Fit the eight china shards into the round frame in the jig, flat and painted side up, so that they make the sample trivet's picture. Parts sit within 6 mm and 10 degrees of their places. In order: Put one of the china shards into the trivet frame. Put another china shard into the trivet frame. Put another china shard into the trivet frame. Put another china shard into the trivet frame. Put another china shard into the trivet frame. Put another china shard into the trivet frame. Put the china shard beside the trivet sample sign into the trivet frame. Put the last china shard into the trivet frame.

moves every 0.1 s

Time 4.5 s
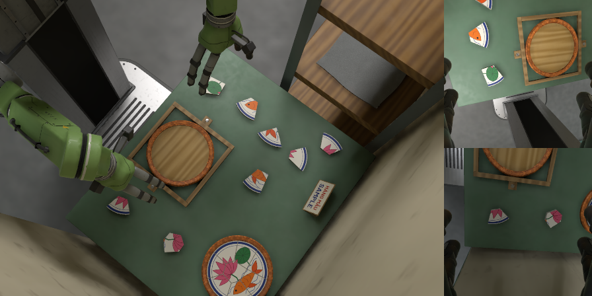C577 R448783292515599505587489452126t518426647i518574647m482574647r482426647e383750333 L499779354500595468429478434126t518574647i518426647m482426647r482574647e441753412

hold
hold
Re500501500 Le497494502
hold
L503509499502498500500
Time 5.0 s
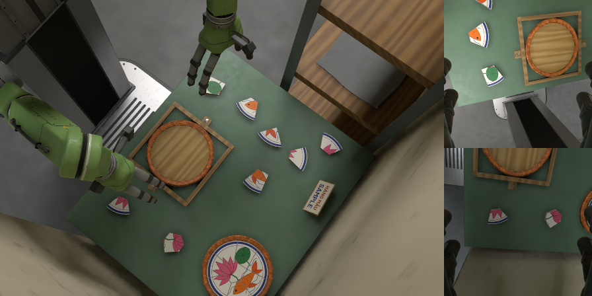C577 R449782292515599505587489452126t518426647i518574647m482574647r482426647e383750333 L499779354500595468429478434126t518574647i518426647m482426647r482574647e441752412

L508524498505495500500
L513536497507492499500
L518544496508489497500
L522547495507486494500
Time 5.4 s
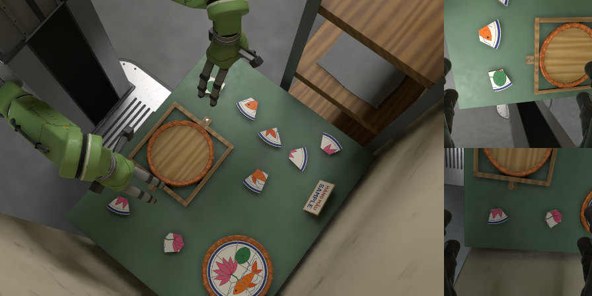C577 R448783292515599505587489452126t518426647i518574647m482574647r482426647e383750333 L503791353503597476435484426126t518574647i518426647m482426647r482574647e444757411

L525547494506484491500
L528543493504483487500
L531537492501483483500
L533529490497484479500
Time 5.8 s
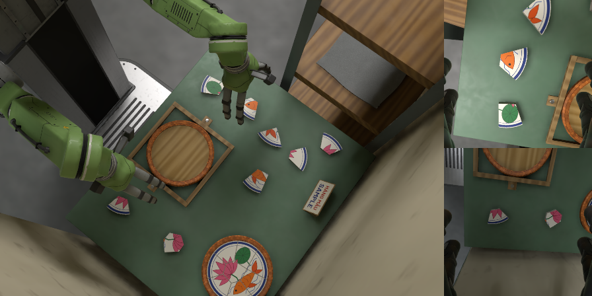C577 R449783292514599505587490452126t518426647i518574647m482574647r482426647e383750333 L518813350525596488456500410126t518574647i518426647m482426647r482574647e447765409

R499499501 L534520487493485477500
L534509482489487476500
L534498478485490474500
L530487472481495474500
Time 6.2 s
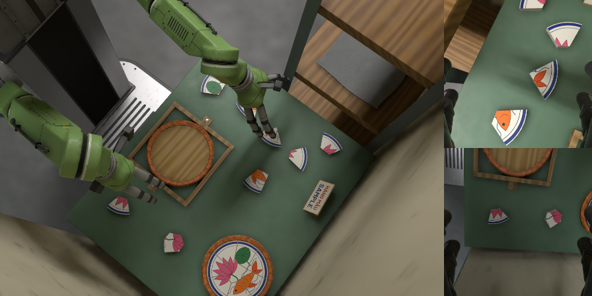C577 R448782292515599505587490452126t518426647i518574647m482574647r482426647e383750333 L532818344554583486474501403126t518574647i518426647m482426647r482574647e447770410

L523477466478500475500
L513470462477505478500
L505466461477509480500
L496466461479512484500
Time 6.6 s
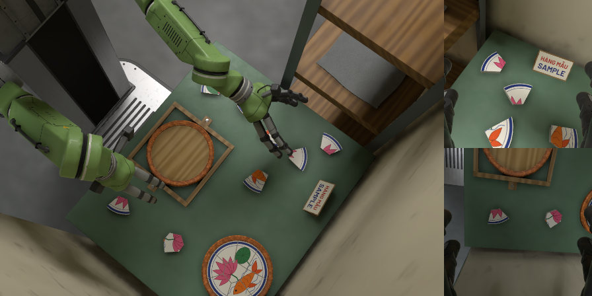C577 R449783292514599505587490452126t518426647i518574647m482574647r482426647e383750333 L542807328576553464470480407126t518574647i518426647m482426647r482574647e446772412

L489466461480514487500
L482467463482517489500
L476469464485519491500
L478477473489516494500
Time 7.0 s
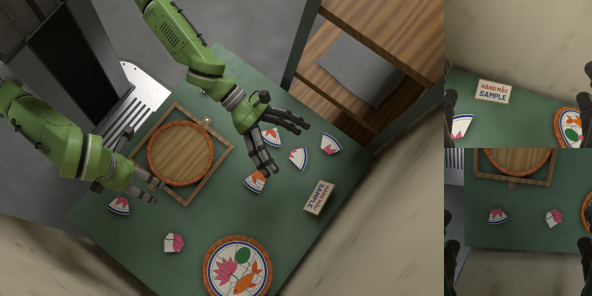C577 R448783292514599505587490452126t518426647i518574647m482574647r482426647e383750333 L535791308571524433443463426126t518574647i518426647m482426647r482574647e446773413

L485487485494510497500
L490493493497506498500
L491495495498505499500
L491496495498505499500
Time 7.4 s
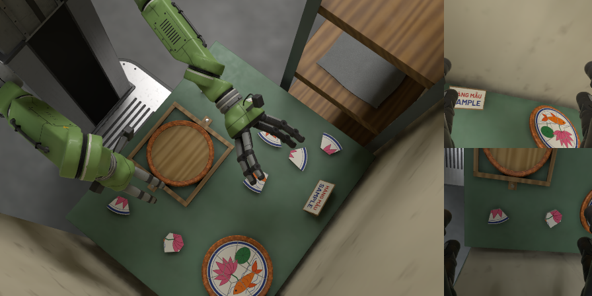C577 R448783292514599505587490452126t518426647i518574647m482574647r482426647e383750333 L530787303564517425434461436126t518574647i518426647m482426647r482574647e446772413

L492497494498505499500
L492497494498505499500
L492495494498505499500
L492494494499505500500
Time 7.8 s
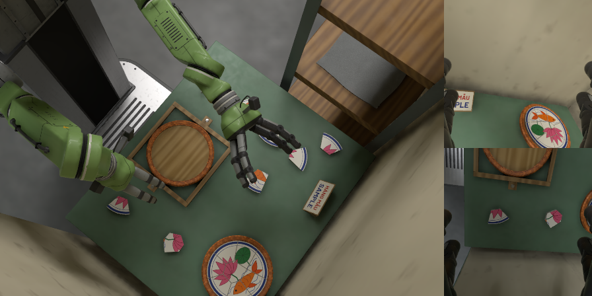C577 R448783292514599505587490452126t518426647i518574647m482574647r482426647e383749333 L527786301559514421430460440126t518574647i518426647m482426647r482574647e446769413

L491494495499506500500
L485495493499509499500
L478493489499513499500
Re504515497 L473494488499516500500e507455489
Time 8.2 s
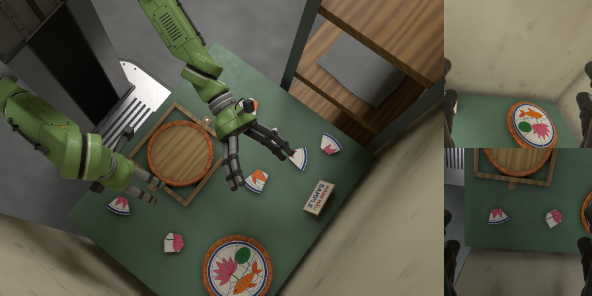C577 R449782292514599505587490452126t518426647i518574647m482574647r482426647e382746334 L522783297553512416425460447126t518574647i518426647m482426647r482574647e448748410

L470496487501516501500
L471498489503515501500e499495501
L473499492504514500500e497504505
L475503496506513500500e497502504
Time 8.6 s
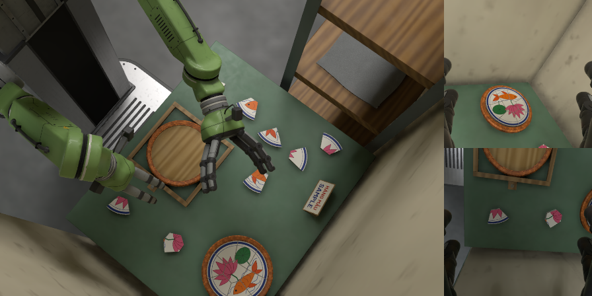C577 R448783292515599505587490452126t518426647i518574647m482574647r482426647e384751333 L507782292530516406414461466126t518574647i518426647m482426647r482574647e448744410

L477504498507512501500e498499503
L479508502509510501500e498499503
L482509504510509500500e497499504
L486510506511508500500e497500504
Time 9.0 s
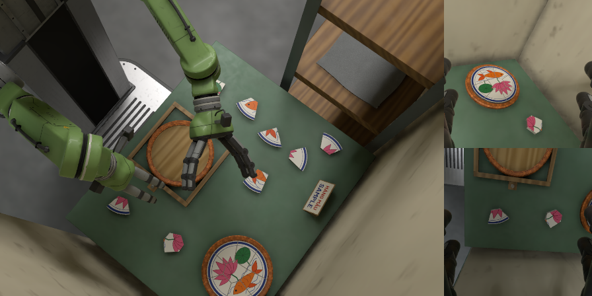C577 R448783292514599505587490452126t518426647i518574647m482574647r482426647e384750333 L498786292515528405410464475126t518574647i518426647m482426647r482574647e447743411

L489512510513506500500e497500504
L493513513514504500500
Re499496501 L497513515515502499500e497498504
L501513519516499499500e495505506
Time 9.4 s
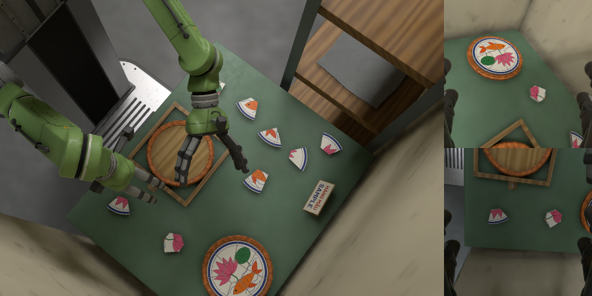C577 R448783292514599505587490452126t518426647i518574647m482574647r482426647e383750333 L494792297509547412408470474126t518574647i518426647m482426647r482574647e446743413

L507511522516497498500e495507507
L512509525516495497500e495506506
L516507527516492496500e496505506
L520504530516489495500e496506506
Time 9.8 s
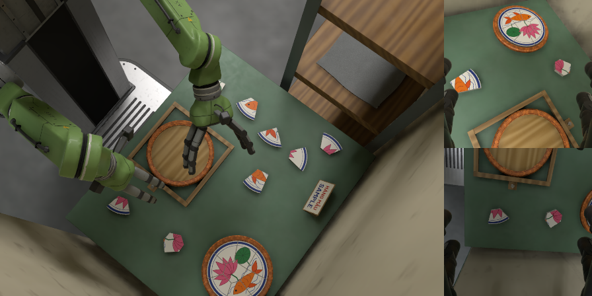C577 R448783292514599505587490452126t518426647i518574647m482574647r482426647e384750333 L499797308518565426410481462126t518574647i518426647m482426647r482574647e444745416

L524500534516487494500e496507506
L524496532514487494500e497507504
L519494527510488495500e498506503
L512495518506492497500e499504502
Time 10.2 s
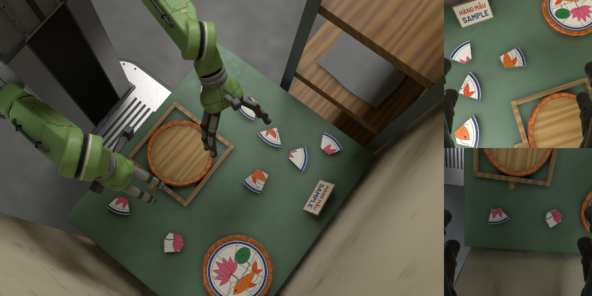C577 R448783292514599505587490452126t518426647i518574647m482574647r482426647e384751333 L509796322535576445418497444126t518574647i518426647m482426647r482574647e442748419

L505498507503497498500
hold
hold
hold
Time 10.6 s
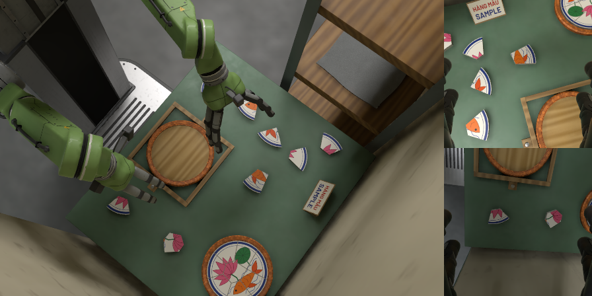C577 R448783292514599505587490452126t518426647i518574647m482574647r482426647e384751332 L511796324538577448419500441126t518574647i518426647m482426647r482574647e442749419

hold
R493512494494503506500
R485524486487505512500
R481529477480506515500
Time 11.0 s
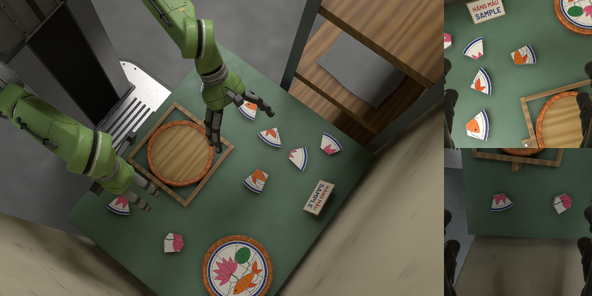C577 R444789287503600492586493449126t518426647i518574647m482574647r482426647e383753333 L511796324538577448419500441126t518574647i518426647m482426647r482574647e442749419

R480528470474505516500
R484522464469501515500
R490514460465496512500
R500504460464490510500
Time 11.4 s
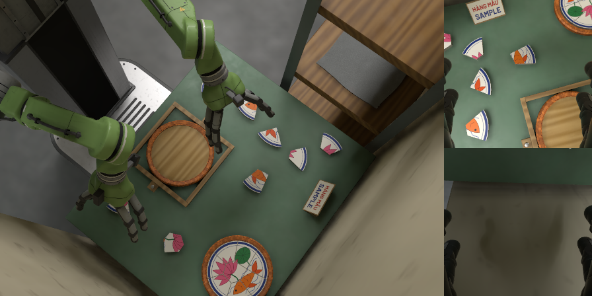C577 R438798270484584448588488454126t518426647i518574647m482574647r482426647e379760332 L511796324538577448419500441126t518574647i518426647m482426647r482574647e442749419

R510495464465485508500e488508498
R520488470467481506500
R528484476469478506500
R536482484471475507500
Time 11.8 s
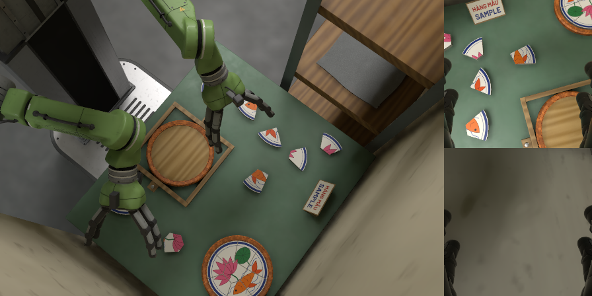C577 R448791256498549413598484489126t518426647i518574647m482574647r482426647e376764331 L511796324538577448419500441126t518574647i518426647m482426647r482574647e442749419

R541482492472473508500
R544483500474472510500
R546485506476471512500
R547489512477471514500
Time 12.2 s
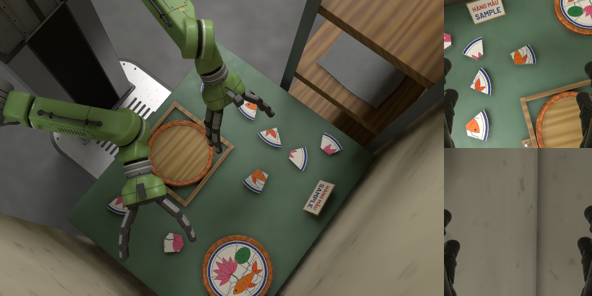C577 R469783256531517406595504532126t518426647i518574647m482574647r482426647e374766330 L511796324538577448419500441126t518574647i518426647m482426647r482574647e442749419

R547492517478472516500
R545496521478473518500
R544501524478474519500
R541506525478476521500
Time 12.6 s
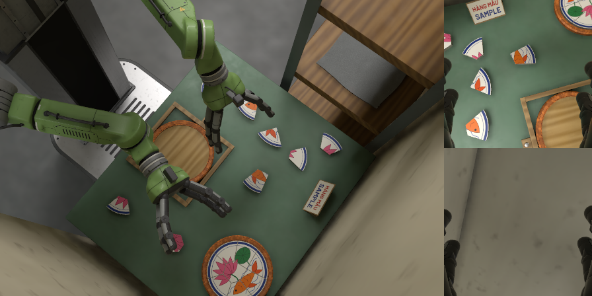C577 R489782266562502421571542557126t518426647i518574647m482574647r482426647e376768330 L511796324538577448419500441126t518574647i518426647m482426647r482574647e442749419

R538509525477477522500
R534513524477478522500
R531516522477480523500
R528519519476481523500
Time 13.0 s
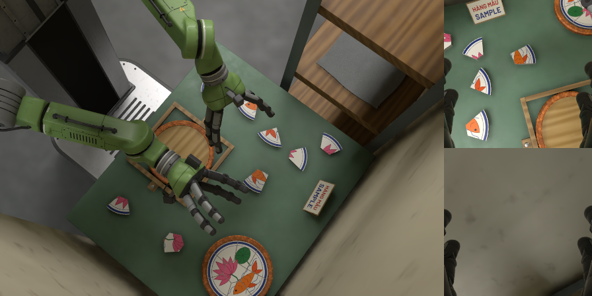C577 R505788276582503443533580551126t518426647i518574647m482574647r482426647e380769330 L511796324538577448419500441126t518574647i518426647m482426647r482574647e442749419

R525521516475482523500
R521523511475483524500
R518524507474483524500
R514525502474484523500
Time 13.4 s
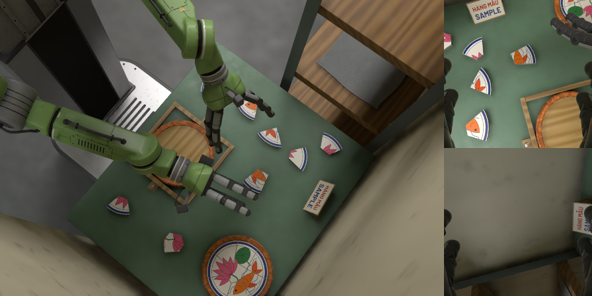C577 R514799281591515462492598519126t518426647i518574647m482574647r482426647e386767329 L511796324538577448419500441126t518574647i518426647m482426647r482574647e442749419

R512525498474485523500
R509524494474485523500
R506524489473485522500
R502523483473485522500e518498491
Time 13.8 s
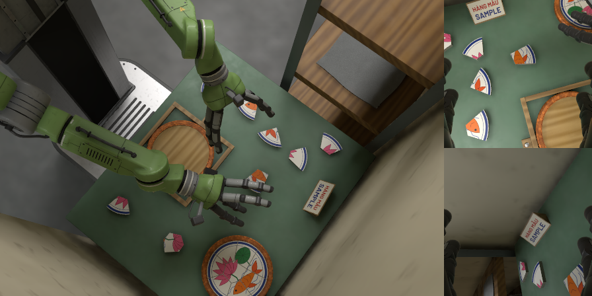C577 R518810278591532473461588473126t518426647i518574647m482574647r482426647e394764325 L511796324538577448419500441126t518574647i518426647m482426647r482574647e442749419

R500521479474484522500
R497519474474484522500
R494518470474484522500
R490515466474483521500
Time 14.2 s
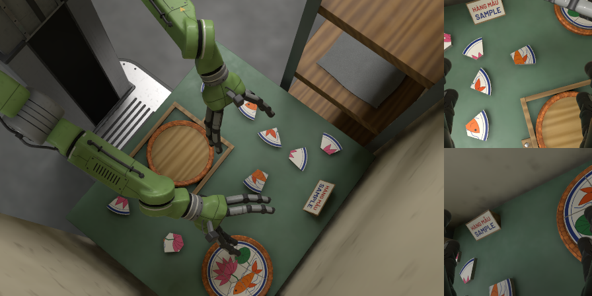C577 R517818268584549478449559437126t518426647i518574647m482574647r482426647e402763320 L511796324538577448419500441126t518574647i518426647m482426647r482574647e442749419

R487512463474482521500
R483508459475482521500 L499499501
R481506457477482520500
R482502464482485516500
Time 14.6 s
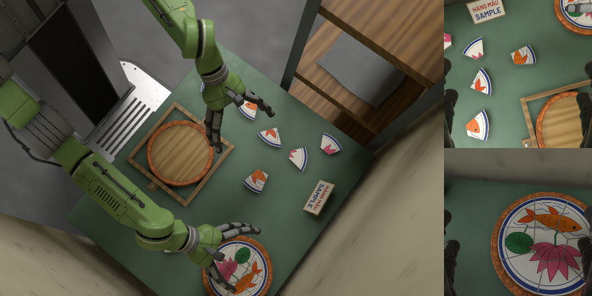C577 R510823251573564479460515409126t518426647i518574647m482574647r482426647e408762313 L511796324538577448419500441126t518574647i518426647m482426647r482574647e442749419

R485501475487489512500
R492499488493494506500
hold
hold
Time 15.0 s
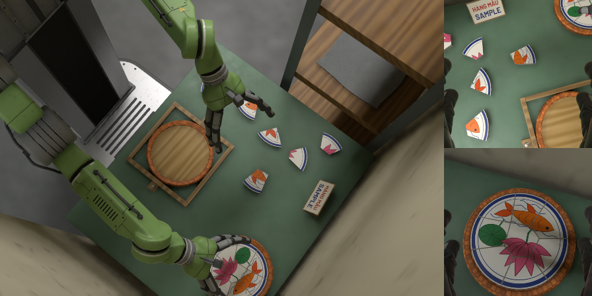C577 R506824244569569478470500405126t518426647i518574647m482574647r482426647e409761309 L511796324538577448419500441126t518574647i518426647m482426647r482574647e442749419

hold
hold
R499499500
L499501500
L499503501
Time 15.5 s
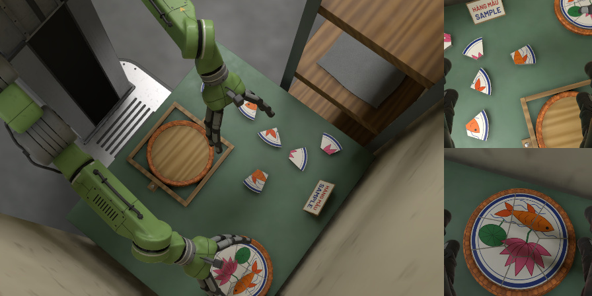C577 R506824244569569478469500405126t518426647i518574647m482574647r482426647e409761309 L511796324538577448419500441126t518574647i518426647m482426647r482574647e442749419

R500498501e499507501 L500507501e500508500
Re499512502 L500511501e500513499
Re498514502 L499514501e500516500
Re499513501 L499516500e500517500
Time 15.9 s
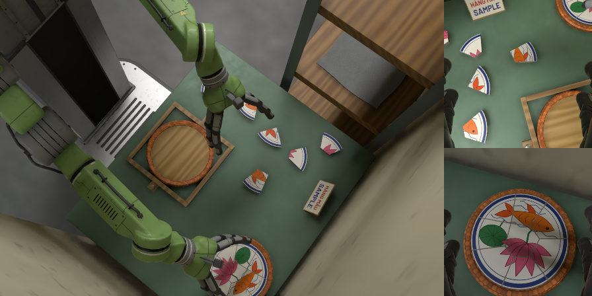C577 R506823244569569478469500405126t518426647i518574647m482574647r482426647e409766310 L511801324538577448419500441126t518574647i518426647m482426647r482574647e442754419

Re499513501 L499518500e500517500
Re499512501 L499518501e500516500
Re499511501 L500518501e500516500
Re499511501 L500515501e500515500
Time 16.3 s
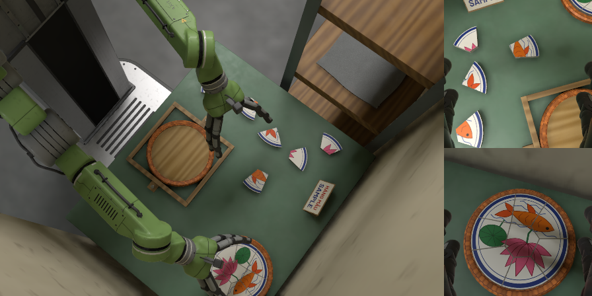C577 R506823244569569478469500405126t518426647i518574647m482574647r482426647e408771311 L511809324538577448419500441126t518574647i518426647m482426647r482574647e442761419

R499500501e499511501 L499512501e500513500
Re501510500 L499510501e500512500
R500500500e501508499 L499508500e500511500
Re501507499 L499504500e500508500
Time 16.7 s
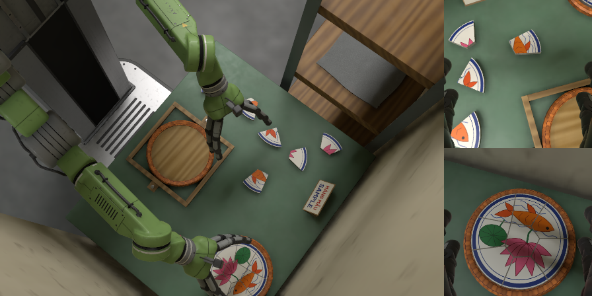C577 R506824244569569478469500405126t518426647i518574647m482574647r482426647e408775311 L511814324538577448419500441126t518574647i518426647m482426647r482574647e442766419

hold
R499499501
hold
Re501501499 Le500501500
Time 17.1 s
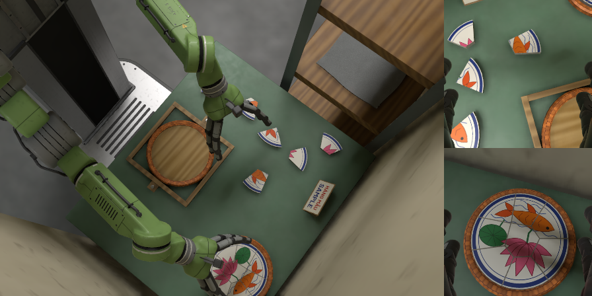C577 R506824244569569478469500405126t518426647i518574647m482574647r482426647e408776311 L511814324538577448419500441126t518574647i518426647m482426647r482574647e442767419

hold
L500500501
Li500501500m500501500r500499500
L507498501t500494500i500506500m500506500r500494500
Re500499500 L518495501501501501500t500488500i500512500m500512500r500488500e506510485
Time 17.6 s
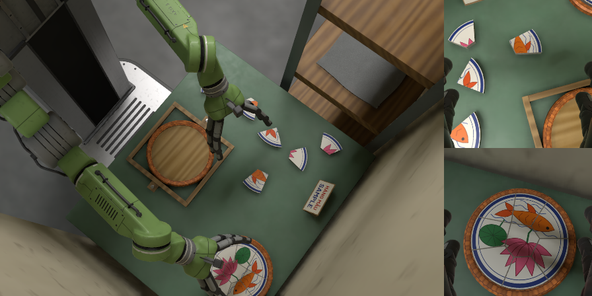C577 R506824244569569478469500405126t518426647i518574647m482574647r482426647e408776311 L511815324538577448419500441126t518574647i518427647m482427647r482573647e442767418

L528494497502499502500t500488500i500511500m500511500r500489500
L534494491502495502500t500491500i500511500m500511500r500489500
R500499500 L536497484502490501500t500494500i500511500m500511500r500489500
L534501479501486500500t500495500i500511500m500511500r500489500
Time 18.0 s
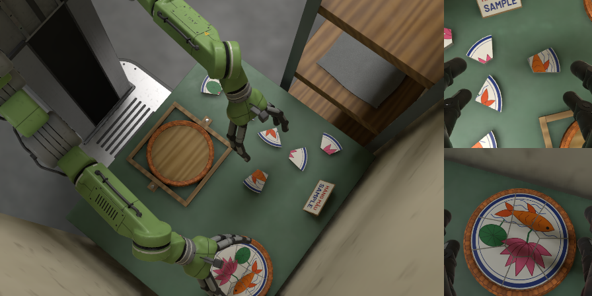C577 R506824244569569478469500405126t518426647i518574647m482574647r482426647e408776311 L526813320539579453423500436100t518559647i518443647m482443647r482557647e450770407

L532504478500483499500t500495500i500511500m500511500r500489500
L531507479500482499500t500493500i500511500m500511500r500489500
L533510483499485499500t500492500i500511500m500511500r500489500
L535512490499488498500t500492500i500511500m500511500r500489500
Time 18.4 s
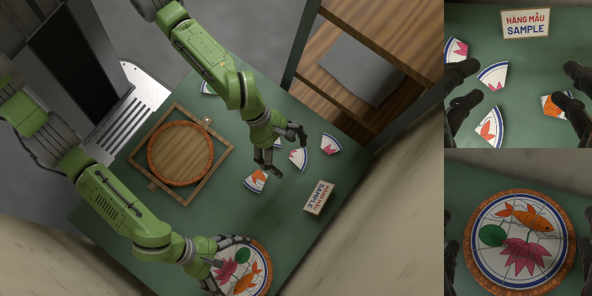C577 R506824244569569478469500405126t518426647i518574647m482574647r482426647e408776311 L541816311549579464441500419078t518551647i518456647m482456647r482544647e461771393

L536514499499492498500t500492500i500505500m500505500r500495500
L535515506t500491500i500505500m500505500r500495500
L535515512500501500500t500491500
L534515516500504500500t500498500i500508499m500508499r500492499
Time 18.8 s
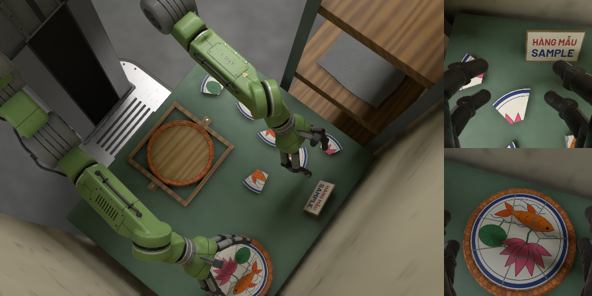C577 R506824244569569478469500405126t518426647i518574647m482574647r482426647e408776311 L557823313552579467446500416061t518540647i518463647m482463647r482537647e469771388

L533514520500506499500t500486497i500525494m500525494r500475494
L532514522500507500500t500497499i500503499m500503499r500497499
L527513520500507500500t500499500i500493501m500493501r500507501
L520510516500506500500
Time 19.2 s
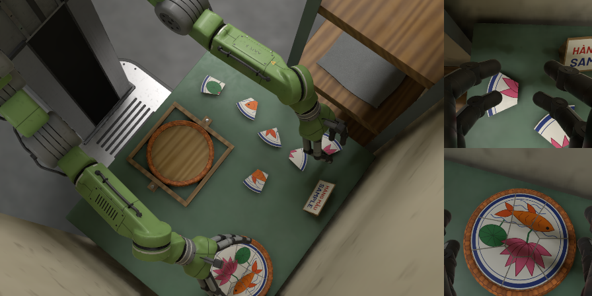C577 R506824244569569478469500405126t518426647i518574647m482574647r482426647e408776311 L571829321548579462438500422046t518534646i518472645m482472645r482528645e477772388

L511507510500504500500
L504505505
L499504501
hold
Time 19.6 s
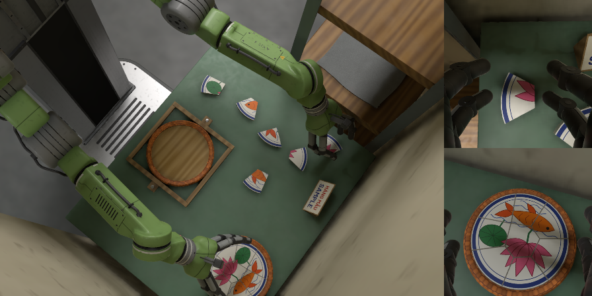C577 R506824244569569478469500405126t518426647i518574647m482574647r482426647e408776311 L574832323546579460435500424055t518536647i518465647m482465647r482535647e479772388

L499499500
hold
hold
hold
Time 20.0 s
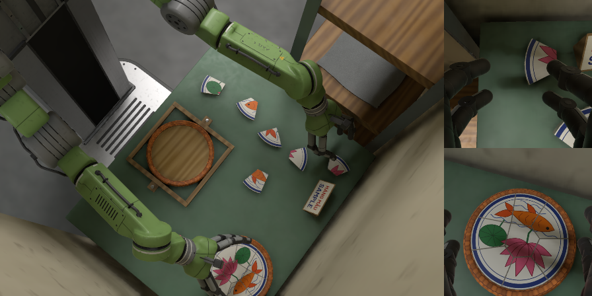C577 R506824244569569478469500405126t518426647i518574647m482574647r482426647e408776311 L574832323547579460435500424055t518536647i518465647m482465647r482535647e479772388

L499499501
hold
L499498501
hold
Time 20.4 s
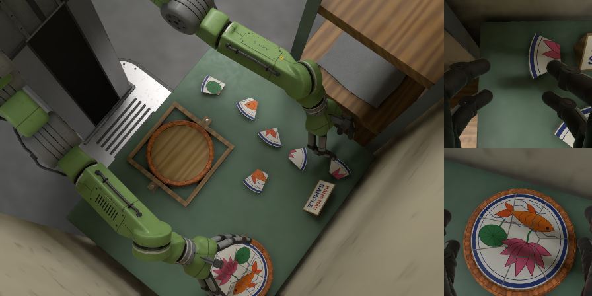C577 R506824244569569478469500405126t518426647i518574647m482574647r482426647e408776311 L574832323547579460435500424055t518536647i518465647m482465647r482535647e479772388

Le499505501
hold
L496498499499501499500t500503500i500497500m500497500r500503500
L485493496497507497500
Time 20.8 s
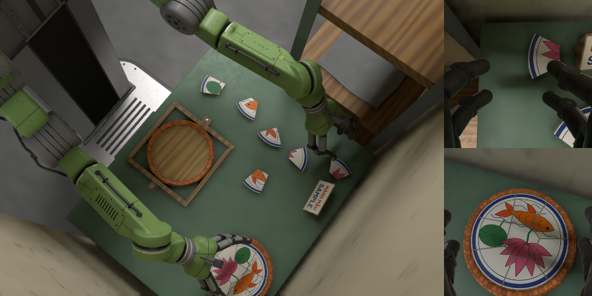C577 R506824244569569478469500405126t518426647i518574647m482574647r482426647e408776311 L574831323547579460435500424056t518536647i518464647m482464647r482536647e479773388

L472488492495514495500t500502500
L461490489492520493500
L456497487490522493500
L464504489491518494500
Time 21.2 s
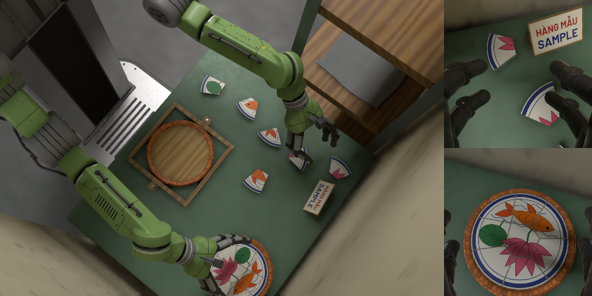C577 R506824244569569478469500405126t518426647i518574647m482574647r482426647e408776311 L558828318541569441417500444060t518538647i518462647m482462647r482538647e467777395

L476508492493513496500
L488509495496507499500
L496506499498503500500
L499503500
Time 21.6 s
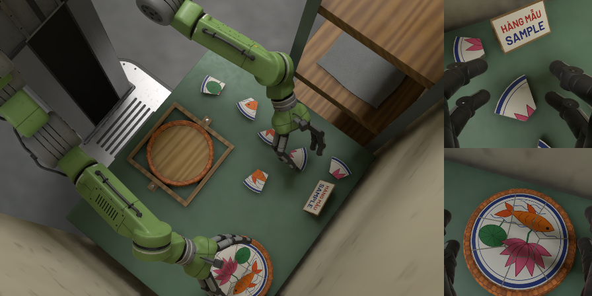C577 R506824244569569478469500405126t518426647i518574647m482574647r482426647e408776311 L552831315535564432411500454060t518538647i518462647m482462647r482538647e464779397

hold
L499499501
hold
L500501501
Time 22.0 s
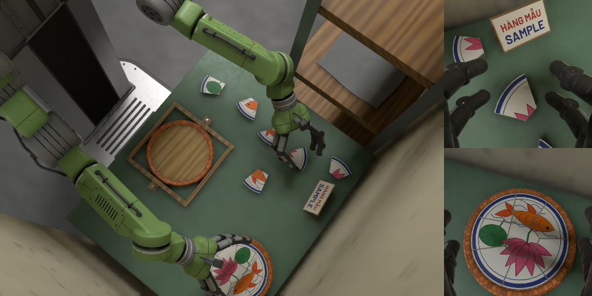C577 R506824244569569478469500405126t518426647i518574647m482574647r482426647e408776311 L552831315535564431411500454060t518538647i518462647m482462647r482538647e464779397

L500509501501499500500
L499515501501498500500
L499515501
L499511501500499500500
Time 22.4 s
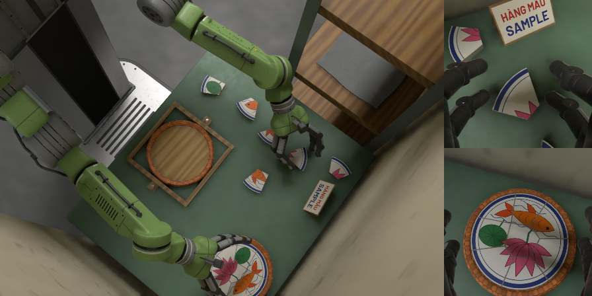C577 R506824244569569478469500405126t518426647i518574647m482574647r482426647e408776311 L552836315536565433412500453060t518538647i518462647m482462647r482538647e465780397

L499506501
L499502501
L499501501
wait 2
Lt500497500i500503500m500503500r500497500
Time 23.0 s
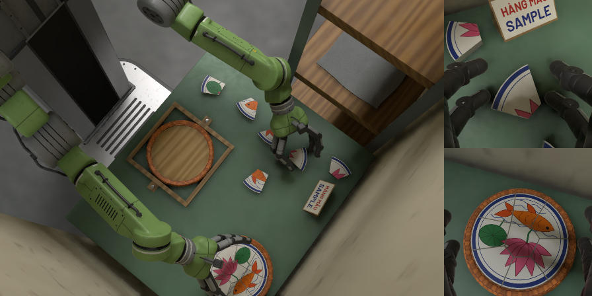C577 R506824244569569478469500405126t518426647i518574647m482574647r482426647e408776311 L552838316536564433412500452060t518538647i518462647m482462647r482538647e465781397

Lt500495500i500505500m500505500r500495500
Lt500495500
Lt500495500i500505500m500505500r500495500
Lt500495500i500505500m500505500r500495500
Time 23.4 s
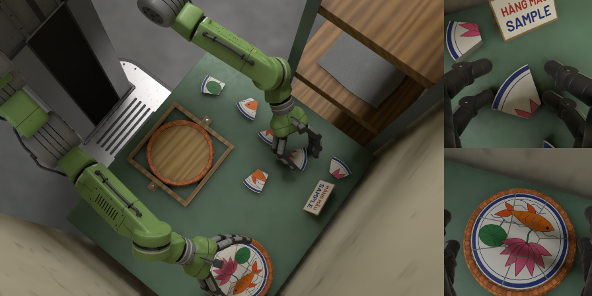C577 R506824244569569478469500405126t518426647i518574647m482574647r482426647e408776311 L552838316536564433412500452049t518532647i518467647m482466647r482535647e465781397

Li500505500m500505500r500495500
Li500503500m500505500r500495500
Lt500497499i500505499m500505499r500495499
Lt500490498i500514497m500515497r500485497
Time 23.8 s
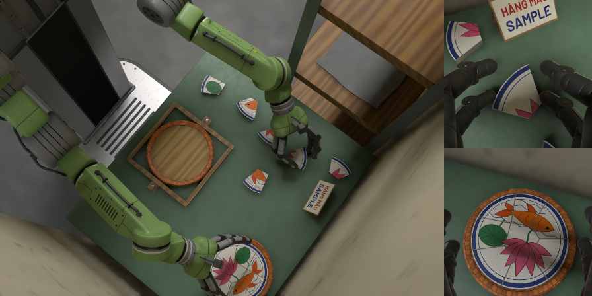C577 R506824244569569478469500405126t518426647i518574647m482574647r482426647e408776311 L552838316536564433412500452041t518529646i518471646m482468647r482532647e465781397

L499498501t500484495i500522493m500523493r500477493
L499494501t500503501i500496501m500502500r500497500
L500488500
L500486500
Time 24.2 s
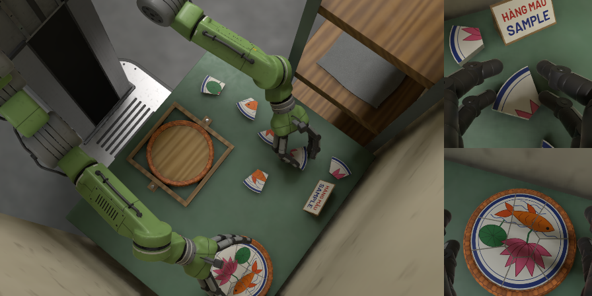C577 R506824244569569478469500405126t518426647i518574647m482574647r482426647e408776311 L552835316536565433412500452036t518527646i518475646m482469647r482531647e464780397

L499487501m500503500
L499489501m500504500r500496500
hold
L500498500m500505500r500495500
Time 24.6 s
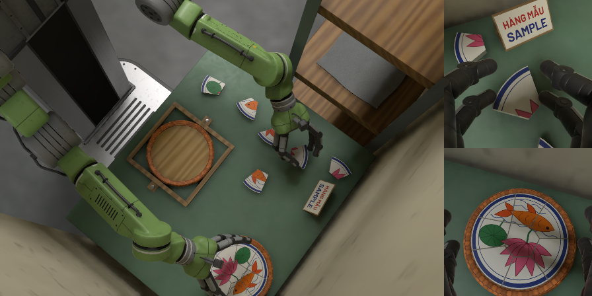C577 R506824244569569478469500405126t518426647i518574647m482574647r482426647e408776311 L552832316536565433412500452041t518529647i518471647m482469647r482531647e464779397

hold
Lm500506499r500494499
hold
L498498499t500502500i500498500m500505499r500495499
L492496487500503499500
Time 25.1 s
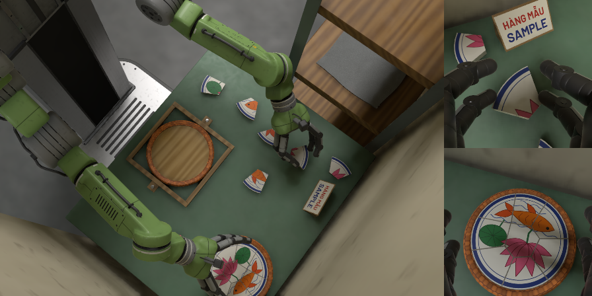C577 R506824244569569478469500405126t518426647i518574647m482574647r482426647e408776311 L552832315536565433412500452042t518529647i518471647m482469647r482531647e464779397

L484493474500507499500t500501500m500505499
L477491464500510499500m500505498r500495498
L472491459500512499500
L467493459501514499500
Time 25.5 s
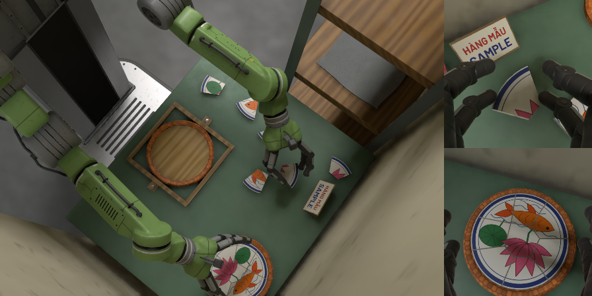C577 R506824244569569478469500405126t518426647i518574647m482574647r482426647e408776311 L543829301528564429407502465045t518530647i518470647m482469647r482531647e466778394

L463493463500516499500
L459494469500517499500
L455495475500518498500
L451496484500519498500
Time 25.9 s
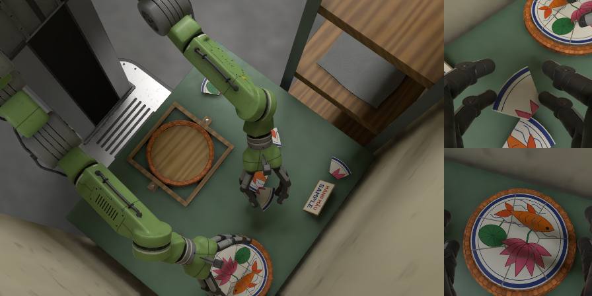C577 R506824244569569478469500405126t518426647i518574647m482574647r482426647e408776311 L525827286512565425401505488045t518530647i518470647m482469646r482531646e465778390

L448498494499520499500
L449500506499520499500
L450502516499519499500
L452503524499517499500
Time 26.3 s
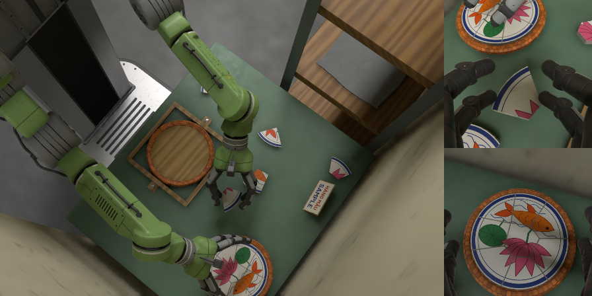C577 R506824244569569478469500405126t518426647i518574647m482574647r482426647e408776311 L503827287492564424402507516045t518530647i518470647m482469646r482531646e460779395

L455504530500516499500
L458505535500515499500r500494499
L462506535499514500500m500506499
L470507530499511500500r500494500
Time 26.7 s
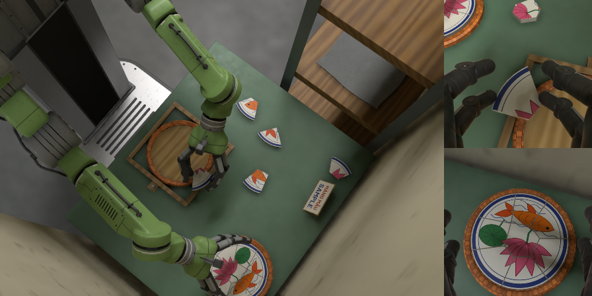C577 R506824244569569478469500405126t518426647i518574647m482574647r482426647e408776311 L486828299479565427407509535045t518530647i518470647m482469646r482531646e450779406

L479506523499507500500
L489506513
L497505505r500494499
L500503501
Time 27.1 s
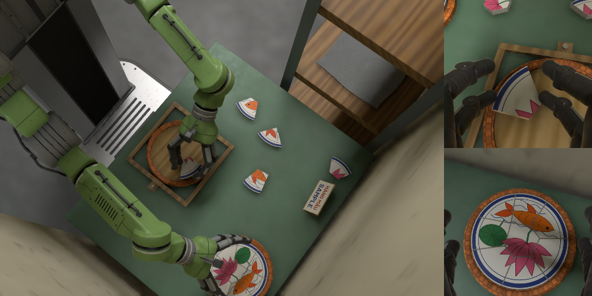C577 R506824244569569478469500405126t518426647i518574647m482574647r482426647e408776311 L479831307473564428410510542045t518530647i518470647m482469646r482531647e447779411

Le502504498
hold
L499499501500501500500
hold
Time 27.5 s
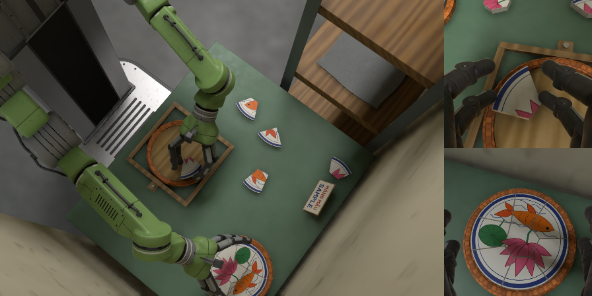C577 R506824244569569478469500405126t518426647i518574647m482574647r482426647e408776311 L479832307473564428410510543045t518530647i518470647m482469646r482531647e447779411

Lm500506500r500494498
hold
L499501500500502500500r500494498
L498502499500504500500
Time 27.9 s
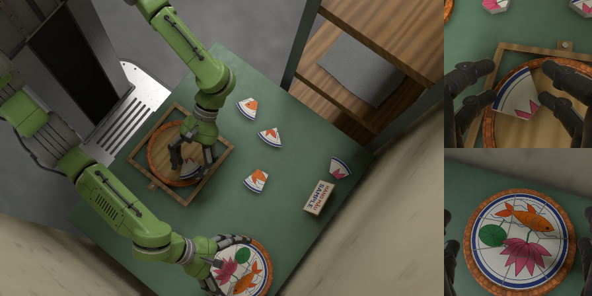C577 R506824244569569478469500405126t518426647i518574647m482574647r482426647e408776311 L478832307471564429411510544045t518530647i518470647m482469647r482530646e447780410

L498502499m500507499
L498502500r500494499
L499503501m500507498
L500504501
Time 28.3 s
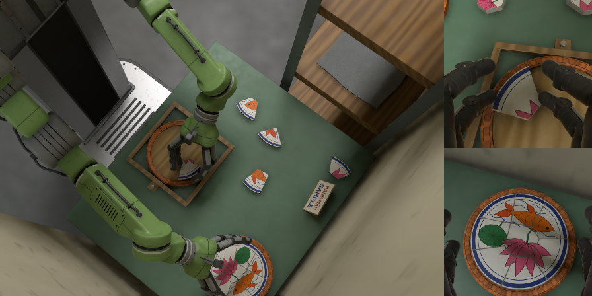C577 R506824244569569478469500405126t518426647i518574647m482574647r482426647e408776311 L478833306470564429412510546045t518530647i518470647m482469647r482530646e448780409

L500504501
L499504501
L499503501
L499502500
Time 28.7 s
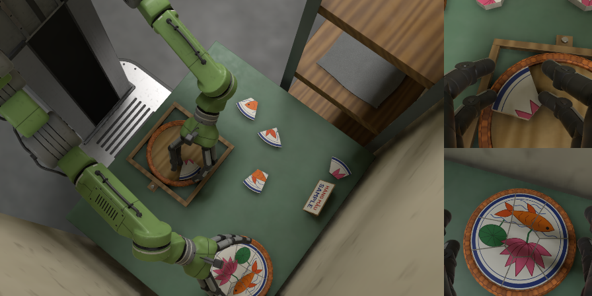C577 R506824244569569478469500405126t518426647i518574647m482574647r482426647e408776311 L478835306470564429412510546045t518530647i518470647m482470647r482530646e448780409

hold
Lr500494500
L500499501
hold
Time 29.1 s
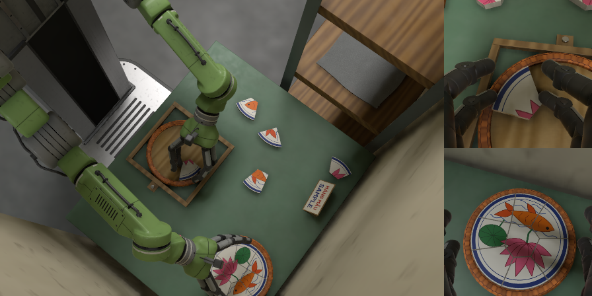C577 R506824244569569478469500405126t518426647i518574647m482574647r482426647e408776311 L478836306470564429412510546045t518530647i518470647m482470647r482531647e448780409

Lr500493499
hold
Lt500505500i500495500m500501499r500499499
Lt500511500i500490500m500494499r500505499
Lm500492499r500507499
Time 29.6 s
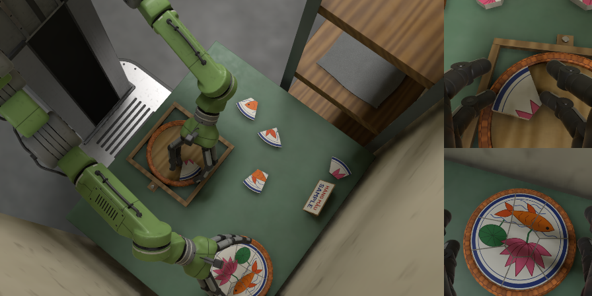C577 R506824244569569478469500405126t518426647i518574647m482574647r482426647e408776311 L478836306470564429412510546053t518535647i518466647m482468646r482532647e448780409

Lt500506500m500491500r500508499
Li500497500r500506500
hold
L499499501
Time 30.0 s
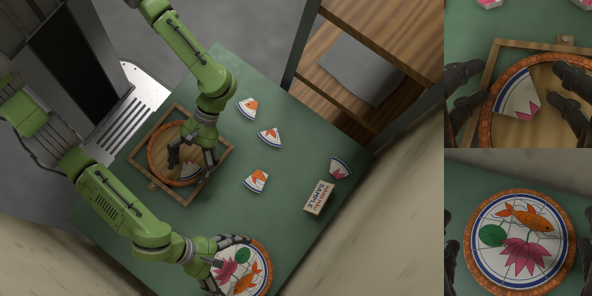C577 R506824244569569478469500405126t518426647i518574647m482574647r482426647e408776311 L478836306470564429412510546065t518541647i518460647m482460646r482540646e448780409

L499498501
L499495501
L500490501
L500486500
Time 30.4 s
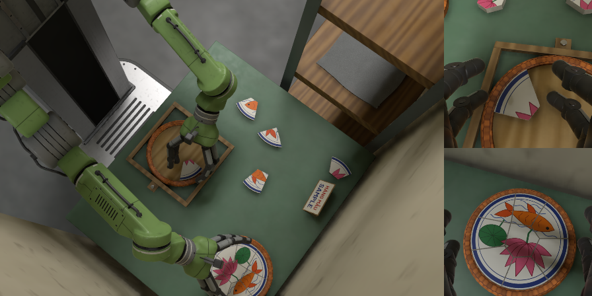C577 R506824244569569478469500405126t518426647i518574647m482574647r482426647e408776311 L478833307470564429412510546065t518541647i518459647m482460646r482540646e448780409

L499484500
L499487500
hold
hold
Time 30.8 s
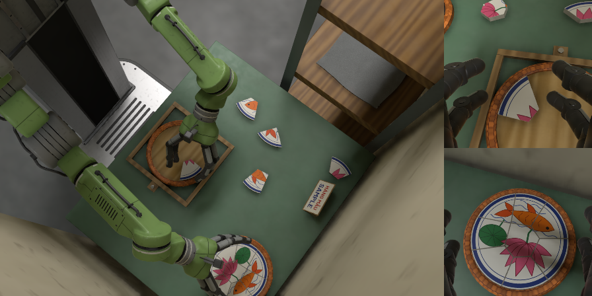C577 R506824244569569478469500405126t518426647i518574647m482574647r482426647e408776311 L478829306470564429412510546065t518541647i518459647m482460646r482540646e448779410

hold
L508495500501492500500t500501500i500498500m500498501r500502500
L517491499502483500500
L522491497503477501500t500501500i500499500
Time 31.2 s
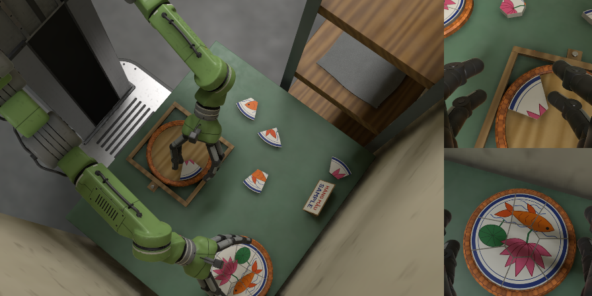C577 R506824244569569478469500405126t518426647i518574647m482574647r482426647e408776311 L482827306478565427407509536067t518541647i518458647m482458647r482541646e447778411

L525492497503473501500
L527494496503472501500
L528495496502471501500
Re500499500 L528498496502471501500e503501499
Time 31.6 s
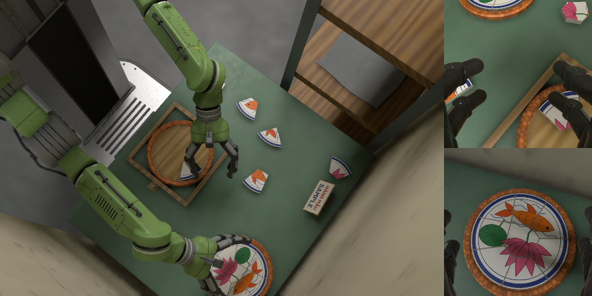C577 R506824244569569478469500405126t518426647i518574647m482574647r482426647e408776311 L496825304510569428401505491068t518542647i518458647m482458647r482542646e446776413

L528499495502471501500
L528499495502471501500
L528501495502471502500
L528503495502471502500
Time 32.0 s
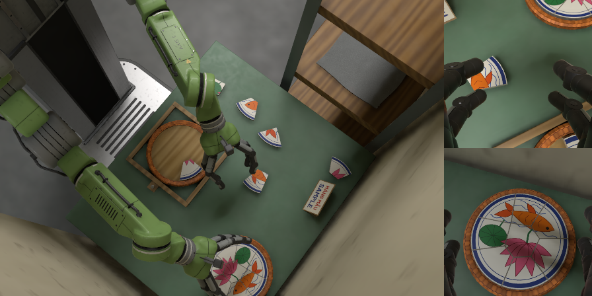C577 R506824244569569478469500405126t518426647i518574647m482574647r482426647e408776311 L509825302536572440413502451068t518542647i518458647m482458647r482542646e450777408

L528504495501471502500
L528506495501471502500
L527507495501472502500
L522507496501477502500
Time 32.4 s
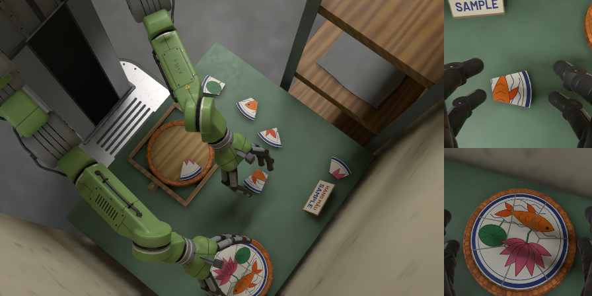C577 R506824244569569478469500405126t518426647i518574647m482574647r482426647e408776311 L522828300554574459440500420068t518542647i518458647m482458647r482542646e455777397

L516507498500484501500
L508507500500491500500
L502505500
L499503501
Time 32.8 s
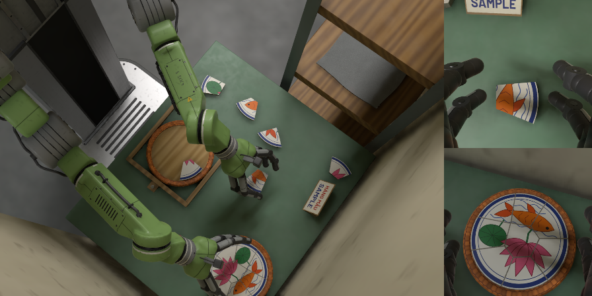C577 R506824244569569478469500405126t518426647i518574647m482574647r482426647e408776311 L525831299558574466450500414068t518542647i518458647m482458647r482542646e458777391

hold
hold
hold
L500508500
L500516501501499500500
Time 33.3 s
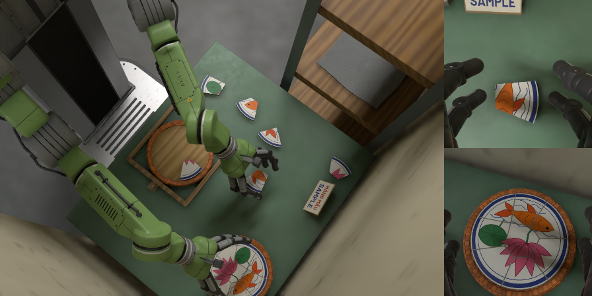C577 R506824244569569478469500405126t518426647i518574647m482574647r482426647e408776311 L525833299558574466449500414068t518542647i518458647m482458647r482542646e458777391

L500516501
L499511500
L499507501
L500502501499500500500
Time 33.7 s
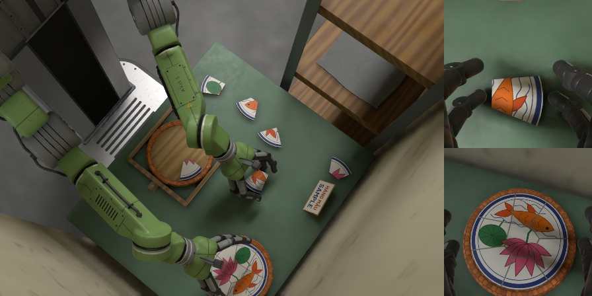C577 R506824244569569478469500405126t518426647i518574647m482574647r482426647e408776311 L525838299558575467450501413068t518542647i518458647m482458647r482542646e458778390

hold
hold
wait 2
Lt500495500i500505500m500505500r500495500
hold
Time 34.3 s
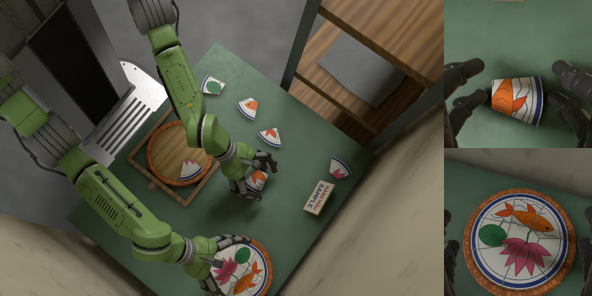C577 R506824244569569478469500405126t518426647i518574647m482574647r482426647e408776311 L525838299558575467450500413063t518539647i518460647m482459647r482540646e458778390

Lt500495500i500505500r500495500
Lt500495500i500505500m500505500r500495500
Lt500495500i500505500m500505500r500495500
Lm500505500r500495500
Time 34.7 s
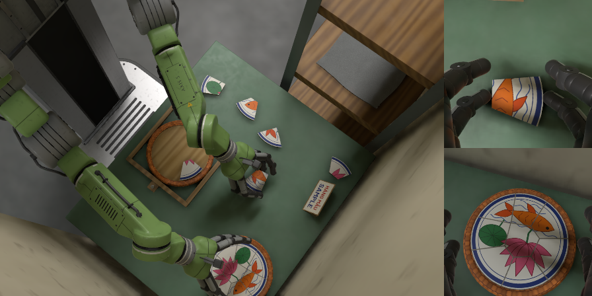C577 R506824244569569478469500405126t518426647i518574647m482574647r482426647e408776311 L525838299558575467450500413051t518533647i518466647m482463647r482535646e458778390

Lt500499500m500502500r500498500
Lt500494499i500508499m500509499r500491499
L499499501t500489497i500515496m500516496r500484497
L499497501t500501500i500499500m500504500r500498500
L500492501
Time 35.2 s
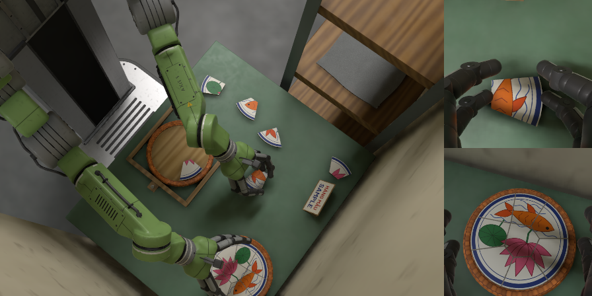C577 R506824244569569478469500405126t518426647i518574647m482574647r482426647e408776311 L525838299558575467450500413033t518526645i518476645m482465646r482534646e458778390

L500487500m500504500r500498500
L500486501
L499488501m500505499
L500491500m500506499r500496500
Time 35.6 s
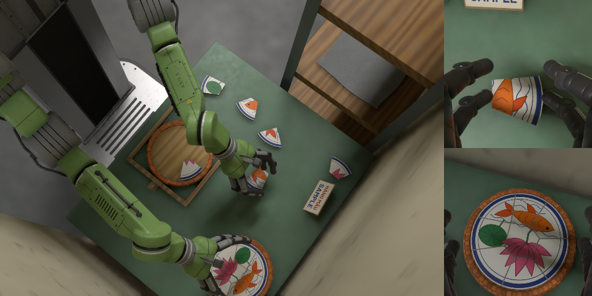C577 R506824244569569478469500405126t518426647i518574647m482574647r482426647e408776311 L525834299558575467450500413049t518532647i518468647m482465647r482535647e458777391

hold
Lm500506499r500495499
Lm500506499r500494499
L499499501r500493499
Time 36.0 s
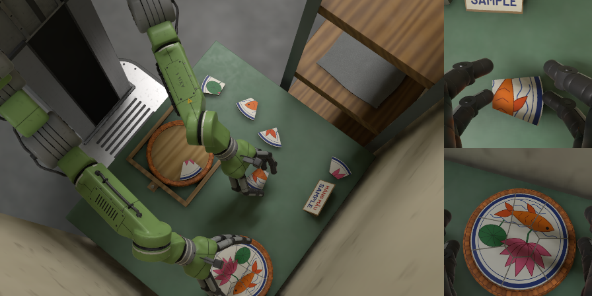C577 R506824244569569478469500405126t518426647i518574647m482574647r482426647e408776311 L525832299558575467450500413049t518532647i518468647m482466647r482535647e458777390

L493497504500504500500t500502500i500498500m500505499r500495499
L482493509500513501500
L472490513499521501500
L465490516499526501500r500494499
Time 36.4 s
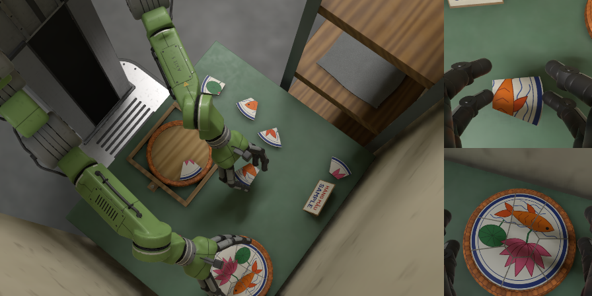C577 R506824244569569478470500405126t518426647i518574647m482574647r482426647e408776311 L516829303548575455432499426052t518534647i518466647m482466647r482535647e454777399

L462492518499529501500
L462494518499530501500
L462495516499530502500
L461497516499530502500
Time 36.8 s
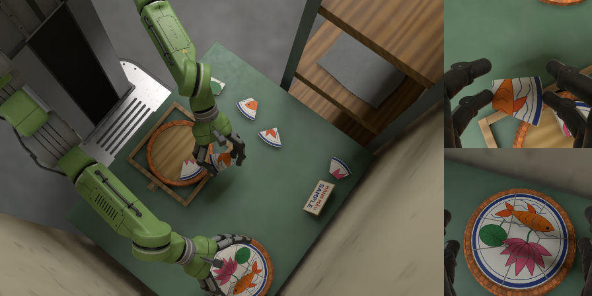C577 R506824244569569478469500405126t518426647i518574647m482574647r482426647e408776311 L499827310523575438407497462052t518534647i518466647m482466647r482535647e447775414

L461498516499530502500r500494499
L461499516499530502500r500493499
L461501515499530503500
L461503515500531503500
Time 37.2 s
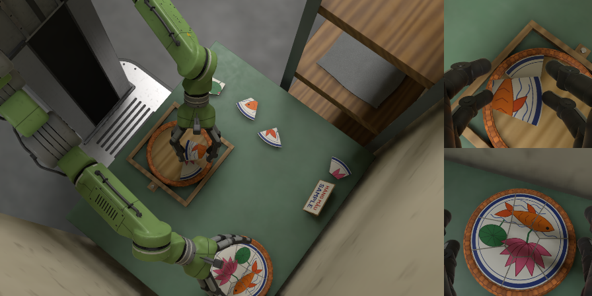C577 R506824244569569478469500405126t518426647i518574647m482574647r482426647e408776311 L481827316492575434400495506053t518534647i518466647m482465647r482535647e441773420

L461504515500531502500
L461506515500530502500
L465507514501527503500
L473507511501522502500r500493499
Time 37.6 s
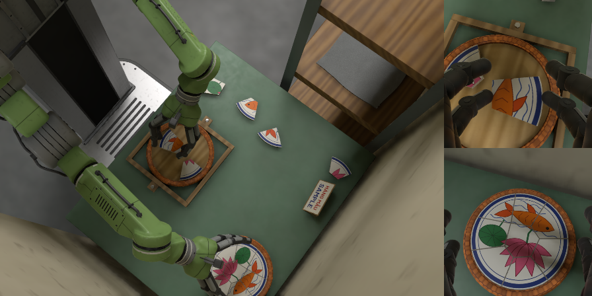C577 R506824244569569478469500405126t518426647i518574647m482574647r482426647e408776311 L465830322465575443411492545052t518534647i518466647m482465647r482535647e441773419

L483507507500514501500
L492507504500506501500m500506499
L498505502
L499502501
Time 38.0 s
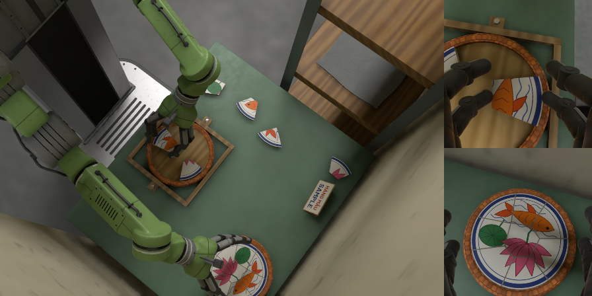C577 R506824244569569478469500405126t518426647i518574647m482574647r482426647e408776311 L462832323460574446415492552052t518534647i518466647m482465647r482534647e442774418

hold
Lm500507499
hold
L499500500
L498501500
L498502501
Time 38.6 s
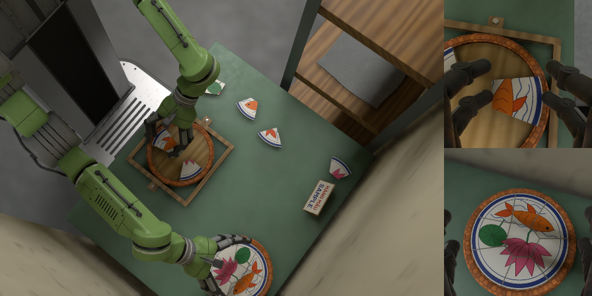C577 R506824244569569478469500405126t518426647i518574647m482574647r482426647e408776311 L462833323460574446415492552052t518534647i518466647m482465647r482534647e442774418

L499503501500499501500
L500503501
L500503500500500500500r500492499
L499503500
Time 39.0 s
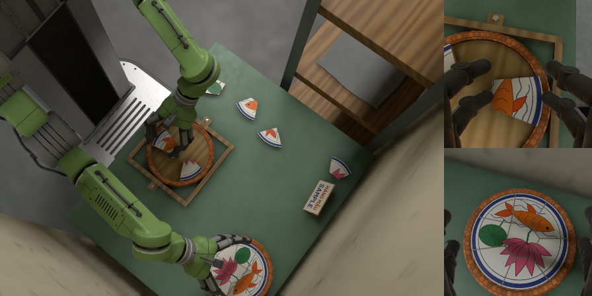C577 R506824244569569478469500405126t518426647i518574647m482574647r482426647e408776311 L461834323459574446415491552052t518534647i518466647m482465647r482534647e442774418

L499504501
L499504501m500508499
L499503501
hold
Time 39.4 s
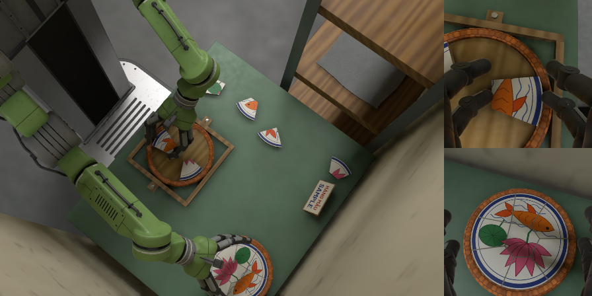C577 R506824244569569478469500405126t518426647i518574647m482574647r482426647e408776311 L461836323459574446415491552052t518534647i518466647m482465647r482534647e442775418

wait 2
Lt500506500i500494500m500502500r500499499
Lt500510500i500490500m500496500r500505499
Lm500494500r500507499
Li500494500m500493500r500508500
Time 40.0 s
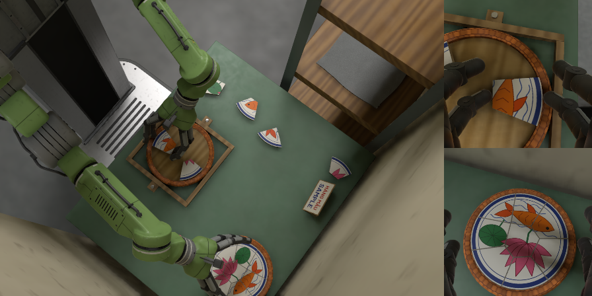C577 R506824244569569478469500405126t518426647i518574647m482574647r482426647e408776311 L461836323459574446415491552069t518543647i518458647m482463647r482538646e442775418

Lm500493500
Lr500504501
hold
hold
hold
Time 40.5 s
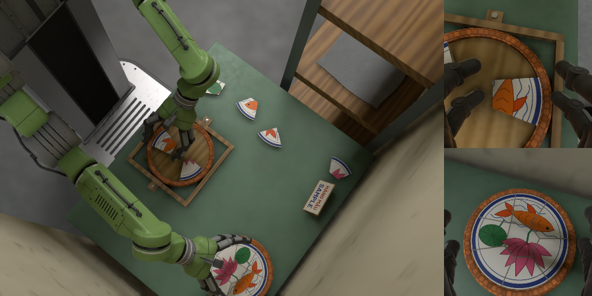C577 R506824244569569478469500405126t518426647i518574647m482574647r482426647e408776311 L461836323459574446415491552072t518544647i518456647m482456647r482544647e442775418

L500498501
L500495501m500499500
L499490501
L499486500
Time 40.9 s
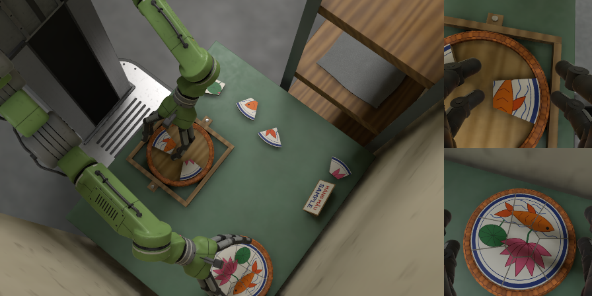C577 R506824244569569478469500405126t518426647i518574647m482574647r482426647e408776311 L461833323460574446415491552072t518544647i518456647m482456647r482544647e442774418

L499484500
L499488500
L500494501
L500498500
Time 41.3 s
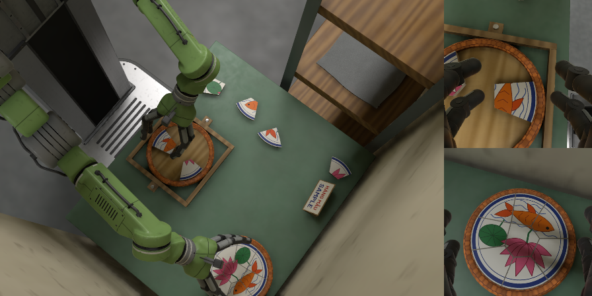C577 R506824244569569478469500405126t518426647i518574647m482574647r482426647e408776311 L461829323460574446415491552072t518544647i518456647m482456647r482544647e442773419

hold
hold
hold
R495485494500502501500 L493495492500508499500t500497500i500503500m500503500r500497500
R491470486500505501500 L487490483500517498500t500495500i500505500m500505500r500492500
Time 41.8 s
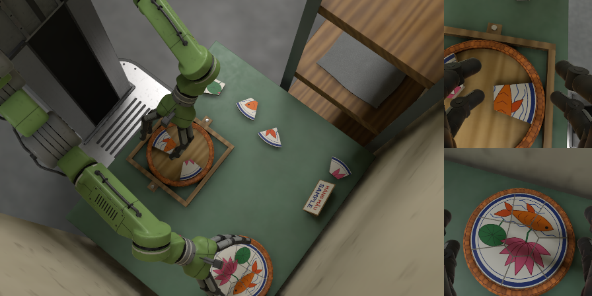C577 R506823244568570478469500405126t518426647i518574647m482574647r482426647e408775311 L461829323459574447416491553072t518544647i518456647m482456647r482544647e443773417

R489459481500506501500 L482490476500523498500t500495500r500495500
R486455480501507502500 L479492472500526498500t500495500i500505500m500505500r500495500
R484452482501508502500 L478494471500527498500t500495500i500505500m500505500r500495500
R482451484501509502500 L478496471499527498500t500496500i500505500m500505500r500496500
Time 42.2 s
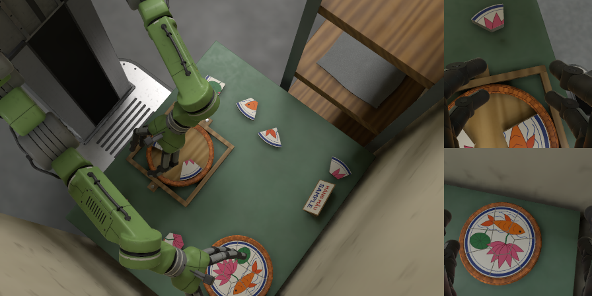C577 R500803234564571471459500409126t518426647i518574647m482574647r482426647e408770308 L451825310444576467443494582059t518537647i518462647m482462647r482537647e454774401

R481449488501509502500 L478498471498527498500t500491499i500513498m500513498r500487498
R480449492501509502500 L478499472498527498500t500499500i500502500m500502500r500499500
R480449496501509502500 L478501472498527498500
R479449501501510502500 L478503471498527498500
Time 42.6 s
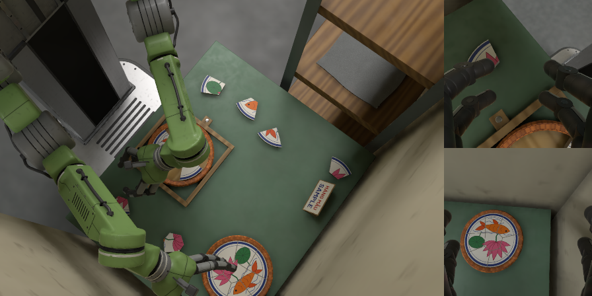C577 R491781230558573464447500415126t518426647i518574647m482574647r482426647e408763307 L442825298437577490481497598050t518533646i518468646m482467646r482532647e459771378

R478450506501510502500 L477506471498527498500
R477451511501510502500 L478507472498526498500
R477453517502510502500 L483507477498521498500
R477456522502509503500 L488507484498515499500
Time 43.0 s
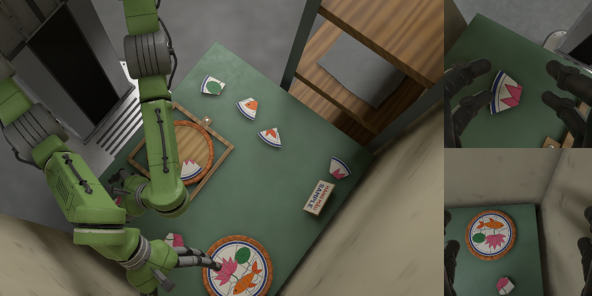C577 R482763232551575457436500423126t518426647i518574647m482574647r482426647e406755310 L433828288439578511516499599053t518534647i518466647m482466647r482534647e459764354

R481465522501508502500 L494506493498507499500
R486477518501506502500 L498504499
R493488512 L500503501
hold
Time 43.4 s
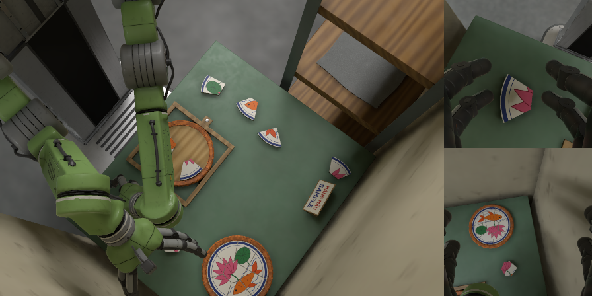C577 R475750240545576453428500431126t518426647i518574647m482574647r482426647e407753311 L431831285441579516526500597053t518534647i518466647m482466647r482534647e459763349

L501500500499500500500
hold
L500499501
hold
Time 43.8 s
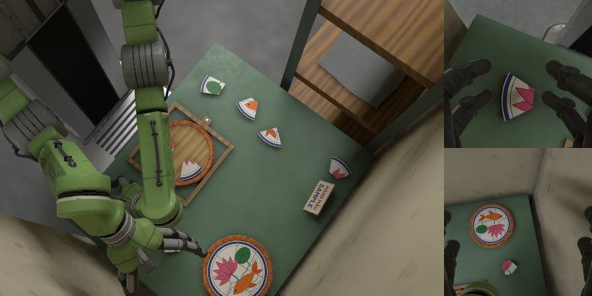C577 R475750240544577454428500431126t518426647i518574647m482574647r482426647e407753310 L431831284441579516526500597053t518534647i518466647m482466647r482534647e459763349

hold
R500499503 L500499503
R500499504 L500499503
hold
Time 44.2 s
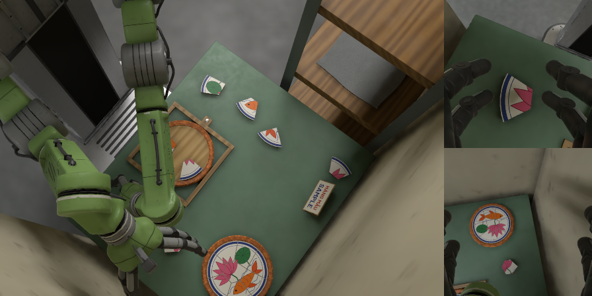C577 R475750240544577454428499430126t518426647i518574647m482574647r482426647e407753310 L431831285441579516526500597053t518534647i518466647m482466647r482534647e459763350

hold
L500501501
L500508500500501500500
L500515500
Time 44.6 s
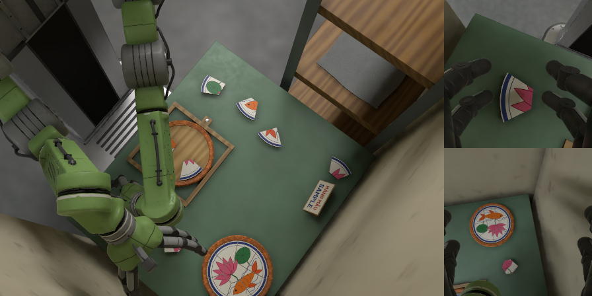C577 R475750241544577454428499430126t518426647i518574647m482574647r482426647e407753311 L431833285441579516527500596053t518534647i518466647m482466647r482534647e459763349

R500499502 L500515500500501500500
L500511501
L500506501500500500500
L500503502
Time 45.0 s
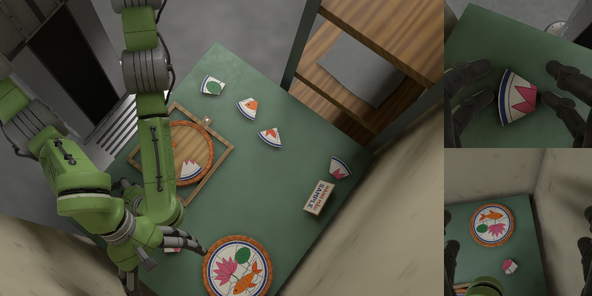C577 R475750241544577454428499430126t518426647i518574647m482574647r482426647e407753311 L431838285441579517528500596053t518535647i518466647m482466647r482534647e459763346

L500501501
hold
hold
hold
Lt500495500i500505500m500505500r500495500
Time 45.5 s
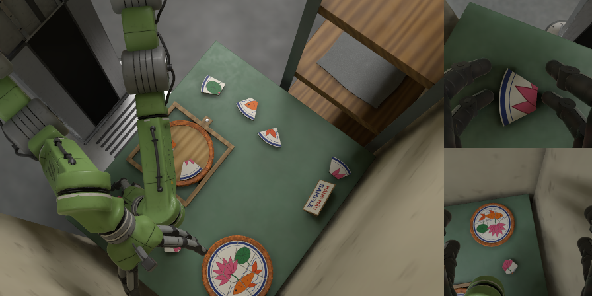C577 R475750241544577454428499430126t518426647i518574647m482574647r482426647e407753311 L431838284441579517527500596053t518535647i518466647m482466646r482535647e459763346

hold
Lt500495500i500505500
Lt500495500i500505500m500505500r500495500
Lt500495500i500505500m500505500r500495500
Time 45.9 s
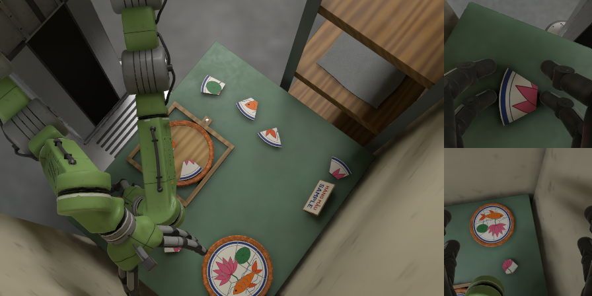C577 R475750241544577454428499430126t518426647i518574647m482574647r482426647e407753311 L431838284441579517527500596041t518529647i518471647m482470647r482532647e459763346

Lm500505500r500494500
Lm500504500
Lm500501500r500498500
L500499502t500496499i500506499m500506499r500493499
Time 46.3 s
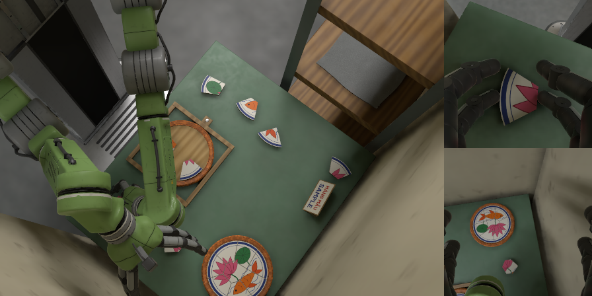C577 R475750241544577454428499430126t518426647i518574647m482574647r482426647e407753311 L431838284441579517528500596034t518525647i518475647m482473647r482530647e459763346

L500497502t500501500i500501500m500503500r500495500
L499492502t500501500i500499500r500494499
L499487501
L500486502m500504499r500494499
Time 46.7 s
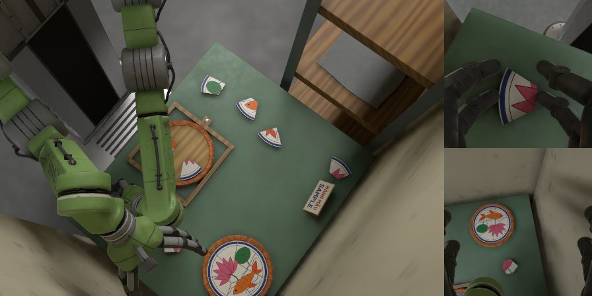C577 R475750241544577454428500430126t518426647i518574647m482574647r482426647e407753311 L431836284441579517527500596033t518525646i518476646m482472647r482527647e459763347

L500488502
L500492501m500505499r500494499
L500496501m500506499r500494499
hold
Lm500507498r500493498
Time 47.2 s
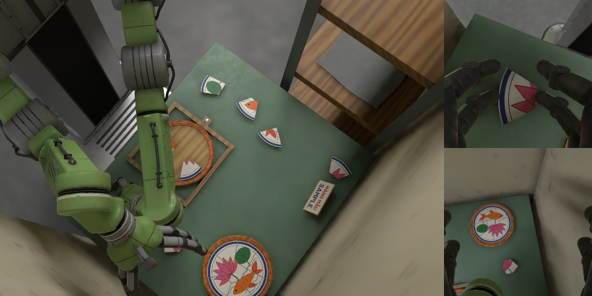C577 R475750241544577454428499430126t518426647i518574647m482574647r482426647e407753311 L431832285441579517527500596034t518525646i518475646m482472647r482527647e459762348

hold
L505497504500496500500t500502500i500498500m500506498r500495498
L513493509499488500500
L521491515498480500500i500499500
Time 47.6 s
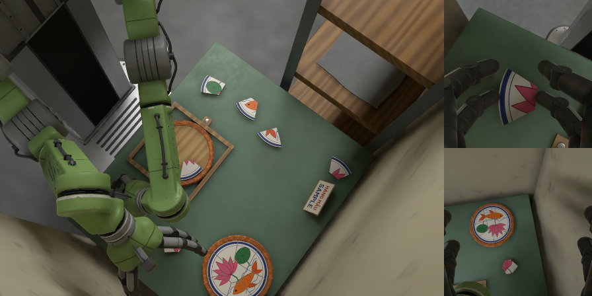C577 R475750240544577454428500430126t518426647i518574647m482574647r482426647e407753311 L435830286439579509516501599037t518527646i518473647m482473647r482527646e460764353

L527491519498476500500r500494499
L530492521499474500500
L530494520499472500500
L529496519498472500500
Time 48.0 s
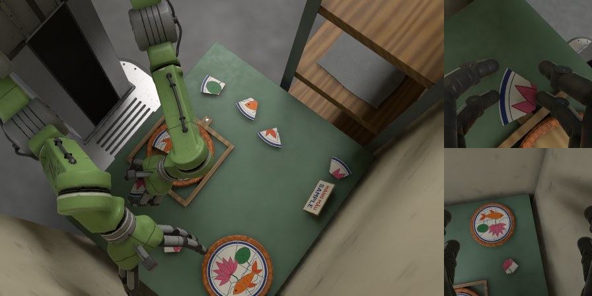C577 R475750241544577454428499430126t518426647i518574647m482574647r482426647e407753311 L448827294441579482476503597037t518527646i518473647m482473647r482527647e461771375

L529497519498473500500
R499499501 L529497520499473500500e490509543
L528498520499473500500e488508541
L528499519498473499500
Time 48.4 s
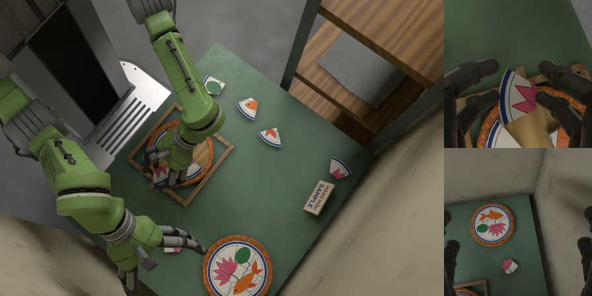C577 R475750241544577454428499430126t518426647i518574647m482574647r482426647e407754310 L461826302454578459439506579038t518527646i518473647m482473647r482527647e457774395

L528501519499472498500m500506498
L528502519499472498500r500493498
L528503518499473498500
L528505518499473498500m500506499
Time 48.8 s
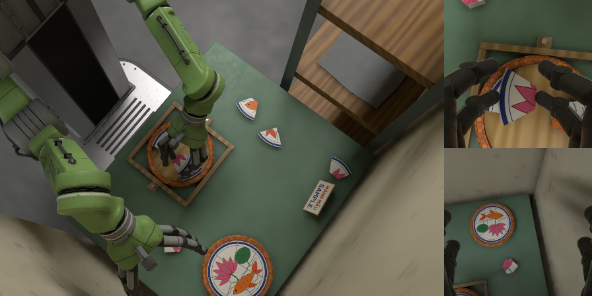C577 R475750241544577454428499430126t518426647i518574647m482574647r482426647e407754310 L474827309476579443412508548038t518527646i518473647m482473646r482527646e449775409

L528507518499473498500m500507499
L524508516499475498500r500493499
L518508512500481498500
L511507508500488499500
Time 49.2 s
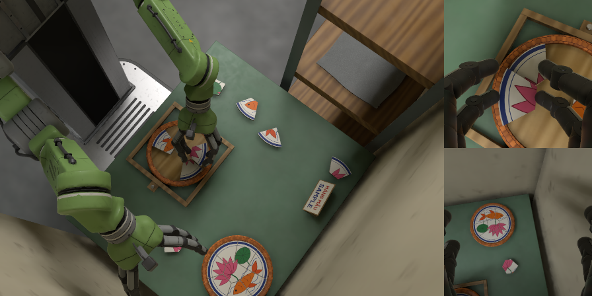C577 R475750241544577454428499430126t518426647i518574647m482574647r482426647e407754310 L484831315497578438402510517038t518527646i518473647m482473647r482527647e444774417

L505506504500494499500
L501505501
Lm500508499
hold
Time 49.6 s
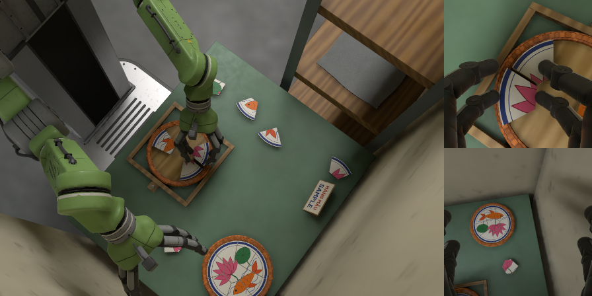C577 R475750241544577454428499430126t518426647i518574647m482574647r482426647e407754310 L485832315499578438402510514038t518527646i518473647m482473647r482527647e443774418

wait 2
Lr500493498
L499500500m500508498
hold
L499499500
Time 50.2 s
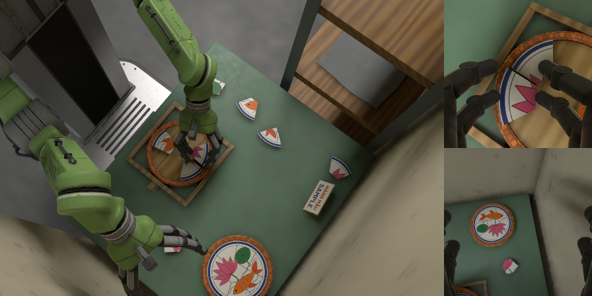C577 R475750241544577454428499430126t518426647i518574647m482574647r482426647e407754310 L485832315499578438402510514038t518527646i518473647m482473647r482527647e443775418

hold
Lr500492498
L499500501
L499501501
L499502500500501500500
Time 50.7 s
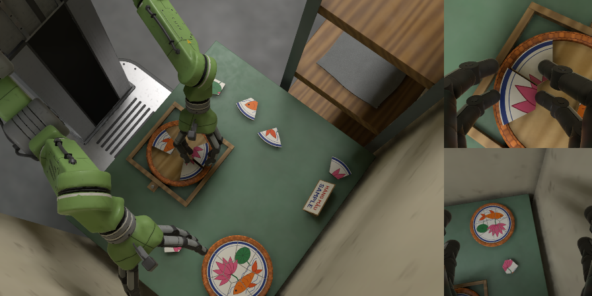C577 R475750241544577454428499430126t518426647i518574647m482574647r482426647e407754310 L485833315499578438402510514038t518527646i518473647m482473647r482527647e443775418

L499504500
L499506501m500508497
L499505501
L499504500
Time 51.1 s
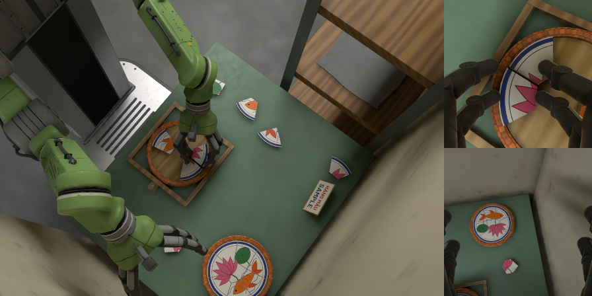C577 R475750241544577454428499430126t518426647i518574647m482574647r482426647e407754310 L485835315499579438402510515038t518527646i518473647m482473646r482527647e443775417

L499502499
L498501499m500508498
hold
L499501501
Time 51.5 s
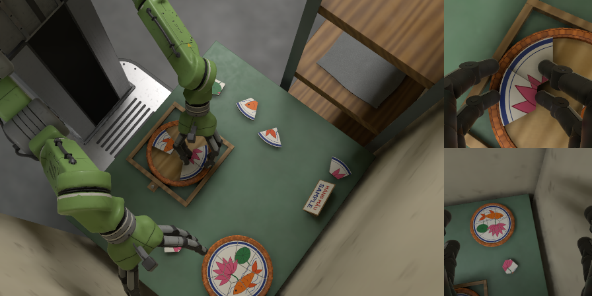C577 R475750241544577454428499430126t518426647i518574647m482574647r482426647e407754310 L484836314499578438402510515038t518527646i518473647m482473646r482527647e444775417

Lr500491498
Lm500508499
hold
hold
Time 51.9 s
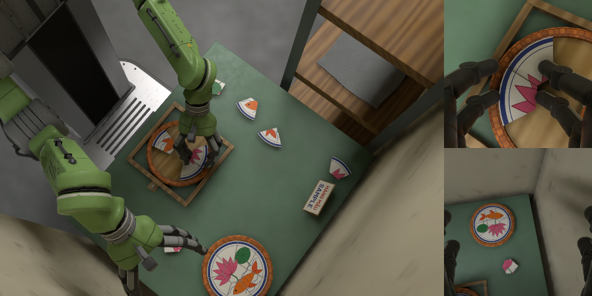C577 R475750241544577454428499430126t518426647i518574647m482574647r482426647e407754310 L485836314499578438402510515038t518527646i518473647m482473646r482527647e444776417

Lt500506500i500494500m500501499r500498498
Lt500510500i500490500m500495499r500504499
Lm500494499r500506499
Li500494500m500493500r500507500
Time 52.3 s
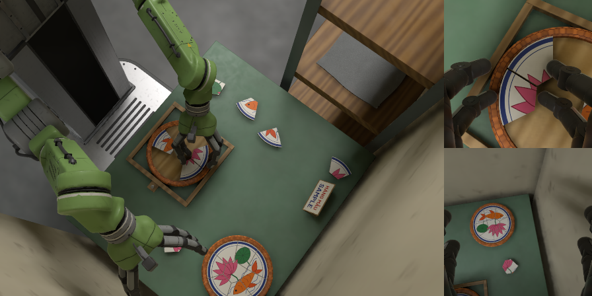C577 R475750241544577454428499430126t518426647i518574647m482574647r482426647e407754310 L485836314499579438402510515054t518535646i518466647m482470646r482530646e444776417

Lm500494500r500507500
Lm500495501r500505501
hold
L499498500
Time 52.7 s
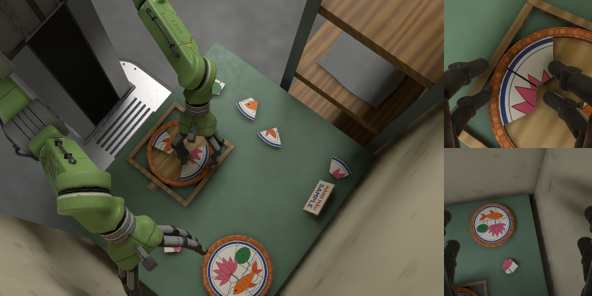C577 R475750241544577454428499430126t518426647i518574647m482574647r482426647e407754310 L485836314499578438402510515057t518537646i518463647m482463647r482536646e444776417

L499495500
L500490501
L500486501
L499484500
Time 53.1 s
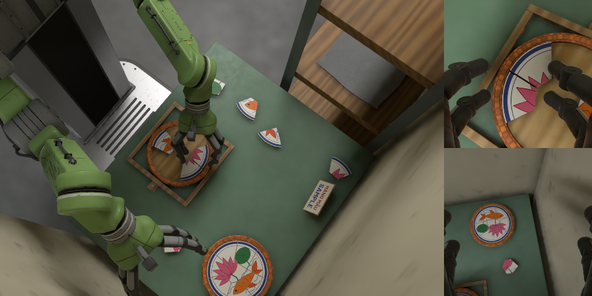C577 R475750241544577454428499430126t518426647i518574647m482574647r482426647e407754310 L485831314499578438402510515057t518537646i518463647m482463647r482537647e444775417

L499487500
hold
hold
hold
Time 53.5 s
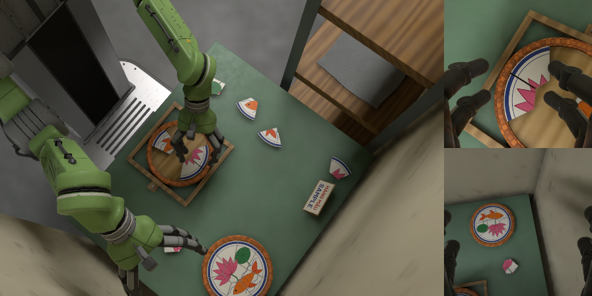C577 R475750241544577454428499430126t518426647i518574647m482574647r482426647e407754310 L485829314499579438402510515057t518537646i518463647m482463647r482537647e444774418

B497497505
B490488518
L498499501 B481476535
B473466550
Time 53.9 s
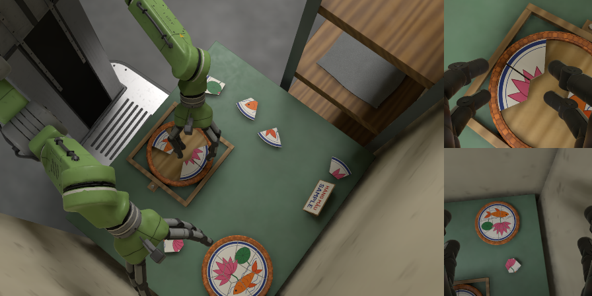C577 R478750245547577457433499425126t518426647i518574647m482574647r482426647e404754309 L482830319503578438401510508057t518537646i518463647m482463647r482537647e435774418

B468459559
B467457561
B470461556
B475469546
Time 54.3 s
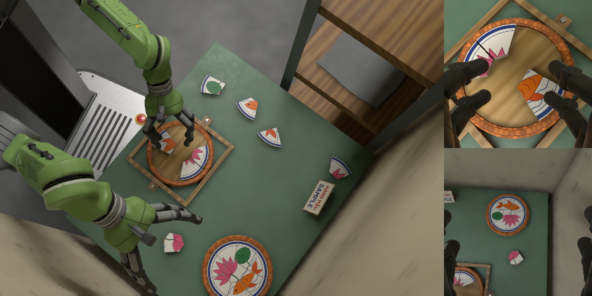C577 R475749252555577466447500415126t518426647i518574647m482574647r482426647e395754304 L467829326515578440401511490057t518537646i518463647m482463647r482537647e406774416

B484480530
B494492513
hold
hold
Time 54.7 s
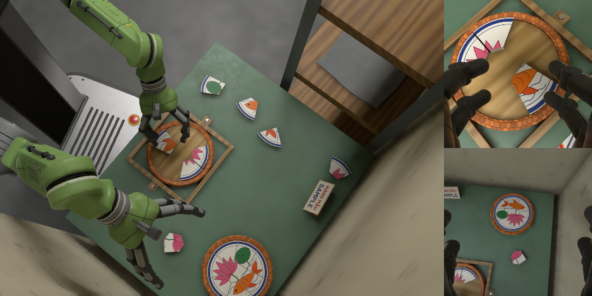C577 R478750254555577468451499413126t518426647i518574647m482574647r482426647e393754302 L466829327516578440401510486057t518537646i518463647m482463647r482537647e397774415

hold
hold
hold
hold
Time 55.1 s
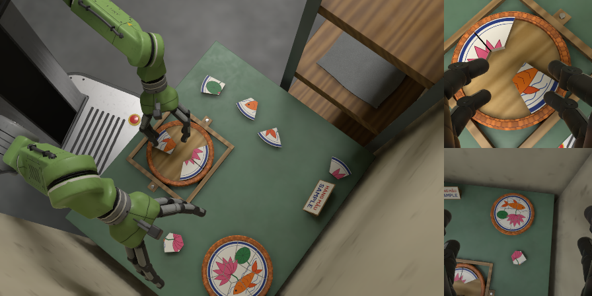C577 R477750254555577468451499413126t518426647i518574647m482574647r482426647e393754302 L466829327516578440401510487057t518537646i518463647m482463647r482537647e397774415

hold
hold
hold
L513495493499498500500
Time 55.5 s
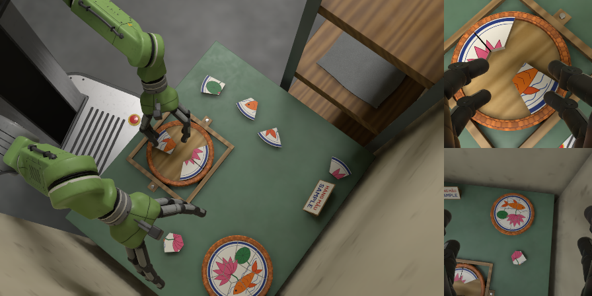C577 R477750254555577468451499413126t518426647i518574647m482574647r482426647e393754302 L466829327516579440401510487057t518537646i518463647m482463647r482537647e397774415

L527491484497496501500
L538490480496494501500
L545492480496493501500
L550494484495492501500
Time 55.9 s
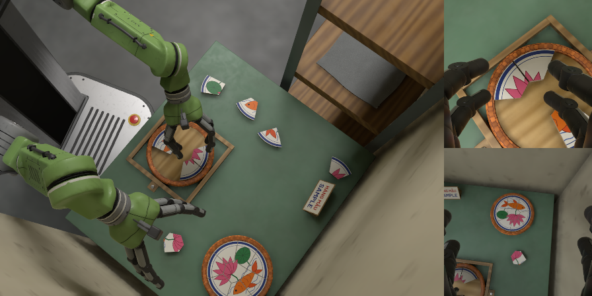C577 R477750254555577468451499413126t518426647i518574647m482574647r482426647e393754302 L485825318520575437403507477057t518537646i518463647m482463647r482537647e408775405

L552495490495492501500
L553497497495492500500
L553499503495491500500
L552502510495491500500
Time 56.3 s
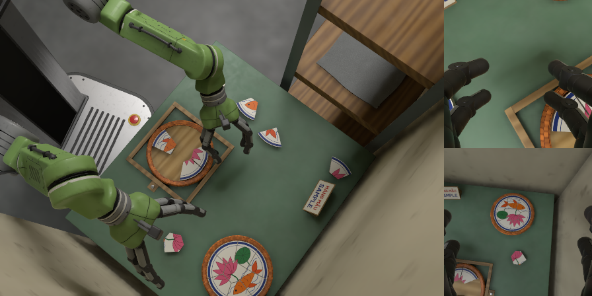C577 R477750254555577468451499413126t518426647i518574647m482574647r482426647e393754302 L508825317527570434406503465057t518537646i518463647m482463647r482537647e423776397

L551504516494492500500
L549507522495492499500
L545508526496492499500
L534509524496494499500
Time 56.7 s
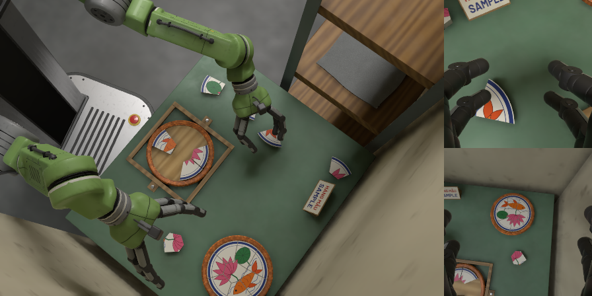C577 R477750254555577468451499413126t518426647i518574647m482574647r482426647e393754302 L529828326534566433411500455057t518537646i518463647m482463647r482537647e435776395

L523508519497496499500
L511507511
L503506504
hold
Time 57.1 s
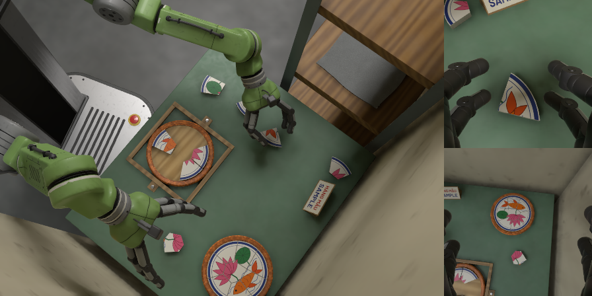C577 R477750254555577468451499413126t518426647i518574647m482574647r482426647e393754302 L534831330536564432412500453057t518537646i518463647m482463647r482537647e439776395

hold
hold
hold
L498508500
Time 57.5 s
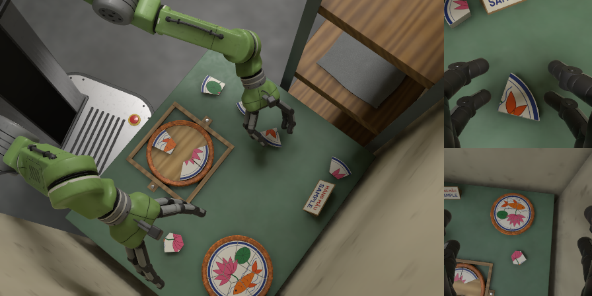C577 R477750254555577468451499413126t518426647i518574647m482574647r482426647e393754302 L534831330536564432412500453057t518537646i518463647m482463647r482537647e439776395

L497515500501500500500
L498515500
L499511501
L499506501
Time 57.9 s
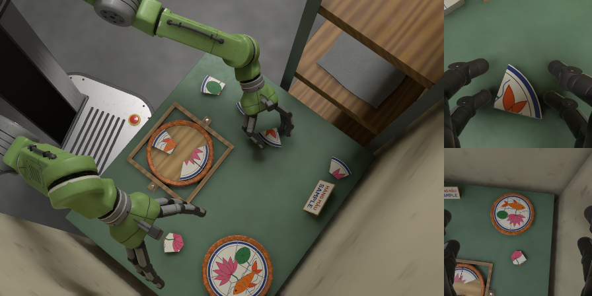C577 R477750254555577468451499413126t518426647i518574647m482574647r482426647e393754302 L533838330536565433412500453057t518537646i518463647m482463647r482537647e440777395

L499503501
hold
L499500500
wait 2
Lt500497500i500503500m500503500r500497500
Lt500495500i500505500m500505500r500495500
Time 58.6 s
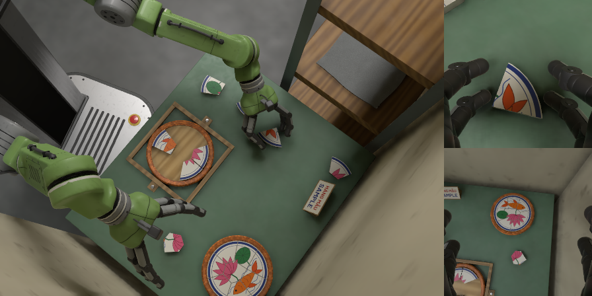C577 R477750254555577468451499413126t518426647i518574647m482574647r482426647e393754302 L533838330536565433412500453057t518537646i518463647m482463647r482537647e440777395

hold
Lt500495500i500505500m500505500r500495500
Lt500495500i500505500m500505500r500495500
Lm500505500r500495500
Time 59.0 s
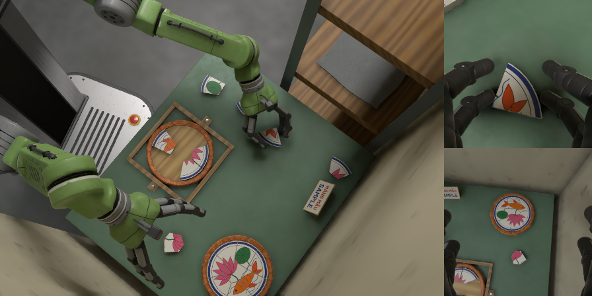C577 R477750254555577468451499413126t518426647i518574647m482574647r482426647e393754302 L533838330536565433412500453044t518530646i518469647m482468647r482532647e440777395

Lt500497499i500505499m500506499r500495499
Lt500489497i500517495m500518495r500482495
Lt500482494i500527490m500528490r500472490
L499497501i500521493m500526492r500474492
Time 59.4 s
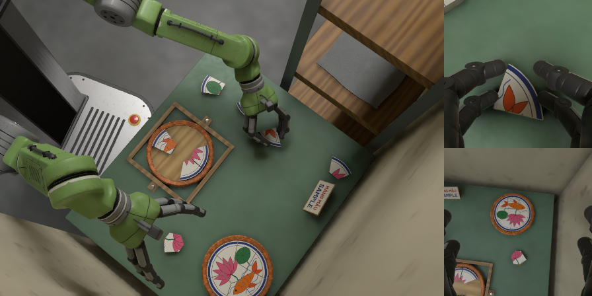C577 R477750254555577468451499413126t518426647i518574647m482574647r482426647e393754302 L533838330536565433412500453017t518518644i518485642m482471646r482529646e440777395

L499494501t500510503i500487504m500501501r500499501
L500489500
L500486500
L499486500m500503500r500497500
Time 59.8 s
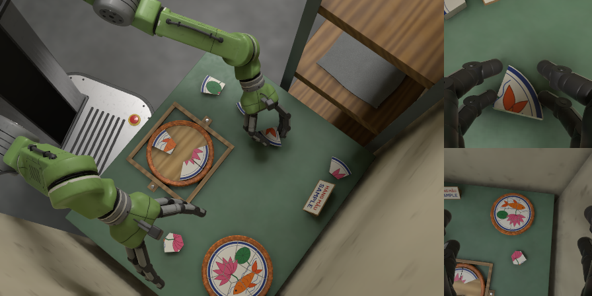C577 R477750254555577468451499413126t518426647i518574647m482574647r482426647e393754302 L533835330536565433412500453033t518526646i518477646m482470647r482530647e439777395

L499489500
L499494500m500504499r500496500
Lm500505499
Lr500495499
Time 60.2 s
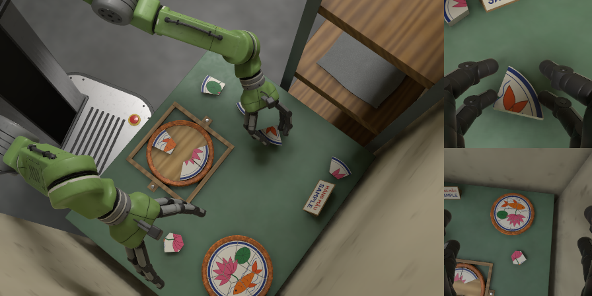C577 R477750254555577468451499413126t518426647i518574647m482574647r482426647e393754302 L533832330536565433412500453039t518528646i518473646m482470647r482530647e438776395

Lm500505499
L497499499500501500500t500501500i500498500m500504499r500496499
L488495491499504500500
L478491481498507500500t500501500
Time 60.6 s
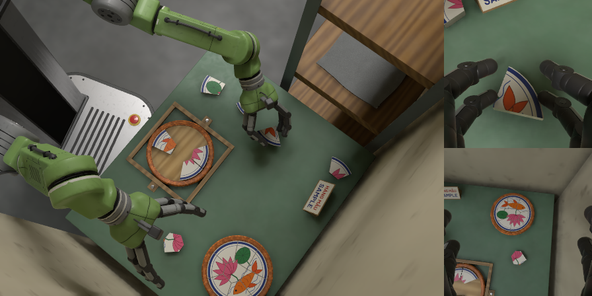C577 R477750254555577468451499413126t518426647i518574647m482574647r482426647e393754302 L532832329535565432411500454041t518528646i518472646m482470647r482530647e438776395

L469490475497510501500t500501500r500496499
L461490472497512501500
L457492473497513501500m500504499
L455494476497514501500
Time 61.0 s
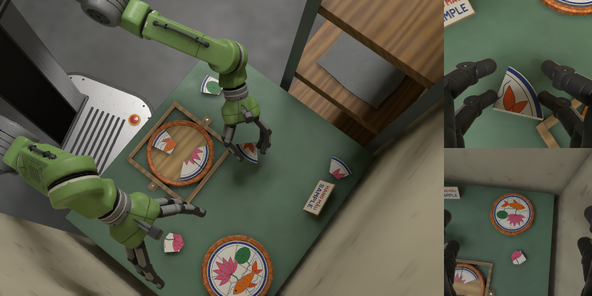C577 R477750254555577468451499413126t518426647i518574647m482574647r482426647e393754302 L515827316522562425405498470043t518530646i518471646m482470647r482530647e432777395

L453496481496515502500
L451497485496515502500
L450499490497515502500r500495498
L449500495497515503500
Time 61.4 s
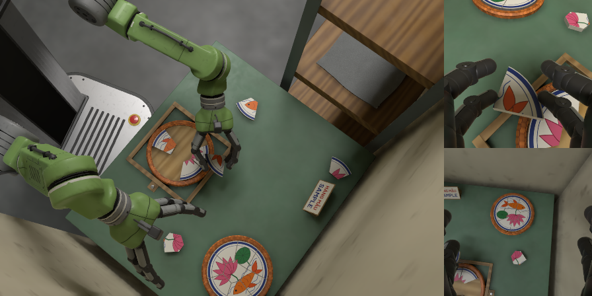C577 R477750254555577468451499413126t518426647i518574647m482574647r482426647e393754302 L494826309504559419401495491043t518530646i518471646m482470647r482530647e425778396

L448501500497515503500
L448503504497514503500
L450505508497514503500
L452507512497513503500
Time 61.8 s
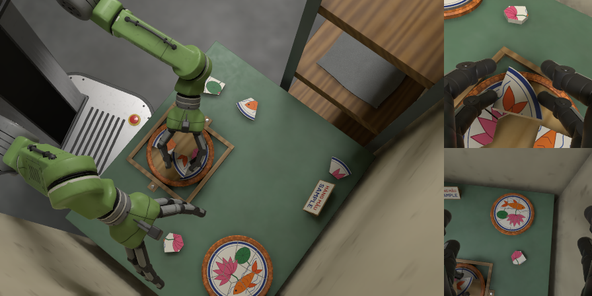C577 R477750254555577468451499413126t518426647i518574647m482574647r482426647e393754302 L471827310485556418401491512043t518530646i518471646m482470647r482529646e416779401

L461508512498511502500m500505498
L472508509498508502500r500496500
L485507506
L495505502m500505499
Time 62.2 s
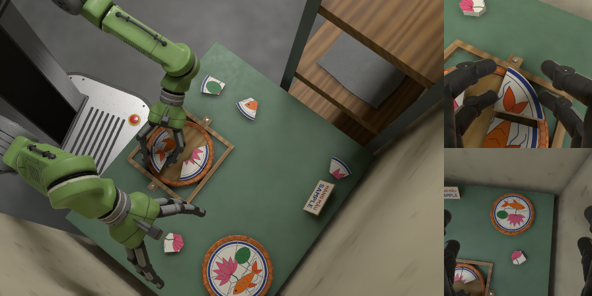C577 R477750254555577468451499413126t518426647i518574647m482574647r482426647e393754302 L459831314475553419403489523043t518530646i518471646m482471646r482530646e411780404

L500503501
Lm500504500
hold
L499499500
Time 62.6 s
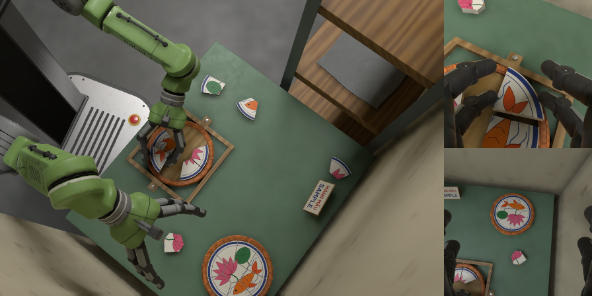C577 R477750254555577468451499413126t518426647i518574647m482574647r482426647e393754302 L459832314474553419403489524043t518530646i518471646m482470646r482530647e411780404

Lr500495499
L499492500
L499483501
L499478501
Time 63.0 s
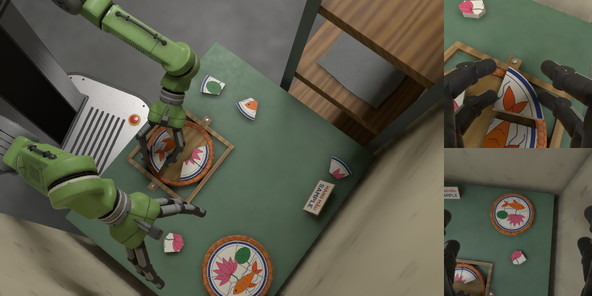C577 R477750254555577468451499413126t518426647i518574647m482574647r482426647e393754302 L459828314474553419403489523043t518530646i518471646m482470646r482530647e410779404

L499477501m500505500
L500483500
L500493500
hold
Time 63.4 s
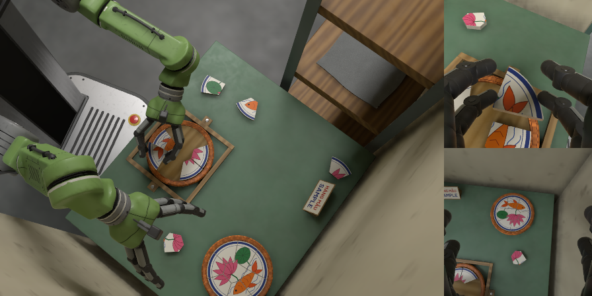C577 R477750254555577468451499413126t518426647i518574647m482574647r482426647e393754302 L459822314474553419403489523043t518530646i518471646m482470647r482530647e410777405

Lr500495500
hold
L499504501500501500500
L499513500
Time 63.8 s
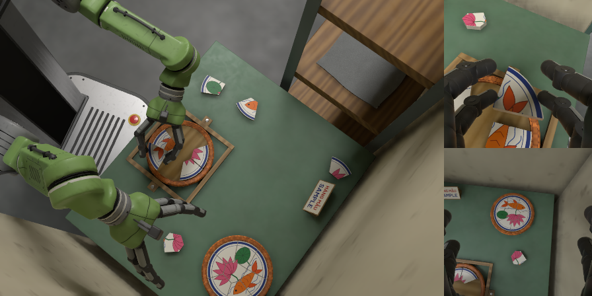C577 R477750254555577468451499413126t518426647i518574647m482574647r482426647e393754302 L459822314474553420404489524043t518530646i518471646m482470647r482530647e410778404

L500519500500501500500m500506498
L500519500500501499500
L500514500500501499500r500494498
L499509501m500505499
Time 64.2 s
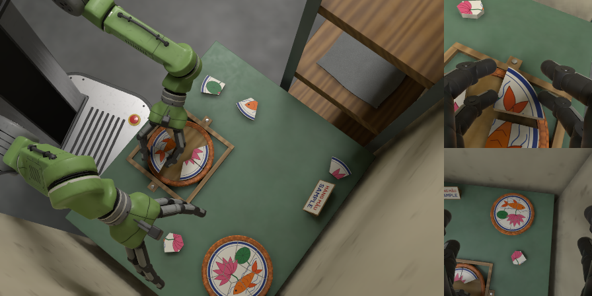C577 R477750254555577468451499413126t518426647i518574647m482574647r482426647e393754302 L459830313473553420404490526043t518530646i518471646m482471646r482530647e412779403

L499505501
L499501501
hold
hold
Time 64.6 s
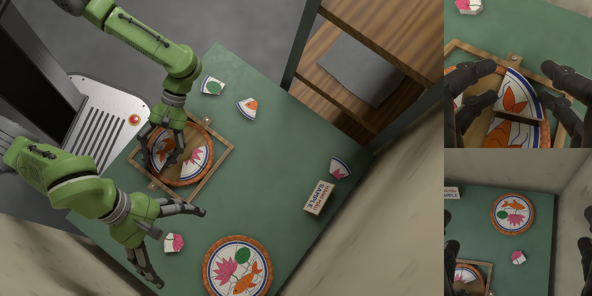C577 R477750254555577468451499413126t518426647i518574647m482574647r482426647e393754302 L459831314473553420404490526043t518530646i518471646m482470646r482529646e412780403

hold
L500501500500499500500
L500502501500498501500
L499503501
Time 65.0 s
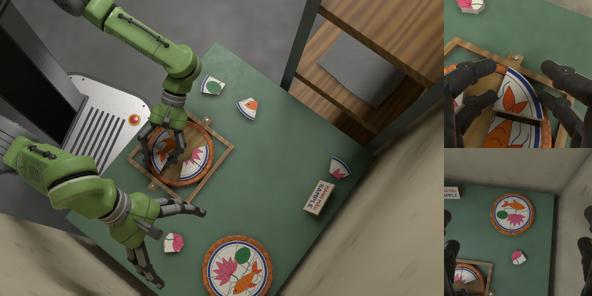C577 R477750254555577468451499413126t518426647i518574647m482574647r482426647e393754302 L459832314474553420404489524043t518530646i518471646m482470646r482529646e412780403

L499504501500499500500r500495499
L499504500
L499504501
L500503502
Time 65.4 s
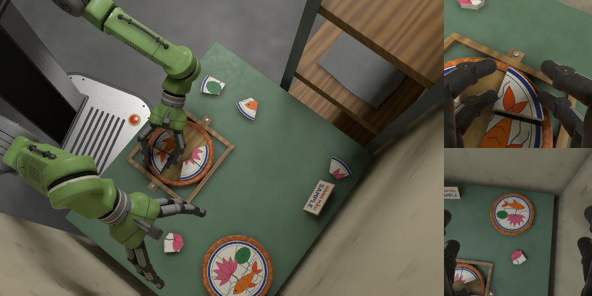C577 R477750254555577468451499413126t518426647i518574647m482574647r482426647e393754302 L459834314474553420403489524043t518530646i518471646m482470646r482530646e412780403

L501501503
L500502502
L499503501
hold
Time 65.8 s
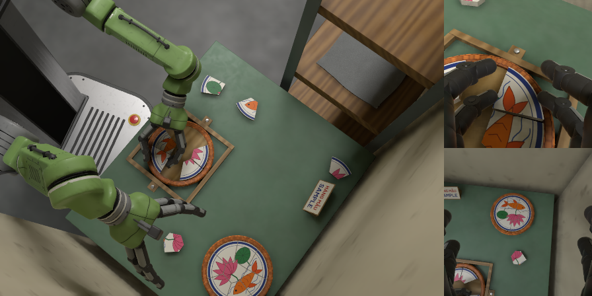C577 R477750254555577468451499413126t518426647i518574647m482574647r482426647e393754302 L459835314474553419403489524043t518530646i518471646m482470646r482530646e412781403

hold
hold
Lt500506500i500494500m500499499r500501499
Lt500510500i500489500m500493500r500507500
Lm500491500r500509500
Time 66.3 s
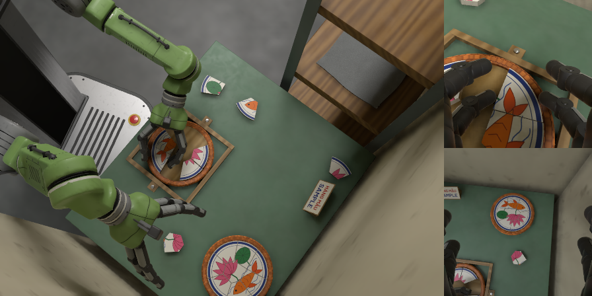C577 R477750254555577468451499413126t518426647i518574647m482574647r482426647e393754302 L459835314474553419403489524057t518537647i518464646m482467646r482533646e412781403

Lm500492500r500509500
Lm500495500
hold
hold
L500498500
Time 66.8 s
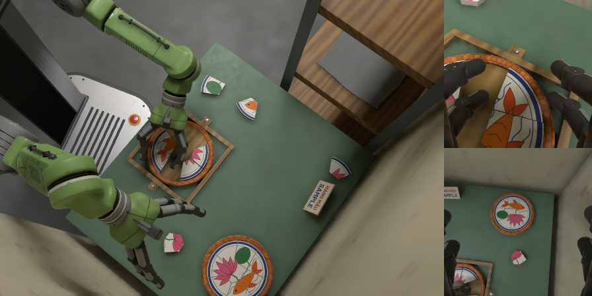C577 R477750254555577468451499413126t518426647i518574647m482574647r482426647e393754302 L459835314474553419403489524063t518539646i518460646m482461646r482540646e412781403

L500495501
L499490501
L499486500
L499484500
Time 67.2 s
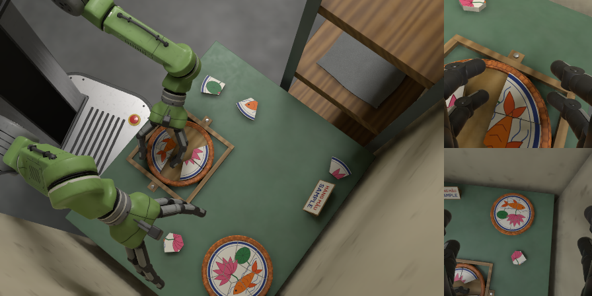C577 R477750254555577468451499413126t518426647i518574647m482574647r482426647e393754302 L459832314474553419403489523063t518539646i518460646m482461646r482540646e411780404

L499487501
hold
hold
hold
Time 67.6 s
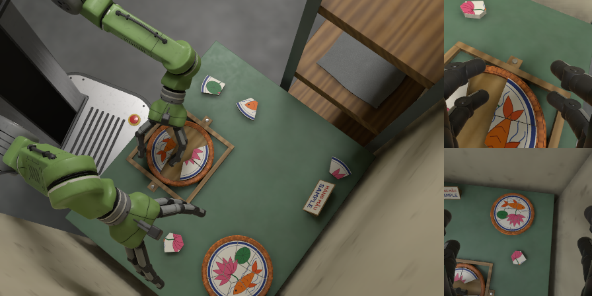C577 R477750254555577468451499413126t518426647i518574647m482574647r482426647e393754302 L459828314474553420403489523063t518539646i518460646m482461646r482540646e411779404

L513496494501496499500t500499500i500501500m500501500r500499500
L527493487502492499500
L538492483503488498500
L544493483504485498500
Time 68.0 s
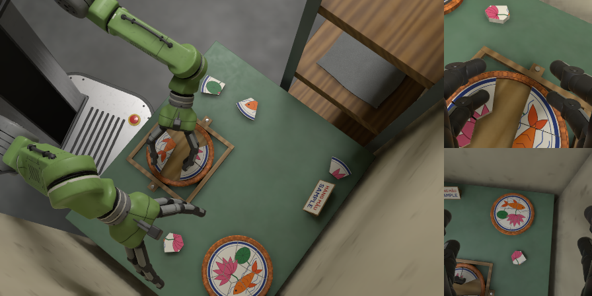C577 R477750254555577468451499413126t518426647i518574647m482574647r482426647e393754302 L470826310483556419401490513062t518539647i518461646m482461646r482539646e416779401

L547494486505483497500
L548494490506482497500
L549495497506480498500
L549496505507478498500
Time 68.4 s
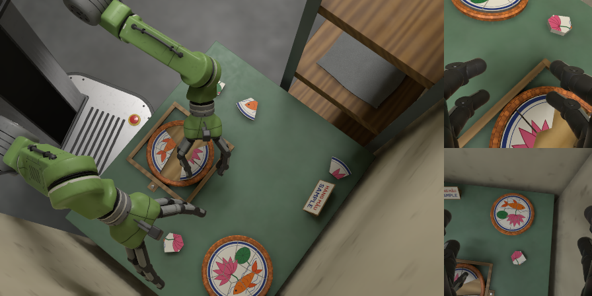C577 R477750254555577468451499413126t518426647i518574647m482574647r482426647e393754302 L492825305505562422401492486062t518539647i518461646m482461646r482539646e424777396

L546498516508476498500
L542499525508476499500
L535503535508477500500
L528503541507478500500
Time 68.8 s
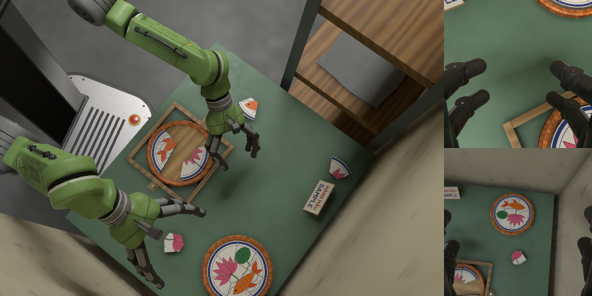C577 R477750254555577468451499413126t518426647i518574647m482574647r482426647e393754302 L511825315530571436411495454062t518539647i518461646m482461646r482539646e426775395

L521505547506479501500
L515505549506481501500
L511506551506483502500
L507507550505485502500
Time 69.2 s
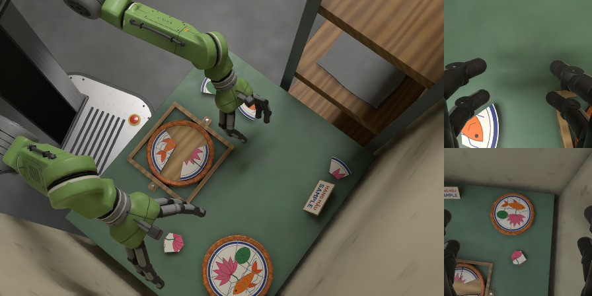C577 R477750254555577468451499413126t518426647i518574647m482574647r482426647e393754302 L518827333543575450426498433062t518539647i518461646m482461646r482539646e422774399

L504508541504488501500
L501507529503492501500
L500506516502496501500
L499506506501498500500
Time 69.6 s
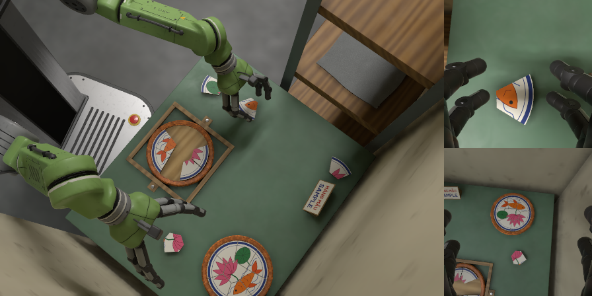C577 R477750254555577468451499413126t518426647i518574647m482574647r482426647e393754302 L520830349547579461437499423062t518539647i518461646m482461646r482539646e419775401

hold
hold
hold
L500508501
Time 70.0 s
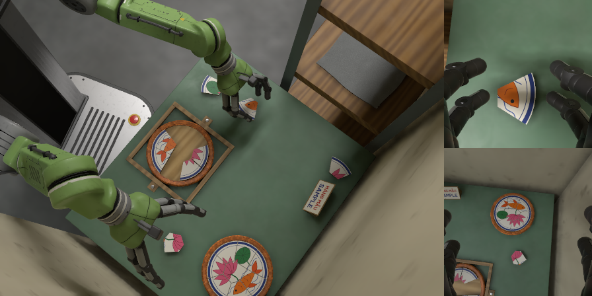C577 R477750254555577468451499413126t518426647i518574647m482574647r482426647e393754302 L520831349548579461437500422062t518539647i518461646m482461646r482539646e418775401

L500516501
L500516501
L500511501
L499506501
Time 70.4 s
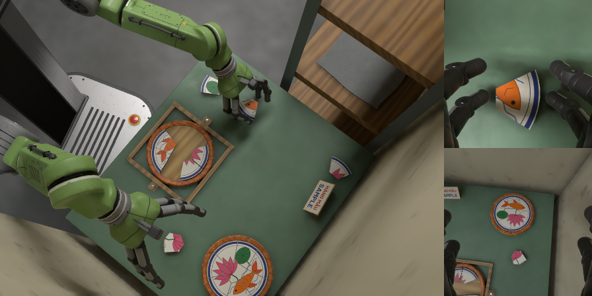C577 R477750254555577468451499413126t518426647i518574647m482574647r482426647e393754302 L521838350548579461437500422062t518539647i518461646m482461646r482539646e419776401

L498503500
L499501500
hold
hold
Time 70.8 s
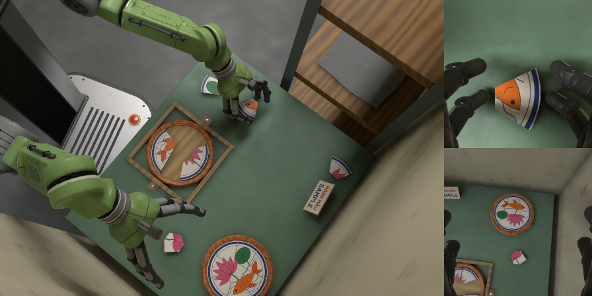C577 R477750254555577468451499413126t518426647i518574647m482574647r482426647e393754302 L521838350548579461437500422062t518539647i518461646m482461646r482539646e419776401

hold
Lt500495500i500505500m500505500r500495500
hold
Lt500495500i500505500
Lt500495500i500505500m500505500r500495500
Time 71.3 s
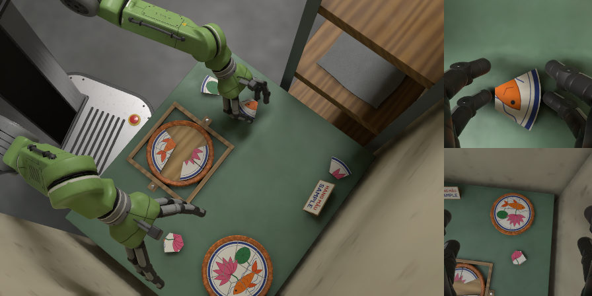C577 R477750254555577468451499413126t518426647i518574647m482574647r482426647e393754302 L521838350548579461437500422052t518533647i518466646m482464646r482536646e419776401

Lt500495500i500505500m500505500r500495500
Lt500497500
Lm500505500r500495500
Lt500498500i500503500m500503500r500497500
L499499501t500491498i500512498m500512498r500488498
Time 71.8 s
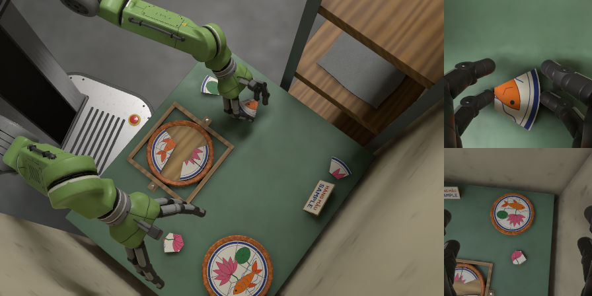C577 R477750254555577468451499413126t518426647i518574647m482574647r482426647e393754302 L521838350548579461437500422043t518529647i518470646m482467646r482532646e419776401

L499497501t500485496i500520494m500521495r500479495
L499492500t500502500i500498500m500503500r500498500
L499487500t500508502i500491502
L499486500m500503500r500498500
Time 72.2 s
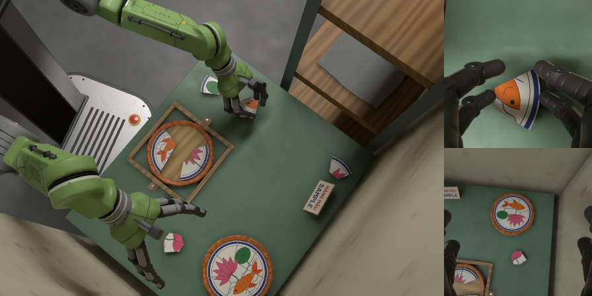C577 R477750254555577468451499413126t518426647i518574647m482574647r482426647e393754302 L521836350548579461437500422033t518526646i518476645m482468647r482532647e419776401

L500487500m500504500
L500491500m500505500r500496500
Lr500495500
Lm500505499
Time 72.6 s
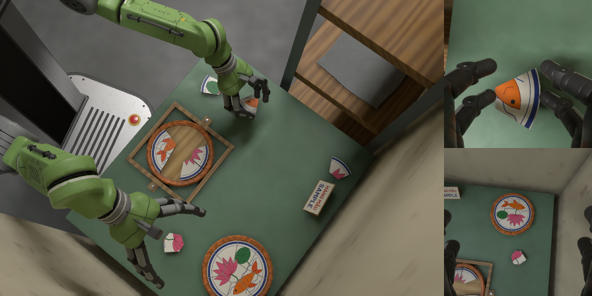C577 R477750254555577468451499413126t518426647i518574647m482574647r482426647e393754302 L521832350548579461437500422042t518529647i518471646m482469647r482532647e419775401

Lm500506499r500494499
Lr500494499
L495497500500504500500t500502500i500498500m500504499r500495499
L489494498500512500500
L484492496500520501500
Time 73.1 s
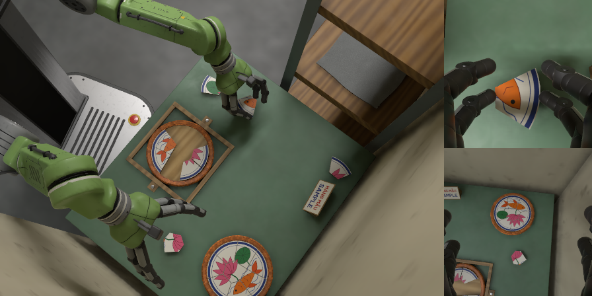C577 R477750254555577468451499413126t518426647i518574647m482574647r482426647e393754302 L518831349545579458431500427044t518530647i518470646m482468647r482532647e418775402

L481491494499526501500
L479492493499529501500m500505498
L479494493499530501500r500495498
L479495493499530502500
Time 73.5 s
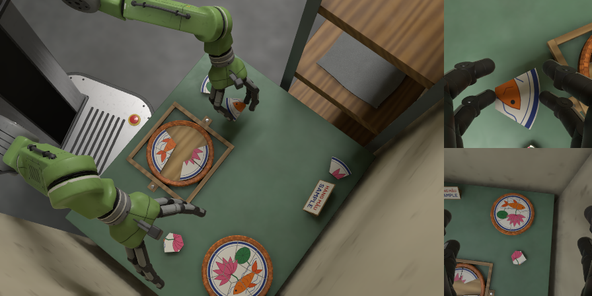C577 R477750254555577468451499413126t518426647i518574647m482574647r482426647e393754302 L510829346527579445410499456046t518531647i518469646m482469647r482532647e420774402

L478495492500530502500m500505499r500494498
L478495492500531502500
L478497492500531502500
L479498492500530502500r500494499e523496493
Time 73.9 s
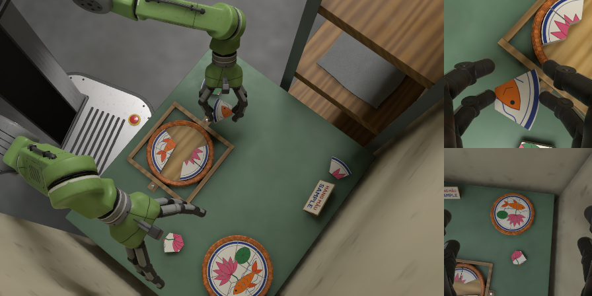C577 R477750254555577468451499413126t518426647i518574647m482574647r482426647e393754302 L499827342495579439400497505046t518531647i518469646m482468646r482531646e428772400

L478499492500530502500m500506499e522496491
L478499492500530502500e522494489
L478499491501530502500m500506500r500494500e522491487
L478500491501530502500e521491485
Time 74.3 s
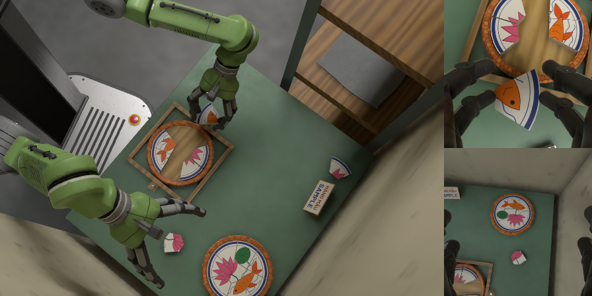C577 R477750254555577468451499413126t518426647i518574647m482574647r482426647e393754302 L489827338468579448412495547046t518531647i518469646m482468646r482531646e437769396

L478501491501530501500
L478502491501530501500m500507499
L478502490501529501500
L477503490501529501500
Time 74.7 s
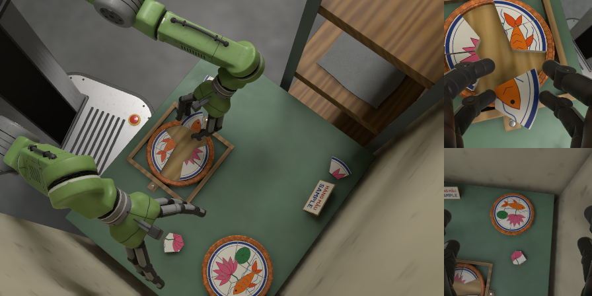C577 R477750254555577468451499413126t518426647i518574647m482574647r482426647e393754302 L479828335447579468441493581046t518531647i518469646m482468647r482531647e444766388

L477505491501529501500
L479506492501526501500
L484505493501520500500r500493498
L490505496501512500500
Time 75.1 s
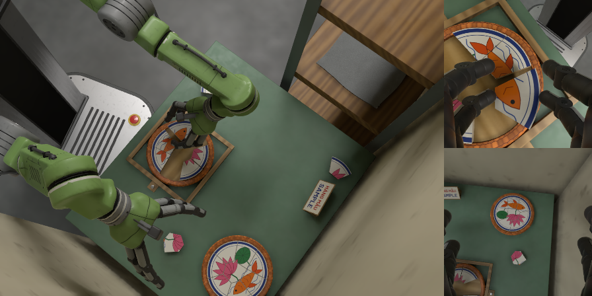C577 R477750254555577468451499413126t518426647i518574647m482574647r482426647e393754302 L471830332439578490473492596046t518531647i518469646m482469647r482532647e447764379

L495505499500505500500
L498503501m500507498
hold
L500500501
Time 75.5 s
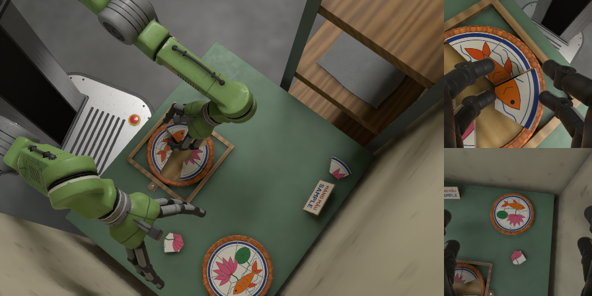C577 R477750254555577468451499413126t518426647i518574647m482574647r482426647e393754302 L469832331438578494480491598046t518531647i518469646m482469647r482531647e447764378

hold
hold
L499500501m500507499
L498502501
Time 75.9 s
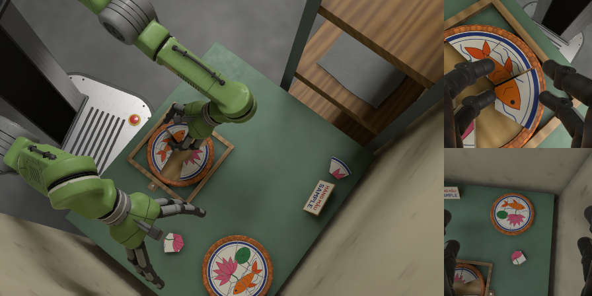C577 R477750254555577468451499413126t518426647i518574647m482574647r482426647e393754302 L469833331438579494480491598046t518531647i518469646m482469646r482531647e447764378

L498504501m500508499
L499505501
L499505501r500493499
L499504501
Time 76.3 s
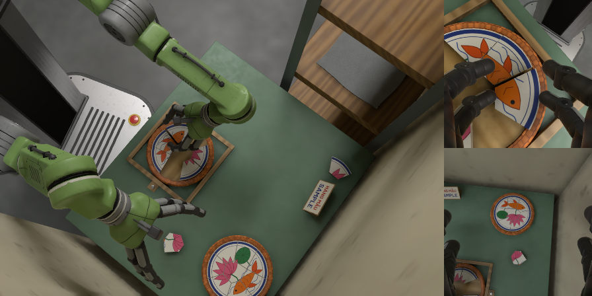C577 R477750254555577468451499413126t518426647i518574647m482574647r482426647e393754302 L469835331438578494480491598046t518531647i518469646m482469647r482531647e447765378

L499502500
L498501499
hold
L499501500r500492498
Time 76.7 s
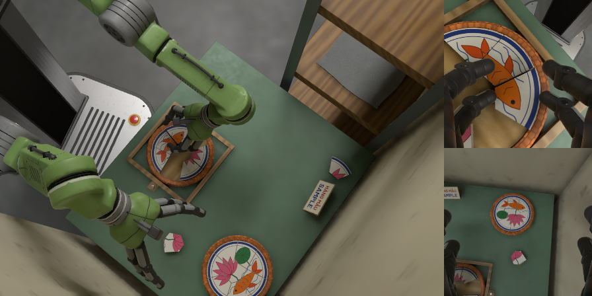C577 R477750254555577468451499413126t518426647i518574647m482574647r482426647e393754302 L469836331438579494480491598046t518531647i518469646m482469647r482532647e447766378

hold
hold
L499499501m500508498r500492499
hold
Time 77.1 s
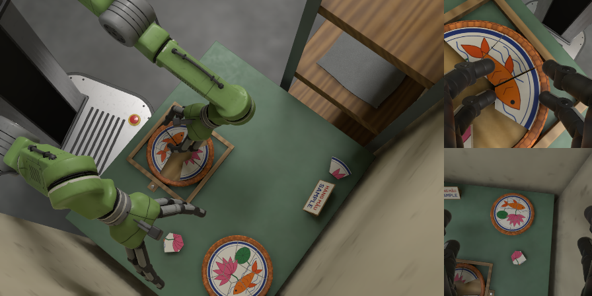C577 R477750254555577468451499413126t518426647i518574647m482574647r482426647e393754302 L469836331438579494480491598046t518531647i518469646m482469647r482531646e447766378

Lt500503500i500497500m500505498r500495499
Lt500508500i500491500m500498499r500501499
Lt500510500i500490500m500494499r500505499
Lm500493500r500506500
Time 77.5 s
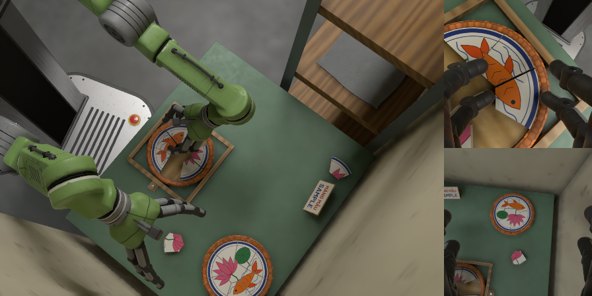C577 R477750254555577468451499413126t518426647i518574647m482574647r482426647e393754302 L469836331438579494480491598062t518539647i518461646m482466646r482534646e447766378

Lm500493501r500507501
Lm500494501r500506501
hold
L499498501
L499497501
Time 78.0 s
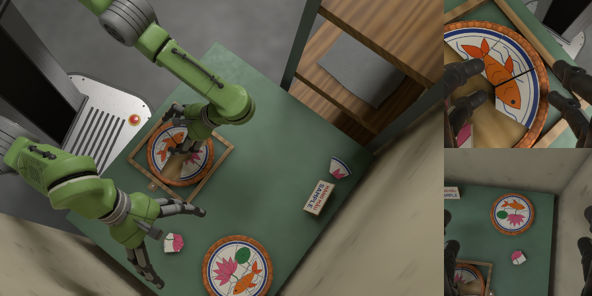C577 R477750254555577468451499413126t518426647i518574647m482574647r482426647e393754302 L469836331438579494480491598066t518541647i518459646m482459647r482541647e447766378

L499493501
L499488501
L500485501
L499485501e500494500
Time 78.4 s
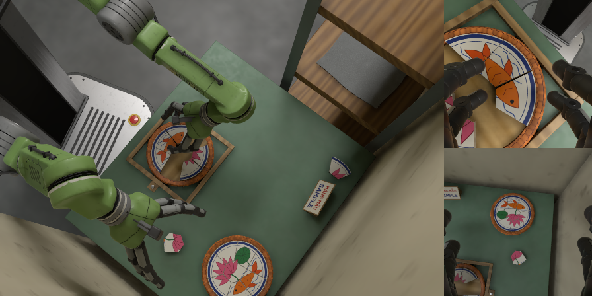C577 R477750254555577468451499413126t518426647i518574647m482574647r482426647e393754302 L469832331439579494480491598066t518541647i518459646m482459647r482541647e446764378

L499490501e500498499
hold
hold
hold
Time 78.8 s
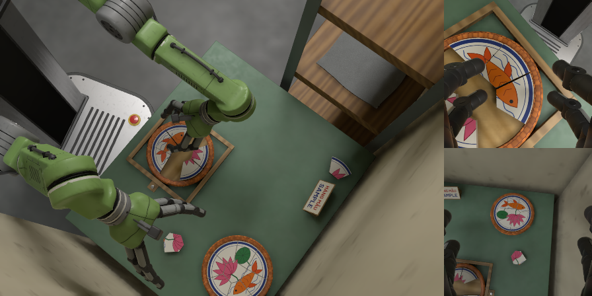C577 R477750254555577468451499413126t518426647i518574647m482574647r482426647e393754302 L469829331438579494480491598066t518541647i518459646m482459647r482541647e446763378

L497495513500496500500t500501500i500499500m500499500r500501500
L494490527499491500500
L494490538498486501500
L497491544497482502500
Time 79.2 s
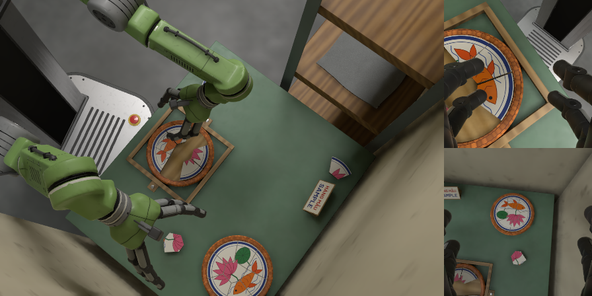C577 R477750254555577468451500413126t518426647i518574647m482574647r482426647e393754302 L467826340440578485468493594067t518542647i518459646m482458647r482541647e439763387

L505494545497479501500
L513498543497477501500
L523502537497477501500
L531504530497478501500
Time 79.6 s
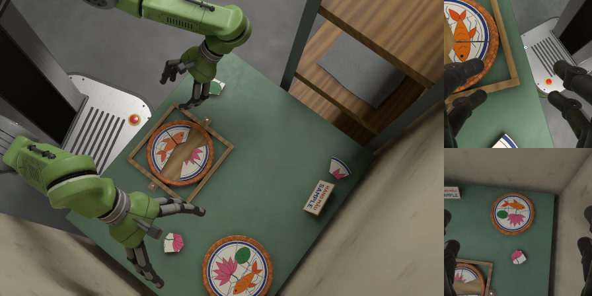C577 R477750254555577468451499413126t518426647i518574647m482574647r482426647e393754302 L473825357448576462438497579068t518542647i518458646m482458647r482542647e432764399

L537507522498479500500
L538510515498481499500
L531509509498486499500
L521508505499491499500
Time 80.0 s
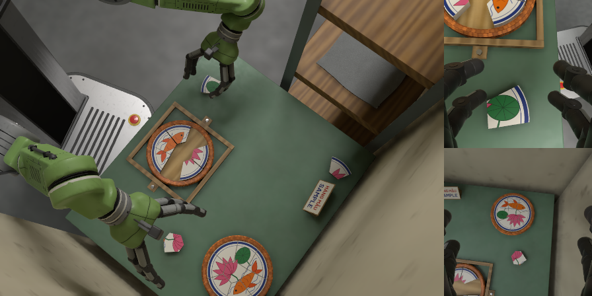C577 R477750254555577468451499413126t518426647i518574647m482574647r482426647e393754302 L489829364460574446419499559068t518542647i518458646m482458647r482542647e439766403

L511507502500495499500
L503505501
L499502500
hold
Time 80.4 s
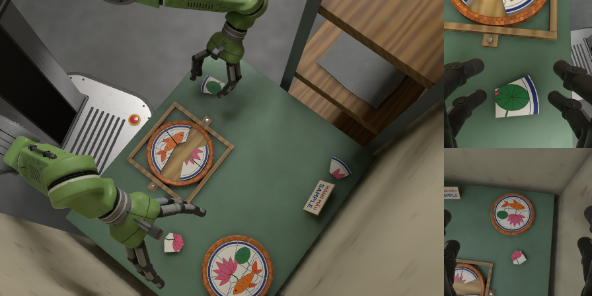C577 R477750254555577468451499413126t518426647i518574647m482574647r482426647e393754302 L492831365462574444417500556068t518542647i518458646m482458647r482542647e440768403

L499500500
hold
L500501500
L500508500500498499500
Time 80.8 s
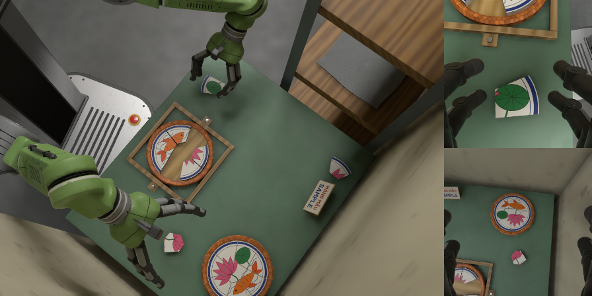C577 R477750254555577468451499413126t518426647i518574647m482574647r482426647e393754302 L492831365463574445417500556068t518542647i518458646m482458647r482542647e440768403

L500515499500497499500
L499515499
L499511500
L499507500
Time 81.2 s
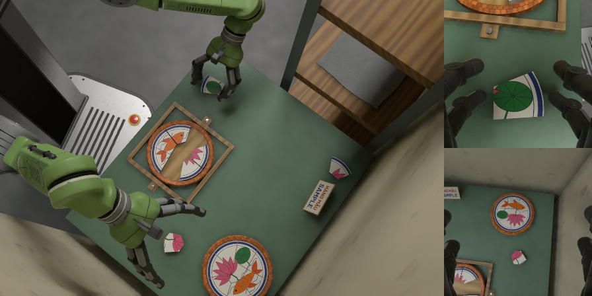C577 R477750254555577468451499413126t518426647i518574647m482574647r482426647e393754302 L492838364464574444416500554068t518542647i518458646m482458647r482542647e440770403

L499503501
L499501501
hold
hold
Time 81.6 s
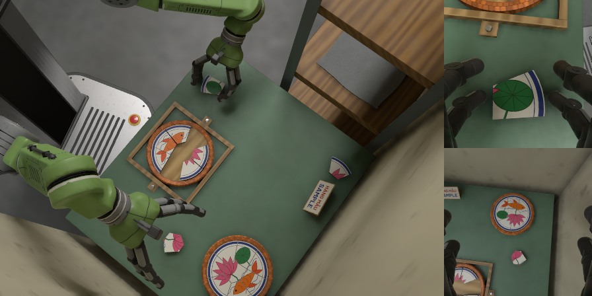C577 R477750254555577468451499413126t518426647i518574647m482574647r482426647e393754302 L492838364465575444415500553068t518542647i518458646m482458647r482542647e440771403

Lr500501500
Lt500497500i500503500m500503500r500497500
Lt500495500i500505500m500505500r500495500
Lt500495500
Lt500495500i500505500m500505500
Lt500495500i500505500m500505500r500495500
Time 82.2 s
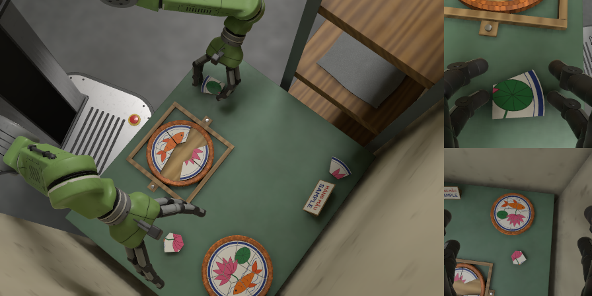C577 R477750254555577468451499413126t518426647i518574647m482574647r482426647e393754302 L492838365465575444415500553059t518537647i518463646m482461647r482540647e440771403

Lt500496500m500505500r500495500
Lm500505500
Lr500495500
Lr500495500
Lr500495500
Lr500495500
L499498500t500498500i500503500m500503500r500497500
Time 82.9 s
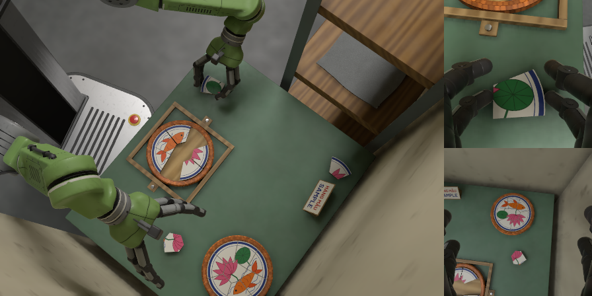C577 R477750254555577468451499413126t518426647i518574647m482574647r482426647e393754302 L492838365465575444416500553050t518533647i518467646m482466647r482538647e440771403

L499495500t500493499i500509499m500509499r500491499
L499490500t500500499i500501500m500502500r500496500
L499487500t500502500i500498500r500495500
L499487500r500495500
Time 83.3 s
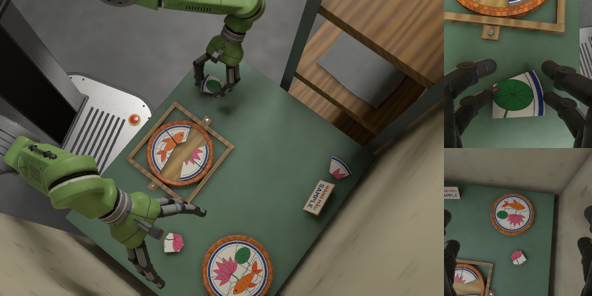C577 R477750254555577468451499413126t518426647i518574647m482574647r482426647e393754302 L492835365465575444415500553045t518531646i518470646m482466647r482536647e439769403

L499489500r500494499
L499494500m500503499r500494499
L499498500m500504499r500494499
Lm500505499r500494499
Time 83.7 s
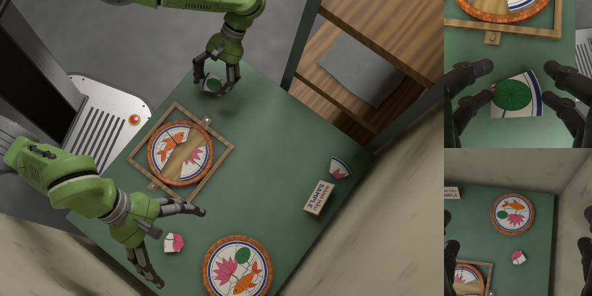C577 R477750254555577468451499413126t518426647i518574647m482574647r482426647e393754302 L492832364465575444416500554049t518533647i518468646m482464647r482534647e439768403

Lm500506499
L500499498500499500500t500502500i500498500m500505499r500496499
L502496486500494500500
L505494473501488500500
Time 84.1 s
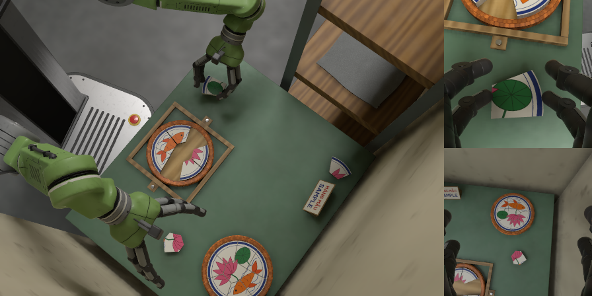C577 R477750254555577468451499413126t518426647i518574647m482574647r482426647e393754302 L493831360468575442412500548051t518534647i518467646m482465647r482535647e438768403

L507492462501483500500r500495499
L508491454500480500500
L507491451500478500500m500505499
L505492451500477500500
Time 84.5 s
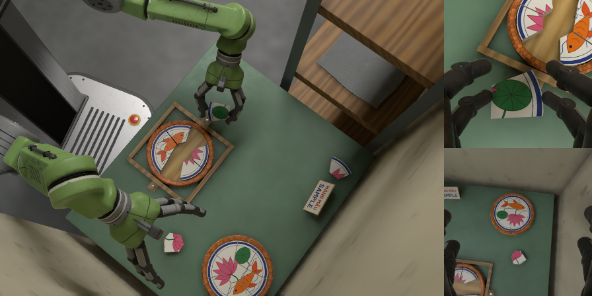C577 R477750254555577468451499413126t518426647i518574647m482574647r482426647e393754302 L497828340486576436402498520052t518534647i518466646m482465646r482534646e433770400

L501491451500475500500m500506499
L498490451499474500500
L493491454499473500500
L488491456499472500500
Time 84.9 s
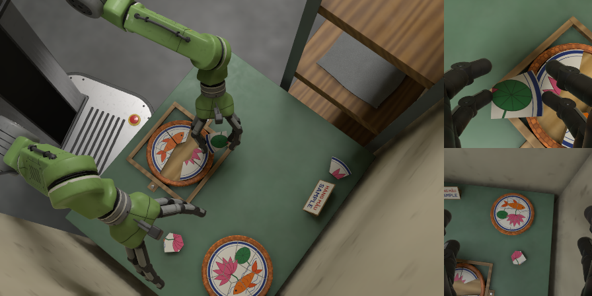C577 R477750254555577468451499413126t518426647i518574647m482574647r482426647e393754302 L497825319510576436402497481052t518534647i518466646m482465646r482534646e424770397

L482492461499471501500
L476493467498471500500
L469496475498472500500m500507500
L463500482497473500500
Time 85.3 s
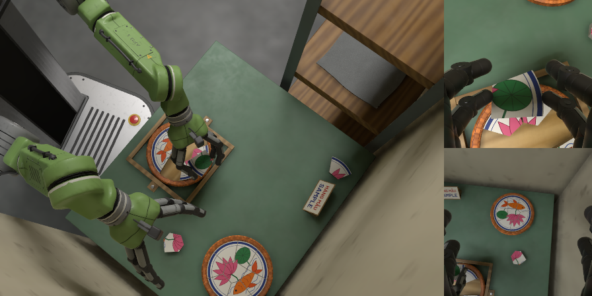C577 R477750254555577468451499413126t518426647i518574647m482574647r482426647e393754302 L486823306535575444418495443052t518534647i518466646m482465647r482535646e415770399

L459507490497473500500
L458513497498474501500
L467516502498479501500r500494500
L478516504498486501500
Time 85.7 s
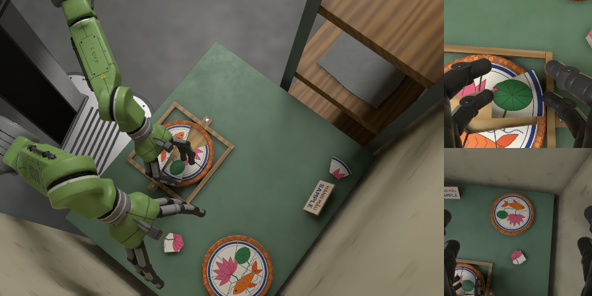C577 R477750254555577468451499413126t518426647i518574647m482574647r482426647e393754302 L472828305550574456440493420052t518534647i518466646m482466647r482535646e410770403

L489512504499493501500
L497508502
Lm500506498r500493499
hold
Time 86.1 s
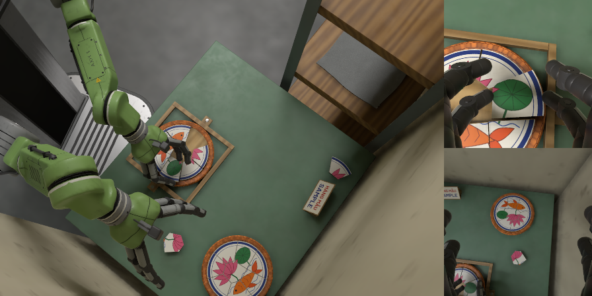C577 R477750254555577468451499413126t518426647i518574647m482574647r482426647e393754302 L470832306552575458445492417052t518534647i518466646m482466647r482535647e410771403

L499499501
hold
hold
L499500502
L499501503500501499500
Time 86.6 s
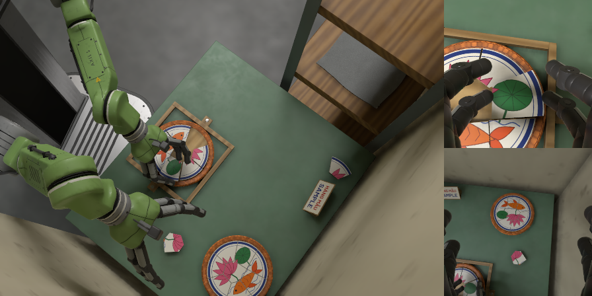C577 R477750254555577468451499413126t518426647i518574647m482574647r482426647e393754302 L469832306552574458445492417052t518534647i518466646m482466646r482535647e410771403

L499502503r500492498
L499502502
L499503501
L499504501m500507500
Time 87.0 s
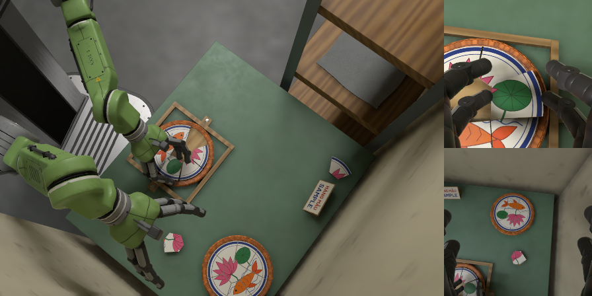C577 R477750254555577468451499413126t518426647i518574647m482574647r482426647e393754302 L469834307552574458444492417052t518534647i518466646m482465646r482534646e410772404

L499504501m500508500
L499503500
L500502502
L501501503r500494499
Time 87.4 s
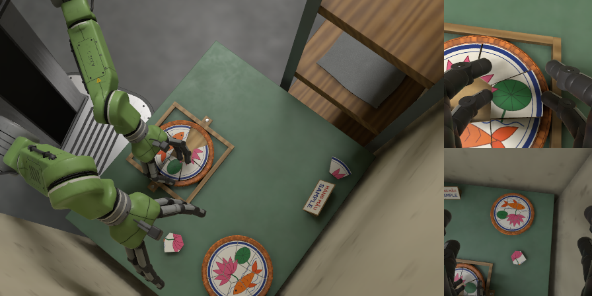C577 R477750254555577468451499413126t518426647i518574647m482574647r482426647e393754302 L469835307552574458444492417052t518534647i518466646m482465647r482534646e410772404

L500501503
hold
L499500501m500509498
hold
Lr500494500
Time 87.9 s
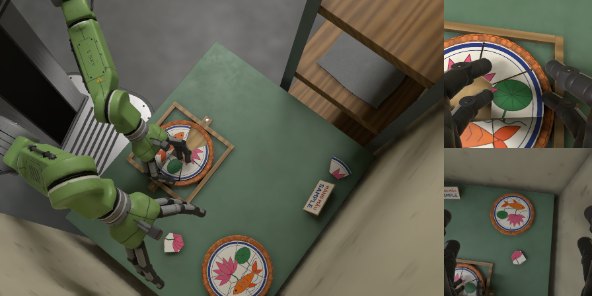C577 R477750254555577468451499413126t518426647i518574647m482574647r482426647e393754302 L469836307552574458444492417052t518534647i518466646m482466647r482535646e409772404

Lr500493500
Lt500503500i500497500m500505499r500496500
Lt500508500i500491501m500498500r500502500
Lt500510500i500490500m500494500r500505500
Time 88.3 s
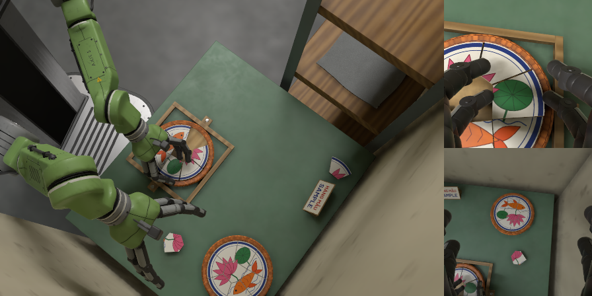C577 R477750254555577468451499413126t518426647i518574647m482574647r482426647e393754302 L469836307552574458444492417058t518537647i518463647m482466646r482536647e409772404

Lt500507500i500492500m500492500r500507500
Lm500492500r500507500
Lm500494500
hold
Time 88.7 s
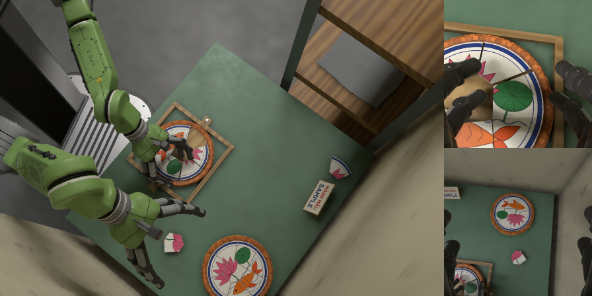C577 R477750254555577468451499413126t518426647i518574647m482574647r482426647e393754302 L469836307552574458444492417072t518544647i518456647m482458647r482542647e409772404

L500499501
L500497501
L499492500
L499488500
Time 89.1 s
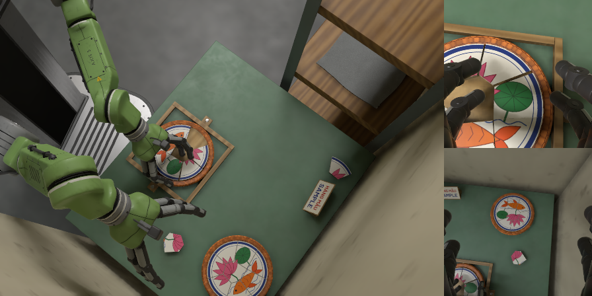C577 R477750254555577468451499413126t518426647i518574647m482574647r482426647e393754302 L470834307552574458444492417073t518544647i518456647m482456647r482544647e409772404

L499485501
L500485501
L500490500
hold
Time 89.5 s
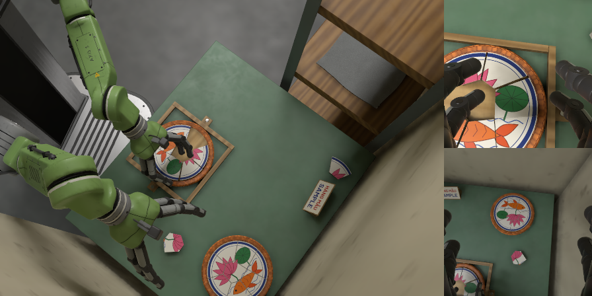C577 R477750254555577468451499413126t518426647i518574647m482574647r482426647e393754302 L470829307552574458444492417073t518544647i518456647m482456647r482544647e409770405

L499500501
hold
B501500499
B506505490
B515514474
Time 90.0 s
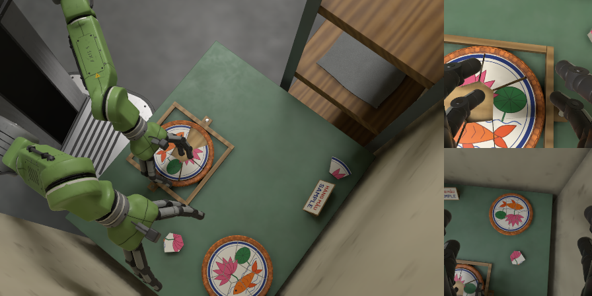C577 R476750253555577467450500414126t518426647i518574647m482574647r482426647e394754302 L470829307552574457444492418073t518544647i518456647m482456647r482544647e411770405

B525522456
B533527444
B537530438
B536530439
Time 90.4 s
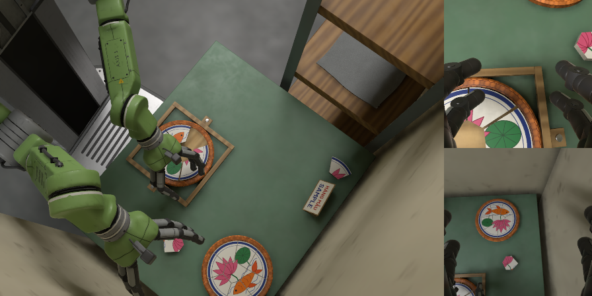C577 R475750242548577458435499424126t518426647i518574647m482574647r482426647e400754304 L477829296543574449430492429073t518544647i518456647m482456647r482544647e433770403

B532527447
L496499499500500500500 B524520460
L495498500 B513511477
hold
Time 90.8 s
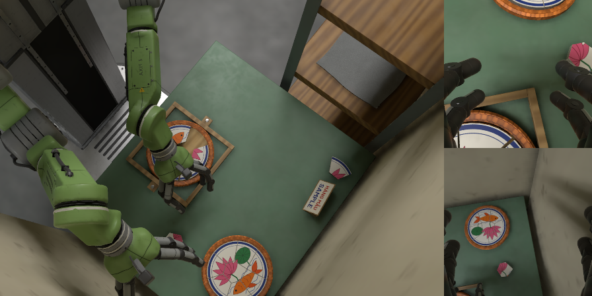C577 R473750236543577453428499431126t518426647i518574647m482574647r482426647e405754306 L481829289537575445423491437073t518544647i518456647m482456647r482544647e450770400

hold
hold
hold
hold
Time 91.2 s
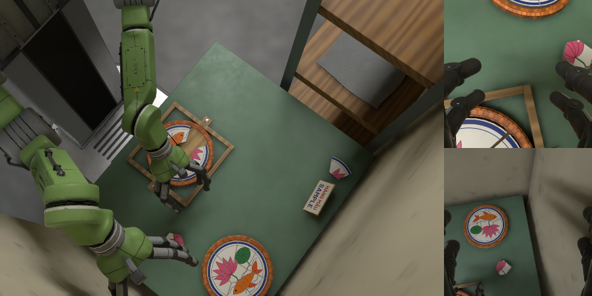C577 R471750236544577453428500431126t518426647i518573647m482574647r482426647e405754305 L479829289538574445423492437073t518544647i518456647m482456647r482544647e450770400

hold
hold
hold
hold
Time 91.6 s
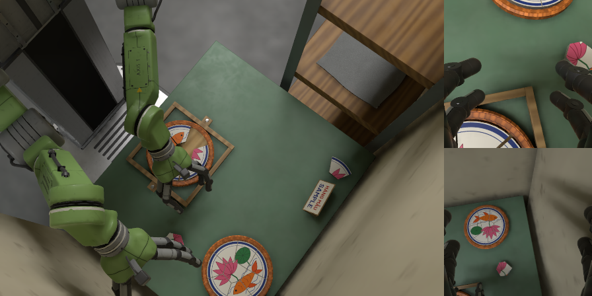C577 R472750236544577453428499431126t518426647i518574647m482574647r482426647e405754305 L480829289538574445423492437073t518544647i518456647m482456647r482544647e450770400

hold
L515496503500499500500t500494500i500506500m500506500r500495500
L531492506500498499500t500489500i500511500m500511500r500489500
L542491508500497499500t500488500i500512500m500512500r500488500
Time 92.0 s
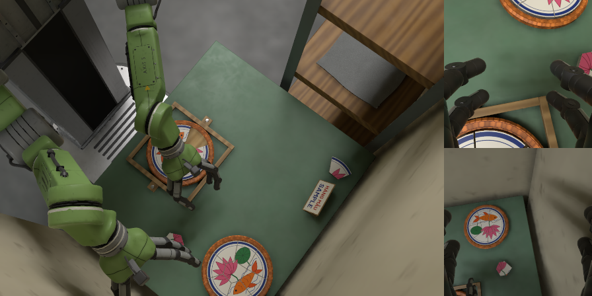C577 R472750236544577453428499431126t518426647i518574647m482574647r482426647e405754305 L488827290539574445424492435058t518537647i518462647m482463647r482537647e450770400

L548492509500497499500t500489500i500512500m500511500r500488500
L550492509500496498500t500491499i500513498m500513498r500487498
L550493509501496498500t500499500i500501500m500501500r500498500
L550495510501496498500t500496499i500505499m500506499r500494499
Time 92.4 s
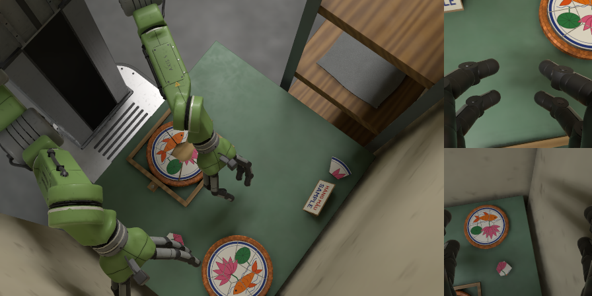C577 R472750236544577453428499431126t518426647i518574647m482574647r482426647e405754305 L511824294543574448427494431040t518528646i518472646m482473646r482527646e451769397

L551496510500496498500t500500501i500499501m500498501r500502501
L551497509500496498500r500501500
L551498509501496498500
L550499510501496498500t500501500i500499500m500499500
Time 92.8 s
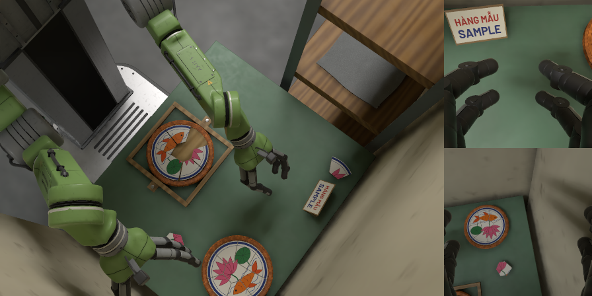C577 R472750236544577453428499431126t518426647i518574647m482574647r482426647e405754305 L533824298547573451431496428039t518528647i518472647m482472647r482528646e456770391

L550499510501496498500
L550501509500496499500
L550501509500496498500
L550502509501497498500
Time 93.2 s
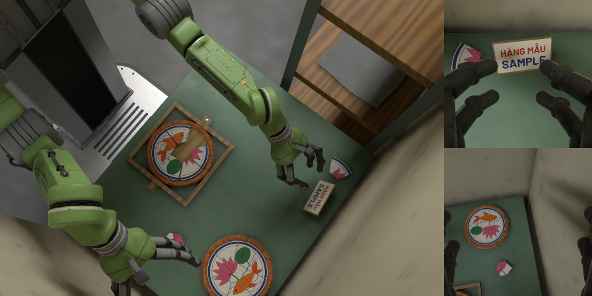C577 R472750236544577453428499431126t518426647i518574647m482574647r482426647e405754305 L556824302551573454435498424040t518528647i518472646m482472646r482528646e466770384

L550503509501497499500
L550504509501496498500
L548506509501496498500
L539506507500497499500
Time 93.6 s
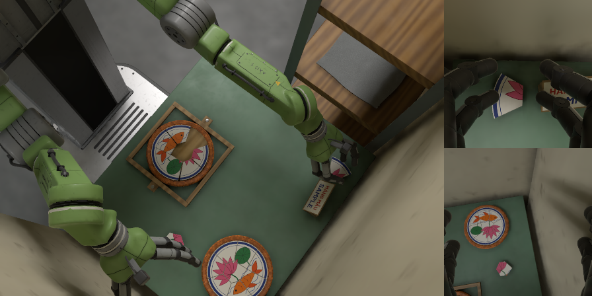C577 R472750236544577453428499431126t518426647i518574647m482574647r482426647e405754306 L578827306554572457439500421040t518528647i518472646m482472646r482528646e480767377

L526505505500498499500
L512503503
L502500501500499499500
hold
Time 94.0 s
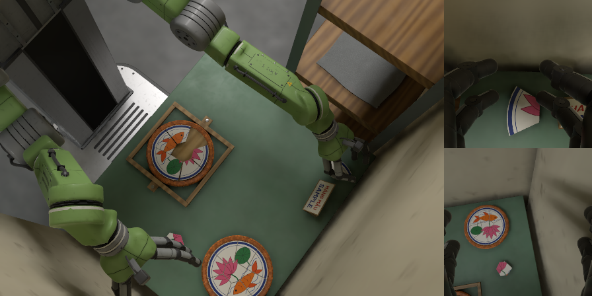C577 R472750236544577453428499431126t518426647i518574647m482574647r482426647e405754306 L583828307556572458440500420040t518528647i518472646m482472646r482528646e486766375

hold
L499499500
hold
L500500500
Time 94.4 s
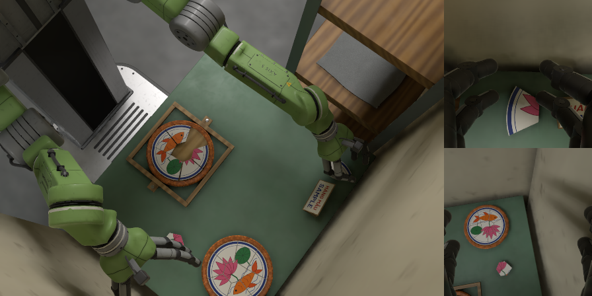C577 R472750236544577453428499431126t518426647i518574647m482574647r482426647e405754306 L583828307556572458440500420040t518528647i518472646m482472646r482528646e485766375

hold
hold
hold
L506504495t500494500i500505500m500505500r500495500
L512509490500500501500i500510500m500510500r500490500
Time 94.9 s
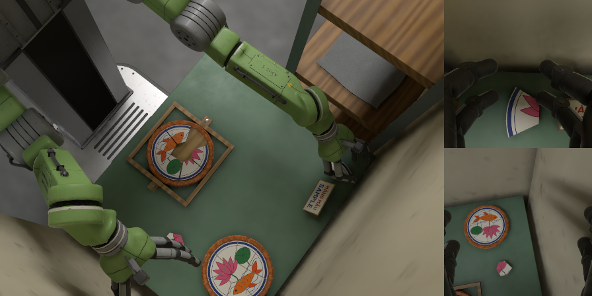C577 R472750236544577453428499431126t518426647i518574647m482574647r482426647e405754306 L584829306556572458440500420038t518527647i518473646m482473646r482527646e487766374

L510511491t500494500i500505500m500505500r500495500
L505513496t500494500i500505500m500505500r500495500
L501513499t500495499i500505499m500505499r500495499
L500510501t500486494i500521492m500521492r500479492
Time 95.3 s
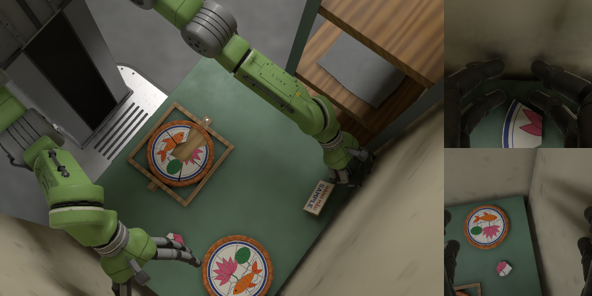C577 R472750236544577453428499431126t518426647i518574647m482574647r482426647e405754306 L587834303555573458440500420024t518520647i518479646m482479646r482520646e492765371

L500509501t500477489i500533483m500533483r500467483
L500506500i500528485m500528485r500472485
L497503502t500510505i500486507m500488506r500513506
L494501504t500511505i500484507m500486506r500514506
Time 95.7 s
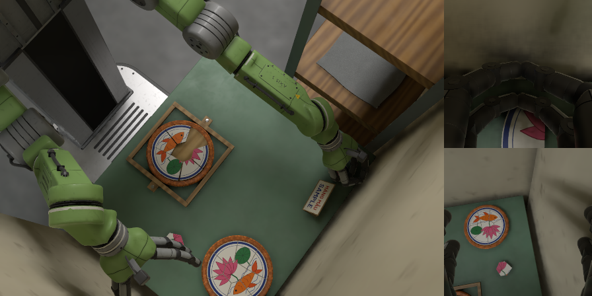C577 R472750236544577453428499431126t518426647i518574647m482574647r482426647e405754306 L587837303555572458440500420000t518508642i518496641m482494641r482506641e493766370

L490501508
L487501510m500489503
L485499512m500496501
L483499514i500499500m500499500
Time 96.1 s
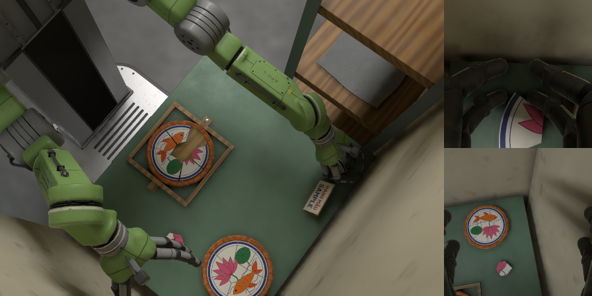C577 R472750236544577453428499431126t518426647i518574647m482574647r482426647e405754306 L582838307555572458440500420021t518518647i518482646m482480647r482519647e487769374

L483499514i500501500m500502500r500499500
L485498512i500501500
L492497506
L499494501
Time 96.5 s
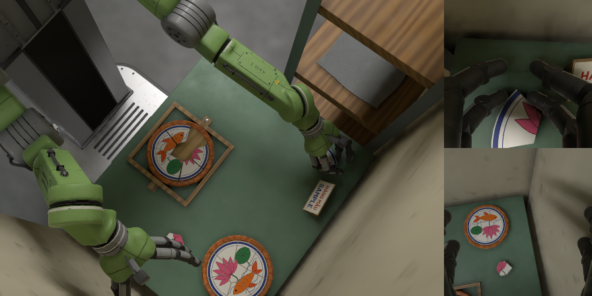C577 R472750236544577453428499431126t518426647i518574647m482574647r482426647e405754306 L577837312555572458440500420020t518518647i518482646m482482647r482518647e480771379

L500482499
L499474501
L498480501
hold
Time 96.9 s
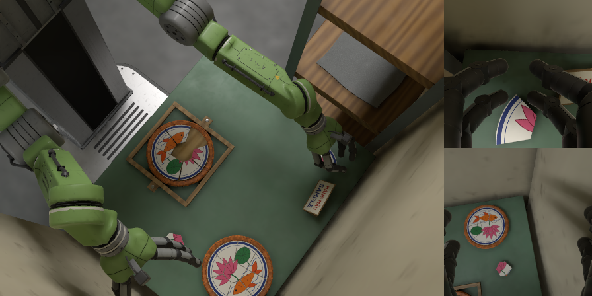C577 R472750236544577453428499431126t518426647i518574647m482574647r482426647e405754306 L577829311555572458440500420020t518518647i518482646m482482647r482518647e479769380

L499499501
hold
hold
hold
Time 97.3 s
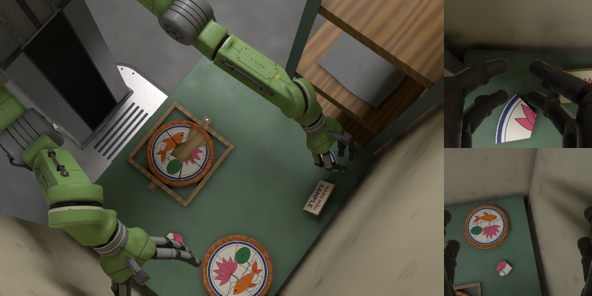C577 R472750236544577453428499431126t518426647i518574647m482574647r482426647e405754305 L577829311555572458440500420020t518518647i518482646m482482647r482518647e479769380

Lt500503501i500497501m500497501r500503501
Lt500516504i500484504m500484504r500516504
Lt500535505i500464505m500464505r500536505
Lt500544501i500452500m500452500r500548500
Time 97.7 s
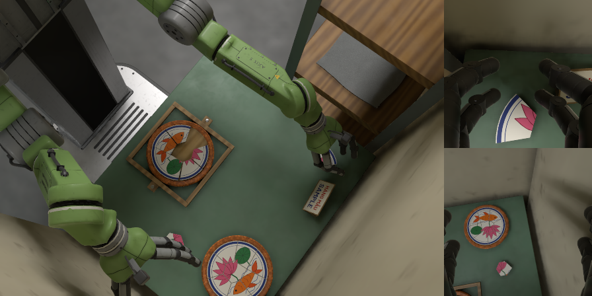C577 R472750236544577453428499431126t518426647i518574647m482574647r482426647e405754306 L576829312555572458440500420052t518535651i518467651m482467651r482533651e479769380

Lt500538496i500459496m500459496r500541496
Lt500524495
hold
hold
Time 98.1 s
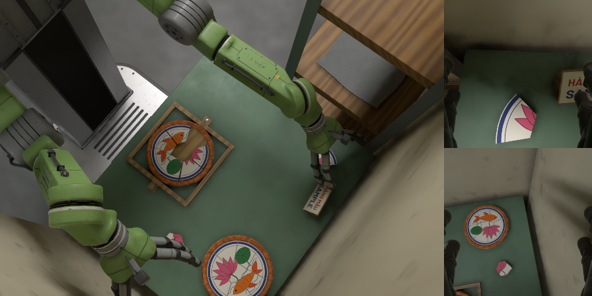C577 R472750236544577453428499431126t518426647i518574647m482574647r482426647e405754306 L577829311555572458440500420126t518574647i518427647m482427647r482573647e479769380

Lm500499499
L499499501500501500500t500493500i500505500m500505500r500495500
L499499501500502500500t500487500i500511500m500511500r500489500
L498498501501502501500i500511499m500511499r500489499
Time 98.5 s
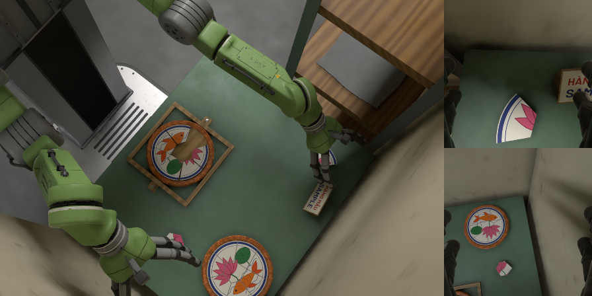C577 R472750236544577453428499431126t518426647i518574647m482574647r482426647e405754306 L576829312555572458439500421120t518568647i518432648m482432647r482568648e479769380

L497499502501503501500t500491499i500510499m500510499r500491499
L497499502501503501500t500494499i500510499m500510499r500490499
L497499502501503501500t500494500i500512500m500512500r500489500
L498499502501504501500t500494500i500512500m500512500r500488500
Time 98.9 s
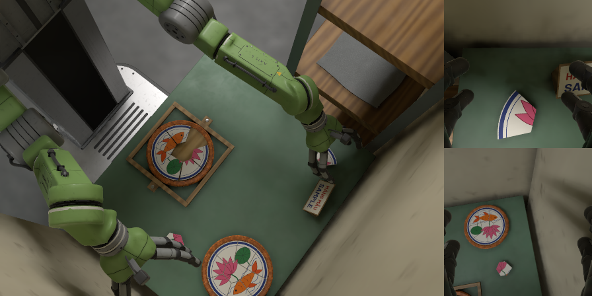C577 R472750236544577453428499431126t518426647i518574647m482574647r482426647e405754306 L575829312552574457436500423096t518557647i518446646m482446646r482555647e479768381

L497500502501504501500t500493500i500512497m500513497r500488498
L497500501501503501500t500493500i500512493m500512493r500488494
L497500501501503501500t500492500i500513487m500513487r500487488
L497500502501503501500t500492498i500511487m500511487r500488486
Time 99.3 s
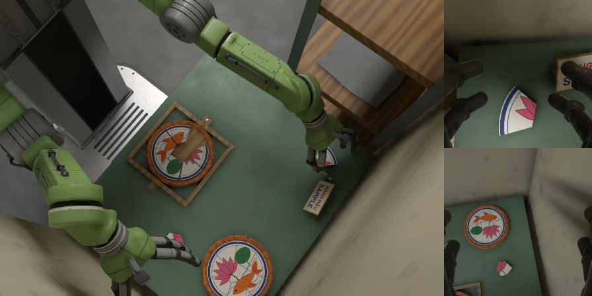C577 R472750236544577453428499431126t518426647i518574647m482574647r482426647e405754306 L574830312548575455432500427070t518549647i518462640m482462640r482538641e480768381

L497500502501503501500t500491494i500504493m500504493r500496493
L498501502501504502500t500491491i500503496m500502496r500497495
L498501502501504502500t500490488
L497501502501503501500t500490493i500504498m500504498r500496498
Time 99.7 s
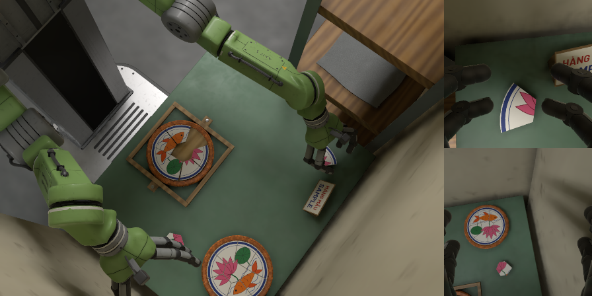C577 R472750236544577453428499431126t518426647i518574647m482574647r482426647e405754306 L574830313544577454428500431051t518536637i518469631m482468631r482532631e481768381

L497501502501503501500t500488499i500515494m500515494r500485494
L497501502501503501500t500502502i500499500m500499500r500500499
L497501501501503501500t500501496i500496501m500496501r500504501
L497501501501503501500
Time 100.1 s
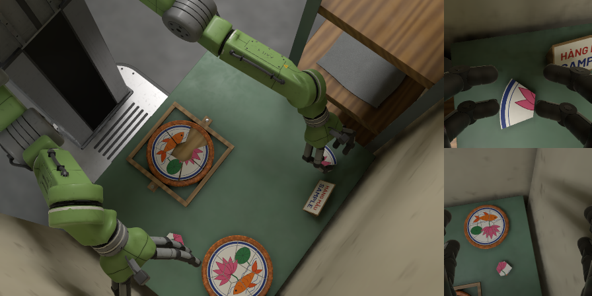C577 R472750236544577453428499431126t518426647i518574647m482574647r482426647e405754306 L572831313541578453425500434043t518531635i518473630m482472630r482527629e481768381

L498501501
L498502501500502500500
L499503501500501500500
L500503501
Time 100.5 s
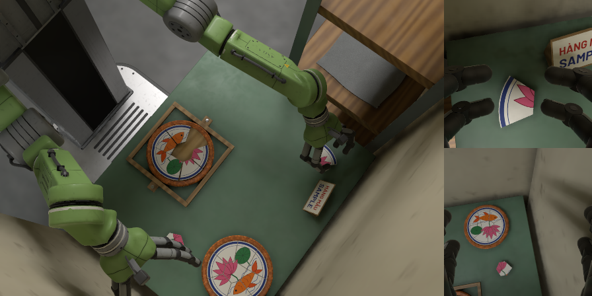C577 R472750236544577453428499431126t518426647i518574647m482574647r482426647e405754306 L572832314539579453423500436045t518531631i518469630m482469630r482531631e482768381

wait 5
L499499501
hold
hold
hold
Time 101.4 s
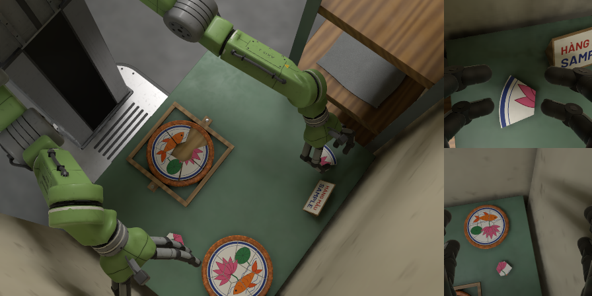C577 R472750236544577453428499431126t518426647i518574647m482574647r482426647e405754306 L572833314539579453423500436045t518531631i518469630m482469630r482531631e482768381

L499507501
L499515501
L499515501
L499511501
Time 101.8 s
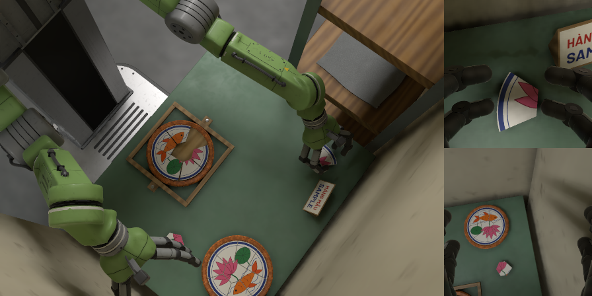C577 R472750236544577453428499431126t518426647i518574647m482574647r482426647e405754306 L572838314539579453423500436045t518531631i518469630m482469630r482531631e482769381

L499506500
L499503501
L499501501
hold
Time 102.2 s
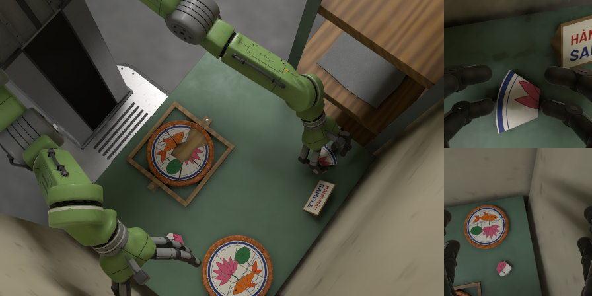C577 R472750236544577453428499431126t518426647i518574647m482574647r482426647e405754306 L572840314539579453423500436045t518531631i518469630m482469630r482531631e483770381

L499499500
hold
Lt500499500i500503500m500502500r500497500
Lt500497500i500505500m500505500r500495500
Lt500496500r500495500
Lt500494500i500505500m500505500r500495500
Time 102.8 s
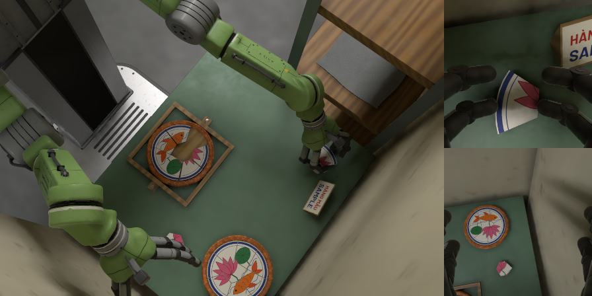C577 R472750236544577453428499431126t518426647i518574647m482574647r482426647e405754306 L572840314539579453423500436038t518527631i518474630m482473630r482527631e483770381

Li500504500m500504500r500496500
Lm500500501r500499500
Lt500501499i500502499m500504499r500496498
Lt500496497i500511495m500513494r500486494
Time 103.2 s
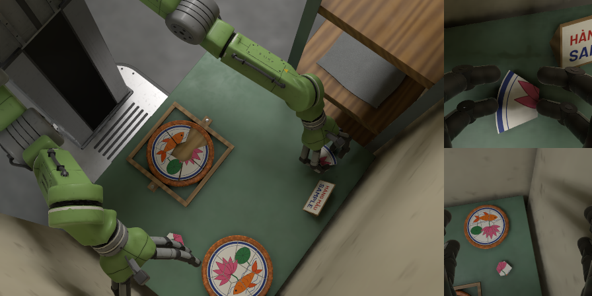C577 R472750236544577453428499431126t518426647i518574647m482574647r482426647e405754306 L572840314539579453423500436031t518524630i518477630m482473631r482526631e483770381

Lt500489494i500520489m500523488r500477488
Lt500487494i500520489m500526486r500474486
Lt500493497i500510496m500523488r500477488
Lt500508505i500484509m500504500r500496500
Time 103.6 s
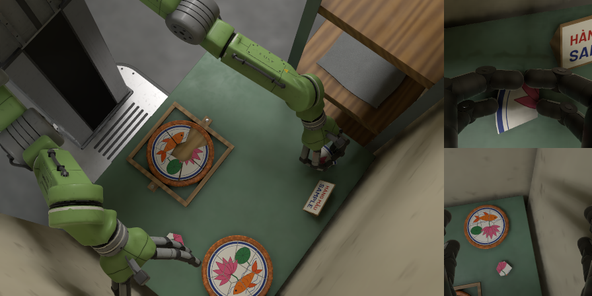C577 R472750236544577453428499431126t518426647i518574647m482574647r482426647e405754306 L572840314539579453423500436000t518512624i518496620m482473631r482526631e483770381

Lm500505500
L499497501m500506499r500495499
L499494501r500494499
L500489500m500507498
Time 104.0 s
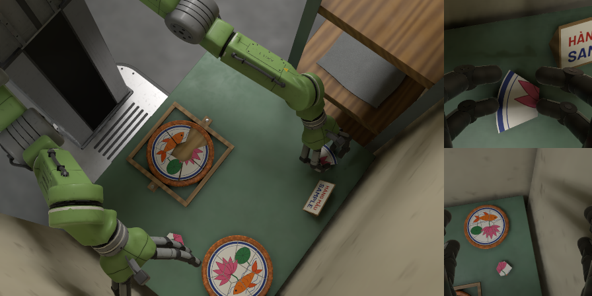C577 R472750236544577453428499431126t518426647i518574647m482574647r482426647e405754306 L572839314539579453423500436028t518522630i518478630m482474632r482527632e482769381

L500486500r500493498
L499486500m500508497r500492497
L499490501m500508497
L499494501m500509496r500491496
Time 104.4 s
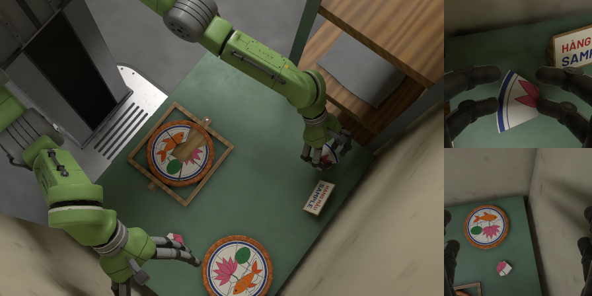C577 R472750236544577453428499431126t518426647i518574647m482574647r482426647e405754306 L572834314539579453423500436029t518523630i518478630m482474632r482527632e482768381

Lm500510496r500490495
L500499500
Lr500489495
Lm500511495r500488495
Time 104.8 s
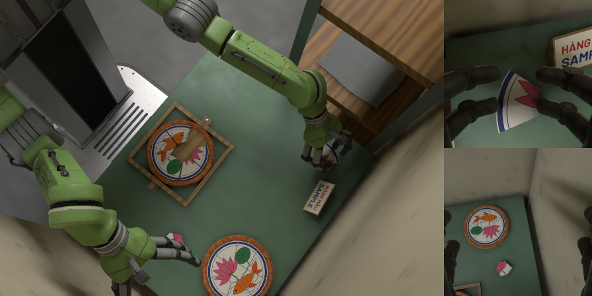C577 R472750236544577453428499431126t518426647i518574647m482574647r482426647e405754306 L572833314539579453423500436029t518523630i518478630m482474632r482527632e482768381

L498499501m500512495
L492495493500499500500r500487494
L483489482500498500500m500513494
L470487479500497500500r500486493
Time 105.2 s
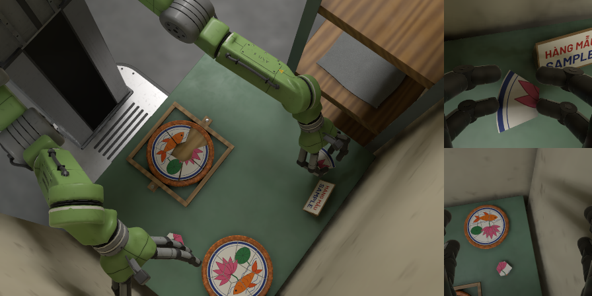C577 R472750236544577453428499431126t518426647i518574647m482574647r482426647e405754306 L567831309540579454425500434029t518523630i518477630m482474632r482527632e480768381

L457490482500496500500m500514493r500485493
L450493489500496500500m500515493
L448495497500496500500r500484492
L448498504499497500500m500516492
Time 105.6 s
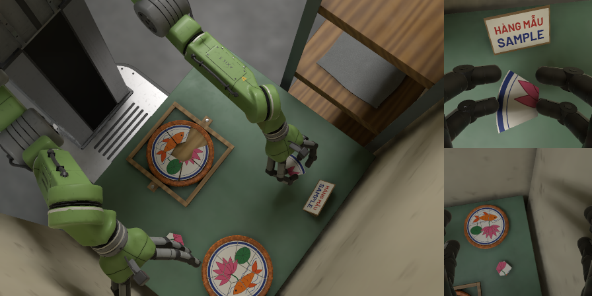C577 R472750236544577453428499431126t518426647i518574647m482574647r482426647e405754306 L548828305543579456428500430029t518523630i518477630m482474632r482526632e466768385

L448500509499498500500r500483492
L448502512500498500500m500517491
L449502514500498500500r500482491
L450503516500498501500m500518491
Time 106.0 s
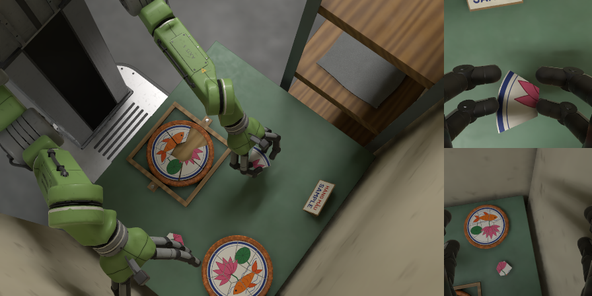C577 R472750236544577453428499431126t518426647i518574647m482574647r482426647e405754305 L523828310545579458431500427029t518523630i518477630m482473632r482526631e452768397

L450504518500498501500m500519490
Re500500500 L451504519500498500500r500481490e482504535
Re500500500 L451505521500498500500m500520490r500480490e487511538
Re500500500 L452506522m500520489e493511538
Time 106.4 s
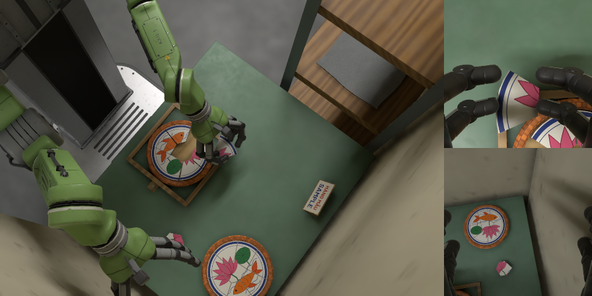C577 R472750236544577453428499431126t518426647i518574647m482574647r482426647e405754305 L502830319546579459434500425029t518523630i518477630m482473632r482526631e444769413

Re500500500 L452507522500499500500m500521489r500479489e500510537
L459506519500499500500e506507531
Re501501499 L470506515500499501500m500522488r500478488e508506521
L482506509e506505511
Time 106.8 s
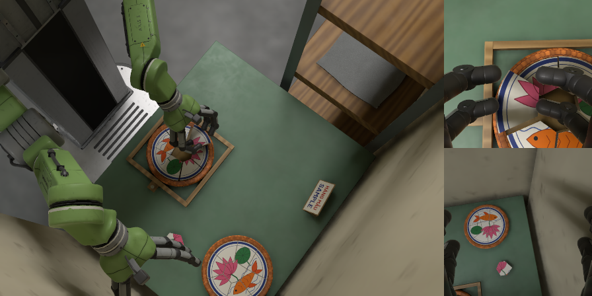C577 R472750236544577453428499431126t518426647i518574647m482574647r482426647e405754305 L487832326547578459435500424029t518523630i518477630m482473632r482526631e445772426

Re500499500 L493506503m500523487r500477488e503506503
L498505501
Lr500476487
Lm500524486
hold
Lm500525485r500475486
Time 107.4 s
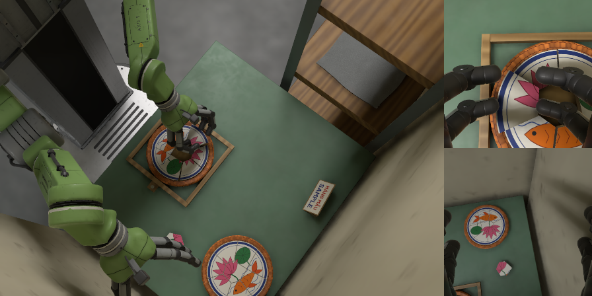C577 R472750236544577453428499431126t518426647i518574647m482574647r482426647e405754305 L486834326546579460435500424029t518523630i518477630m482474632r482526631e446774427

hold
L499501501r500474485
Re500499500 L499503501501500499500m500526484e501506500
L499504500r500473484e501507499
L500504500500500500500m500527483e500505500
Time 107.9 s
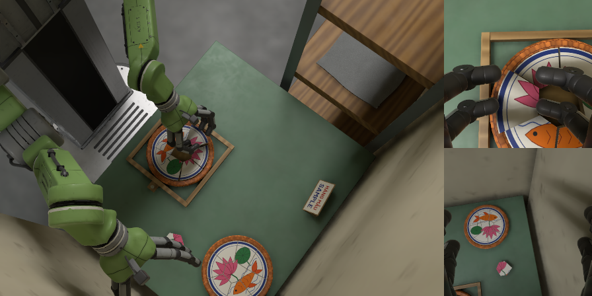C577 R472750236544577453428499431126t518426647i518574647m482574647r482426647e405754305 L486835326547579460435501424029t518523630i518477630m482474631r482526631e446776427

Re501500499 L500504501r500472484e499505500
L499502500m500528482r500472483e500505500
Re500499500 L497502499e501505499
L497503498r500471482
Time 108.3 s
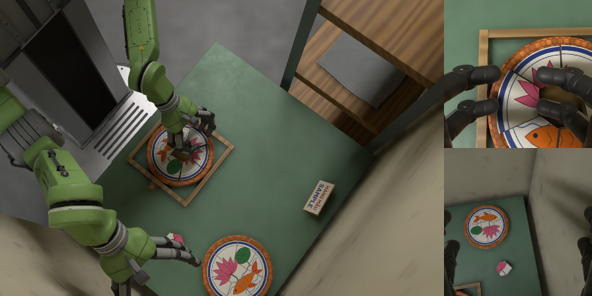C577 R472750236544577453428499431126t518426647i518574647m482574647r482426647e405754305 L485837326547579460435501424029t518523630i518477630m482474631r482527631e446778427

L498504499m500529482
L499504500r500470482
Lr500470481
Lm500530481
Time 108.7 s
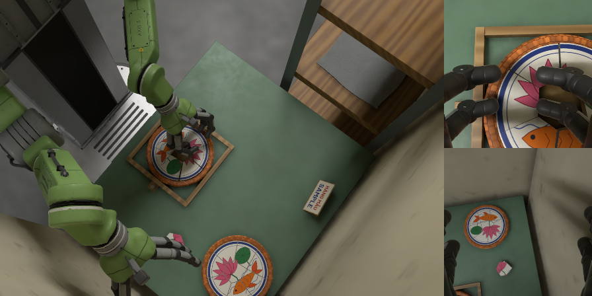C577 R472750236544577453428499431126t518426647i518574647m482574647r482426647e405754305 L485838326547579460435500424029t518523630i518477630m482474631r482527631e447778426

L500500501
hold
Lt500507500i500493500m500524484r500475484
Lt500509500i500491500m500522485r500478485
Lm500521485r500479485
Lm500520486r500480486
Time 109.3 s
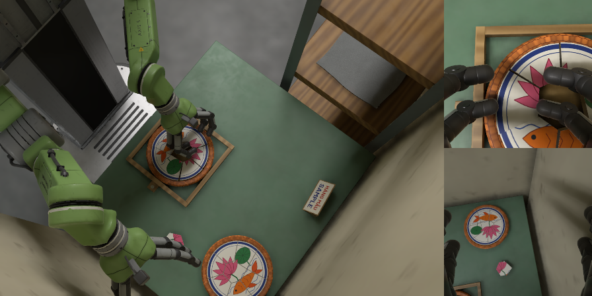C577 R472750236544577453428499431126t518426647i518574647m482574647r482426647e405754305 L485838326547579460435500424042t518530630i518471630m482473630r482527630e447778426

Lm500519487r500481487
Lm500519488r500481488
Lm500518489r500482489
Lm500517490r500482490
Lm500517491r500483491
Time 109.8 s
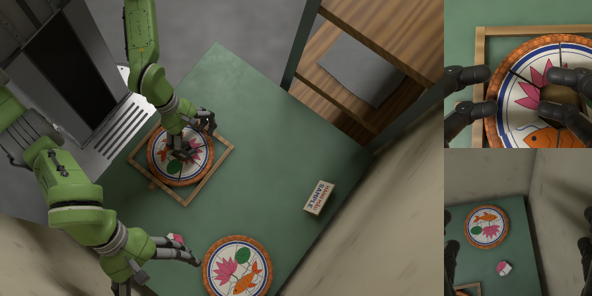C577 R472750236544577453428499431126t518426647i518574647m482574647r482426647e405754305 L485838326547579460435500424047t518532630i518469630m482473628r482527628e447778426

Lm500516492r500484492
Lm500515493
Lm500515494r500485493
Lm500514494r500486493
Lm500513495r500487494
Lm500512496r500487495
Lr500488495
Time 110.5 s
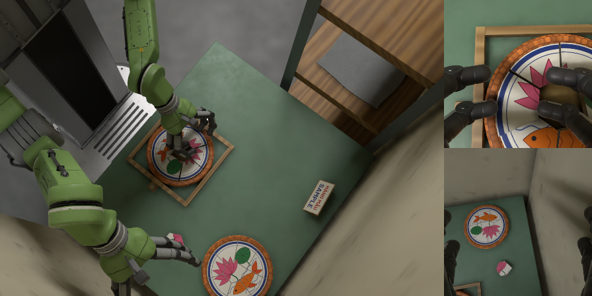C577 R472750236544577453428499431126t518426647i518574647m482574647r482426647e405754305 L485838326547579460435500424047t518532630i518469630m482473628r482527628e447778426

Lm500511497r500489496
Lm500510497r500490497
Lm500509497r500491497
Lm500508497r500492497
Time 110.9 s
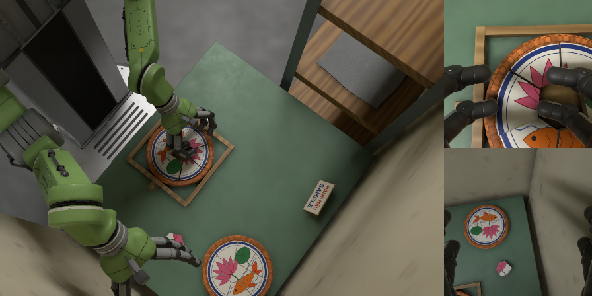C577 R472750236544577453428499431126t518426647i518574647m482574647r482426647e405754305 L485838326547579460435500424047t518532630i518469630m482473629r482527629e447778426

Lm500507498r500492498
Lr500493498
Lm500506498r500494498
Lm500505499r500495499
Lm500504499r500496499
Lm500503499r500497499
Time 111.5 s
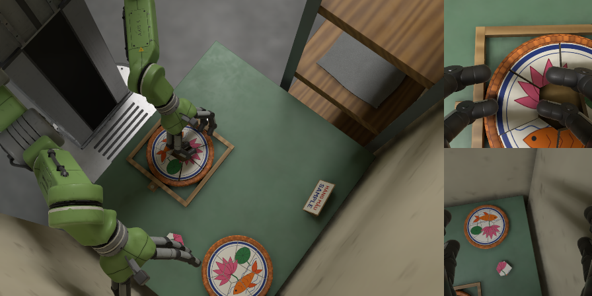C577 R472750236544577453428499431126t518426647i518574647m482574647r482426647e405754305 L485838326547579460435500424047t518532630i518469630m482473630r482527630e447778426

Lm500502499r500498499
Lm500501499r500499499
Lm500500499r500499500
Lm500499500r500501500
hold
Lm500497501r500503501
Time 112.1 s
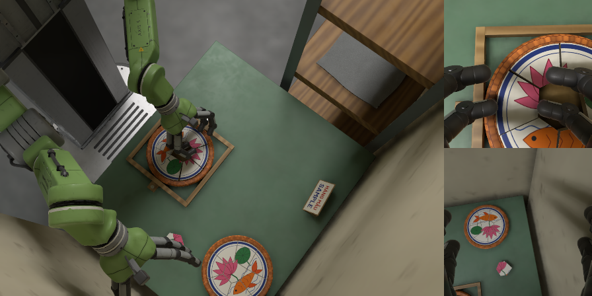C577 R472750236544577453428499431126t518426647i518574647m482574647r482426647e405754305 L485838326547579460435500424047t518532630i518469630m482472629r482527629e447778426

Lm500496501r500504501
hold
hold
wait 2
L499497500
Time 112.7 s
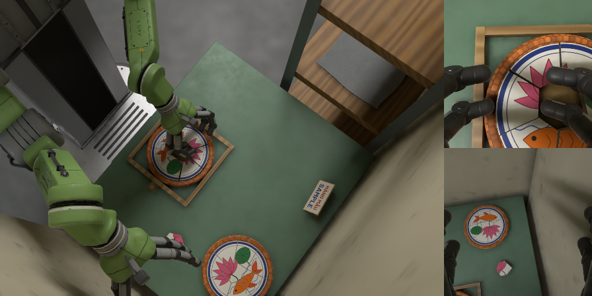C577 R472750236544577453428499431126t518426647i518574647m482574647r482426647e405754305 L485838326547579460435500424047t518532630i518469630m482469630r482531630e447778426

L499495500
L500491501
L500488501
L499487501
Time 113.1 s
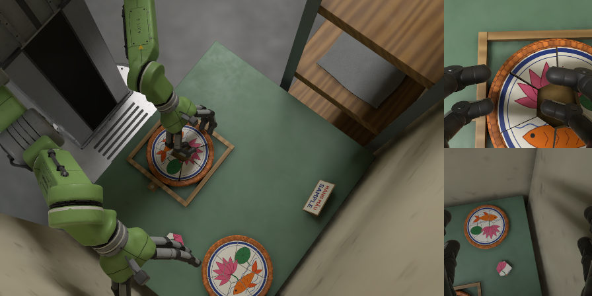C577 R472750236544577453428499431126t518426647i518574647m482574647r482426647e405754305 L485835326547579460435500424047t518532630i518469630m482469630r482531630e447778427

L499487501
L500491500
hold
hold
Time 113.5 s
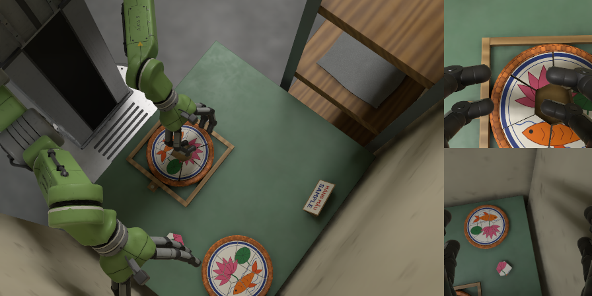C577 R472750236544577453428499431126t518426647i518574647m482574647r482426647e405754305 L485831326547579460435500424047t518532630i518469630m482469630r482531630e447777427

hold
L499500501
hold
L499500501
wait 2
L496496488500508500500t500501502i500498502m500498502r500502502
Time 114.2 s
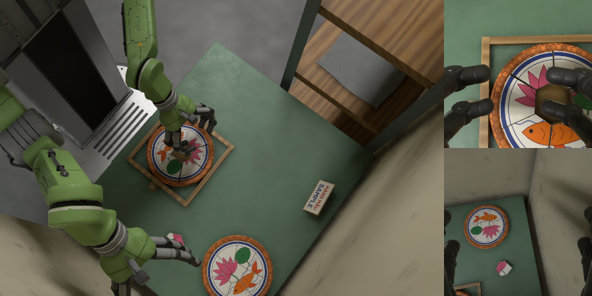C577 R472750236544577453428499431126t518426647i518574647m482574647r482426647e405754305 L485831325546579460434500425047t518532630i518469630m482469630r482531630e447777427

L493491474499517499500
L491490465499523499500
L490492460499526500500
L489493457498528500500
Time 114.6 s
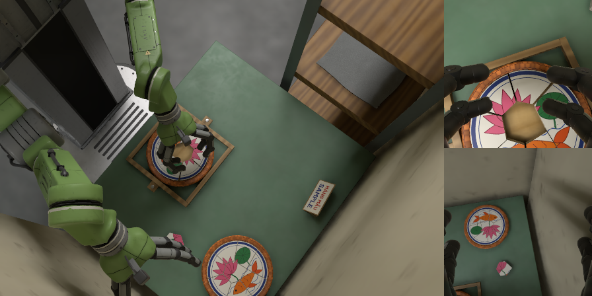C577 R472750236544577453428499431126t518426647i518574647m482574647r482426647e405754305 L481828309530578445412500453050t518533632i518467632m482467632r482533632e446779420

L489494456498529500500
L489496457498529500500
L490498457498528500500
L490499457499528501500
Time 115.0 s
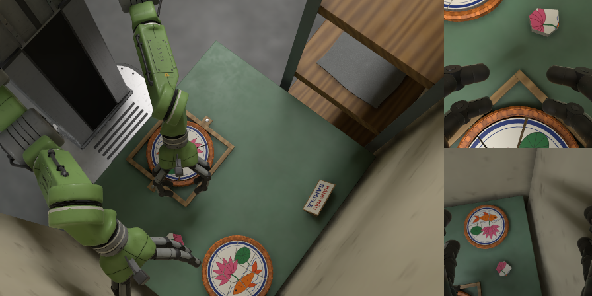C577 R472750236544577453428499431126t518426647i518574647m482574647r482426647e405754305 L475827289505577436400501493050t518533632i518467632m482467632r482533632e448782405

L489500457499529501500
L489502456498529501500
L489504456498528501500
L489505456499528501500
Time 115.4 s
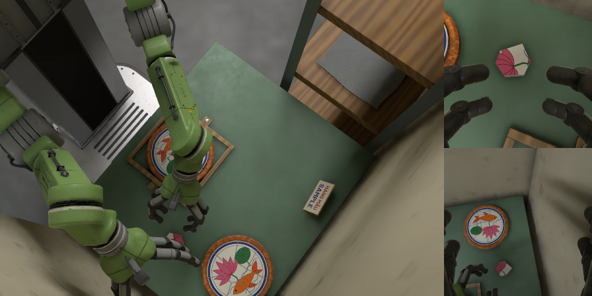C577 R472750236544577453428499431126t518426647i518574647m482574647r482426647e405754305 L470828269477575438406500535050t518533632i518467632m482467632r482533632e456781383

L490507458499528501500
L492507466499523501500
L494506477499516501500
L496506489500508500500
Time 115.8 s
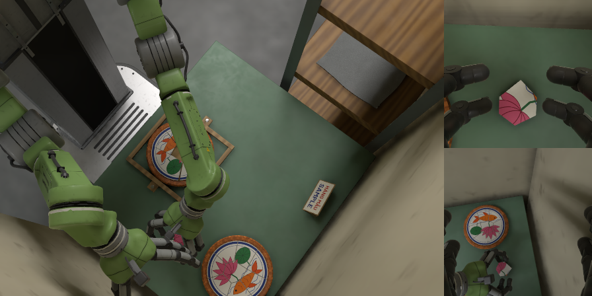C577 R472750235544577453428499431126t518426647i518574647m482574647r482426647e405754305 L467831256460574447420500560050t518533632i518467632m482467632r482533632e464776362

L499505498
L499502502500500500500
hold
hold
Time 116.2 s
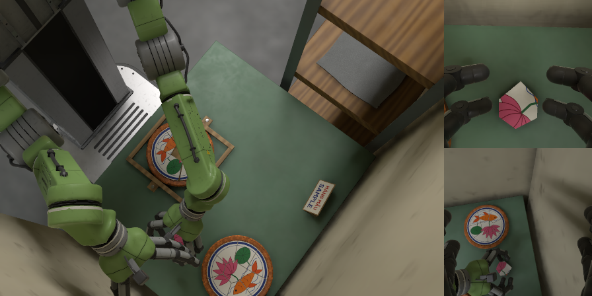C577 R472750236544577453428499431126t518426647i518574647m482574647r482426647e405754305 L466833256459574448421500562050t518533632i518467632m482467632r482533632e465775360

hold
hold
hold
L500499502
hold
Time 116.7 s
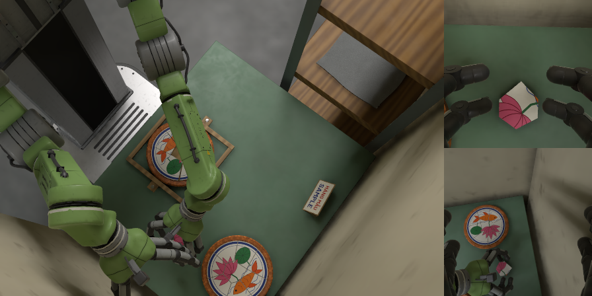C577 R472750235544577453428499431126t518426647i518574647m482574647r482426647e405754305 L466833256459574448421500562050t518533632i518467632m482467632r482533632e465775360

hold
hold
L500507501
L499514502
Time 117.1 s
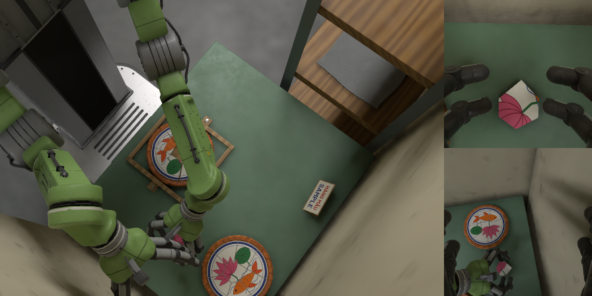C577 R472750236544577453428499431126t518426647i518574647m482574647r482426647e405754305 L466835256459575448421500562050t518533632i518467632m482467632r482533632e465775360

L499514502
L500510502
L500506502
L500503501
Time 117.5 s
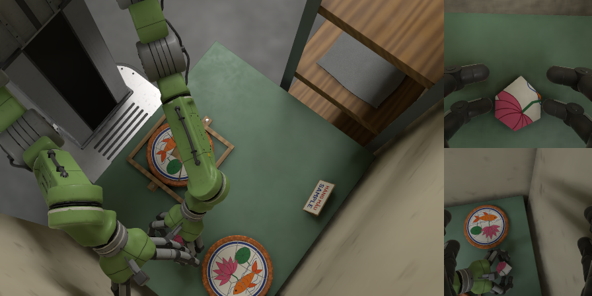C577 R472750236544577453428499431126t518426647i518574647m482574647r482426647e405754305 L466839256459574448421500562050t518533632i518467632m482467632r482533632e465776360

hold
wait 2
Lt500495498i500505498m500505498r500495498
hold
hold
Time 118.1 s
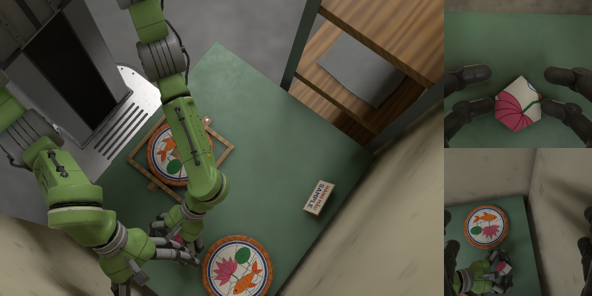C577 R472750236544577453428499431126t518426647i518574647m482574647r482426647e405754305 L466839256459574448421500562043t518529631i518470631m482470631r482530631e465776360

Lt500496500i500505500m500505500r500495500
Lt500496499i500504499m500503499r500496499
L500500501t500492497i500510496m500511496r500489496
Lt500488495i500516492m500518491r500481491
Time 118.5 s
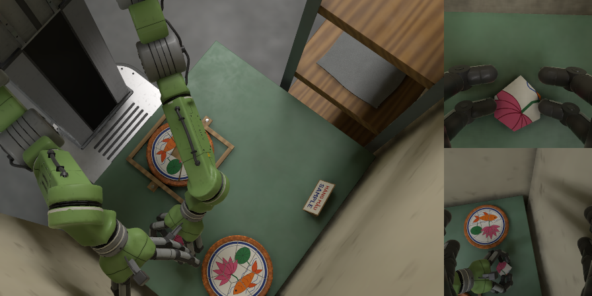C577 R472750236544577453428499431126t518426647i518574647m482574647r482426647e405754305 L466839256459574448421500562032t518524629i518476629m482471631r482529631e465776360

Lt500488495i500518491m500523489r500477489
Lt500493498i500511496m500521490r500478490
Lt500510505i500488507m500504500r500496500
hold
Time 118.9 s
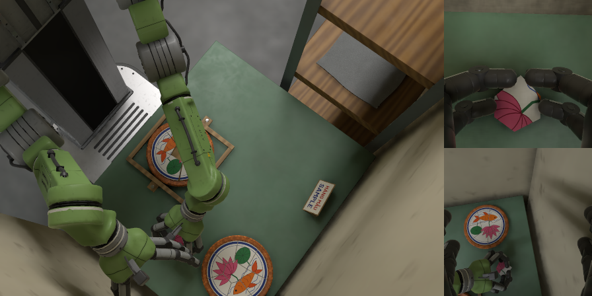C577 R472750236544577453428499431126t518426647i518574647m482574647r482426647e405754305 L466839256459574448421500562010t518515627i518489624m482472631r482529631e465776359

Lm500505500r500495499
L499499501r500494499
L499496501m500506499
L499491501m500507498r500493498
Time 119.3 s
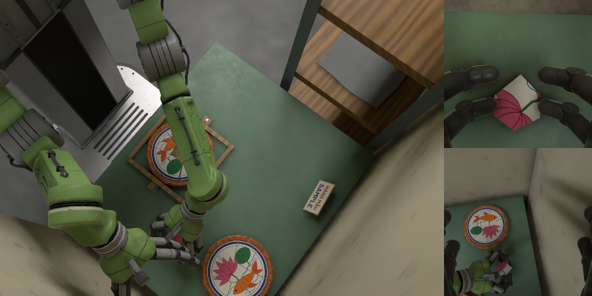C577 R472750236544577453428499431126t518426647i518574647m482574647r482426647e405754305 L466839256459575448421500562033t518525631i518476631m482471632r482528632e465776360

L500486501r500493498
L500485501499500500500m500508497r500492497
L500488501m500509497r500491497
L500491501
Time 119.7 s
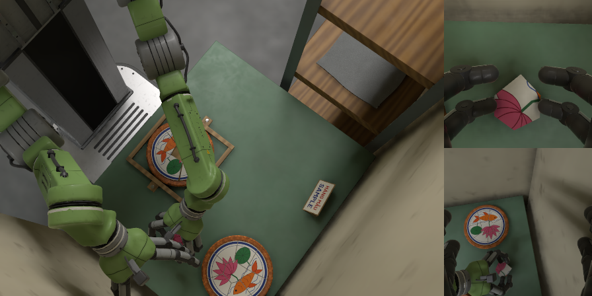C577 R472750236544577453428499431126t518426647i518574647m482574647r482426647e405754305 L466834256459574447421500561034t518525631i518475631m482472632r482528632e465776361

Lm500510496r500490496
hold
Lm500511496r500489496
Lm500512495r500488495
L500496508500502500500
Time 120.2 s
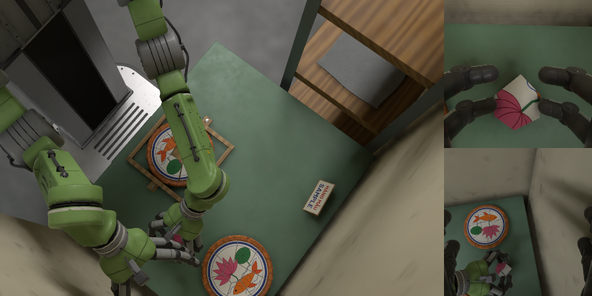C577 R472750235544577453428499431126t518426647i518574647m482574647r482426647e405754305 L466833256459574447421500562034t518525631i518475631m482472632r482528632e465776361

L501492520500505500500m500513494r500487494
L502490532500508500500
L502490541500511500500m500514494r500486494
L503492546500513500500m500514493r500486493
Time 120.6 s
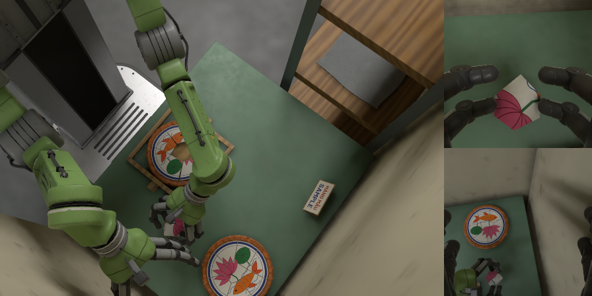C577 R472750235544577454428500431126t518426647i518574647m482574647r482426647e405754305 L467830266455574451427500568034t518525631i518475631m482472632r482528632e464777369

L503494547500513500500m500515493r500485493
L503497546501513501500e498505520
L503499546501514501500m500516493r500484493e498504518
L503501547501514500500m500517492r500484492e497502517
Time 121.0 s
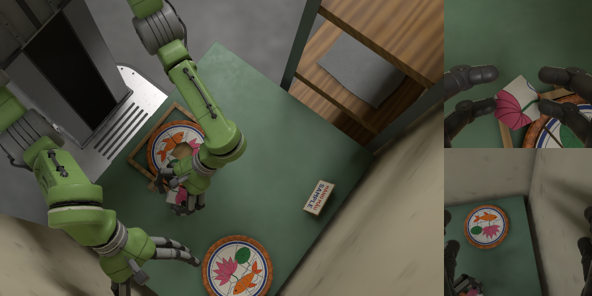C577 R472750236544577454428499431126t518426647i518574647m482574647r482426647e405754305 L468828286446574460441501580034t518525631i518475631m482472632r482528632e462780379

L503502547501514500500r500483492e496501517
L502505547500514501500
L502507546500514501500m500518491r500482491
L502509541501512500500m500519491
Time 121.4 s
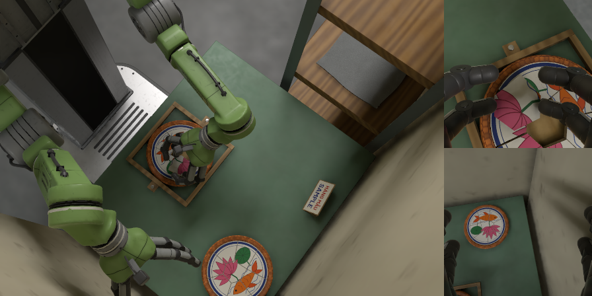C577 R472750236544577453428499431126t518426647i518574647m482574647r482426647e405754305 L469830309439574472460501591034t518525631i518475631m482472632r482528632e460780387

L502509531501509500500r500481491
L501508519501506500500m500520490r500481490
L500507508r500480490
L499505502m500521489
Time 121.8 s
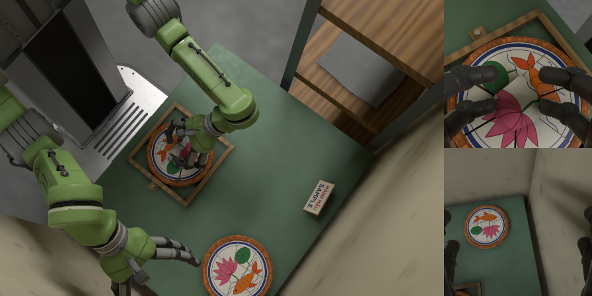C577 R472750236544577453428499431126t518426647i518574647m482574647r482426647e405754305 L470833318437574478468501595034t518525631i518475631m482472632r482528631e459780390

L499502501r500479489
hold
Lm500522488r500478488
hold
Lt500503500i500497500m500520489r500481489
L500501501m500520488r500481488
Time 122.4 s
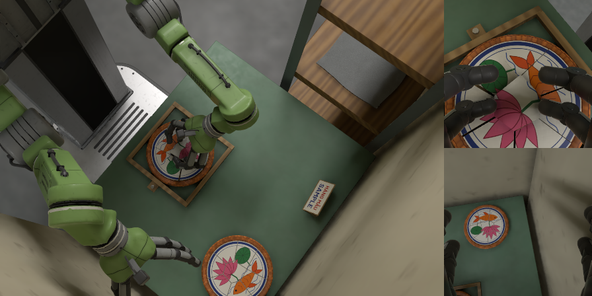C577 R472750236544577453428499431126t518426647i518574647m482574647r482426647e405754305 L470834318437574478468500595035t518526631i518475631m482472631r482529631e459780390

L500503501i500497500m500519488
L500504500
L500505500
L499505501500500500500r500480490
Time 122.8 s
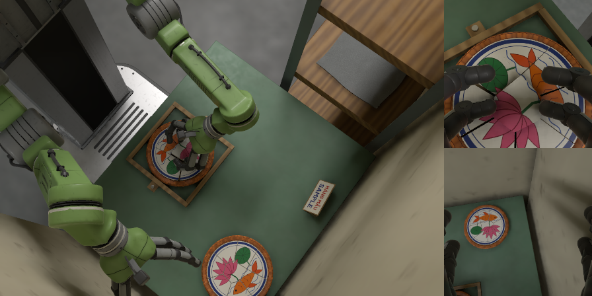C577 R472750236544577453428499431126t518426647i518574647m482574647r482426647e405754305 L470836318437574479468500595040t518528631i518472631m482471630r482529630e459781389

L499503501
L500501501
L500501501m500520490
hold
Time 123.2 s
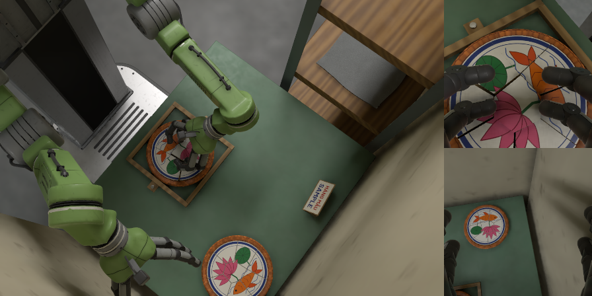C577 R472750236544577453428499431126t518426647i518574647m482574647r482426647e405754305 L470837318437574479468500595040t518528631i518472631m482471630r482529630e459781389

hold
Lm500520491
hold
Lt500505502i500495502m500516495r500484495
L500498501m500515495r500485495
Lm500514496r500486496
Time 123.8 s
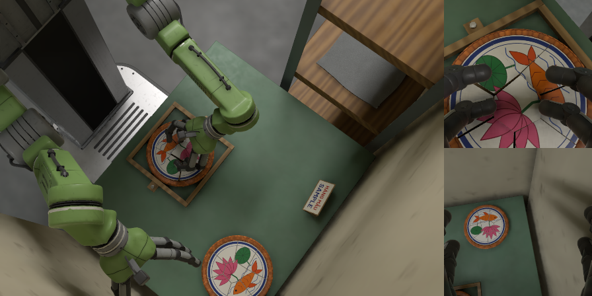C577 R472750236544577453428499431126t518426647i518574647m482574647r482426647e405754305 L470837318437574478468500595048t518532633i518468633m482471631r482529631e459781389

Lm500513496r500486496
Li500499500m500512497r500487497
Lm500511497r500488497
Lm500511497r500490497
Lm500510497r500491497
Lm500509497r500492497
Lm500508498r500493498
Lm500507498r500494498
Lm500506498r500495498
Lm500505498r500496498
Lm500504498r500497498
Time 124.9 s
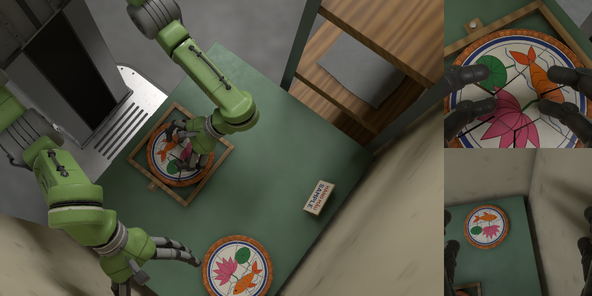C577 R472750236544577453428499431126t518426647i518574647m482574647r482426647e405754305 L470837318437574478468500595050t518533633i518467633m482471632r482528632e459781389

Lm500503499r500498499
Lm500502499r500499499
Lm500501500r500500499
Lm500499500r500501500
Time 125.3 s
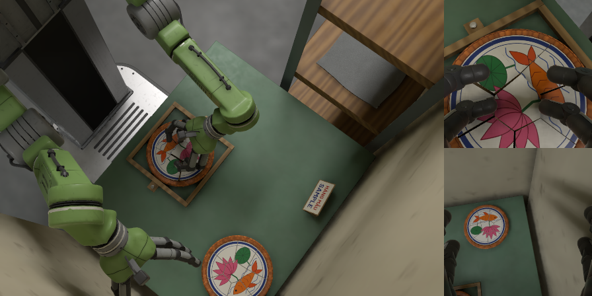C577 R472750236544577453428499431126t518426647i518574647m482574647r482426647e405754305 L470837318437574478468500595050t518533633i518467633m482472632r482529631e459781389

hold
Lm500496501r500503501
Lm500495501r500504501
hold
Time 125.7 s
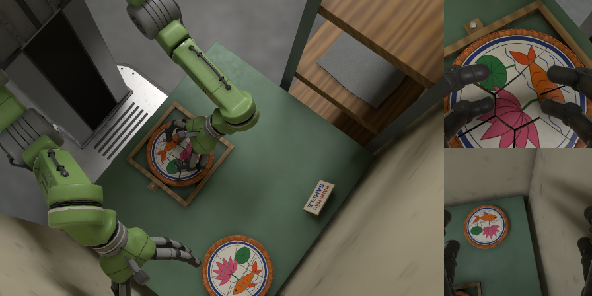C577 R472750236544577453428499431126t518426647i518574647m482574647r482426647e405754305 L470837318437574478468500595050t518533633i518467633m482469632r482531632e459781389

hold
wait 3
L500497501
L500495501
L499491500
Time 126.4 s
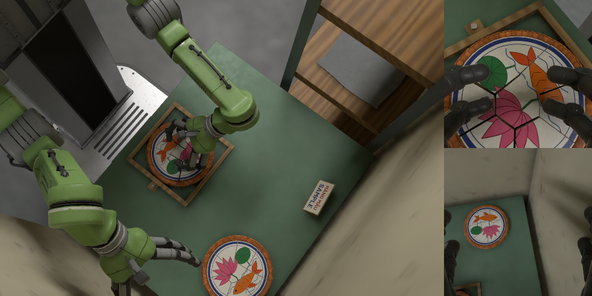C577 R472750236544577453428499431126t518426647i518574647m482574647r482426647e405754305 L470836318437574478468500595050t518533633i518467633m482467633r482533632e459781389

L499488501
L500486501
L500487501
L500492500
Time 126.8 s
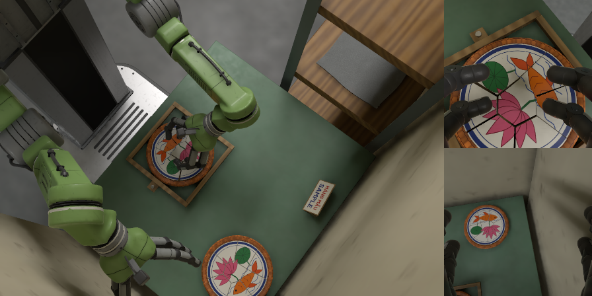C577 R472750236544577453428499431126t518426647i518574647m482574647r482426647e405754305 L470830318437575478468500595050t518533633i518467633m482467633r482533632e459779390

L499497500
hold
hold
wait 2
L505486503501499498500t500504505i500495507m500495507r500506507
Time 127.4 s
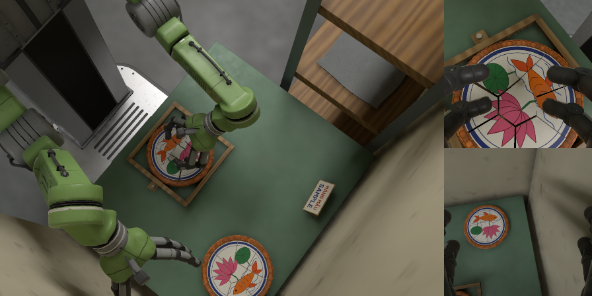C577 R472750236544577453428499431126t518426647i518574647m482574647r482426647e405754305 L470830318437574478468500595050t518533633i518467633m482467633r482533632e459779389

L511472505502498495500t500510513i500493513m500493513r500507513
L515462506502497493500t500515512i500486512m500486512r500514512
L516459507503497493500t500517507i500483507m500483507r500517507
L514464506503497494500t500517503i500481503m500481503r500519503
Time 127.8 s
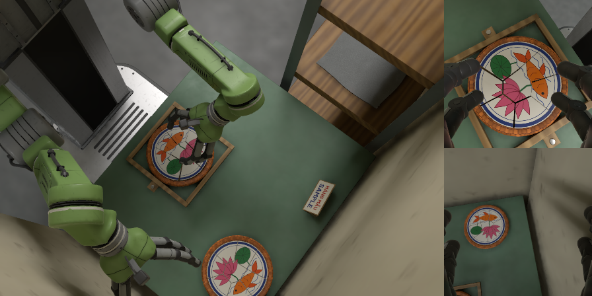C577 R472750236544577453428499431126t518426647i518574647m482574647r482426647e405754305 L476815321445580478464500593080t518548646i518452646m482452646r482548646e459772390

L510474504502498496500t500518501i500481501m500481501r500519501
L505486502t500514500i500486500m500486500r500514500
hold
hold
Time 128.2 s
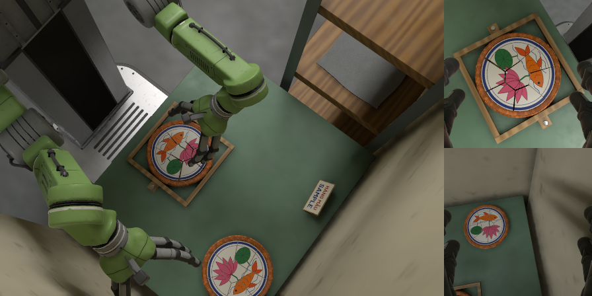C577 R472750236544577453428499431126t518426647i518574647m482574647r482426647e405754305 L479808322448583479462500593117t518566647i518434647m482434647r482566647e459768390

hold
hold
hold
hold
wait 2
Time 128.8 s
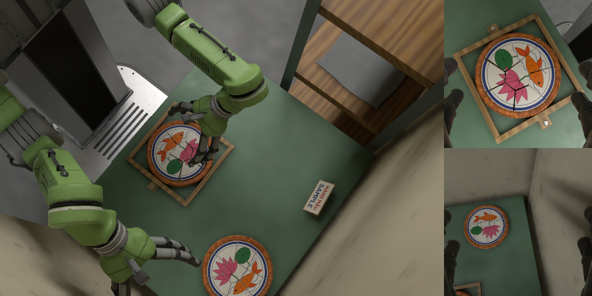C577 R472750236544577453428499431126t518426647i518574647m482574647r482426647e405754305 L479808322448583479462500593120t518568647i518432647m482432647r482568647e459768390

L499499501500500499500
hold
hold
hold
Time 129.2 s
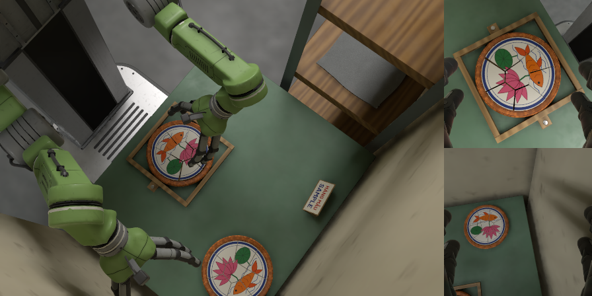C577 R472750236544577453428499431126t518426647i518574647m482574647r482426647e405754305 L479808322449583479462500593120t518568647i518432647m482432647r482568647e459768390

hold
hold
hold
hold
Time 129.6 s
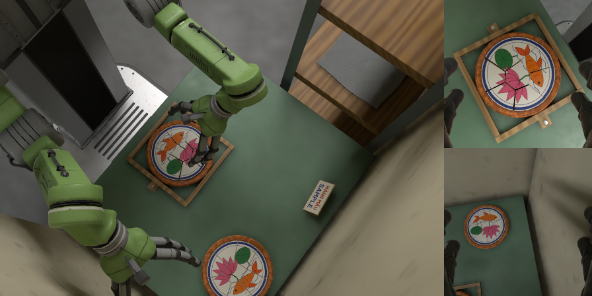C577 R472750236544577453428499431126t518426647i518574647m482574647r482426647e405754305 L479808322448583479462500593120t518568647i518432647m482432647r482568647e459768390

done
